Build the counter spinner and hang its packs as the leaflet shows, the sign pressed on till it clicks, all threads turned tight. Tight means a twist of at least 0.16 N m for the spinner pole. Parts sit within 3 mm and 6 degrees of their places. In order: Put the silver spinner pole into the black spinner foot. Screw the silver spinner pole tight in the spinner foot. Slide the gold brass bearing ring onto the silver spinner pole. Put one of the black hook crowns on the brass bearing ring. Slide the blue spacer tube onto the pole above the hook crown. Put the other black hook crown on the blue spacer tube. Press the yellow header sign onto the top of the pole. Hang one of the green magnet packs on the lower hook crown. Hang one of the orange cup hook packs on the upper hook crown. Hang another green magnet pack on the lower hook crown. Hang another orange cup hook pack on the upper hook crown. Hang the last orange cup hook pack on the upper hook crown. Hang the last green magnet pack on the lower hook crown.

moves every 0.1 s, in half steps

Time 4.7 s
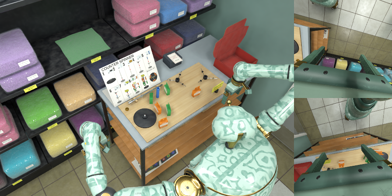C551 R615753457500600501421500439110e675679421 L436772381500600500420500440110e458733314

hold
B501500500
B504500500
R500500500 L500500500 B508501500
B511501500
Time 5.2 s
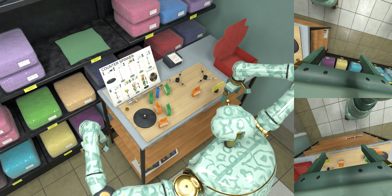C551 R613753459499600501420500439110e674679422 L434772382500600500420500440110e457733315

B514502499
B518502499
B521502500
B524502500
B526503499
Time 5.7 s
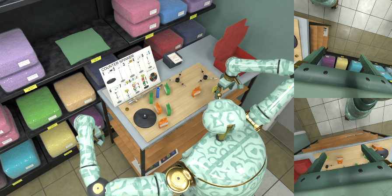C551 R606753467500600501420500440110e667679430 L427772391500600500420500440110e450733323

B527503499
B528503499
B529503499
B529503499
B529503500
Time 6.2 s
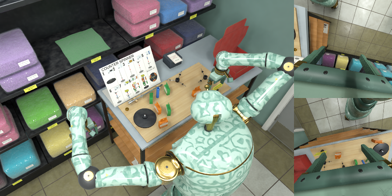C551 R595753478500600501420500440110e657679441 L416773403500600500420500440110e439733334

B528503500
B526503499
B524502499
B522502500
B519502500
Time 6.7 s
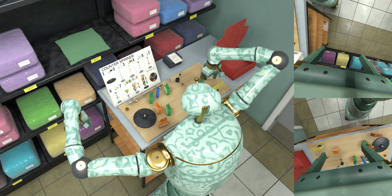C551 R587753488500600500420500440110e648679451 L407772413500600500420500440110e430733345

B516502499
B513501499
B509501500
B505501500
hold
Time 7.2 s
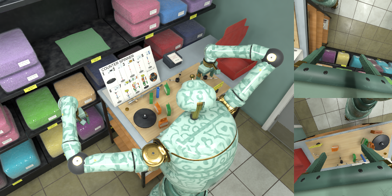C551 R583753492500600500420500440110e644679455 L403773417500600500420500441110e426733350

hold
hold
hold
hold
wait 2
R500506500e500506502 L500508500e498508502
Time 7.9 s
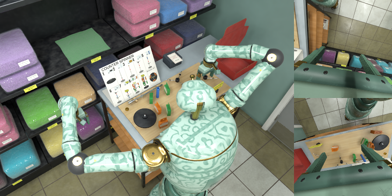C551 R583753492500600501420500440110e644679455 L404772417500600500420500441110e426733350

R500522502e497522504 L500522502e496524501
R500538502e497538504 L500538502e494540501
R498548502498500500500e497544506 L500550500498500500500e492548501
R498550500e497546508 L500552500e492548501
R500546500e501548504 L500546500e492546499
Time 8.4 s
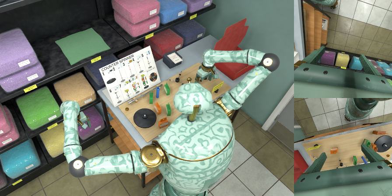C551 R583764492500600500420500440110e643688457 L403784417500600499420500440110e424744350

R502542498e505552505 L500542500e492546499
R502540498e509554507 L500538498e492546499
R500536498e513556510 L502536498e494544497
R500532498502500500500e513558508 L502530498e494540497
R503520496e512554502 L502516498502500500500e494534499
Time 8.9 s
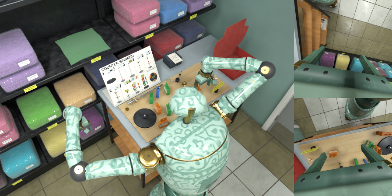C551 R583774492500600500420500440110e646704459 L403794417500600500420500441110e422756349

Re508530499
L500498498
hold
hold
hold
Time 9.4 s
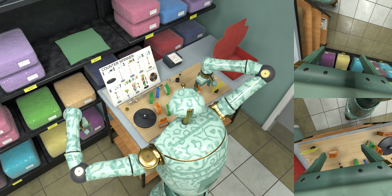C551 R583775492499600501420500440110e647707459 L404795417500600501420500441110e422758349

hold
L502498500502502500500
L501496504504504503500
L499494510508508503500
L498492516514512504500
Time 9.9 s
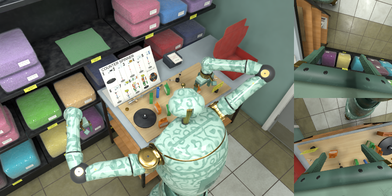C551 R583776492499600500420500440110e647707459 L404794418499600504418501443110e422758349

L497488520517514506500
L495484524519518511500
L494478529522522515500
L491470533528526520500
L487464537531528524500
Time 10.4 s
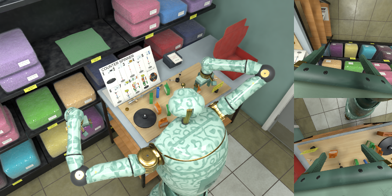C551 R583776492499600500420500440110e647707459 L402790425491597521410501457110e423760346

L484454542534532531500
L483444552535536539500
L482438558536536547500
L485432565537536553500
L492432572537536557500
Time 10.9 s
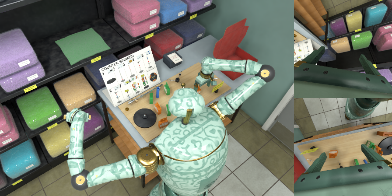C551 R583776492499600500420500440110e647707459 L397774440469575559405471487110e424761342

L501438581534536561500
L518446591534536561500
L537456598532538559500e493512521
L557466601531540557500e492506529
L578472597531544555500e493508537
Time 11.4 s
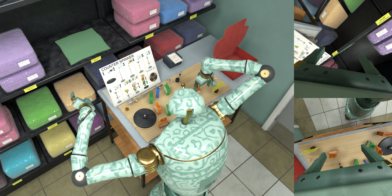C551 R583776492500600500420500440110e647707459 L403761465464534587433426501110e422764348

L595474587531548555500e493510537
L607472571531550557500e495512538
L614466552532548561500e496514532
L615460532536548565500e497512522
L614460511535548567500
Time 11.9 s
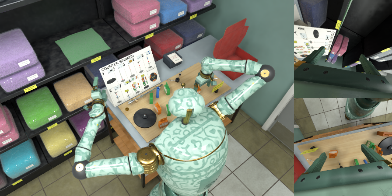C551 R583776492500600500420500440110e647707459 L431751482499495600484401495110e420767357

L608464492535546569500
L602476475535544573500
L596490464534542575500e502518502
L587508457530538575500e502520500
L577530456526536574500e502518500
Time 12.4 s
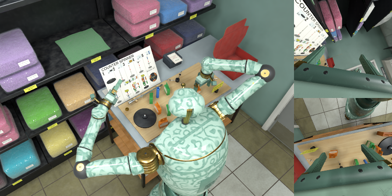C551 R583776492499600500420500440110e647707459 L458747476546483587542418461110e421771358

L565546454523536572500e502516500
L553558455517534569500e502514500
L538566457511530566500e502512500
L523572461508528562500e502510500
L511574463504526557500e502510500
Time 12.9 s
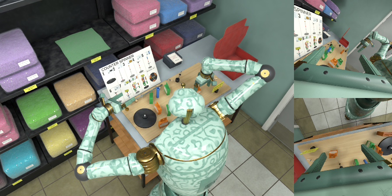C551 R583775492499600500420500440110e647707459 L470763464573510568566462435110e421774357

L501572466503522553500e502510500
L494568469500520548500e502510502
L488562472496518542500e500506498
L483554476495514536500e500504500
L483548479496512532500e500506500
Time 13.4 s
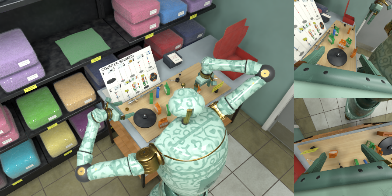C551 R583776492499600500420500440110e647707459 L468781456572542555564490424110e422777356

L482540481496508528500e502504500
L484530484495506522500e502504500
L488522486496506516500e500502500
L491516493496504512500e500502502
L495508495499502508500
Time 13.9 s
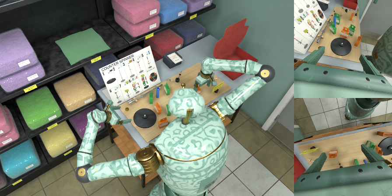C551 R583776492499600500420500440110e647707459 L464789453566556549560499420110e422778356

hold
L502500498
hold
hold
hold
R500498502
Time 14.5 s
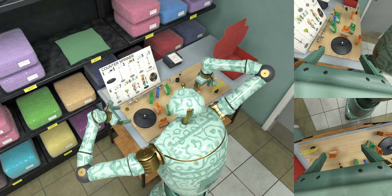C551 R583776492499600500420500440110e647707459 L464789452566557549560500420110e422778356

R499500506504500503500
R496500514505502505500
R493500521507504509500
R490500531511504512500
R489500539514504514500
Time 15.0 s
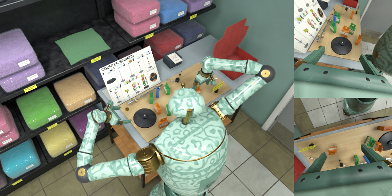C551 R582776497493600506419498442110e649710460 L464789453566557549560500420110e422778356

R486500547516506516500e515518506
R483498554519506521500e515520508
R480494560521506523500e519526511
R479492566523506525500e520532513
R476490571527506528500e520536515
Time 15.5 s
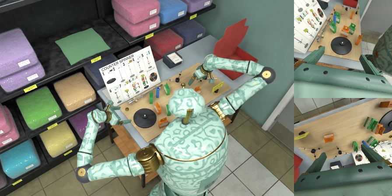C551 R577775512475594524416492446110e653716464 L464789452566557549560500420110e422778356

R473486577528504530500e522538519
R473480581530504532500e521542521
R473476581532502535500e519546521
R469472581534500535500e517550524
R468468576536498535500e515552526
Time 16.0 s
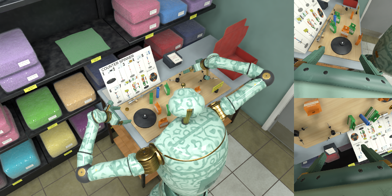C551 R569770534451573547419482444110e658728470 L464789453566557549560500420110e422778356

R466464572537494537500e513554526
R463462566537492537500e510558530
R462462557537490537500e504560533
R459462549538486535500e499560534
R458464539538484533500e495560536
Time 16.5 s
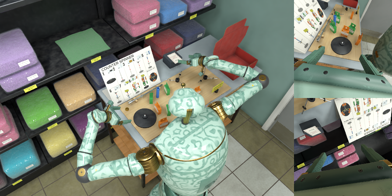C551 R559761551428534560432478430110e660743479 L464789453566557549560500420110e422778356

R456464528536480533500e491562537
R452460514536476533500e482562540
R448452499538472533500
R444440482538466533500
R442432464538460531500
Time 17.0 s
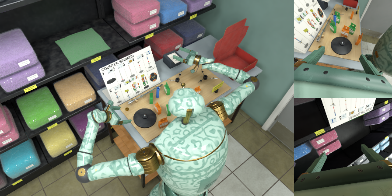C551 R546750553411491544457488411110e655760489 L464789453566557549560500420110e422778356

R445436446539454527500
R447450432538450521500
R448470422537450513500
R451492417534448503500
R453512417533448494500e444528539
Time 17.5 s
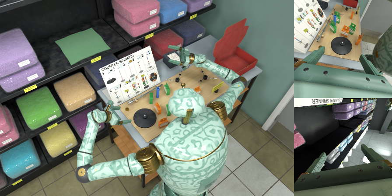C551 R531740535405471493502516401110e643770500 L464789453566557549560500420110e422778356

R454530419530450486500e438526538
R456548425529452478500e437520536
R460558434528456470500e437510534
R463566445525460463500e435506532
R468570455524466457500e433500529
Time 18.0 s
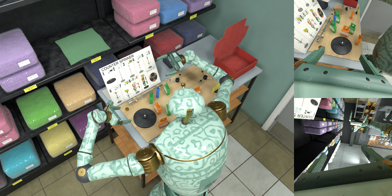C551 R519753516414499448549533419110e626775509 L464789453566557549560500420110e422778356

R472570466524472455500e434496525
R479570477523478453500e437492522
R482566487521484450500e437488518
R484558496521490448500e437484516
R488550500521496450500e442482512
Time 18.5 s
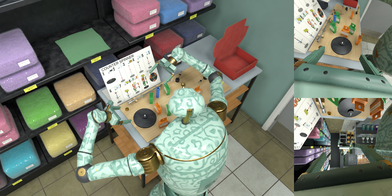C551 R513771510436544437575518437110e608773515 L464789453566557549560500420110e422778356

R491542505519500452500e444482511
R493534509516504454500e447480507
R492528511516506458500e449480505
R494520511515508462500e453478504
R496512512515512464500e457480502
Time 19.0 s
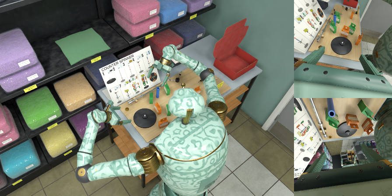C551 R511781513460575447576495435110e594768517 L464789453566557549560500420110e422778356

R497506510512514467500e464482499
R497504508512514473500e466482499
R497502508511512475500e470484498
R497500506509512479500e472484498
R496498503506510483500
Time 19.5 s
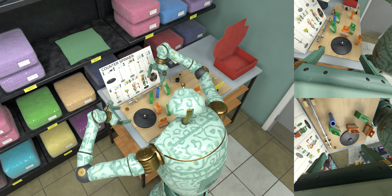C551 R510782515475588459564483425110e585764516 L464789453566557549560500420110e422778356

R497496504506508487500e480488497
R500496502505506491500
R500498500505504495500
R500498500502502498500
hold
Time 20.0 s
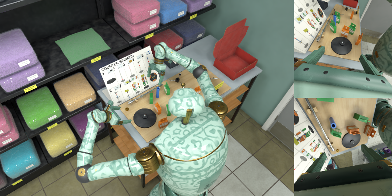C551 R509781516480591463559481421110e582761516 L464789453566557549560500420110e422778356

hold
R488532517500500500460
R475564535500500500460
R468578542500502500460
R468578542500502500460
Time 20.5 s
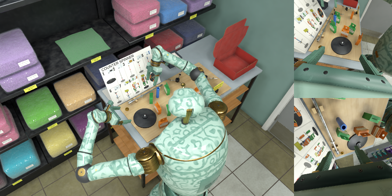C551 R504795523481591463558481421055e578765515 L464789453566557549560500420110e422778356

R470576540500500500460
R470574540502500500484
R475562533
R483544524
R492522513
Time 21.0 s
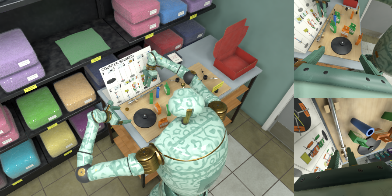C551 R498811531481591463558480421025e568770512 L464789453566557549560500420110e422778356

hold
hold
hold
hold
R502514498500502500500
R505528495498504500500
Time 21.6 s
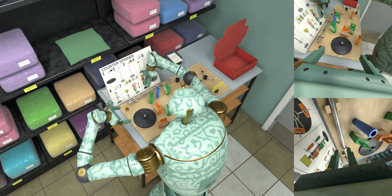C551 R498814531481591464558481421025e568771511 L464789452566557549560500420110e422778356

R500540488
R492544483
R489546478
R491544479e499538492
R492538485e499532490
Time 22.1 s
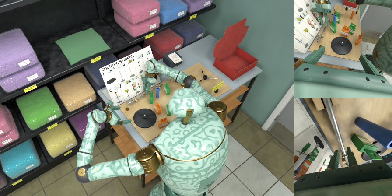C551 R496826527481591463557480420025e568780510 L464789453566557549560500420110e422778356

R494530487500500502500
R495518489
R497512494
R498506498
hold
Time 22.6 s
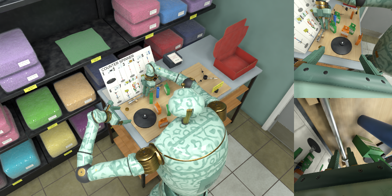C551 R495830525480591463557480420025e568784509 L464789453566557549560500420110e422778356

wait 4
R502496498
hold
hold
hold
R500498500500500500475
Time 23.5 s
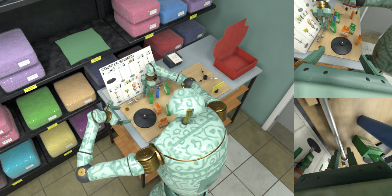C551 R495830525480591463557480420025e568784509 L464789453566557549560500420110e422778356

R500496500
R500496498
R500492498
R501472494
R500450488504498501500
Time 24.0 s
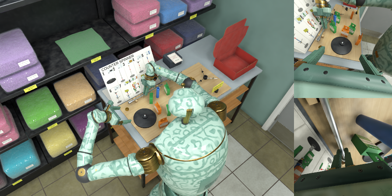C551 R495828525480591463557480420011e569782509 L464789453566557549560500420110e422778356

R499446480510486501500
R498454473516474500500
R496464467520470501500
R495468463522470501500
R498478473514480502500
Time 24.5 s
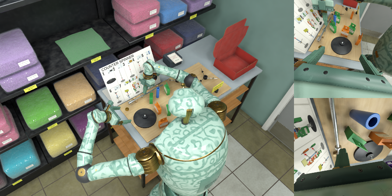C551 R494816517486596475573493432000e570776511 L464789453566557549560500420110e422778356

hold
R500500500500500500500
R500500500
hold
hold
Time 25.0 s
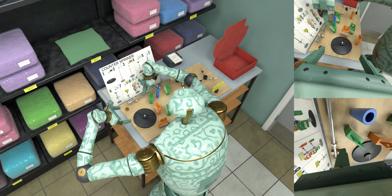C551 R493815516486596476575495434000e570775511 L464789453566557549560500420110e422778356

R504492531499510508525
R506486561498522514500
R510486564494526515500
R509488550490524511500
R513490536486516498500
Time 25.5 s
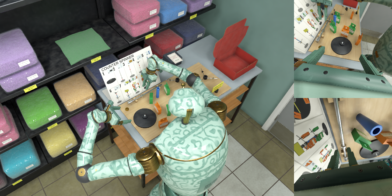C551 R495812529473593475563498422025e574776513 L464789453566557549560500420110e422778356

R515494522482508487500
R511496510482504485500
R506496503485502490500
R504498499493500495500
R502498498
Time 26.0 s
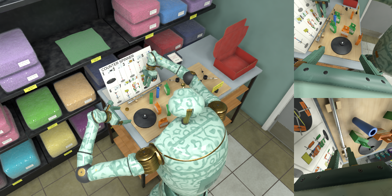C551 R497811532480591463559481421025e567771511 L464789453566557549560500420110e422778356

hold
hold
hold
R500514498500502498500
R499530494498504498500
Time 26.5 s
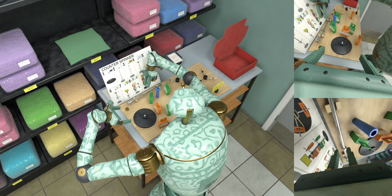C551 R497814531481591464558481421025e567771511 L464789452566557549560500420110e422778356

R496542487498504500500
R490546483
R491546481
R491544481
R492536483
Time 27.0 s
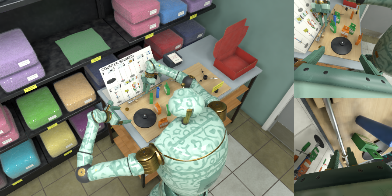C551 R495826527481591463557480420025e567779510 L464789453566557549560500420110e422778356

R494528487
R495520491
R497514494
hold
hold
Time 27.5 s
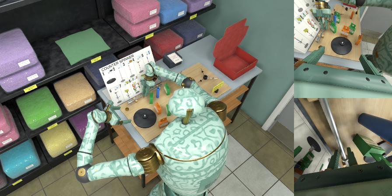C551 R494830525480591463557480420025e567783509 L464789453566557549560500420110e422778356

hold
R500498498500500500475
hold
hold
hold
R501486496
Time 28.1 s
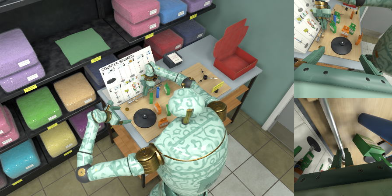C551 R494830525480591463557480420011e567783509 L464789453566557549560500420110e422778356

R501462492
R500446484506492501500
R499446476516480502500
R498456469520472501500
R499462466520470501500
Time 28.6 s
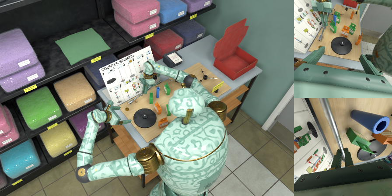C551 R494819520484594471567488427011e569777511 L464789453566557549560500420110e422778356

R497464461520470503500
R497464461522470503500
R497464459520470499500
R498462457517468496500
R500462458515468494500
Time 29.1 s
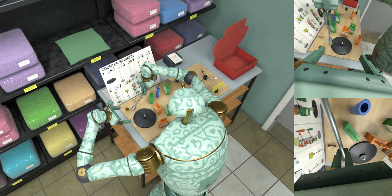C551 R493810510491599485586500448011e568770512 L464789453566557549560500420110e422778356

R500464458515468492500e477466493
R499466462517468492500
R501468466517468494500
R503474474517468494500
R502480482517468496500
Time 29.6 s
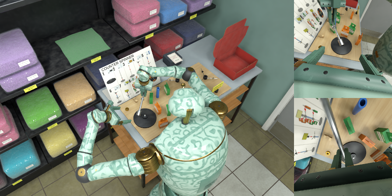C551 R493801500500600500597501477011e563760510 L464789453566557549560500420110e422778356

R502484488516468498500
R503486490516468500500
R503488492516468500500
R503488492516468498500
R501486492518468500500
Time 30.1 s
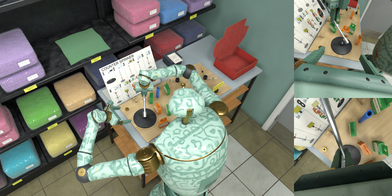C551 R493798498498599516600501508011e562753509 L464789453566557549560500420110e422778356

R501486492518468502500
R501488492516468504500
R501488490515468506500
R499486490515468508500
R499486490515468508500
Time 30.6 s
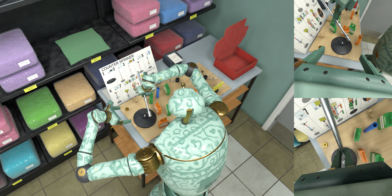C551 R493795496488595529593501535011e565750510 L464789453566557549560500420110e422778356

R499486490515468506500
R499486490515468506500
R499486490515468508500
R500486488515468512500
R498486486513468512500
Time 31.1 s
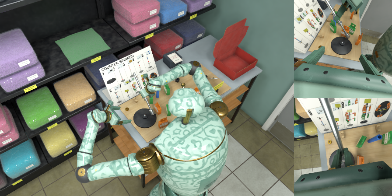C551 R492792493468587537576501565011e570748511 L464789453566557549560500420110e422778356

R498486488510468513500
R498486486510468513500
R498484486510468515500
R498484486510468515500
R498486486510468513500
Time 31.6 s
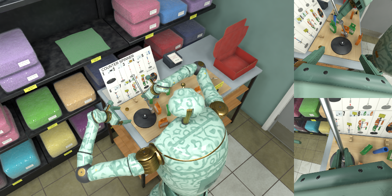C551 R491788490446578532553501585011e579752514 L464789453566557549560500420110e422778356

R498486484508466515500
R498486482506466517500
R500484484506468517500
R500484484504468517500
R498484482502468518500
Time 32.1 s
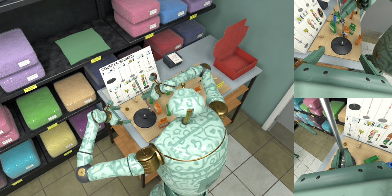C551 R490785486427567517524501597011e589759516 L464789453566557549560500420110e422778356

R498484482502468518500
R501486480502466518500
R503488480502466518500
R505490478502468518500
R505492476500468518500
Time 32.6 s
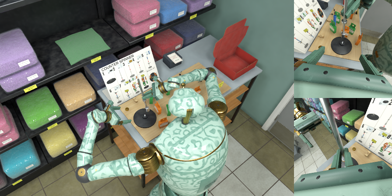C551 R490782481415553494493501600011e599768516 L464789453566557549560500420110e422778356

R507496477498468518500
R509502477496466518500
R509502477496470516500
R508500483496478512500
R506500489497486508500
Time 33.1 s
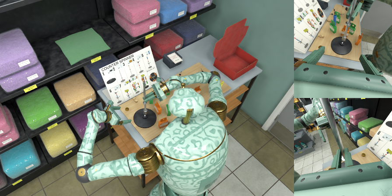C551 R492782475414539469466500594011e607775515 L464789453566557549560500420110e422778356

hold
hold
hold
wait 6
R502500498
hold
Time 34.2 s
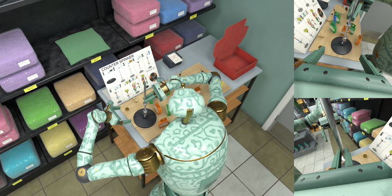C551 R493782474414538466464500593011e607775515 L464789453566557549560500420110e422778356

hold
R500498498
hold
R500500498
R500512502502500502500
R499526506
R499522506
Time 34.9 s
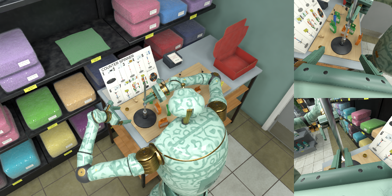C551 R492785475414538466464499593011e608777514 L464789453566557549560500420110e422778356

R500512502
R500508498
R500510498
R502514498
R502516498
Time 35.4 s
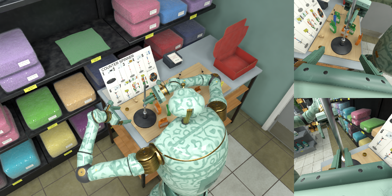C551 R492788475413537467464499593011e608779514 L464789453566557549560500420110e422778356

R500518498
hold
hold
hold
R502510498
R501502496
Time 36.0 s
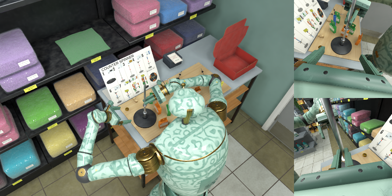C551 R492788475413536466464499593011e608779514 L464789452566557549560500420110e422778356

R491494493
R482488487
R483488488
hold
hold
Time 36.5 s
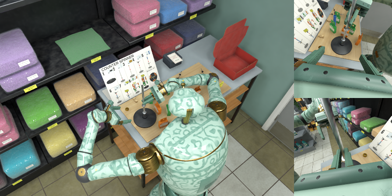C551 R490787474414539467464499593011e605778515 L464789453566557549560500420110e422778356

R497496496
hold
hold
R493500495500500500500
R485502492500500498500
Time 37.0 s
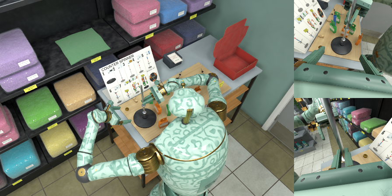C551 R489787474414539467464499593011e603778515 L464789453566557549560500420110e422778356

R483504490498500498500
R485504490498500498500
R491502493
R497500496
hold
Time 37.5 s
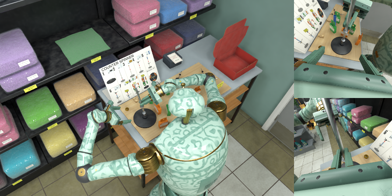C551 R486788472415542467464499593011e599778515 L464789453566557549560500420110e422778356

hold
R504516501
R506532501
R506536501
R504540503
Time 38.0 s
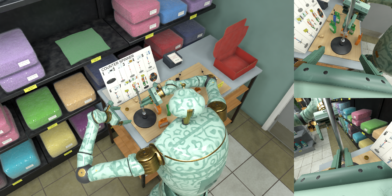C551 R487790472413538467463497593011e601781514 L464789452566557549560500420110e422778356

R504538503
R504538503
R504540501
R504540501e500502500
R504534501
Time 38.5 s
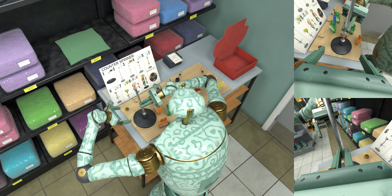C551 R487793472413537467463497593011e602782514 L464789452566557549560500420110e422778356

R504534503497500490500
hold
hold
R504526503
R502518502
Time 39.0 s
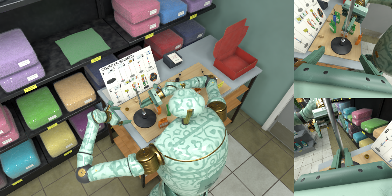C551 R487793472413537466463498593011e602782514 L464789452566557549560500420110e422778356

R502510500
R502504498
R503502496
hold
hold
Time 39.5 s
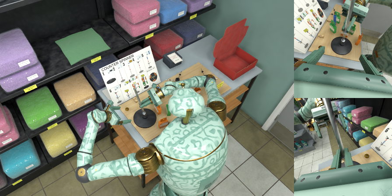C551 R486793472414539467463499593011e601781514 L464789453566557549560500420110e422778356

R506516499
R508528499
R508534499
R504540501
R502546502
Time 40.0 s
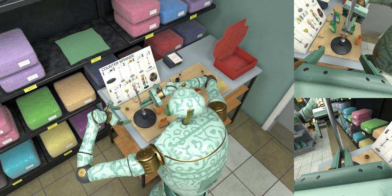C551 R487793472413536467463497593011e602782514 L464789452566557549560500420110e422778356

R504550503
R504558503
R503564504
R499502506500500500500
R499502506 L497502506
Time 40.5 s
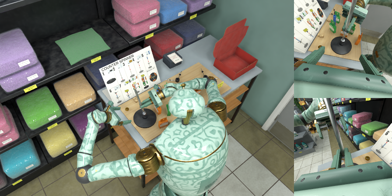C551 R486793472412533466463496593011e603785513 L464789452566557549560500420110e422778356

hold
hold
hold
R507500507497500504500
R513498512493500507500
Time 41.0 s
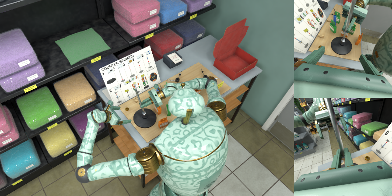C551 R487793473411530465463498593011e603785513 L464789453566557549560500420110e422778356

R517498512490500511500
R517498512492500511500
R515498510493500509500
R513498510493500509500
R511506508495502505500
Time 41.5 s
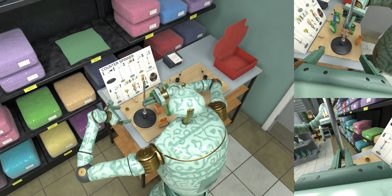C551 R492792475409517463462500593011e611788511 L465789453566557549560500420110e422778356

R501500506496502501500
R499500508496502501500e502494500
hold
hold
hold
R497500508498502500515
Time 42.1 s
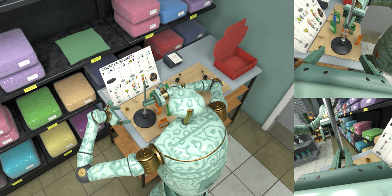C551 R492792475409516463463501593011e612787511 L464789452566557549560500420110e422778356

hold
hold
R500500500498500500500
hold
hold
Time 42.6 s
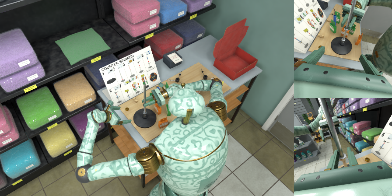C551 R491792476408516463463502593026e612787511 L464789453566557549560500420110e422778356

hold
R522488505 L535504525505500493460
R541476514502498498500 L568508550512500483460
R542474516505496491500 L581508557515500480460
R529472508511492481500 L577508555515500482473
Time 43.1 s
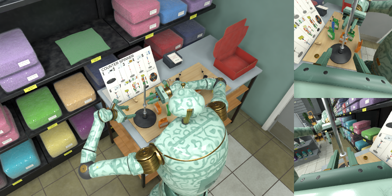C551 R498788479409519463462501593026e618783510 L476791461571547552559500420068e423785364

R518472502515490476500 L563506543512498485500
R512472502516488472500 L544504530508498487500
R512470502516488470500 L524502517505500493500
R510468501516488470500
R508468501516488470500
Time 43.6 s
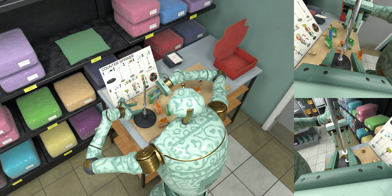C551 R501780480422547458453500588026e614770514 L486792469575537555559500420050e426792371

R508466501518488470500
R506460501518488470500
R504454501520488472500
R500448500520488472500
R496444501522488473500
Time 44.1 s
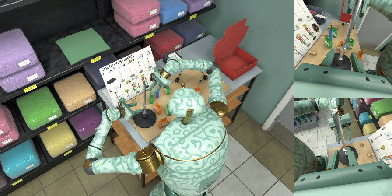C551 R502768480443572460442499582026e600752516 L486792469575537555560500420050e426792371

R494440501522488473500
R494438501522490475500
R494436501522490475500
R494438501522490473500
R492444497522488473500
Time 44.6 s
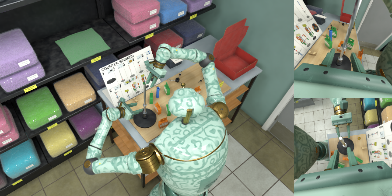C551 R501751480467590471433499575026e584729508 L486792469575537555560500420050e426792371

R491450495522488475500
R487462492524488475500
R482474487525488477500
R476486481525490477500
R477494479525490479500
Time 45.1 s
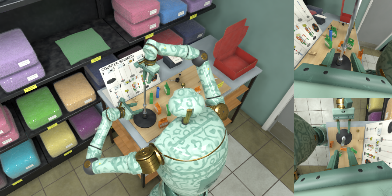C551 R497742478489599487426500567026e568712492 L486792469575537555560500420050e426792371

R480498481521490483500
R486498486516494488500 L502498498
R493500493
hold
R502500500500498500500
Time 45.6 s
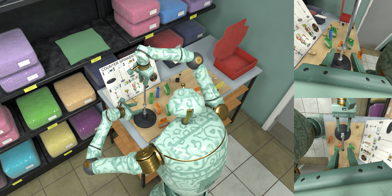C551 R493741474501600500422500563026e561707482 L486792468575537555560500420050e426792371

hold
hold
hold
hold
hold
R504528503 L520508513
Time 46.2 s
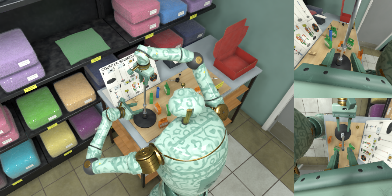C551 R493741474501600500422500562026e561707482 L486792469575537555560500420050e426792371

R507554505498500502500 L539514525
R507560507 L544518530
R504550503 L541516526
R501538496 L530512518502498500500
R501524496 L521508511
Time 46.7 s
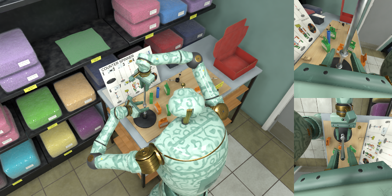C551 R494756475500600500422501562026e562714491 L496796476574537556560500420050e428795380

R502512498 L511504506
hold
hold
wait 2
R500500500500500502474
hold
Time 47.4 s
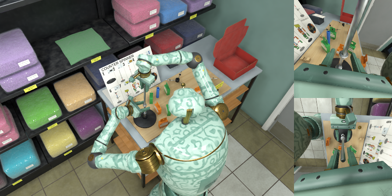C551 R494757475500600499422500562014e563715492 L497797476574537556560500420050e429796381

R502498498500500500500
hold
R502498500500508500500
R500498500500542500500
R500498500500580500500
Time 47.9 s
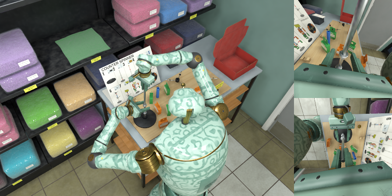C551 R494757475500600499431501572011e563716492 L497797476574537556560500420050e429796381

R502498500500596500500
R502498500502600500500
R500498498502600500500
R500498500502600500500
R502498500502600502500
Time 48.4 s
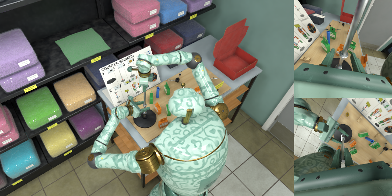C551 R494757475500600499517501599011e562716492 L497797476574537556560500420050e429796381

R502498500502600502500
R500498500502600500500
R500498500502600500500
R500498500502600500500
R500498500502600500500
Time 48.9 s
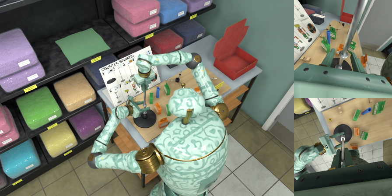C551 R494757475500600498590501544011e562718493 L497797476574537556560500420050e429796381

R502498498502600500500
R502498500502600500500
R500498500502598500500
R500498500502600500500
R500498500502600500500
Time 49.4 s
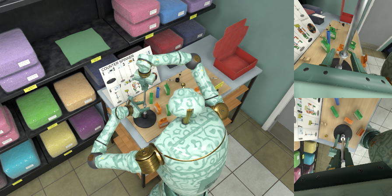C551 R494757475500600498588499452011e561719494 L497797476574537556560500420050e429796381

R500498498502600500500
R500498498502600500500
R500498500502600500500e493512505
R500498500502600500500
R500498500502592500500
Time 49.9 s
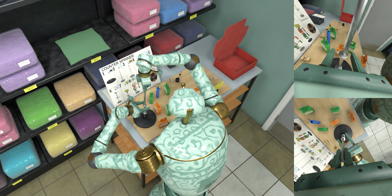C551 R494757475500600499513499401011e560722495 L497797476574537556560500420050e429796381

R500498500502558500500
hold
hold
R500498500502500500500
hold
R500498500502500500515
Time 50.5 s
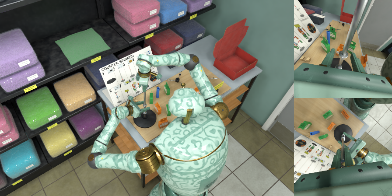C551 R494757475500600499487499401011e560722496 L497797476574537556560500420050e429796381

hold
hold
R502498498500500500500
R502498498500492500500
R500500498500454500500
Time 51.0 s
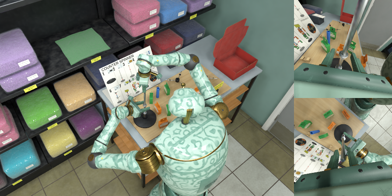C551 R494757475500600499494499400026e560722496 L497797476574537556560500420050e429796381

R500500498500414500500
R502498498500396498500
R502498500500392498500
R500500500500394500500
R500500498500392500500
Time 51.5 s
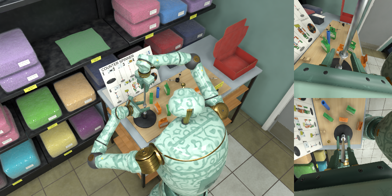C551 R494757475500600499579500439026e561719494 L497797476574537556560500420050e429796381

R502498498500392500500
R502498498500392500500
R502498500500392500500
R500500500500392498500
R500500500500392500500
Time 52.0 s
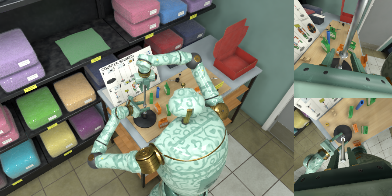C551 R494757475500600499593500536026e562717493 L497797476574537556560500420050e429796381

R500498498500394500500
R502498498500394500500
R502498498500392500500
R500498498500392500500
R500500500500392500500
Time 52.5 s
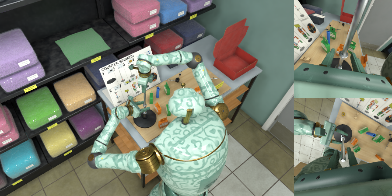C551 R494757475500600499518501598026e563716492 L497797476574537556560500420050e429796381

R500500500500392500500
R502498500500392500500
R502498498500394500500
R502498498500392500500
R500498500500392498500
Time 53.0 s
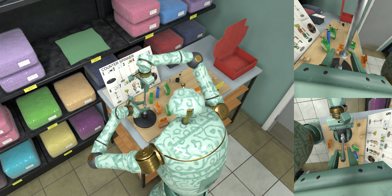C551 R494757475500600499425500567026e563715492 L497797476574537556560500420050e429796381

R500500500500392498500
R500500498500392500500
R502500498500394500500
R502498498500394500500
R500498500500392498500
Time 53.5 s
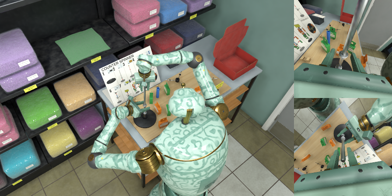C551 R494757475500600499404499472026e563714491 L497797476574537556560500420050e429796381

R500498500500392498500
R500500498500400500500
R502500498500438500500
R502498498500478500500
hold
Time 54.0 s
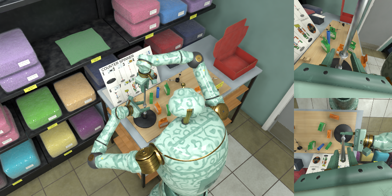C551 R494757475500600500436499423026e563714491 L497797476574537556560500420050e429796381

hold
R500500500500500500474
hold
hold
hold
R502498498500508500500
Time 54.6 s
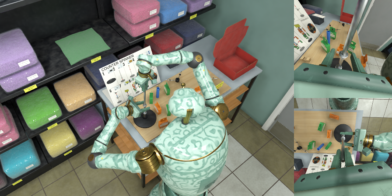C551 R494757475500600499436499423011e563714491 L497797476574537556560500420050e429796381

R502498500500546500500
R502498500500586500500
R500498498500604500500
R500498498500606500500
R502498498500608500500
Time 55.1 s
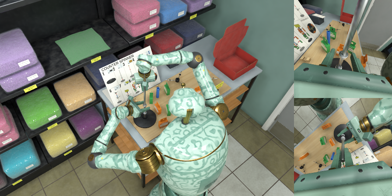C551 R494757475500600499401500486011e563714491 L497797476574537556560500420050e429796381

R502498498500608500500
R500498500500608500500e497506504
R500498500500608500500
R502498498502608500500
R500498498502608500500
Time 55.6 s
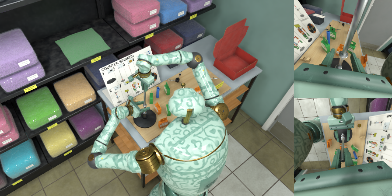C551 R494757475500600499437501577011e563715492 L497797476574537556560500420050e429796381

R500498500502606500500
R500498500502606502500
R500498500502608500500
R500498500502608500500
R500498500502608502500
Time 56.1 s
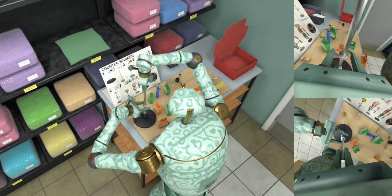C551 R494757475500600499532501595011e562716492 L497797476574537556560500420050e429796381

R500498500502608500500e497510506
R500498500502608500500
R500498500502608500500
R500498500502608500500
R500498500502606500500
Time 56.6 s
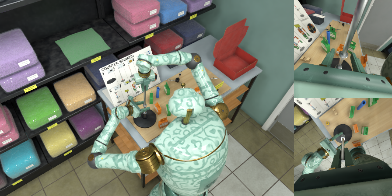C551 R494757475500600498598500522011e562718494 L497797476574537556560500420050e429796381

R500498500502608500500
R502498500502608500500
R502498500502608500500
R500498500502606500500
R500498500502606500500
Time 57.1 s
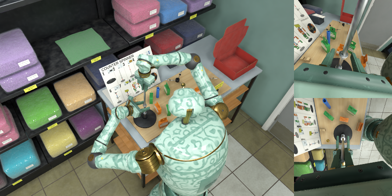C551 R494757475500600499570499429011e561720495 L497797476574537556560500420050e429796381

R500498500502608500500
R500498500502608500500
R502498498502600500500
R502498498502562500500
R500498500502522500500
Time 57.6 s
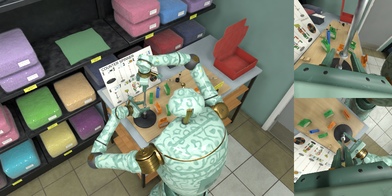C551 R494757475500600499490499401011e560722496 L497797476574537556560500420050e429796381

hold
hold
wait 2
R502498498502500500515
hold
R500498500
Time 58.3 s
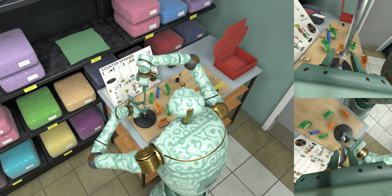C551 R494757475500600499488499401026e560722496 L497797476574537556560500420050e429796381

R500498500
R500498498500476500500
R502498498500432500500
R502500500500402498500
R502500500500394498500
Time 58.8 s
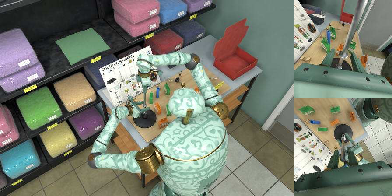C551 R494757475500600500531500405026e561720495 L497797476574537556560500420050e429796381

R500498498500392500500
R500498498500392500500
R502498498500392498500
R502500500500392500500
R500500500500392500500
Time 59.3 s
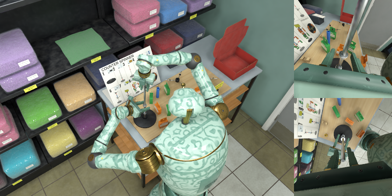C551 R494757475500600499597500477026e562718494 L497797476574537556560500420050e429796381

R500498500500392500500
R500498498500392500500
R502500498500392500500
R502500498500392500500
R500498498500392500500
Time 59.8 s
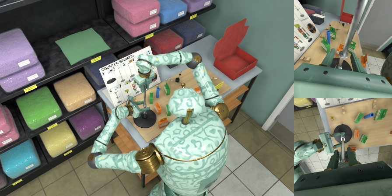C551 R494757475500600499570501571026e562716493 L497797476574537556560500420050e429796381

R500498500500392500500
R502498500500392500500
R502498500500394500500
R500500498500394500500
R500500498500392500500
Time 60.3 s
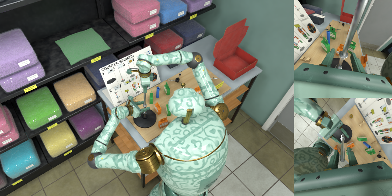C551 R494757475500600499476501597026e563715492 L497797476574537556560500420050e429796381

R500498498500392500500
R502498500500392500500
R502498500500392500500
R502500498500392498500
R500500498500392498500
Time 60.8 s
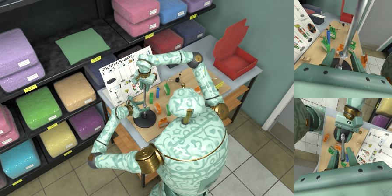C551 R494757475500600499405500530026e563714491 L497797476574537556560500420050e429796381

R500498498500392500500
R500498500500394500500
R502498500500392500500
R500500498500392500500
R500500498500416500500
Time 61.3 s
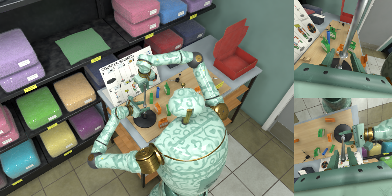C551 R494757475499600499424499435026e563714491 L497797476574537556560500420050e429796381

R502498500500460498500
R502498500
R500500498500500500500
R500500498
R500498498500500500474
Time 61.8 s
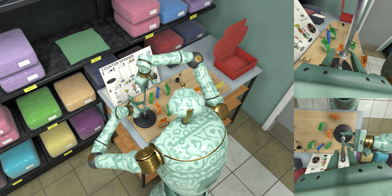C551 R494757475500600499437499422026e563714491 L497797476574537556560500420050e429796381

hold
hold
hold
R502498500500526500500
R502500500502568500500
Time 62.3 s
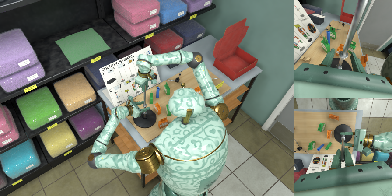C551 R494757475500600499432499427012e563714491 L497797476574537556560500420050e429796381

R502500498502598500500
R502500500502606500500
R500500500502608500500
R500498500502608500500
R502498500502608500500
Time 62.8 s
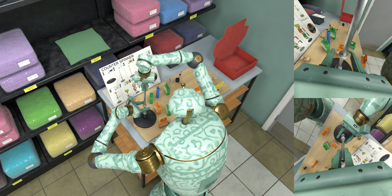C551 R494757475500600499401500516012e563714491 L497797476574537556560500420050e429796381

R502498498502608500500e497508506
R500498498502608500500
R500498500502608500500
R500498500502608500500
R500498500502608500500
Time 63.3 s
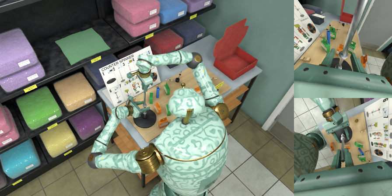C551 R494757475500600499462501592012e562716492 L497797476574537556560500420050e429796381

R500498500502608500500
R500498500502608500500
R500498500502608500500
R500498500502608500500
R500498500502608500500
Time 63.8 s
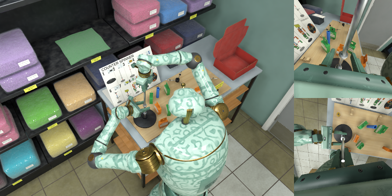C551 R494757475500600499559501581012e562717493 L497797476574537556560500420050e429796381

R500498500502608500500
R500498500502608500500
R500498500502610500500
R500498500502608500500
R502498500502608500500
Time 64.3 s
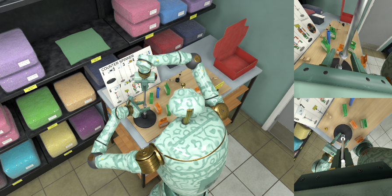C551 R494758475500600499600500491012e562718494 L497797476574537556560500420050e429796381

R502498500502608500500
R500498500502608500500
R500498500502608500500
R502498500502608500500
R502498500502608500500
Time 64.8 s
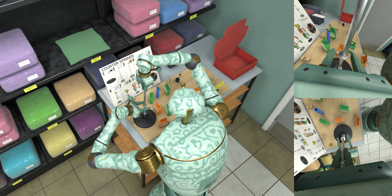C551 R494758475500600499545499411012e561720495 L497797476574537556560500420050e429796381

R500498500502608500500
R500498498502584500500
R502498498502540500500
hold
hold
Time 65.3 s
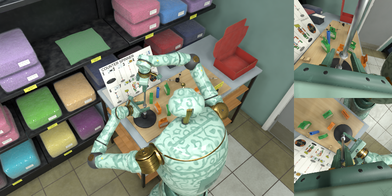C551 R494758475500600499487499401012e561721495 L497797476574537556560500420050e429796381

R500498500502500500515
hold
hold
hold
R502498498500492500500
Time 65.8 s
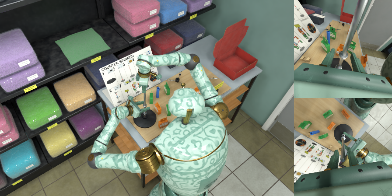C551 R494758475500600500487500401027e560721495 L497797476574537556560500420050e429796381

R502498498500454500500
R502500498500414500500
R500500500500396498500
R500498500500392498500
R500498498500392500500
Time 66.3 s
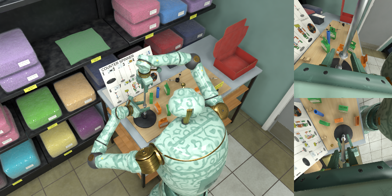C551 R494758475500600499558499419027e561719494 L497797476574537556560500420050e429796381

R502498498500392500500
R502500500500392500500
R500500500500392500500
R500498498500392500500
R502498498500392498500
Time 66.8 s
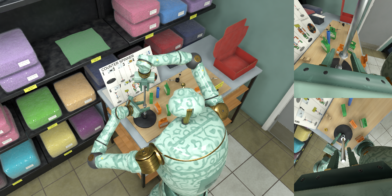C551 R494758475500600499600500507027e562717493 L497797476574537556560500420050e429796381

R502498498500392498500
R500498498500392500500
R500500500500392500500
R502500500500392500500
R502498498500392500500
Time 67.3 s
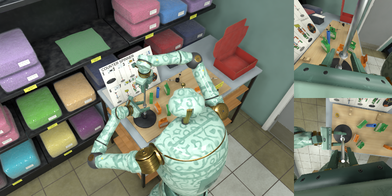C551 R494758475500600499545500589027e563716492 L497797476574537556560500420050e429796381

R500498498500392500500
R500498500500392500500
R500500500500392500500
R502500500500392500500
R502498498500392500500
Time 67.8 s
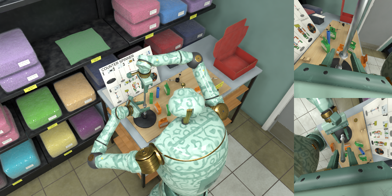C551 R494758475500600500447500585027e563715492 L497797476574537556560500420050e429796381

R500498498500392498500
R500500498500392498500
R500500500500392498500
R502498500500392500500
R502498498498392500500
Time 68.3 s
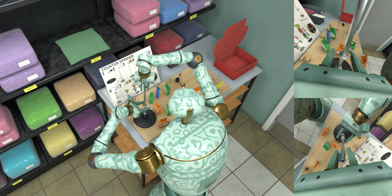C551 R494758475500600500400500500027e563714491 L497797476574537556560500420050e429796381

R502498498498392500500
R500500500500392498500
R500500500500400498500
R500498498500438500500
R500498498500478500500
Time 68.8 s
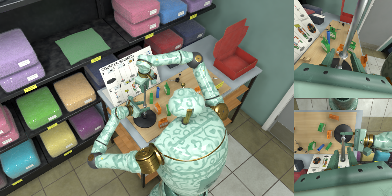C551 R494758475500600499437499423027e563714491 L497797476574537556560500420050e429796381

hold
hold
R502500498500500500474
hold
hold
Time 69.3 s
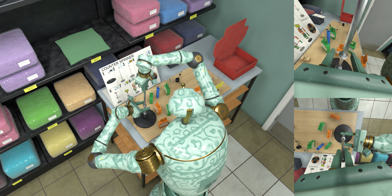C551 R494758475500600499438499421012e563714491 L497797476574537556560500420050e429796381

R500498500
R500498500502508500500
R502498500502546500500
R500498500502586500500
R500498500502604500500
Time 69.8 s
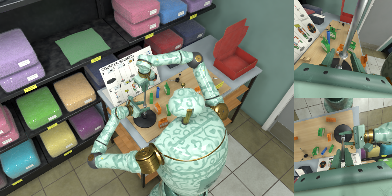C551 R494758475500600499416499446012e563714491 L497797476574537556560500420050e429796381

R502498500502608500500
R502498500502610500500
R500498500502608500500
R502498500502608500500e497506504
R502498500502608500500
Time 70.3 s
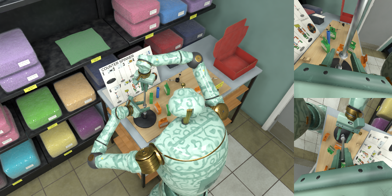C551 R494758475500600499410500544012e563715492 L497797476574537556560500420050e429796381

R502498500502608500500
R502498500502608500500
R500498500502608500500
R500498500502608500500
R502498500502608500500
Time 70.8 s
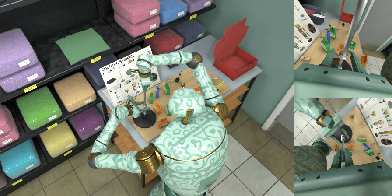C551 R494758475500600499491501600012e563716492 L497797476574537556560500420050e429796381

R502498500502608500500
R502498498502608500500
R502498498502608500500
R500498500502608500500
R500498500502610500500
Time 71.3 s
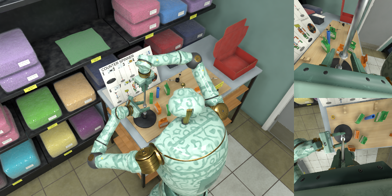C551 R494758475500600499580501559012e562717493 L497797476574537556560500420050e429796381

R502498498502608500500
R502498498502608500500
R500498500502608500500e497510506
R500498500502608500500
R500498498502608500500
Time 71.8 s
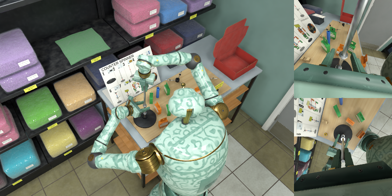C551 R494758475500600499592500462012e561719494 L497797476574537556560500420050e429796381

R500498498502608500500
R500498500502608500500
R500498500502608502500
R500498498502608502500
R500498500502600502500
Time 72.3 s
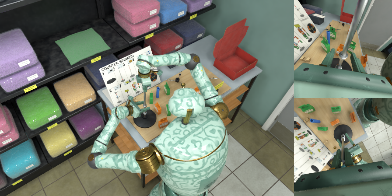C551 R494758475500600499516499401012e561721495 L497797476574537556560500420050e429796381

R500496500502562502500
R500496500502522500500
hold
hold
R500496500502500500515
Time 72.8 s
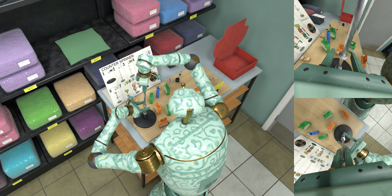C551 R494758475500600499488499401012e560722495 L497797476574537556560500420050e429796381

hold
hold
R502500498
R502500498500492500500
R500500498500458500500
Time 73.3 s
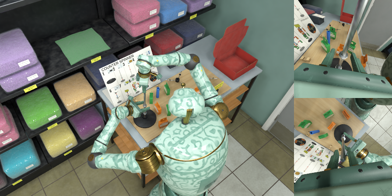C551 R494758475500600499494499400027e560721495 L497797476574537556560500420050e429796381

R500500498500420500500
R502498498500402500500
R502498500500398500500
R502500500500398500500
R500500498500398498500
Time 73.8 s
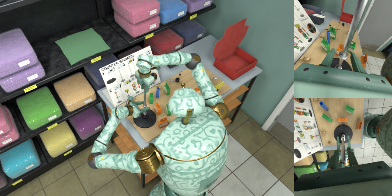C551 R494758475500600499576500435027e562719495 L497797476574537556560500420050e429796381

R500498498500398498500
R500498498500398500500
R502498500500398500500
R502498500500398500500
R500500498500398500500
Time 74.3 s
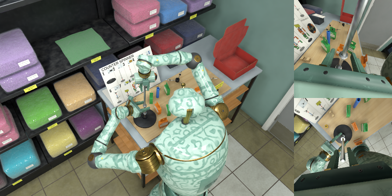C551 R494758475500600499597500526027e562717493 L497797476574537556560500420050e429796381

R500500498500398500500
R500498500500398500500
R502498500500398500500
R502498498500398500500
R500500498500398500500
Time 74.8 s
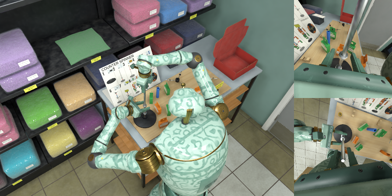C551 R494758475500600499533501594027e563716493 L497797476574537556560500420050e429796381

R500500500500398500500
R502498500500398500500
R502498498500398500500
R500498498500398500500
R500498498500398498500
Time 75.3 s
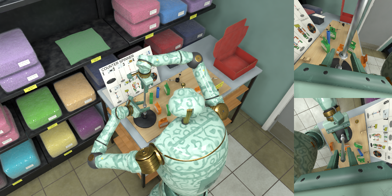C551 R494758475500600499441500581027e563715492 L497797476574537556560500420050e429796381

R500500500500400498500
R502500500500398500500
R502498498500406500500
R502498498500442500500
R500500498500480500500
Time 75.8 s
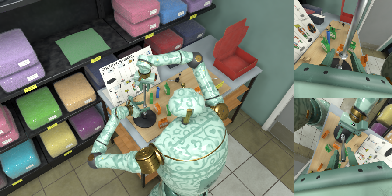C551 R494758475500600500402500520027e563714492 L497797476574537556560500420050e429796381

R500500500
R500498500500500500500
hold
hold
R502500498500500500474
hold
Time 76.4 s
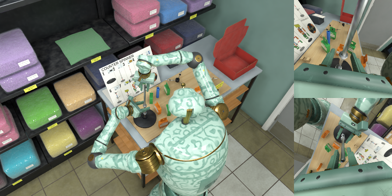C551 R494758475500600499402500519012e563714492 L497797476574537556560500420050e429796381

hold
hold
R500500500500508500500
R500500500500546500500
R502500500500586500500
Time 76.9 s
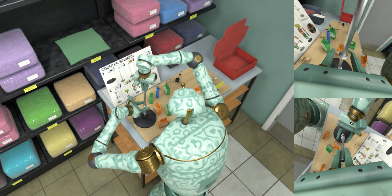C551 R494758475500600499406500534012e563715491 L497797476574537556560500420050e429796381

R502500500500604500500
R500500498500606500500
R500500498502606502500
R500500500502606502500
R500500500502608502500e499510508
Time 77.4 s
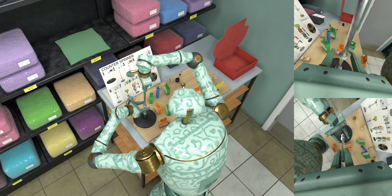C551 R494758475500600499477501597012e563715492 L497797476574537556560500420050e429796381

R500500500502608502500
R500498500502606502500
R500498500502606502500
R500498500502606502500
R500498500502608502500
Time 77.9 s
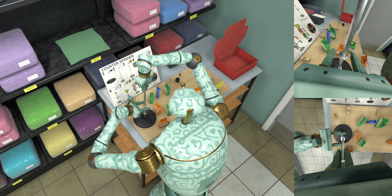C551 R494758475500600498570501571012e562717493 L497797476574537556560500420050e429796381

R500498500502608500500
R500498500502608500500
R502498498502606500500
R502498500502606500500
R500498500502608500500
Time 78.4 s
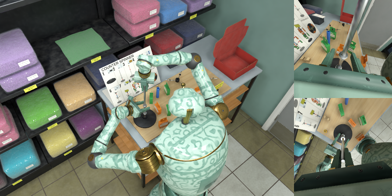C551 R494758475500600498598500478012e562718494 L497797476574537556560500420050e429796381

R500498498502608500500
R500498500502606500500
R500498500502608500500
R500498498502608500500
R500498498502600502500
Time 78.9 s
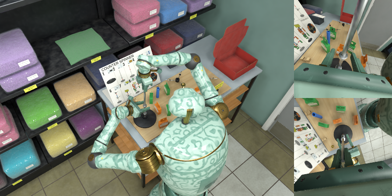C551 R494758475501600499533499406011e561720494 L497797476574537556560500420050e429796381

R500498500500564502500
R502498500502524502500
hold
hold
R502498498502500500523 L502498500500500500460
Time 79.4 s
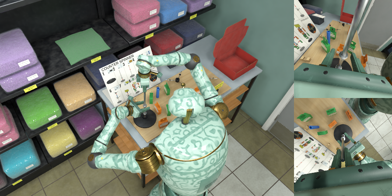C551 R494758475500600499506499400011e561720495 L497797476574537556560500420050e429796381

L502498500500500500460
L500500498500500500471
R500500500
L500500500500502502500
L500500498500512502500
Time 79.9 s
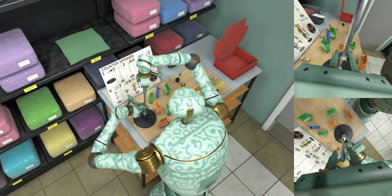C551 R494758475500600500506500400034e561720495 L497797476574537555560500420025e429795381

L502500498500522500500
L502500498500526500500
L503500496500528500500
L503500496500528500500
L502500498500526500500
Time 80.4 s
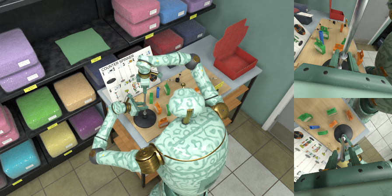C551 R494758475500600500506500400034e561720495 L497797476585537538541500409025e430794388

L502500498500518500500
hold
L500500500
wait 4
R500500502
hold
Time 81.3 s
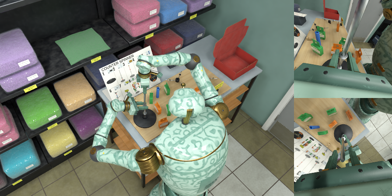C551 R494758475500600500506500400034e561720495 L497797475587537532534500406025e431794390

hold
hold
L500500500500502500521
hold
hold
hold
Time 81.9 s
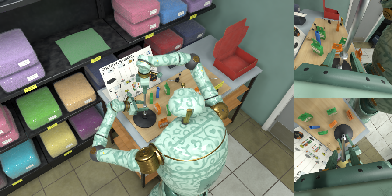C551 R494758475500600500506500400034e561720495 L497797476587537531534500406046e431794390

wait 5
L502498498
hold
L500498498
hold
hold
R500472500 L475488491
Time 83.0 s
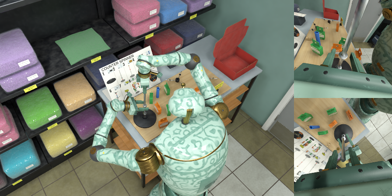C551 R494758475500600500506500400034e561720495 L497797475587537531533500406046e431794390

R502444500 L448480483
R508438501500500500500 L435488485500498502500
R517448506 L432504495497496504500
R534462519 L428524510495488509500
R549474529 L423540520492482515500
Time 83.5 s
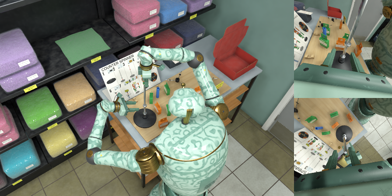C551 R496745477500600499506499400034e565713491 L482795473586539533536500407046e427790384

R566484537 L418552525491480519500
R577492543 L417560529491478519500
R582496547 L417564531489476519500
R580498547 L417562531489478519500
R568500537 L432550525492482515500
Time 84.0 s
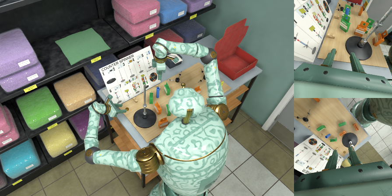C551 R517743489499600499506499400034e585713498 L457812481569557545556499417046e426787385

R549500527 L451536518494488511500
R526498514 L475520509497492508500
hold
hold
L500498498
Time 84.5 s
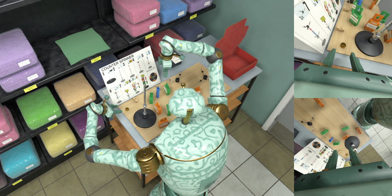C551 R524743493499600499506499400034e591713499 L450818484562562548561500421046e427787386

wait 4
R500498498
hold
hold
hold
L524514515502502500500
L546530532502504500500
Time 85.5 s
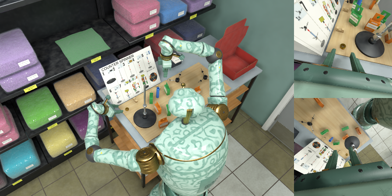C551 R524742493500600500506500400034e591713499 L453820486563561548560500420046e427788387

R502500498 L550538535
L541534528
L534528521
L526524518
L518518515
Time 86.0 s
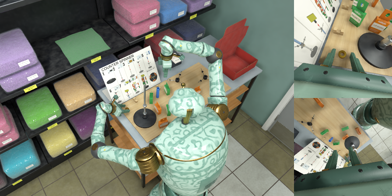C551 R524742493500600499506499400034e591713499 L463828493563562547559500420046e432793394

L513510510
L508504503
hold
hold
hold
L500498500500500500460
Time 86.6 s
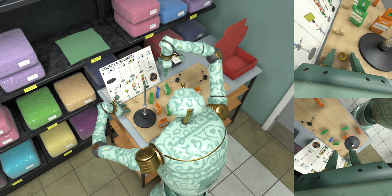C551 R524742493500600499506499400034e591713499 L464829494563562547560501420046e433794396

L500498500500500500460
L500498498500500500469
hold
L503482496
L505450495
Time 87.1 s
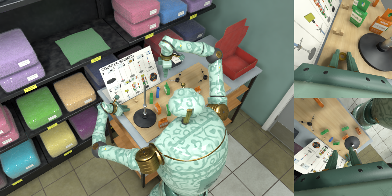C551 R524743493500600499506499400034e591713499 L464828494563562547560500420023e432793395

L510422487500510500500
L517410478500524498500
L522406471500534498500
L525402465500538500500
L527400461500538500500
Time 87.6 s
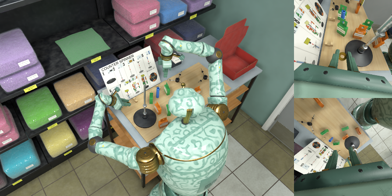C551 R524743493500600499506499400034e591713499 L468804488572561533541501409023e429781398

L527400461498538498500
L527400463498538498500
L527398463500538500500
L527398461500538500500
L529398462500538500500
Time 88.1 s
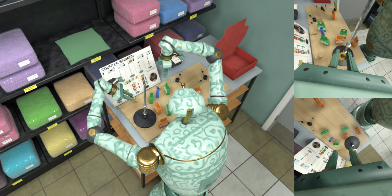C551 R524743493500600499506499400034e591713499 L476778478579562507508501400023e430764404

L529398464500538500500
L527400463498538500500
L527398463498538498500
L527398463500538498500
L525412467500534500500
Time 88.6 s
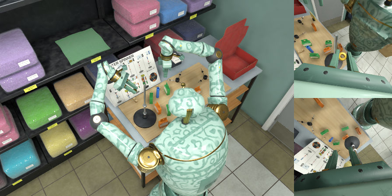C551 R524743493500600499506499400034e591713499 L483750468576561479473500404023e438744412

L520432474500526500500
L512456485500516500500
L505480493500508500500
hold
hold
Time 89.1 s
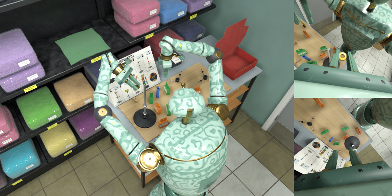C551 R524743493500600499506499400034e591713499 L485740464572561469460500408023e443735415

hold
hold
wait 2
L520502515
L538504529
L546504534
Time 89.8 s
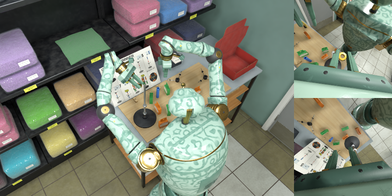C551 R524743493500600499506499400034e591713499 L491741468572561468460500408023e446735418

L538506529
L528508520
L517508512
L509510507
L504514503
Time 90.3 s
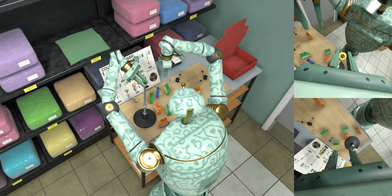C551 R524742493500600499506499400034e591713499 L496744473572561469460500408023e451736423

L502514498
L500512498
L500508498
hold
hold
hold
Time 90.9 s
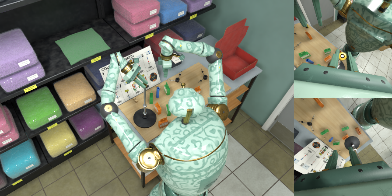C551 R524742493500600499506499400034e591713499 L496746473572561469460500408023e449739423

L500532500
L500564500
L500576498
L500576498
L500576498
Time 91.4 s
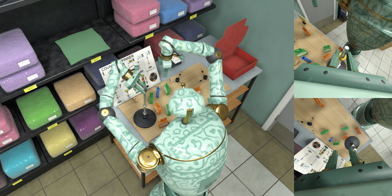C551 R524743493500600499506499400034e591713499 L496762473573561469460500408023e445749422

L500576498
L500576498
L500574500
L500572500
L502570498
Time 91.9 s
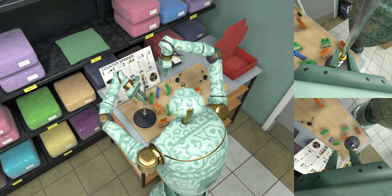C551 R524742493500600499506499400034e591713499 L496783473572561469460500408023e442762420

L502556498
L500538498
L500520498
hold
hold
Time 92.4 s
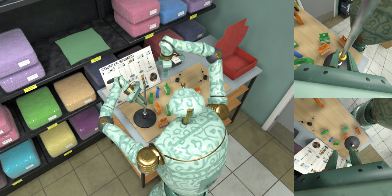C551 R524742493500600499506499400034e591713499 L496792473573561469460501408023e441767420

hold
L500502498500500500517
hold
hold
hold
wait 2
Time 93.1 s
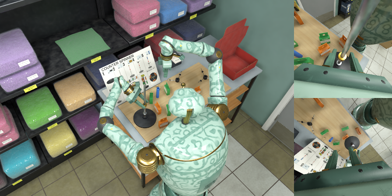C551 R524742493500600499506499400034e591713499 L496792473573561469460501408040e441767420

R500498500500462500518 L479482507
R500500500500422498500 L458466512500498500500
R500500498500408498500 L455464506500492500500
R500498498500408500500 L458472494500484500500
R500498498500408500500 L462482481500474500500
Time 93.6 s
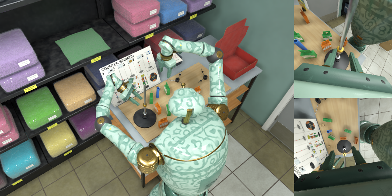C551 R524742493500600499570500429052e591712498 L486785474575561476469501405040e439762417

R502498498500408500500 L466488469500466498500
R500498498500408500500 L467492463498464498500
R500498498500408498500 L467494461498464498500
R502500500500408498500 L469494460498464498500
R502500498500408500500 L467494459498462498500
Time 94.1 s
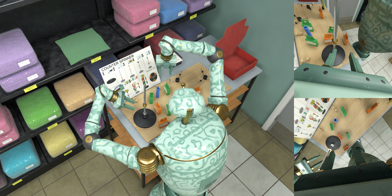C551 R524743493500600499600500509052e592710497 L477783463580560502503500400040e426770395

R502500498500408500500 L467496459500462498500
R503502504500412500500 L467496459500464498500
R517526526507436505500 L465494459500464498500
R533550553515460512500 L465494461500464498500
R544562566516470514500 L467494461500464498500
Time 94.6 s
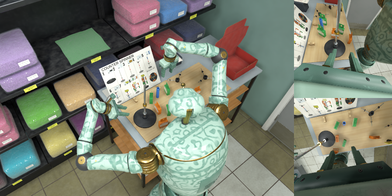C551 R529750501493600506576501565052e599714500 L467782453575559531538500407040e421773370

R544562566516472516500 L467496461500464498500
R540560564516474516500 L463496459500464498500
R540560564516474514500 L463494461500464498500
R540560564514472516500 L472496468500470498500
R540562562512472518500 L481498475500480500500
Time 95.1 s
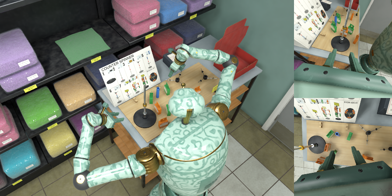C551 R538766517477596515559501581052e620732506 L459782443564557552563500423040e423770345

R540562562512474518500 L489498488500490500500
R538560562509474519500
R538560562509474519500
R540560562509472519500
R540560560509472521500
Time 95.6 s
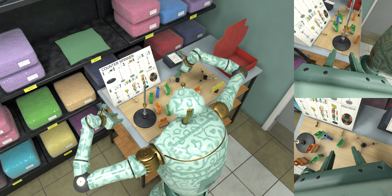C551 R550785536454588515533501594052e639750502 L458781442561557555567500426040e424769342

R538560560509474521500
R538558562507474521500
R538558560503474523500 L500500498
R540560560501474522500
R540560560501472522500
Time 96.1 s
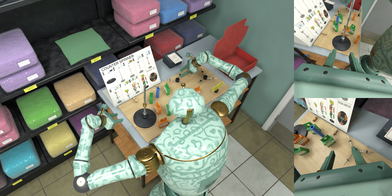C551 R561802553435576504508502600052e646759498 L458781442561557555567500425040e424769342

R539560558501472522500
R539558556503474521500
R532548547504478517500
R522534533502484512500
R512516516501492508500
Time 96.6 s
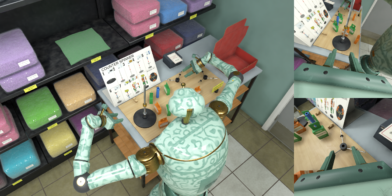C551 R570815565424564491488501599052e638764504 L458782442561557555567500425040e424769342

hold
hold
hold
hold
R484520496502504498500e500498500
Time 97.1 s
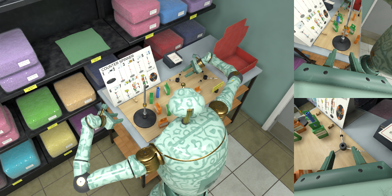C551 R569815565424564491488500599052e637764505 L458782442561557555567500425040e424769342

R467540490503506496500e496500503
R459542488
R459536492
R464530495
R470524496
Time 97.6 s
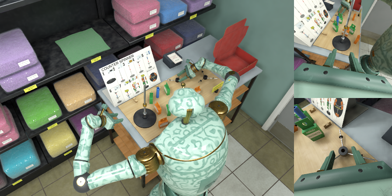C551 R559826563425565493490500600052e633766507 L458782442561557555567500425040e424769342

R478518497
R484512496
R492506497
hold
hold
R502498500
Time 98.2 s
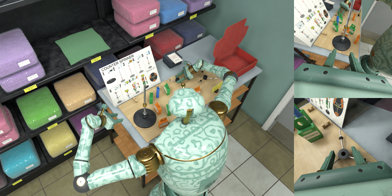C551 R556828563425565493490499600052e631767508 L458782442561557555567500425040e424769342

R502498500500500500460
R500498500500500500460
R500498500500500500465
hold
R500494498
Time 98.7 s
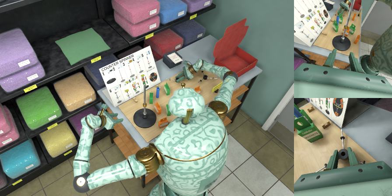C551 R556828563425566493490499600029e631767508 L458782442561557555567500425040e424769342

R495470491
R490442483
R482428467500490500500
R474428454500480500500
R467430443500476500500
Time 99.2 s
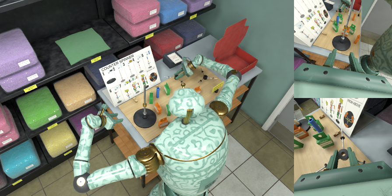C551 R551812555426566487482499598029e635762506 L458782442561557555567500425040e424769342

R462430436500476502500
R461428432498474502500
R461428432498474500500
R461428432498476500500e487474506
R461428430500476500500e485470506
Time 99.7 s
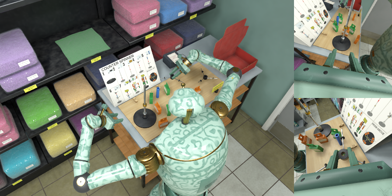C551 R540793537430565470460500592029e634757506 L458782442561557554567500425040e424769342

R461430428500474500500e481472508
R463432428500472502500e474474511
R465436427498468500500e468472512
R466434425498466500500
R466434423500468500500
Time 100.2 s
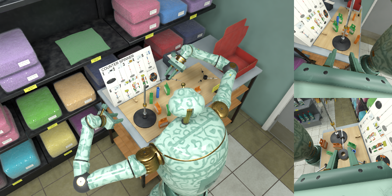C551 R530775517441565451436500577029e626749509 L458782442561557555567500425040e424769342

R466436423500468500500
R468436425498466500500
R468436425498466500500
R468438425500468500500
R466438425500470500500e441458500
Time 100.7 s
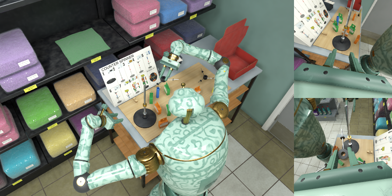C551 R521758497459565436416500554029e612740512 L458782442561557554567500425040e424769342

R466438425500474500500
R462440424500480502500
R460444426498488502500
R459446430498492500500
R465454443
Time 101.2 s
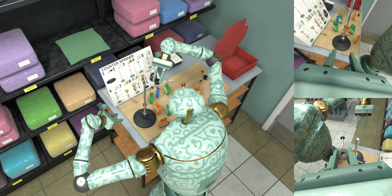C551 R510742477470565430409501541029e596730510 L458782442561557554567500425040e424769342

R475468458500498502500e473476488
R489484478
R497494494
R500498500500500500500
hold
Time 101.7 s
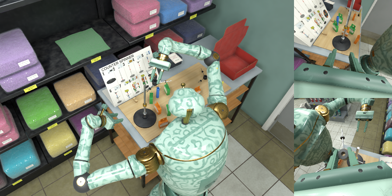C551 R507739473470565430408500540029e592727508 L458782442561557555567500425040e424769342

hold
R502498498
hold
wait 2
R476502499500494500500
R452504500500486500500
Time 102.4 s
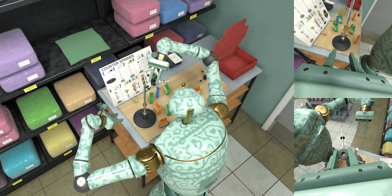C551 R504739473472565429407500537029e590726508 L458781442561557555567500425040e424769342

R442506498500486500500
R448506497500490502500
R464506497500494502500
R478508499
R488512500
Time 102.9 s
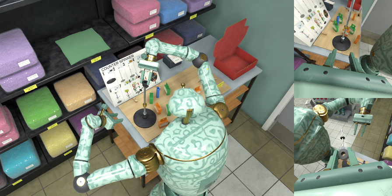C551 R493742473477564427405500530029e575727505 L458782442561557555567500425040e424769342

R494514499
R500514498
R502514498
R500510498
hold
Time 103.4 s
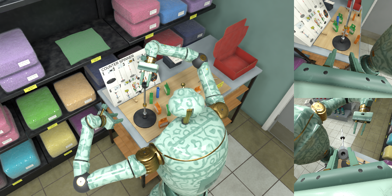C551 R493745473477564427405500530029e575729506 L458782442561557555567500425040e424769342

R501500496
hold
R500506498
R500536498
R500568498e510528515
R500584498e514534518
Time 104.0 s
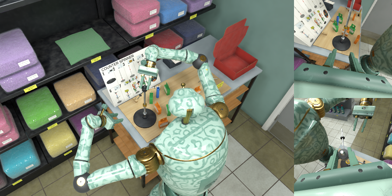C551 R493755473477564427405500530029e576732508 L458782442561557554567500425040e424769342

R500588498
R500586498
R500586498
R500584498
R500580498
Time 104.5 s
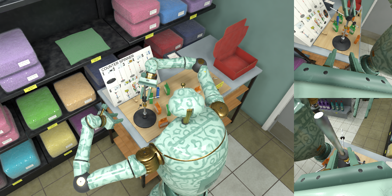C551 R493779473477565427405500530029e578744512 L458782442561557555567500425040e424769342

R500566498e501528506
R500550498
R500526498
R500508498
hold
hold
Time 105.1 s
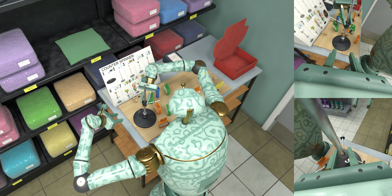C551 R493788473477564427405500531029e578749513 L458782442561557555567500425040e424769342

R500504498500500500517
hold
hold
hold
hold
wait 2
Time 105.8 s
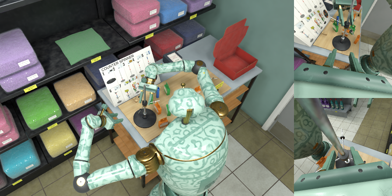C551 R493788473477564427405500531046e578749514 L458782442561557555567500425040e424769342

R509482519
R519468539
R525472552
R526486558
R529502567502502500500
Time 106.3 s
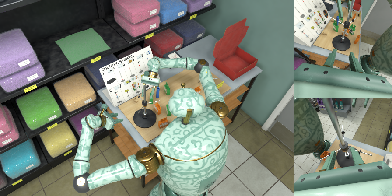C551 R498783483476564427405500531046e582747514 L458782442561557555567500425040e424769342

R535514573502504498500
R538522576502504498500
R540528580e520506503
R540530580502504498500
R538528580502504498500
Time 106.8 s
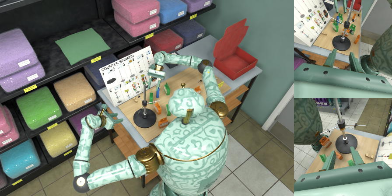C551 R508790505474566429406500534046e588750515 L458782442561557555567500425040e424769342

R540530580502504498500
R539532582504504499500
R539532582
R538530578502502498500
R530524563502504498500
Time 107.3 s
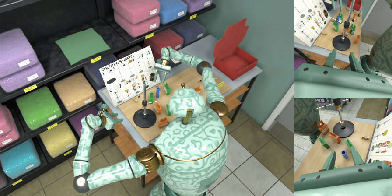C551 R519798527472567431407500537046e587754516 L458782442561557555567500425040e424769342

R520518545
R511508524
hold
hold
hold
hold
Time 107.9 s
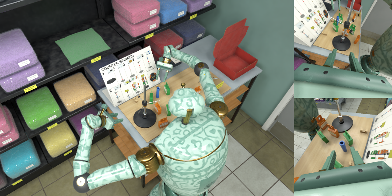C551 R521800533472568432408500539046e583755515 L458782442561557555567500425040e424769342

R499512490502502500500
R496524481504504501500
R494530473502504500500
R488532466
R485532464
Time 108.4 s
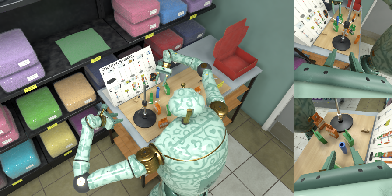C551 R520807528470569434409500540046e589758516 L458782442561557555567500425040e424769342

R486532466e512508500
R490526470
R491522477
R494516483
R498510488
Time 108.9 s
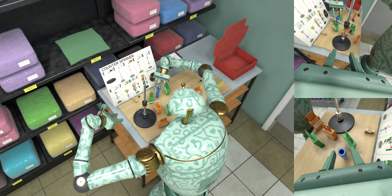C551 R517814521470569434409500540046e591760517 L458782442561557555567500425040e424769342

R499504494
hold
hold
R502498500500500500460
R502498498500500500460
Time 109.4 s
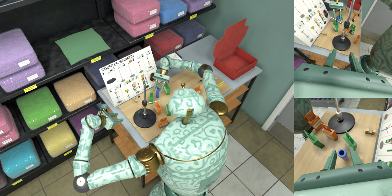C551 R516815520470569434409500541025e591761517 L458782442561557555567500425040e424769342

R500498498500500500460
hold
R500494498
R501468494
R498440488
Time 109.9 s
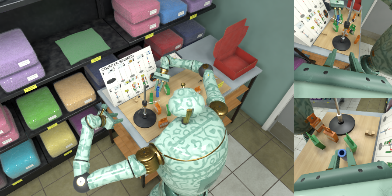C551 R516810519470569434409500541021e592759517 L458782442561557554567500425040e424769342

R495424477500496500500
R494418467500492500500
R493416459500492500500
R492414455500492500500
R490412452498492500500e495454491
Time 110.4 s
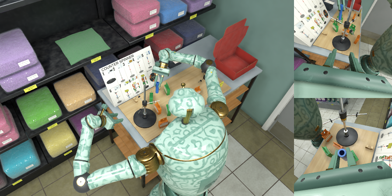C551 R514788509474569432406499535021e593749516 L458782442561557555567500425040e424769342

R489412450498492500500
R489412450500490500500
R490412452500490500500
R490412452498492500500
R490414452498492500500
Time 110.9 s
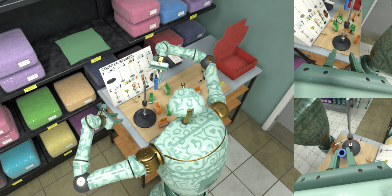C551 R511763496480569430404500527021e590738512 L458782442561557554567500425040e424769342

R490414452500492500500e476452481
R489412450500492500500
R489412450500492500500
R490412452498492500500
R490414452498492500500
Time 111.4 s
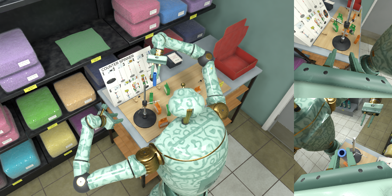C551 R508739483486568428402500519021e583726506 L458782442561557555567500425040e424769342

R490416452500492500500
R491432460500492500500
R494450471
R498474486
hold
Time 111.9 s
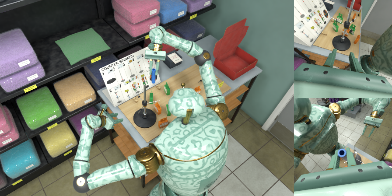C551 R506726475489568428401500515021e576718500 L458782442561557555567500425040e424769342

hold
hold
hold
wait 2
R477500493
R455500486500498502500e456496482
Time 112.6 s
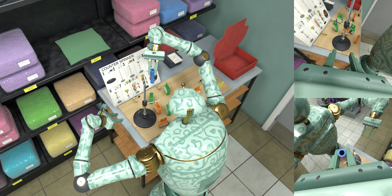C551 R503726475489568428401500515021e574718499 L458781442561557555567500425040e424769342

R450502483e454498480
R457504486500500502500e462500483
R471508492500502502500
R483508494
R490510497
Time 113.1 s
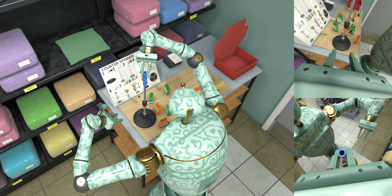C551 R494728472488568428401499515021e565718496 L458782442561557554567500425040e424769342

R496514497
R500514498
R502512500
R502508498
hold
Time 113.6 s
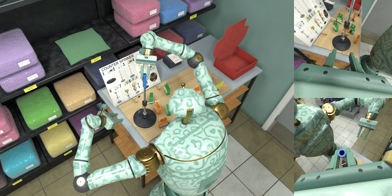C551 R494731472488568428401499515021e566720497 L458782442561557555567500425040e424769342

hold
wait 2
R500532498
R500566498
R502578498
R501576496
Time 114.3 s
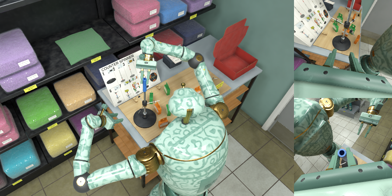C551 R493743472488568428401499515021e568725502 L458782442561557554567500425040e424769342

R501576496e513532522
R503576496e511530520
R501576496498500502500e511534520
R501572496e504534517
R501556496e504528513
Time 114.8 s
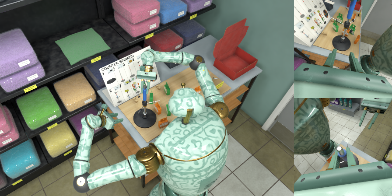C551 R493764472488568428401499515021e571734508 L458782442561557554567500425040e424769342

R501536496e501524510
R501518496e499516506
hold
hold
hold
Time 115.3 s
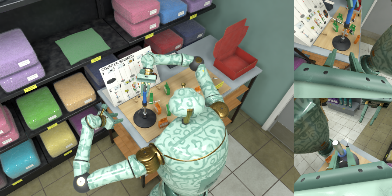C551 R493768472488568428401499515021e572737509 L458782442561557555567500425040e424769342

R501506496500498500515
hold
R500500498
hold
hold
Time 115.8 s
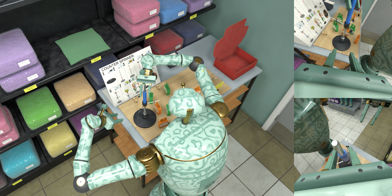C551 R493769472489568427401499514036e571737509 L458782442561557555567500425040e424769342

hold
R503478521500500500516
R509460542
R515460551500502500500
R526470550500504500500
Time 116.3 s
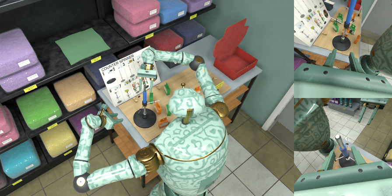C551 R495763479488568427401499515052e572735508 L458782442561557555567500425040e424769342

R542490550500514500500
R558510550500524500500
R572522550498528500500e604516522
R578530549498530500500e611520515
R578532549500530500500e610526507
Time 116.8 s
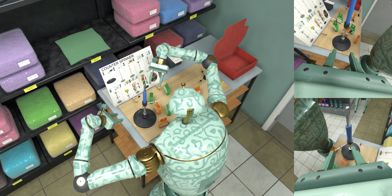C551 R511766493473567431407499536052e595738513 L458782442561557555567500425040e424769342

R580534551500530500500e605528500
R580532551498530500500e602526492
R580532551498530498500
R580532551500528498500
R580534551500528500500
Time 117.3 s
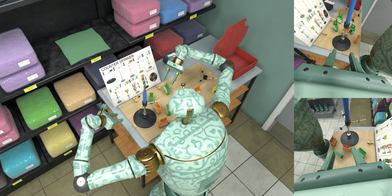C551 R533775508454567441421500561052e623746510 L458781442561557555567500425040e424769342

R580534551498530500500
R580534553500530500500
R580534553500530500500
R580532553500530500500
R582532553500530500500
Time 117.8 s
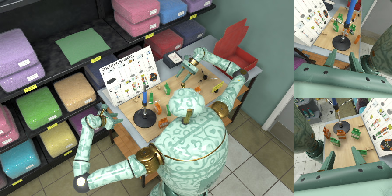C551 R555785522439566456442500581052e643756500 L458782442561557555567500425040e424769342

R581534555500530500500
R579534555500530500500
R579534555500530500500
R581532555500530500500
R583534556500530500500
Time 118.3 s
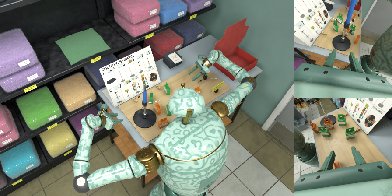C551 R577794537428565475467500594052e654762490 L458782442561557555567500425040e424769342

R582534553500530500500
R581534555500530500500
R583534556500530500500e512514483
R583534556500530500500e508514487 Le500506502
R583534556500530500500
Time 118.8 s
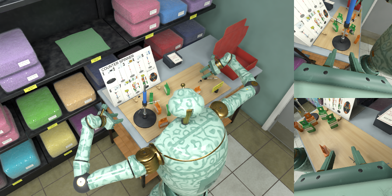C551 R600804553424565496495501600052e658766485 L458782442561557554567500425040e424770342

R583530556502530500500
R583536556500532500500
R579534555500530500500
R567528545502524500500
R548518533502518500500
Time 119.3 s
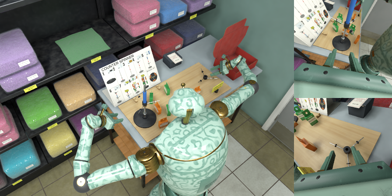C551 R622813567425564516521500598052e657765487 L458782442561557555567500425040e424770342

R524508517500510500500
R507502507500504498500
hold
hold
hold
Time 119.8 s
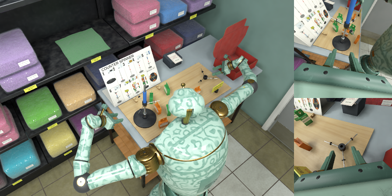C551 R625814569426565520526500597052e656765488 L458782442561557555567500425040e424770342

hold
hold
R498500500
hold
R498500498
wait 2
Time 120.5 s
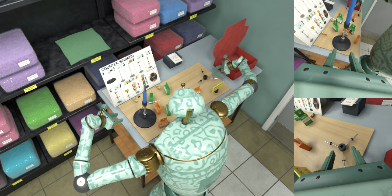C551 R625814569426565520526500597052e656765488 L458782442561557555567500425040e424770342

R499510492500502502500
R494522485500504502500
R481530491
R467532504
R460532509
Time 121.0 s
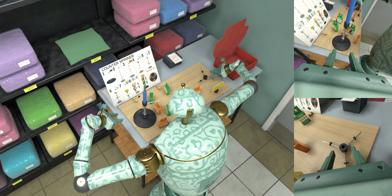C551 R620821568426564521528500596052e656766487 L458782442561557555567500425040e424770342

R462532509
R469526506
R475522505
R483514504
R490508503
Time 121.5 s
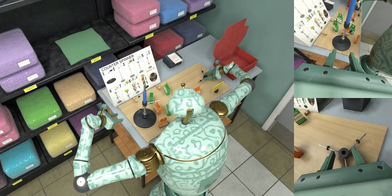C551 R613828570426564521527500596052e653766491 L458782442561557555567500425040e424770342

R496504501
hold
hold
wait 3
R500496500
hold
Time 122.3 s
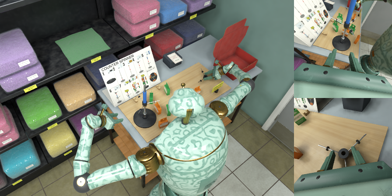C551 R612828570426564521528500596052e653766492 L458782442561557555567500425040e424770342

R500498498
hold
hold
R502498500500500500460
R502496500500500500460
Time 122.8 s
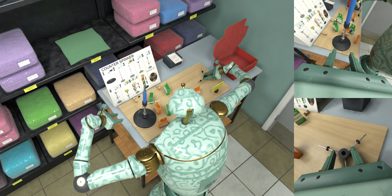C551 R612827570426564521528500596032e653766491 L458782442561557555567500425040e424770342

R500496500500500500460
R498492498500500500490
R493470493502500500490
R484446484502500500490
R470434472500496500500
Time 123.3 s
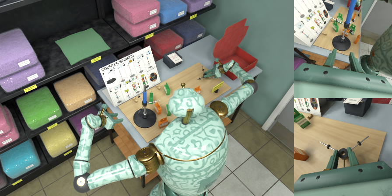C551 R610820568426564522528499596029e656765488 L458782442561557554567500425040e424770342

R457434460500494500500
R444438450500492500500
R437440443500492502500
R433442441498492502500
R433442441498492502500
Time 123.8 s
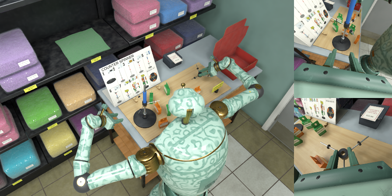C551 R594803554425564517522500598029e662766479 L458782442561557554567500425040e424770342

R433442441500492502500
R434442439500492502500e507502493
R434442439498492500500e500504500
R433442441500492500500
R433442441500492502500
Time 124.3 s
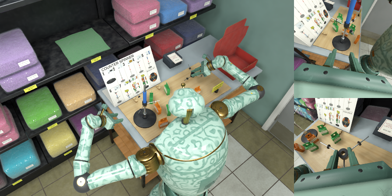C551 R576788538424564512515499599029e663766477 L458782442561557554567500425040e424770342

R434442439500492502500
R436442439500492502500
R436444439498492502500
R436446437498490500500
R436448433500488500500
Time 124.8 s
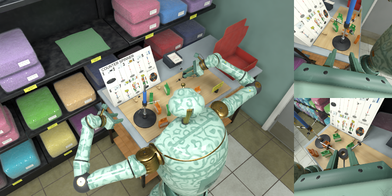C551 R558773522424564506508500600029e659762484 L458782442561557554567500425040e424770342

R438450433500488500500
R438450433500488502500
R439450431500488502500
R439450431500490500500e454466542
R436450433500490500500e448458541
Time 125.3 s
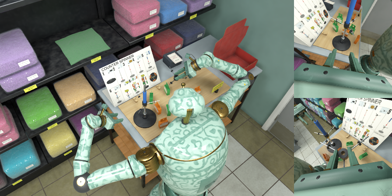C551 R540759503423564498498500600029e649755495 L458781442561557555567500425040e424769342

R436450433502488502500e444452539
R438450433500488502500e438454538
R438450433500490500500e430452537
R437452431500490500500e423448532
R436456433500490502500e422446522
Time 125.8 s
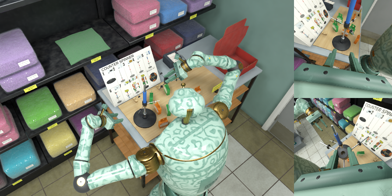C551 R522746485424565491488500599029e630741505 L458782442561557554567500425040e424770342

R434462433e423444514
R432468432
R428472432
R428478434500502502500
R441484446500504502500
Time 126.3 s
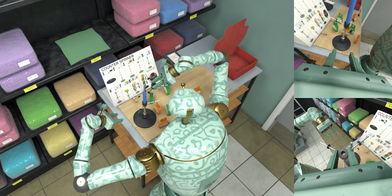C551 R503738467424564490487500599029e607726507 L458782442561557554567500425040e424770342

R461490462
R480494481
hold
hold
R502498500
hold
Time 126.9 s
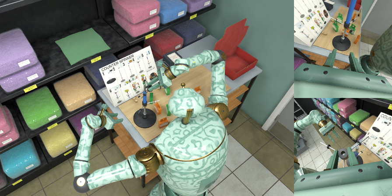C551 R499737463423564491488500599029e600722506 L458782442561557555567500425040e424770342

hold
hold
R487502520500494500500
R474506541500486500500
R472508547500484500500
R476508543500486500500
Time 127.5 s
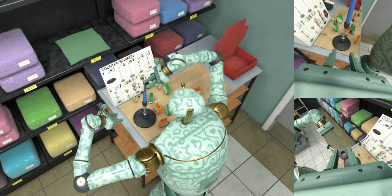C551 R496738469425564485481501598029e598727508 L458782442561557555567500425040e424770342

R482506530
R487508518
R495512509
R499514504e506502501
R502514500
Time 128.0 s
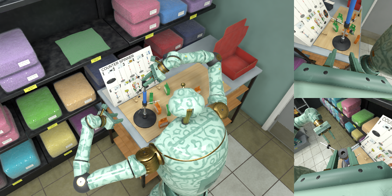C551 R492742475425564482477501597029e596730510 L458782442561557555567500425040e424770342

R502512498
R500508498
hold
hold
hold
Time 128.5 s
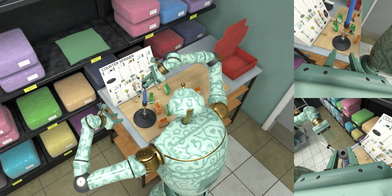C551 R492744475425564482477501597029e597731510 L458782442561557555567500425040e424770342

R502530500
R502558500
R502558500
R502542498500498500500
R503522496
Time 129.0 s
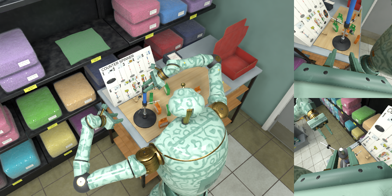C551 R492756475425564482476500597029e598736512 L458782442561557555567500425040e424770342

hold
R500502500
hold
R500502498500500500517
hold
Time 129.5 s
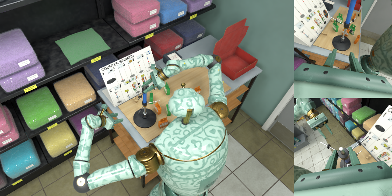C551 R492756475425564482476500597046e598737512 L458782442561557555567500425040e424770342

hold
hold
hold
hold
R518486502
R534470505
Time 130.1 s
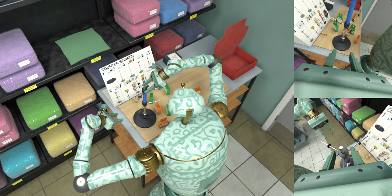C551 R494754476425564482476500597046e599736512 L457782442561557555567500425040e424770342

R536458503
R530452500
R522446501
R516442502
R510446501
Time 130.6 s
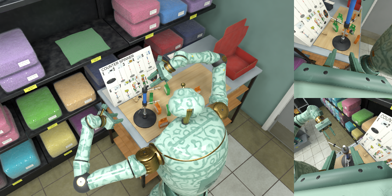C551 R501740476425563481476501597046e605732510 L458782442561557555567500425040e424770342

R504458499
R500478498
hold
R500498500500502500500
hold
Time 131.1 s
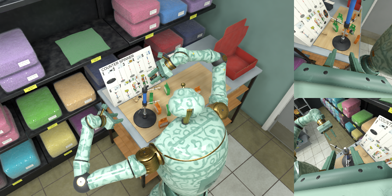C551 R501736476425564482477501597046e604730509 L458782442561557555567500425040e424770342

hold
B499500500
B490499500
B475498500
B464498500
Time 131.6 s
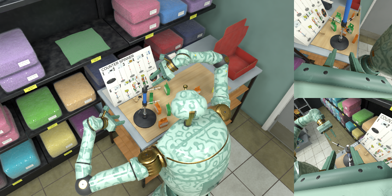C551 R505737471425564482477501597046e607730505 L462782437561557554567499425040e427770338

B461498500
B468498499
B483499499
hold
hold
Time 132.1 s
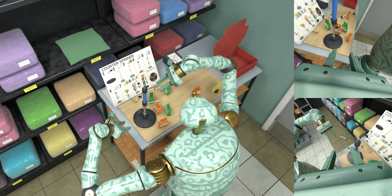C551 R512736463425564482477501597046e616730495 L469782429561557554567500425040e436770328

hold
hold
hold
hold
hold
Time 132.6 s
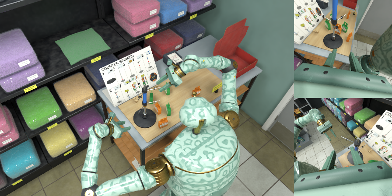C551 R513736463425564482477501597046e616730495 L469782428561557554566500425040e436770328

hold
R536518521503496496488
R569538543503494490500
R584546551503492490500
R582546549503490490500
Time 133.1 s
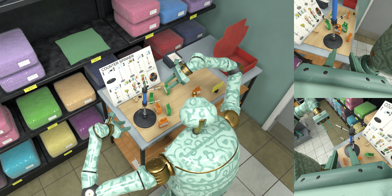C551 R527744472429568480473500596034e627737496 L469782428561557554566500425040e436770329

R580548549504490488500
R580548551504492486500
R580546551506492487500
R580546549506492489500
R582546549504492488500
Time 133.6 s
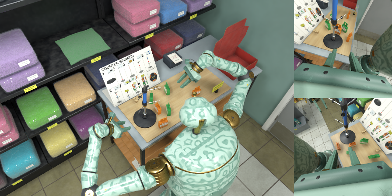C551 R548757485438575478465499594034e645747492 L469782428561557554566500425040e436770328

R582546551504492488500
R582546553504490486500
R582548553506490487500
R580548551506492489500
R580546551506492489500
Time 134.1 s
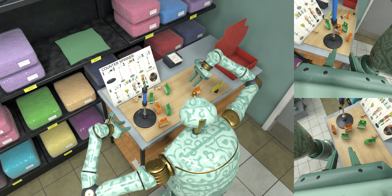C551 R570770499447582476458499591034e657755484 L469782428561557554566500425040e436770328

R582546553506492489500
R582546553506492489500
R582546553506492487500
R582546553508492487500
R582546553508490489500
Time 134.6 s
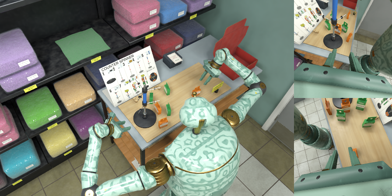C551 R592783514457587477451499587034e663759479 L469782428561557554566500425040e436770328

R582546553508490489500
R582546553506492489500
R582546553506492489500
R582546553508492489500
R582548553508492489500
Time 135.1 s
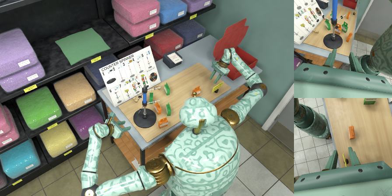C551 R614795528467592478444499583034e665760477 L469782428561557554566500425040e436770328

R581546555508492489500
R580544553508492489500
R565538543505492491500
R546526530505494493500
R526514518503498494500
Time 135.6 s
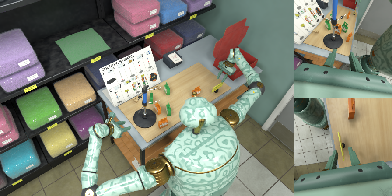C551 R631805539474595480439500579034e662761480 L469782428561557554566500425040e436770328

hold
hold
hold
hold
R494530487502502498500
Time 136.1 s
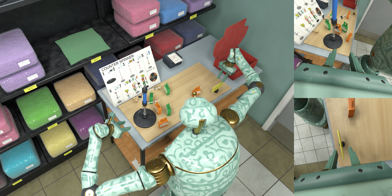C551 R631806539475595481439500579034e662761480 L469782428561557554566500425040e436770329

R489562476502504498500
R489566476500504498500
R488556484
R487546490
R489538492
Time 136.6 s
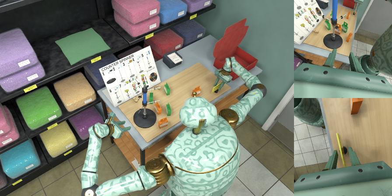C551 R628822535477596482440501580034e665763477 L469782428561557554566500425040e436770329

R493528493
R495518495
R499508496
R500502498
hold
hold
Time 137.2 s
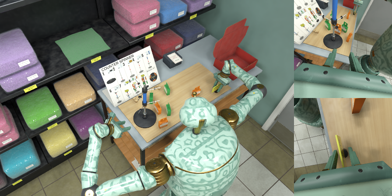C551 R627825534477596482441501580034e665763477 L469782428561557554566500425040e436770329

R500498500500500500466
hold
hold
hold
R497486496
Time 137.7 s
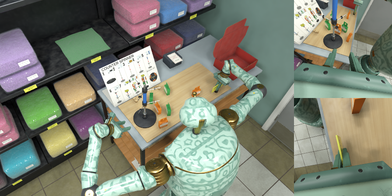C551 R627825534477596482440501580003e665763477 L469782428561557554566500425040e436770329

R487458490
R472438482502500500500
R457434472
R444438464
R433440457498498502500
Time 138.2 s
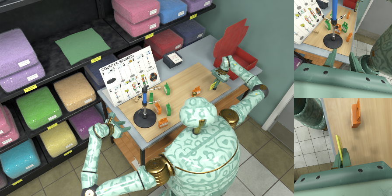C551 R618811528477596483441500580003e667762475 L469782428561557554566500425040e436770329

R425440454
R424440452
R426440452
R426440452
R424440452
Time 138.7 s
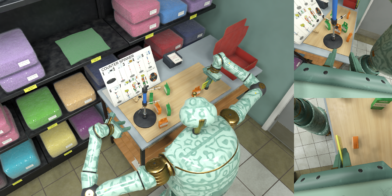C551 R598794516477596482440500580003e663760479 L469782428561557554566500425040e436770329

R424440452500498502500
R426440452e463480533
R428440452e461474533
R428440452
R428442452
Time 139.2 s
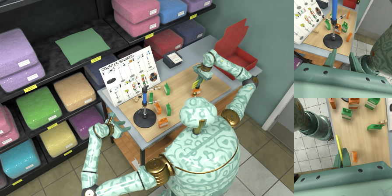C551 R577778503476595482439500580003e652755489 L469782428561557554566500425040e436770329

R428442452
R428440450500502502500
R428440450
R428440450
R428442450
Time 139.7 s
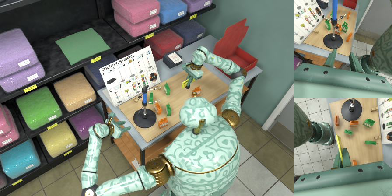C551 R557762489476595482440500580003e632746497 L469782428561557554566500425040e436770329

R428442452
R425442454
R423446454
R419452457500502502500
R412460462
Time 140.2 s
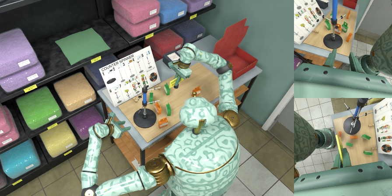C551 R536747477476595482440500580003e608734498 L469782428561557554566500425040e436770329

R408464466
R405468469
R405470471
R403470471
R415474473
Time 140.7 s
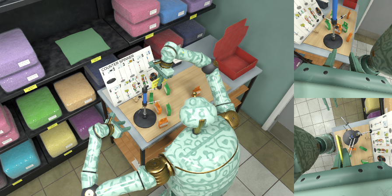C551 R510738468476595482440501580003e583724489 L469782428561557554566500425040e436770329

R434480479
R459488489
R484494498
hold
hold
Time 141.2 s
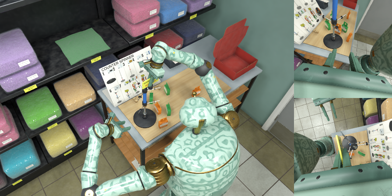C551 R500735465475595482441500580003e575721483 L469782428561557554566500425040e436770329

hold
hold
hold
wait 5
R486500516
R472502531498500500500
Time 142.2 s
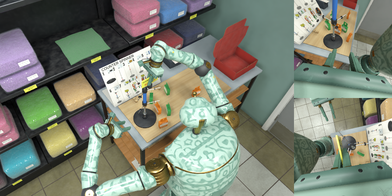C551 R498736468475595482440500580003e574721482 L469781428561557554566500425040e436770329

R467504534
R472506531
R481506520500500502500
R489510511
R495512505
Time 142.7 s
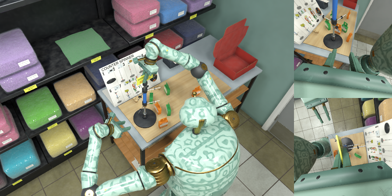C551 R492738474475595480440501580003e569721479 L469782428561557554566500425040e436770329

R498512502
R500512500
R502512498
R502508498
hold
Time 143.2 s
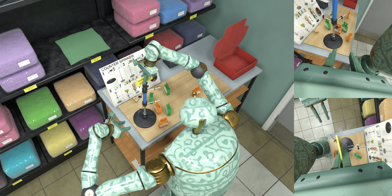C551 R492741474475595480440501580003e569724481 L469782428561557554566500425040e436770329

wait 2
R500506500
R500514498
R502518498
R502516500
R502514498
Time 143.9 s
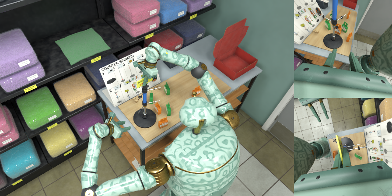C551 R492744474475595481441501580003e570725483 L469781428561557554566500425040e436770329

R500518498
R500518498
R500518498
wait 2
R500508498
R500500498
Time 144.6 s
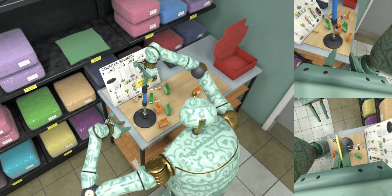C551 R492744474475595481441500580003e570726483 L469782428561557554566500425040e436770329

R500496498
R500494498
R502492498
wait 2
R502494498500500502515
hold
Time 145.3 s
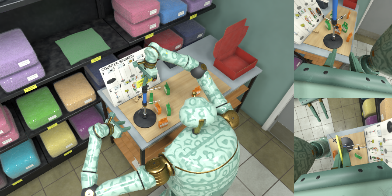C551 R492744474475595481441501580003e570725482 L469781428561557554566500425040e436770329

hold
hold
hold
hold
hold
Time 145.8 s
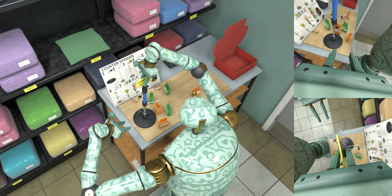C551 R492743474475595481440501580018e570725483 L469782428561557554566500425040e436770329

R509470505
R517442512
R520436517500500498500
R519446523500498500500
R517466537498490502500
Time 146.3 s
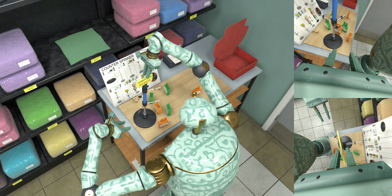C551 R496731477475595480440501580018e570717477 L469781428561557554566500425040e436770329

R522486549495480505500
R529514556495472507500
R537540555493468509500
R544560546491468507500
R550572535491470507500
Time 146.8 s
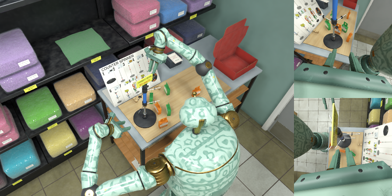C551 R505740492475591467420500560018e576722484 L469782428561557554566500425040e436770328

R555580524489470507500
R558582520489468505500e556566552
R554586517489468505500
R549588513489470505500
R543592510490470503500
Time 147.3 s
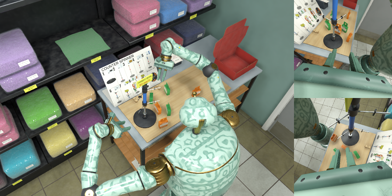C551 R520764498482586452406500535018e591739498 L469782428561557554566500425040e436770328

R537596507488468500500
R532598504488468500500
R528600504488470500500
R526600501488470500500
R526600501488470500500
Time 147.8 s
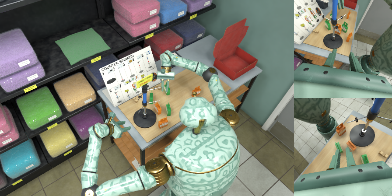C551 R528791499497579439400501506018e594753501 L469782428561557554566500425040e436770329

R526600503490470501500
R526598503490470501500
R520580503492476501500
R514556502494484499500
R508528501498492500500
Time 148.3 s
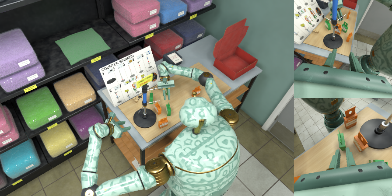C551 R533813500511574434401500484018e590762501 L469782428561557554566500425040e436770329

hold
hold
hold
hold
R500498500500500500528
hold
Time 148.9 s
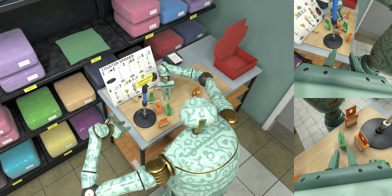C551 R533813500511574434401500484039e590763501 L469782428561557554566500425040e436770329

R500500498
hold
R503512490
R503534476500502502500
R505546464500504502500
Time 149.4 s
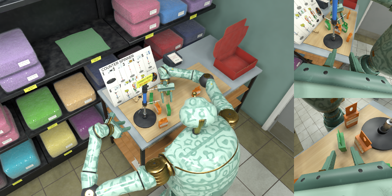C551 R533818496510574434401499485046e591766501 L469782428561557554566500425040e436770329

R507546461
R507538465
R506532469
R505524476
R502516482
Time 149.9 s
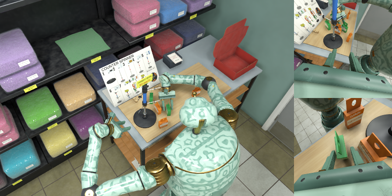C551 R535827488509574434401500486046e597773502 L469782428561557554566500425040e436770329

R502510488
hold
hold
hold
R500500500500500500473
hold
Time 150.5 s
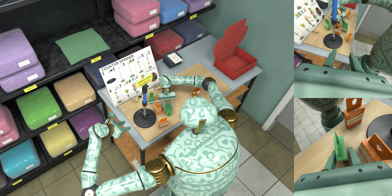C551 R535828487509574434401500486025e597774501 L469782428561557554566500425040e436770329

hold
hold
R500484500
R497454506502500500495
R494430513502506500500
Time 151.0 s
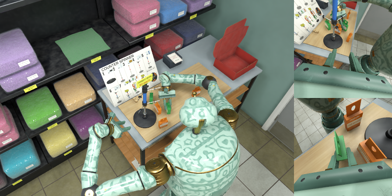C551 R534822488509575434401499486023e597772502 L469782428561557554566500425040e436770329

R487422522500518500500
R480420530498528500500
R475418535498530500500
R467426536500532500500
R456442530500532500500
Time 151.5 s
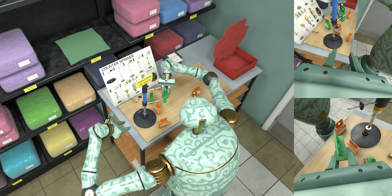C551 R527801497491574434401500513023e597763502 L469782428561557554566500425040e436770329

R443462523500532500500
R429478517500534500500
R420490514500536500500
R414500513500536502500
R412504510502534502500
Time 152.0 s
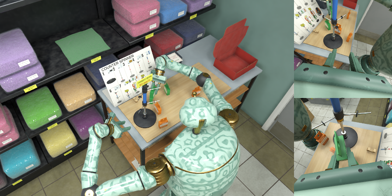C551 R506797502472574439410501543023e586763500 L469782428561557554566500425040e436770329

R412506510502534502500
R412506507502536502500
R415506505502536502500
R422506498502536502500
R429508489500536502500
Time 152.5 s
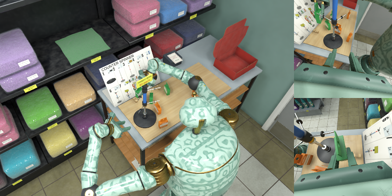C551 R484799502454574452428501570023e573765495 L469782428561557554566500425040e436770329

R446508479500532502500
R467506471502524502500e512528504
R485504474502516502500
hold
hold
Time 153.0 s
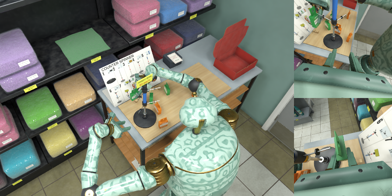C551 R478801498446574460440500580023e574770495 L469782428561557554566500425040e436770329

hold
hold
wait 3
R505500493
R512502487
R516504484498500500500
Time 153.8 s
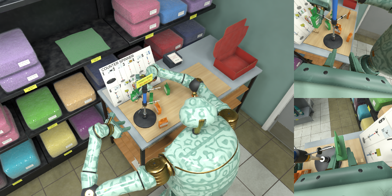C551 R479801496446574460440500580023e576771496 L469782428561557554566500425040e436770329

R517506480
R517506478
R519506476
R519506476
R517506476
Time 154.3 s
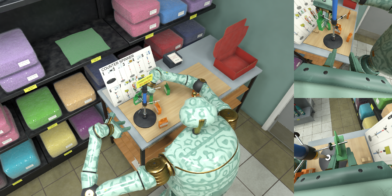C551 R484803490446574460440501580023e582774498 L469782428561557554566500425040e436770329

R515506480
R513508481
R510504489
hold
R503500494
hold
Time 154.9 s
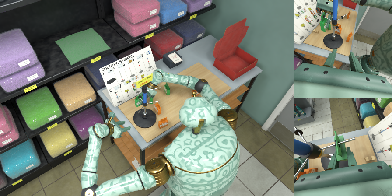C551 R486804488446574459441501581023e585776499 L469782428561557554566500425040e436770329

R503500496502498500515
hold
hold
hold
R500500500500500500500
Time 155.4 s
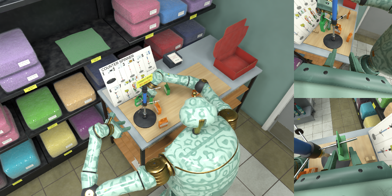C551 R486805487447574460440501580038e585776499 L469782428561557554566500425040e436770329

hold
R500498498
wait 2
R517476512500500500508
R535454523
R547450528
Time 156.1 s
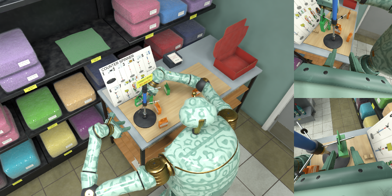C551 R489800490447574460441501580046e588773500 L469782428561557554566500425040e436770329

R551456527
R559466526497502506500
R572476524492504511500
R586490523490506515500
R596498525490506515500
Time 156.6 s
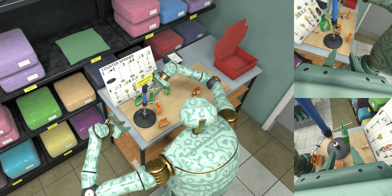C551 R507792497440568459443500582046e607773502 L469782428561557554566500425040e436770328

R599504527490504511500
R601508530493502507500
R600510534
R600512536
R600512536
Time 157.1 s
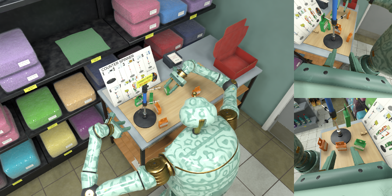C551 R534794506434563458445500584046e633775497 L469782428561557554566500425040e436770328

R602512538498498500500
R602510538
R600512538
R600512538
R600512539500500500500
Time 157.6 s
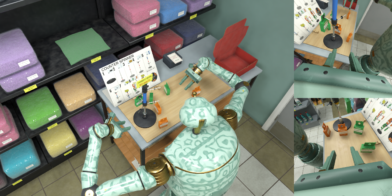C551 R562797516434562457445500584046e649772490 L469782428561557554566500425040e436770328

R600516539
R598522539498500502500
R591530540495502505500
R585540542493504509500
R581550541490504511500
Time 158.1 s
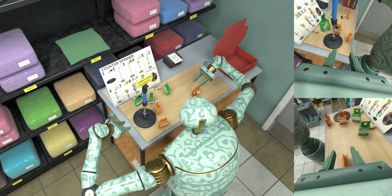C551 R587803527431557457447500585046e655770486 L469782428561557554566500425040e436770328

R575554540490504513500
R560546534492504511500
R541534524495504507500
R520520513
hold
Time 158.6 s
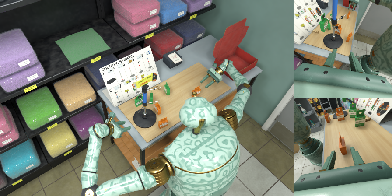C551 R601813535424548456450500587046e650775489 L469782428561557554566500425040e436770329

hold
R500500498
hold
hold
hold
R482516485500502500500
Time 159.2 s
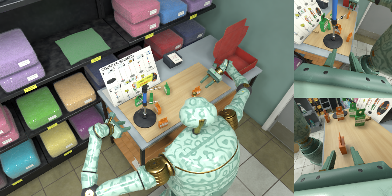C551 R601814535424549456450500587046e650775489 L469782428561557554566500425040e436770329

R464534471502504500500
R458536468
R459528472
R463522477
R470518480
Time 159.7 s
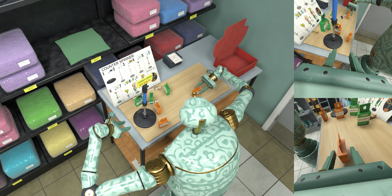C551 R590822528424549458451500587046e654776485 L469782428561557554566500425040e436770329

R480512485
R485508490
hold
hold
hold
R500500500500500500473
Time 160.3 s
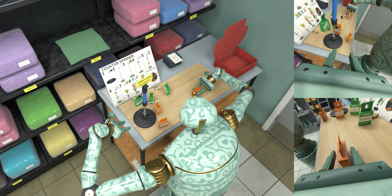C551 R587824526424549458451500587046e655777485 L469782428561557554566500425040e436770329

hold
hold
hold
R494484497
R485458494500500500495
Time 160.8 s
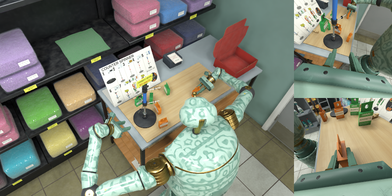C551 R586823526424549457451500587023e655777485 L469782428561557554566500425040e436770329

R467442490
R444442484500498502500
R424446480
R410450478500498502500e478498517
R406452475500498500500
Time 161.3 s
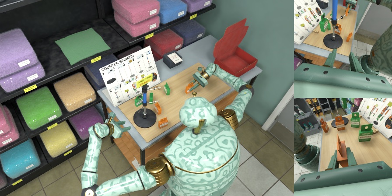C551 R570809522424549456450500586023e653775487 L469782428561557554566500425040e436770329

R404452475500498500500
R404454475
R404454475500498502500
R404454475
R404454475500498502500
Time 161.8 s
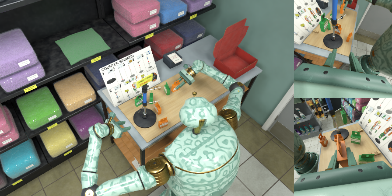C551 R543796515425549454448500585023e639777494 L469782428561557554566500425040e436769329

R404454475
R404454475500498500500
R404454475
R404456475
R404456477500498502500
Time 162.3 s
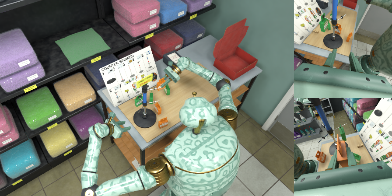C551 R517784508427549453446501584023e618776501 L469782428561557554566500425040e436769329

R404454479
R404456479502498500500
R404456477502498500500
R404456475500498500500
R405454473500496500500
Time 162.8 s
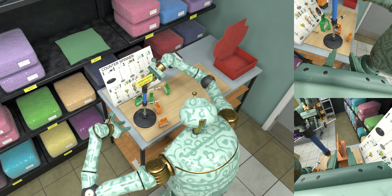C551 R490772502428548450443501582023e592768501 L469782428561557554566500425040e436769329

R417460473502496500500
R439468474502496502500
R464480481
R487492492
R498498498500500500500
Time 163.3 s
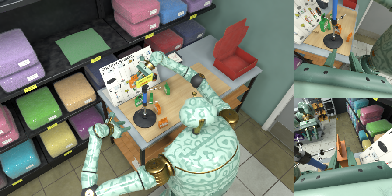C551 R476765496430548448440500580023e577762497 L469782428561557554566500425040e436769329

hold
hold
hold
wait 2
R505502495500502500500
R510506489498502498500
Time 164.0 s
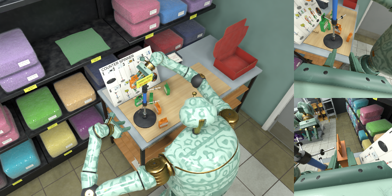C551 R476766496429548448441500581023e578762497 L469782428561557554566500425040e436769328

R514506484
R515506480
R517506476
R520506474500500500500
R519506476
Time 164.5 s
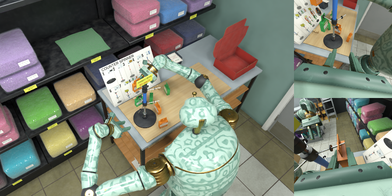C551 R481768490430549448441501581023e584766499 L469782428561557554566500425040e436769329

R517508478
R515508480
R512508483
R507504491
hold
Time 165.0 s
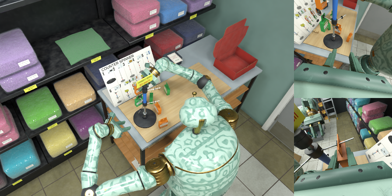C551 R483770487429549448442501581023e588769500 L469782428561557554566500425040e436769329

hold
hold
R503498496500500500515
hold
hold
R500500498
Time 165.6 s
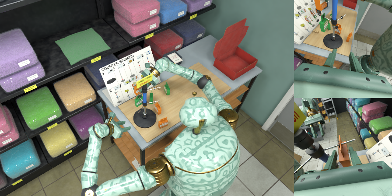C551 R484770486429549448442501581038e588769500 L469782428561557554566500425040e436769329

hold
hold
hold
R522484515
R542472530
R550472535
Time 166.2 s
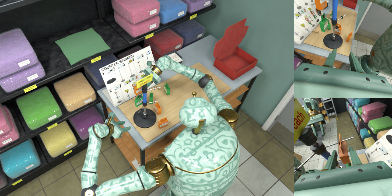C551 R488767489429549448442501581038e591767501 L469782428561557554566500425040e436769329

R548482533
R546504532500508500500
R544528532500518500500
R542556530500526500500
R540574530500530500500
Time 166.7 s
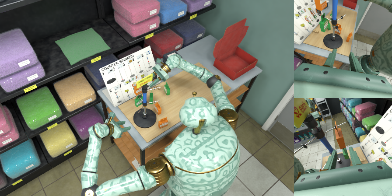C551 R500772498424549458452501588038e606771502 L469782428561557554566500425040e436769328

R541584528500532502500e584540489
R541588528500534502500
R541590528500534500500
R541590528500534500500
R541590528500534500500
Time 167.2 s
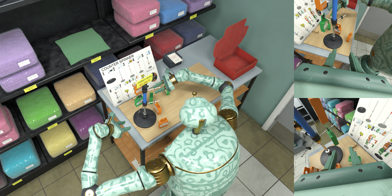C551 R511796507414549484482500598038e627781498 L469782428561557554566500425040e436770329

R541584528500532502500
R533570523500526502500
R524550515500518500500
R513526508500510498500
hold
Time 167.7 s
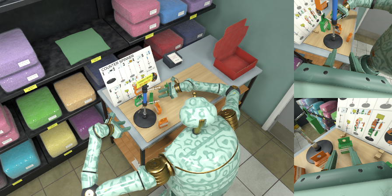C551 R519813512412548503503500600038e637785493 L469782428561557554566500425040e436770329

R500500500500500500500
hold
hold
hold
R500498498500500500540
R500498498500500500540
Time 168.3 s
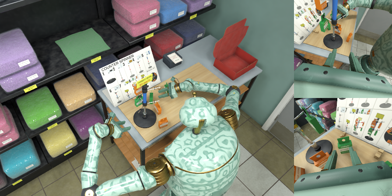C551 R519813512412548503503500600050e637785493 L469782428561557554566500425040e436770329

R500500500500500500530
hold
R497506504
R490518511502502498500
R476526511503504496500
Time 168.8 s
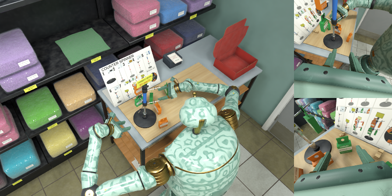C551 R518815513413549503504500600080e635786493 L469782428561557554566500425040e436770329

R463526507500502498500
R455524502
R456524500
R462520501
R467516502
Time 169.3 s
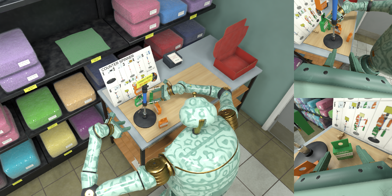C551 R507822514413550504504500600080e624792495 L469782428561557554566500425040e436770329

R476512501
R484508500
R492504501
R498502500
hold
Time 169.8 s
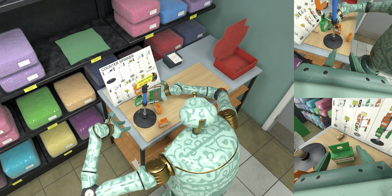C551 R503824515413550504505500600080e620794495 L469782428561557554566500425040e436770329

hold
R500498500
R500498500500500500473
hold
hold
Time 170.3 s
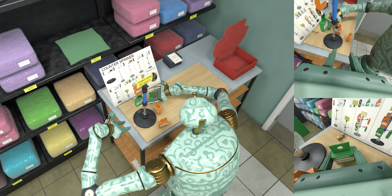C551 R502824514413550504505500600057e620794495 L469782428561557554566500425040e436770329

hold
R504484497
R511460493500500500496
R522442489
R535436482500496500500
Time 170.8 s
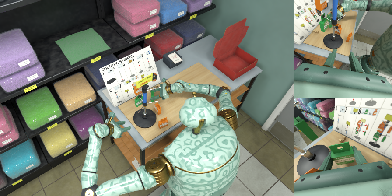C551 R506815513413550504505500600057e623791496 L469782428561557554566500425040e436770329

R546436476500494502500
R555438469500492502500
R554440459500492502500
R549444450500490502500
R536454438500488500500e540468491
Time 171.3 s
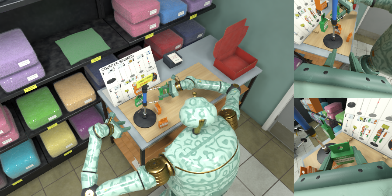C551 R519799503412548498498499600057e637782494 L469782428561557554566500425040e436770329

R524466427498488500500
R509480418498488500500
R495492413500490500500
R487498420500492500500
R486502436
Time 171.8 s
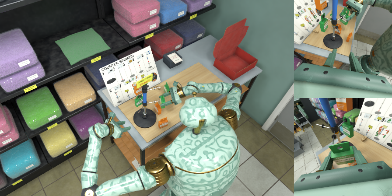C551 R519796482413549491490500599057e638780494 L469782428561557554566500425040e436769329

R491502459
R496500483500498500500
R501500496
hold
hold
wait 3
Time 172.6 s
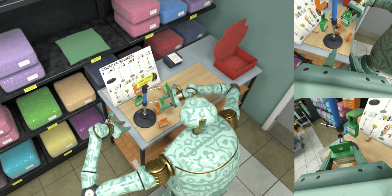C551 R518796478413549490489500599057e636782495 L469782428561557554566500425040e436769328

R492500499500502500500
R484502500500504500500
R478504499
R476504497
R474506497
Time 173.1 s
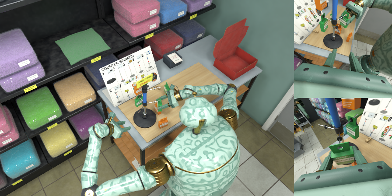C551 R514797478413549492490500600057e631784496 L469782428561557554566500425040e436769328

R472506496
R472506498
R474506497
R478506497
R482506498
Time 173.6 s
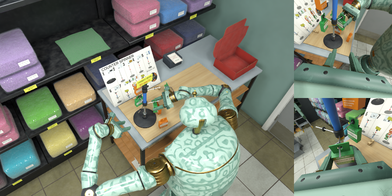C551 R506799477413549492490500600057e623787497 L469782428561557554566500425040e436769329

R488504498
hold
hold
hold
R498502500500500500516
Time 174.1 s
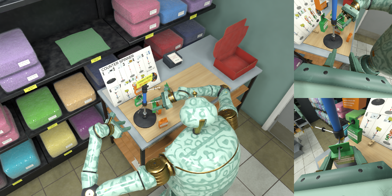C551 R505800477413548492490500600062e622788497 L470781428561557554566500425040e436769329

hold
hold
hold
R502498498
hold
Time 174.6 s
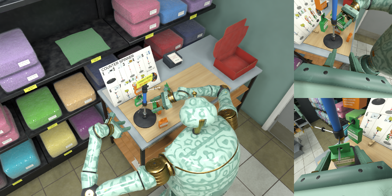C551 R505800477413548492490500600073e622788497 L469782428561557554566500425040e436769328

hold
R522486503e522482501
R546476506e547470498
R553478509
R549486513500500498500
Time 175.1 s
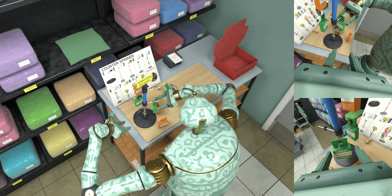C551 R514796479413548492491500600073e630783496 L469781428561557554566500425040e436770329

R542502520503492494500
R539516527503482492500
R534528535501476490500
R531540540502474488500
R530548544504472488500
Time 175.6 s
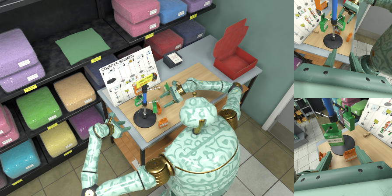C551 R523802487419555479475499597073e639779494 L469782428561557554567500425040e436770328

R530548544504472488500
R524538535503476490500
R517526526503482492500
R508514513
hold
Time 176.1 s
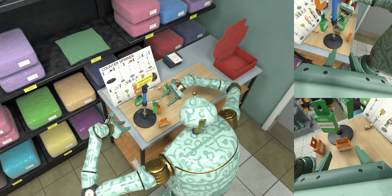C551 R528811495428561466457500590073e637780495 L469782428561557554566500425040e436770329

hold
hold
hold
R483520494502500498507
R465538487
R458542482
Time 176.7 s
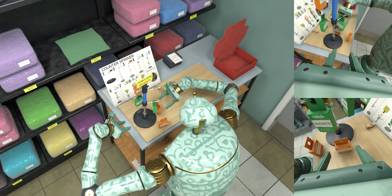C551 R523816493429562466457500590080e633782496 L469782428561557554566500425040e436770329

R460536483
R466530483
R472524484
R479516489
R487510492
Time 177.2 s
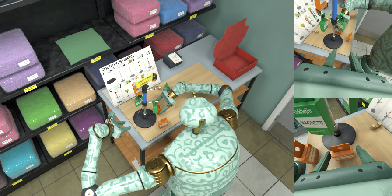C551 R515823490429562467457500590080e626787496 L469782428561557554566500425040e436770329

R495504495
R498500498502500500500
hold
hold
R500500500500500500473
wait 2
R502498498
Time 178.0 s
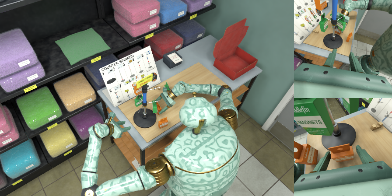C551 R515824489429562467457499590080e625788497 L469782428561557554566500425040e436770329

hold
hold
hold
hold
R502480498
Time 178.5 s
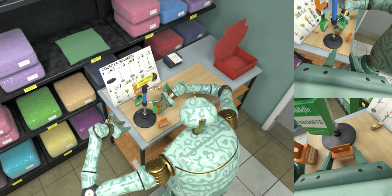C551 R515824489429562467457499590057e625788496 L469782428561557554566500425040e436770329

R509448495
R515422492500502500500
R522412487498506500500
R525406481498510500500
R525402479498512502500
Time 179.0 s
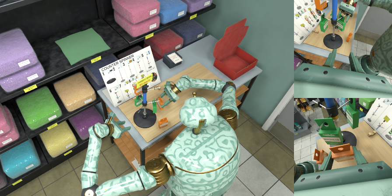C551 R519804487428562470462500592057e630779498 L469782428561557554566500425040e436770329

R521400477498516502500
R514398474498522500500e512450504
R504398472500526500500
R497398475500524500500
R490410481500520500500
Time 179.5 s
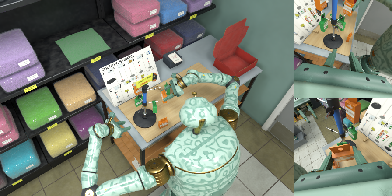C551 R522776480423561485481500598057e631766499 L469782428561557554566500425040e436769328

R483432488500516500500
R485456494500510500500
hold
hold
hold
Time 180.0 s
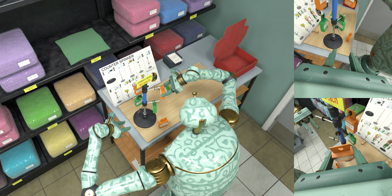C551 R519766479422562491489500599057e625761501 L469782428561557554566500425040e436769329

hold
R500498498
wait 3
R496494497500502500500
R490490497502504500500
R484492496502504500500
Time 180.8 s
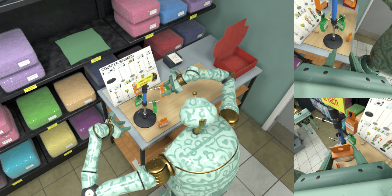C551 R518765478422562493491500600057e624760501 L469782428561557554566500425040e436769328

R478496495
R474500495500502502500
R470504496
R470508496
R472508496
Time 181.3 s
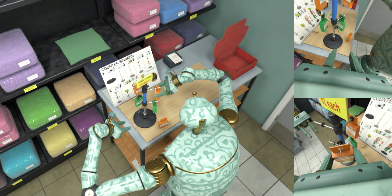C551 R511765478421561494492500600057e616760502 L469782428561557554566500425040e436769329

R476508497
R480510497
R488506498
hold
hold
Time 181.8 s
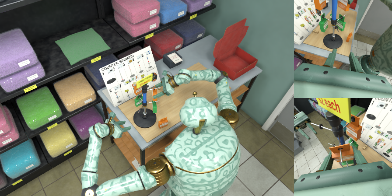C551 R506768477421561494492500600057e612761503 L470781428561557554566500425040e436769329

hold
R498498498500500498516
hold
hold
hold
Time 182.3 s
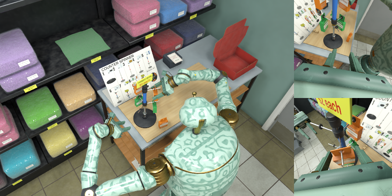C551 R506767477422562494492500600073e612761503 L469782428561557554567500425040e436769328

hold
hold
hold
R524486501 L468500469
R546476502 L437500441
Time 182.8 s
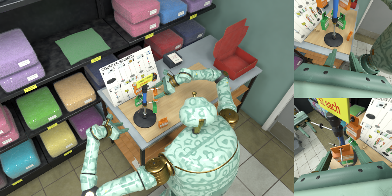C551 R509766478422562494492500600073e614760503 L464782424561557555567500425040e436768326

R553488497502496500500 L439496439
R549516492503492496500 L455498458
R546550488501488492500 L477500479
R541574481501484492500 L493500493
R541588477501482492500
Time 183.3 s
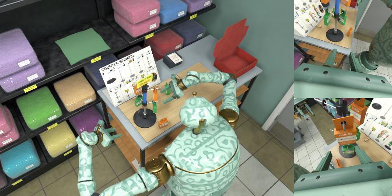C551 R522777474425565487482499598073e627764500 L456782416561557555567500425040e440764317

R542594475501480490500
R540594475501480490500e540524485
R540596475501482490500
R540596475501482490500
R539592477503482492500
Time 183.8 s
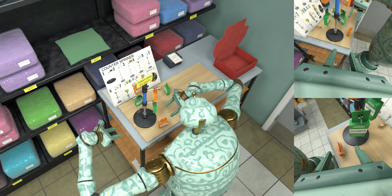C551 R533803468435572476465499594073e638772496 L456781416561557555567500425040e440765318

R533574482503486494500
R524554485501490494500
R513528492501494496500
hold
hold
hold
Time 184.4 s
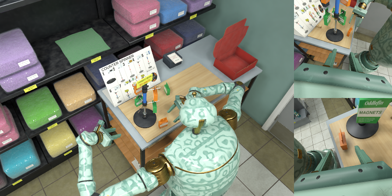C551 R537813465439574472459500591073e642775494 L456782416561557554566500425040e440765318

hold
hold
R500500500500500500474
hold
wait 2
R496502497
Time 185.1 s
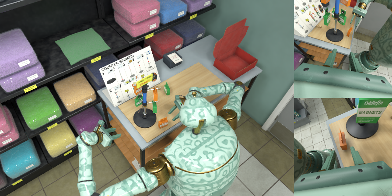C551 R537813465439574472459500591047e642776494 L456782417561557554566500425040e440765318

R480522495500502498500
R465544491501504496500
R461548487
R466542485
R472536486
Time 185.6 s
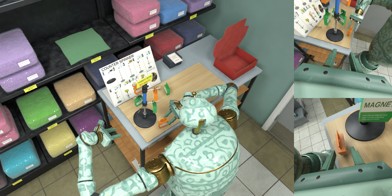C551 R529823463440575473460500592047e632783496 L456782417561557554566500425040e440765318

R477530489
R483520492
R489514492
hold
hold
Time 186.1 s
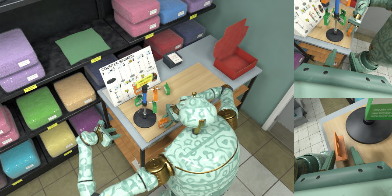C551 R525829461440575474460500592047e627787497 L456782417561557554566500425040e440765318

R500498500
hold
R500500500500500500472
hold
hold
hold
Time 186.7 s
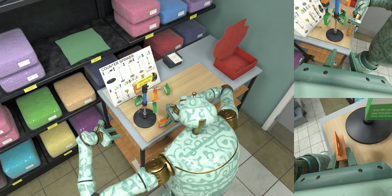C551 R525829461440575474460500592023e626787497 L456782416561557554566500425040e440765318

R500494498
R495468493
R489438489500502500500e480472513
R480424481500514500500e466470516
R469422476500526502500e445476517
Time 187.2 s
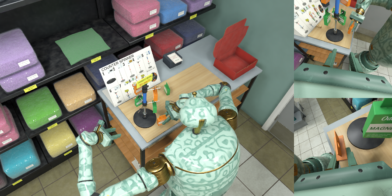C551 R521816458438575478467500594023e622782499 L457781416561557554566500425040e440765318

R460422470500532502500
R454422466500532502500
R448424465500534502500
R446426467500536500500
R443430472500536500500
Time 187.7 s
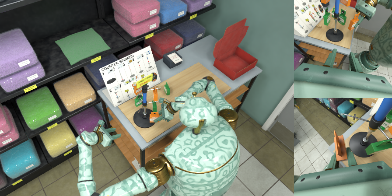C551 R507795449433575499499500600023e594773501 L456782417561557554566500425040e440765318

R440430478500536500500
R437432486500536500500
R436432496502534500500
R432434509502534500500e437408459
R431436519500534502500e451416459
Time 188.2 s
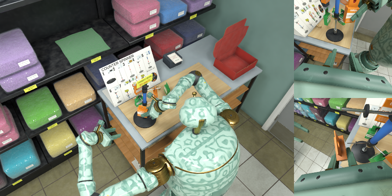C551 R489777448437575521532500595023e569751492 L456782417561557554566500425040e440765318

R443446521500528502500e462444465
R459462517500520500500e475458473
R479480509e490472485
R494492503502502502500e499490496
R502498500
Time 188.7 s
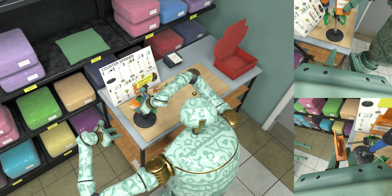C551 R481770451440574529544500590023e563740486 L456782416561557554566500425040e440765318

hold
hold
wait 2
R505496505500498500500
R509492509
R513492512500498500500
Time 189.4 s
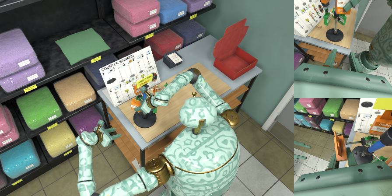C551 R482769452439574529543500590023e565741487 L456782416561557554566500425040e440765318

R514496516500498500500
R515502522
R515506526
R514508528
R513508526
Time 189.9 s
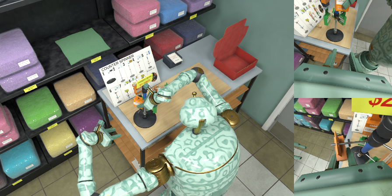C551 R486770458439574528542500591023e571743491 L456782416561557554566500425040e440765318

R511510522
R510510517
R507506511
hold
hold
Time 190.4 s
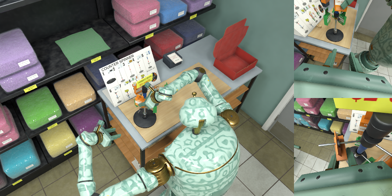C551 R488772462439574528542500591023e574745493 L456782416561557555567500425040e440765318

hold
R502498500498500500515
hold
hold
hold
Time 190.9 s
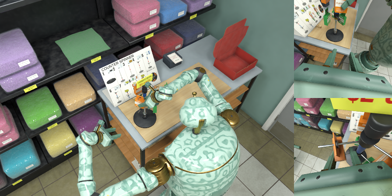C551 R488772462439575527542500591038e574745494 L456782417561557554566500425040e440765318

hold
hold
hold
R517478492
R534460484
R541454477
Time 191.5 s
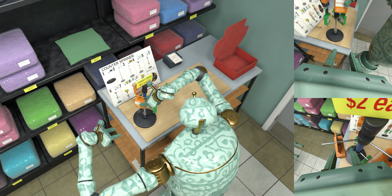C551 R491768460439575527541501591038e576742494 L456782417561557554566500425040e440765318

R542456475
R542462469
R543470463
R540482461
R531494464
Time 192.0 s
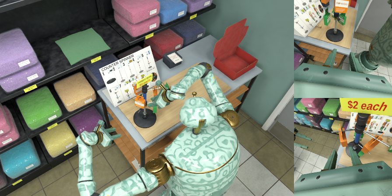C551 R503759452439574527541501591038e579734492 L456782416561557554566500425040e440765318

R517500478
hold
hold
hold
R500498498
R503486496502500500500e507480495 L502486498e502494500
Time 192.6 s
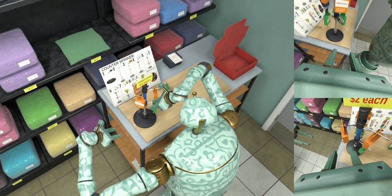C551 R505759449439575527541501591038e579732491 L456782416561557554566500425040e440765318

R503468496e518456488 L503468496e502486500
R504456497e522444485 L503456496e501484504
R504454499e522444485 L502452498e501484508
R500456500e520448487 L500456500e503482508
R498468502e517458490 L500470502e503482506
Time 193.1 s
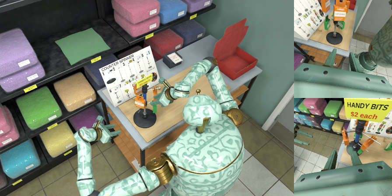C551 R505748448439574528541500591038e584719487 L457770416561557554566500425040e440760319

R497486504e511474495 Le503494506
L500498502
hold
hold
hold
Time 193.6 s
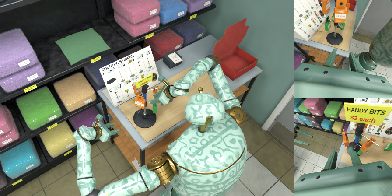C551 R505746449439574528541500591038e585716487 L456769417561557554566500425040e441760320

hold
B499502500
B497507500
B495514500
B493520500
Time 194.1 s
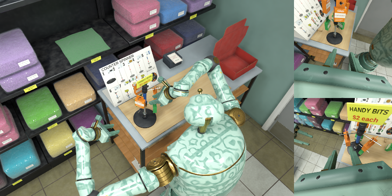C551 R503746446439574528541500591038e583715484 L455769414561557554566500425040e439760317

B492525500
B490529500
B488534500
B486538500
L499500496 B486541500
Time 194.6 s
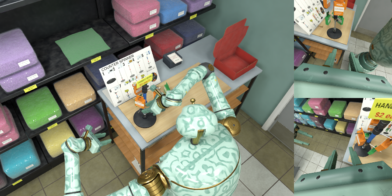C551 R493746431439574528541500591038e573715469 L445769399561557554566500425040e429760302

B485543500
B484545500
B484545500
B485545500
B485543500
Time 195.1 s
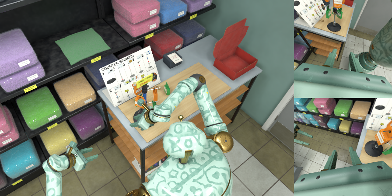C551 R478746410439574528541500591038e559715448 L430769377561557555566500425040e414760281

B485541500
B487538500
B488535500
R502500502498500500500 B489531500
R502500500 B491525500
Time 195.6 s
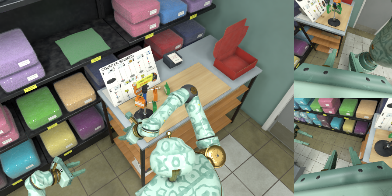C551 R466746392439574527542500591038e547716431 L418769360561557555566500425040e402760263

B493519500
B495514500
B498508500
hold
hold
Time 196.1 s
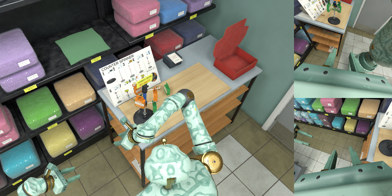C551 R462746387439575527542501591038e543716425 L414769354561557555566500425040e399760258

hold
hold
hold
hold
hold
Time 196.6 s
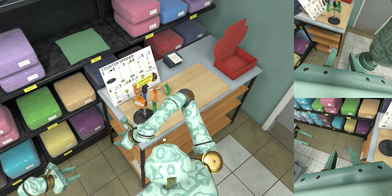C551 R463746387439575527541501591038e543716425 L414769355561557554566500425040e399760258

hold
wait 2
R502498498498500500500
R503496496496498501500
R504494497492496503500
R504492497488494502500
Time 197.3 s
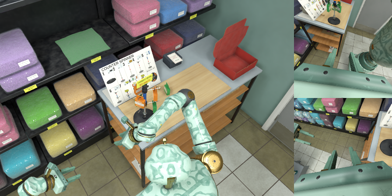C551 R463746386438575524540504591038e544717426 L414769355561557554566500425040e399760258

R506490497484494502500e512530518
R508486497481494504500e512538520
R510484499477492507500e517546520
R512480504475490509500e523552523
R515478508474490511500e527558524
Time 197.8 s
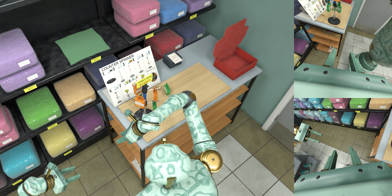C551 R465742386433575504533524591038e548728432 L414769355561557555566500425040e399760258

R518476517472492512500e531564522
R518472529472494516500e538566519
R521470539471494518500e542570516
R526472548471496522500e551576513
R530474561473500525500e557578508
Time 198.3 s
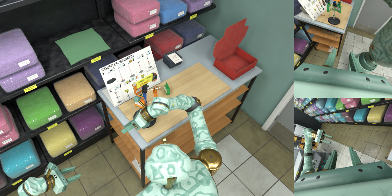C551 R471735395423561482521552583038e560746437 L414769355561557555566500425040e399760258

R535476573476504525500e563576500
R544478582478508527500e568576493
R553482590480512528500e577574486
R562486597484514528500e581566481
R571488600490518527500e586558473
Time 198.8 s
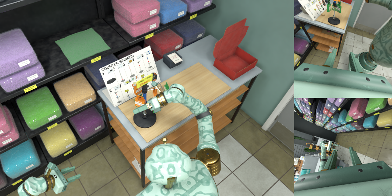C551 R484730419409535479512571569038e579766434 L414769355561557555566500425040e399760258

R580492599495522526500e589548465
R588492594499524524500e592536458
R595490589503526521500e593524454
R596486579510526517500e589510453
R594480567516526516500e583496453
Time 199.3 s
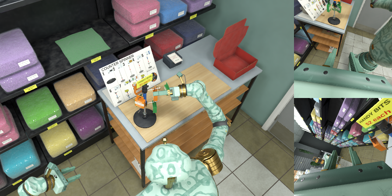C551 R509727444401515501511573568038e604775423 L414769355561557555566500425040e399760258

R584472548520520515500e577486454
R569464527526514516500e566480456
R549458511532508520500e554482461
R534454499535502529500e543488463
R531452496536502535500e535498464
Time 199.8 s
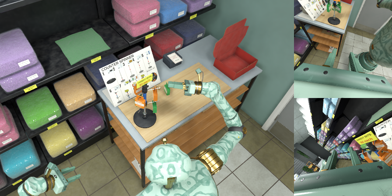C551 R525717451401493513507555583038e621771412 L414769355561557555566500425040e399760258

R532452502533508541500e529500467
R538458515527516540500e527506467
R544468532519528537500e525506467
R550480547514538532500e523504467
R555496558507544523500e523500467
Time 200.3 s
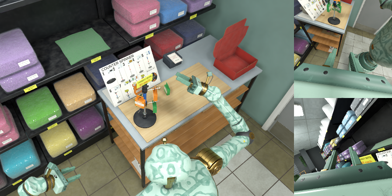C551 R536707457413458526511536593038e629771403 L414769355561557554566500425040e399760258

R556512566500548514500e522496469
R555528572495552505500e520492472
R555544572491552495500e520490472
R554558566486550486500e520486472
R551572559481548479500e518484474
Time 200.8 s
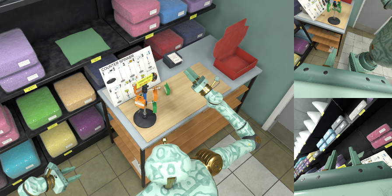C551 R551716476435459564551538577038e634769395 L414769355561557554566500425040e399760258

R548578551479544473500e515482478
R543582542478538467500e517480478
R538586531476530465500e512478483
R536586521475526462500e512480483
R533584512475520462500e510484485
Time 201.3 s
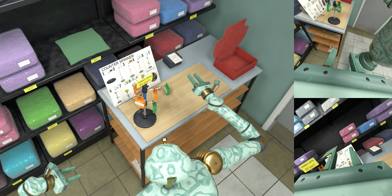C551 R562739487452492588583529548038e638764390 L414769355561557554566500425040e399760258

R530576504477516463500
R526572499478512465500
R521564495480508469500
R519554492481504473500
R515546492485502476500
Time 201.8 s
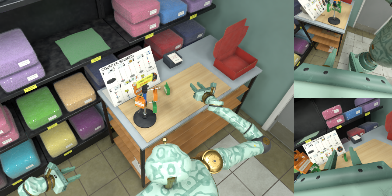C551 R569758486463522590593509535038e640759387 L414769355561557554566500425040e399760258

R513536492487502480500
R509526491490500485500
R507518495493500491500
R503510496497500496500
R500502498498500498500
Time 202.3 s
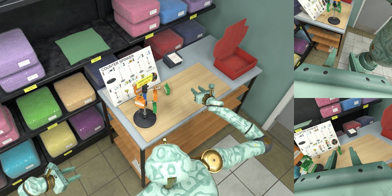C551 R571765485467534588594500535038e641758386 L414769355561557554566500425040e399760258

hold
hold
R481530522500500500508e487512524
R462560543e475520551
R454572554e472516557
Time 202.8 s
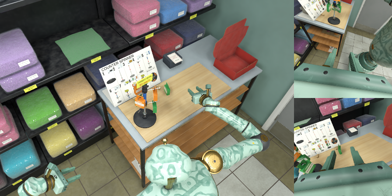C551 R567771489468535588594500535046e638760392 L414769354561557554567500425040e399760258

R455570550500500502500e470498559
R455570549e465474564
R455572549
R455572551
R457574551
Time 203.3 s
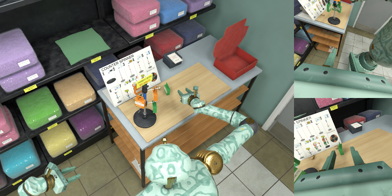C551 R555791503467534588594500535046e627751410 L414769355561557554567500425040e399760258

R457574551
R457574549e399464579
R457574549e390480572
R457568549e387496562
R465558538e405508544
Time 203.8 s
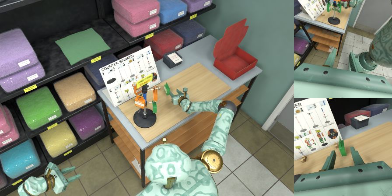C551 R543810517467534588594500535046e599743430 L414769355561557554566500425040e399760258

R474542527e432514527
R486522512e464510513
hold
hold
hold
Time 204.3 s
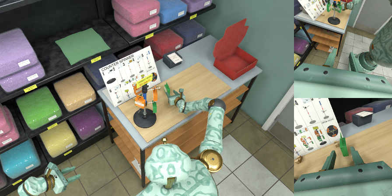C551 R539816521467534588594500535046e590745434 L414769355561557554566500425040e399760258

hold
R498510514500502500500e460494511
R496522528500504498500e411488520
R494524531503504496500e364484518
R497508524e370484509
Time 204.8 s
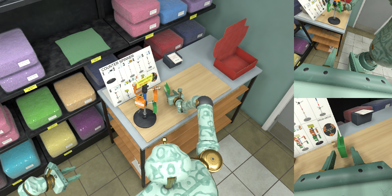C551 R537820526469534589594499534046e573743437 L414769355561557554567500425040e399760258

R498492512e425488500
R502494502
hold
hold
hold
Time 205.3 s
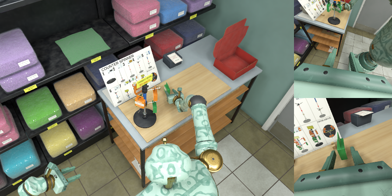C551 R537819527469533589594499533046e564742437 L414769355561557554566500425040e399760258

hold
hold
R516480468e543466496
R531460435e590444490
R538446426e612440479
R539440433
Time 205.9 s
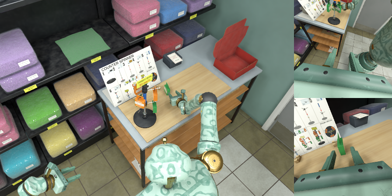C551 R542814518470534589595498533046e579732434 L414769355561557554566500425040e399759258

R540438441500498502500
R541438447
R536446456
R527462467
R514480484
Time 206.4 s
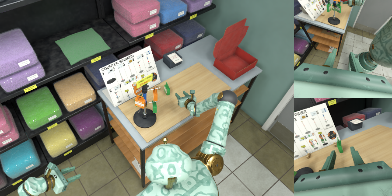C551 R554798503469534589594499533046e596718425 L414769354561557555566500425040e399759258

hold
hold
hold
hold
R506496501502500500500
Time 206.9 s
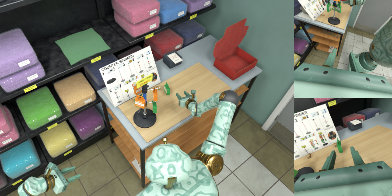C551 R554797503469533589594498533046e597717424 L414769355561557554566500425040e399759258

R517490506504504499500e515506494
R530482514506508497500e534510486
R546478518507512495500e551518481
R556476520509516495500e566530474
R562480518507518495500e575546470
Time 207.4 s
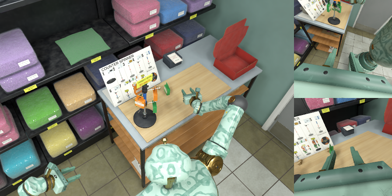C551 R566792507480529594597493523046e607721420 L414769355561557554566500425040e399760258

R560488516505518495500e577562466
R551498513501516496500e573578465
R533510508498512498500e561594470
R509518507494506499500e546606472
R485524506492498501500
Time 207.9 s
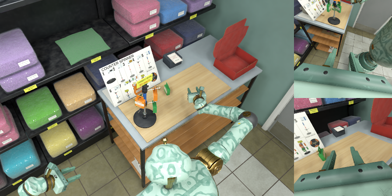C551 R575794511491532594599492512046e625744412 L414769355561557554566500425040e399760258

R459522505494492503500e508612485
R441518502496486503500e493612491
R419508503497480506500e476602501
R421504504499482506500e469584504
R425494502501482504500e467566508
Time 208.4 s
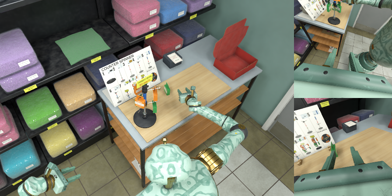C551 R557798511477535591597497526046e622772411 L414769355561557554566500425040e399760258

R437490500501484504500e471550506
R454488498501488504500e477532505
R476494499502494502500
R492498499
hold
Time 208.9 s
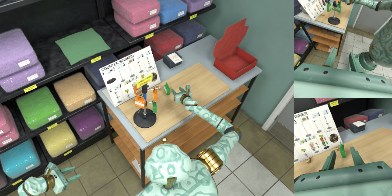C551 R548797511470534589594498533046e617780412 L414769355561557554566500425040e399760258

hold
R488526515500498500500
R474556529500498502500
R465568536500498502500
R465566534500498502500
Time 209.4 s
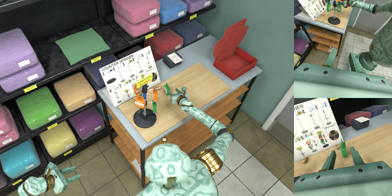C551 R543809517468534588594500534046e609787414 L414769355561557554566500425040e399760258

R473552525500498502500
R482538518
R491520509500498500500
R496506501
hold
hold
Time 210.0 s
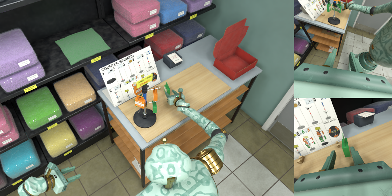C551 R539816521467534588593500536046e601792415 L414769355561557554566500425040e399760258

hold
R507510509500504498500
R512520520503506496500
R502522533
R488520543
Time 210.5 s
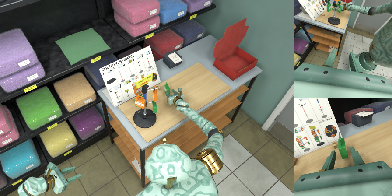C551 R540820526469533589594498533046e597793417 L414769355561557554566500425040e399760258

R484516544
R484514542
R487512537
R488508529
R491506521
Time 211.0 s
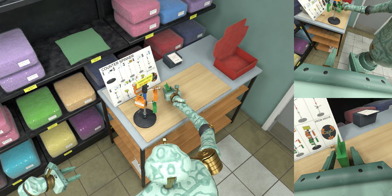C551 R536824536469533589594498533046e584791423 L414769355561557554566500425040e399760258

R494504513
R499500506
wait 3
R500500500
hold
R500498500500500500473
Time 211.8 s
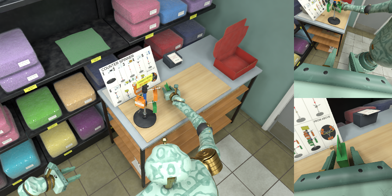C551 R535824538469533589594498533046e581790424 L414769355561557554566500425040e399760258

hold
hold
hold
hold
R500500498500500500495
R499486492
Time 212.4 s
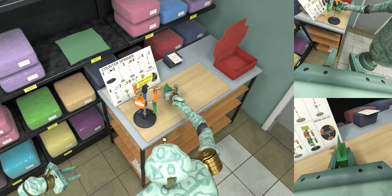C551 R535824537470534589594498533023e581790424 L414769355561557554566500425040e399760258

R499462480
R497452459500494500500e559498484
R493460432500484500500e578496474
R490472410500476502500e589490467
R488480393500474502500
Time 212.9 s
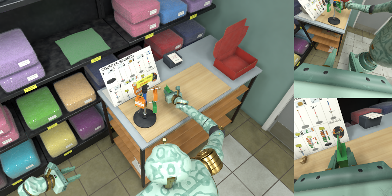C551 R534815524461534586591499542023e598789419 L414769355561557554566500425040e399760258

R485484387498474502500
R485484387498474500500
R485484387500474500500
R485482385500474502500
R485482387498474502500
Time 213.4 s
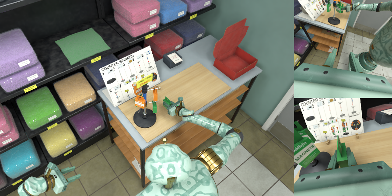C551 R530810490441534573577500563023e619781409 L414769355561557554566500425040e399760258

R484482389498474502500e548460470
R476480392500474500500
R463478398500476500500
R448474408500476500500
R434472417500478502500
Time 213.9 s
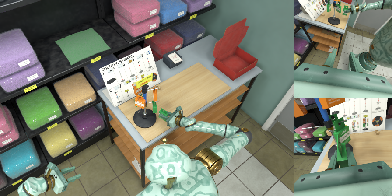C551 R519804463426534558562500579023e627772405 L414769355561557554566500425040e399760258

R424470421500478502500
R419468427500478500500e466528526
R417470441500480500500
R413474458500480500500
R408480480500482500500
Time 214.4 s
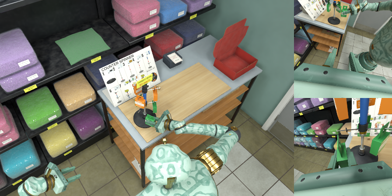C551 R497797448417534544547500588023e616781412 L414769355561557554566500425040e399760258

R403486503500486500500
R411488516500488500500
R431492521500492500500
R458494515502494500500
R481496506
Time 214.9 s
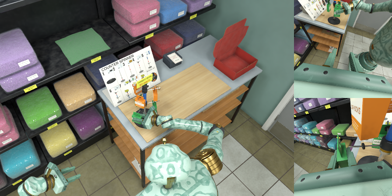C551 R479795452414534537539499592023e597787421 L414769355561557554566500425040e399760258

R496498501
hold
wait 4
R505504505498502500500
R511510508
R515510512500502498500
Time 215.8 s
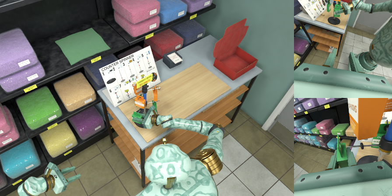C551 R479796453414534538540500592023e597787421 L414769355561557554566500425040e399760258

R514510516500502498500
R513510522
R515508526
R514506528
R514508528e506492499
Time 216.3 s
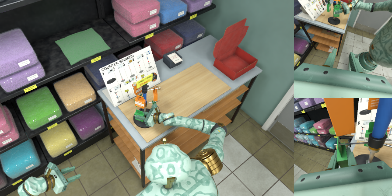C551 R483798459415535538541500591023e600784421 L414769355561557554566500425040e399760258

R513508526e504496499
R510508519
R507504511
R503500504
hold
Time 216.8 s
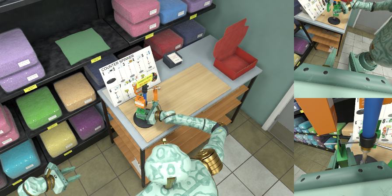C551 R485800463415535538541499591023e601783421 L414769354561557554566500425040e399760258

hold
R502500502500500500515
hold
hold
R500498498
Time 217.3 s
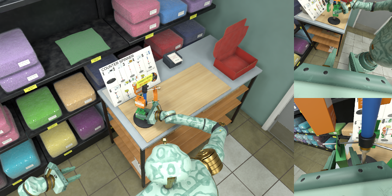C551 R485800464415535538541499591038e601783421 L414769355561557554566500425040e399760258

hold
hold
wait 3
R498500498
hold
hold
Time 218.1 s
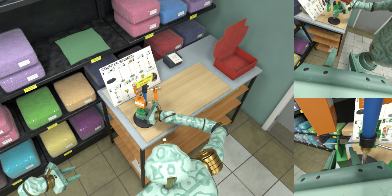C551 R485800463415535538541499591038e601783421 L414769355561557554566500425040e399760258

hold
R526490489
R549482478
R554478471
R543480467498500500500
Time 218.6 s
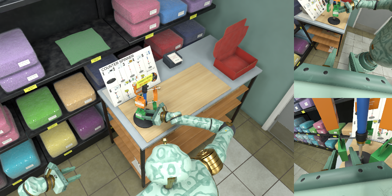C551 R494797459415535539541499591038e609778419 L415769355561557554566500425040e399760258

R519484460
R496488451
R471494444
R450498439
R432498438500500502500
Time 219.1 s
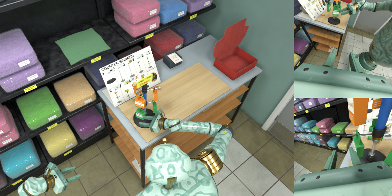C551 R488795444415535538541500591038e608783417 L414769355561557554566500425040e399760258

R423494441e411576502
R418494447e399572501
R416492448e393560498
R414494448
R418494449502500500500
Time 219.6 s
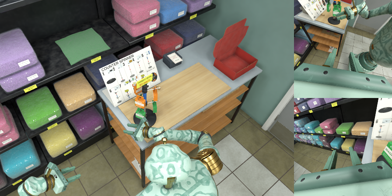C551 R464794430414535538541501591038e581800417 L414769355561557554566500425040e399760258

R435496459
R454496470
R476498483
R495498493500500500500
hold
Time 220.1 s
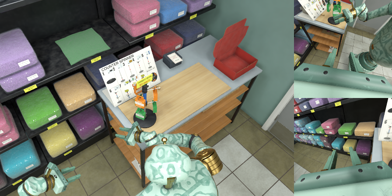C551 R456794424415535539541500591038e567804414 L414769355561557554566500425040e399760258

hold
R500500500
hold
hold
hold
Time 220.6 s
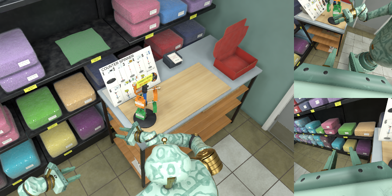C551 R456794424415535538541500591038e567804414 L414769355561557554566500425040e399760258

hold
hold
hold
hold
hold
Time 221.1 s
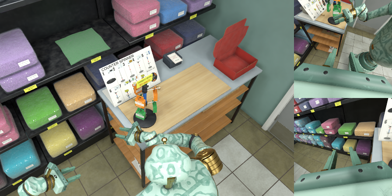C551 R456794424415535538541500591038e567804414 L414769355561557554566500425040e399760258

done
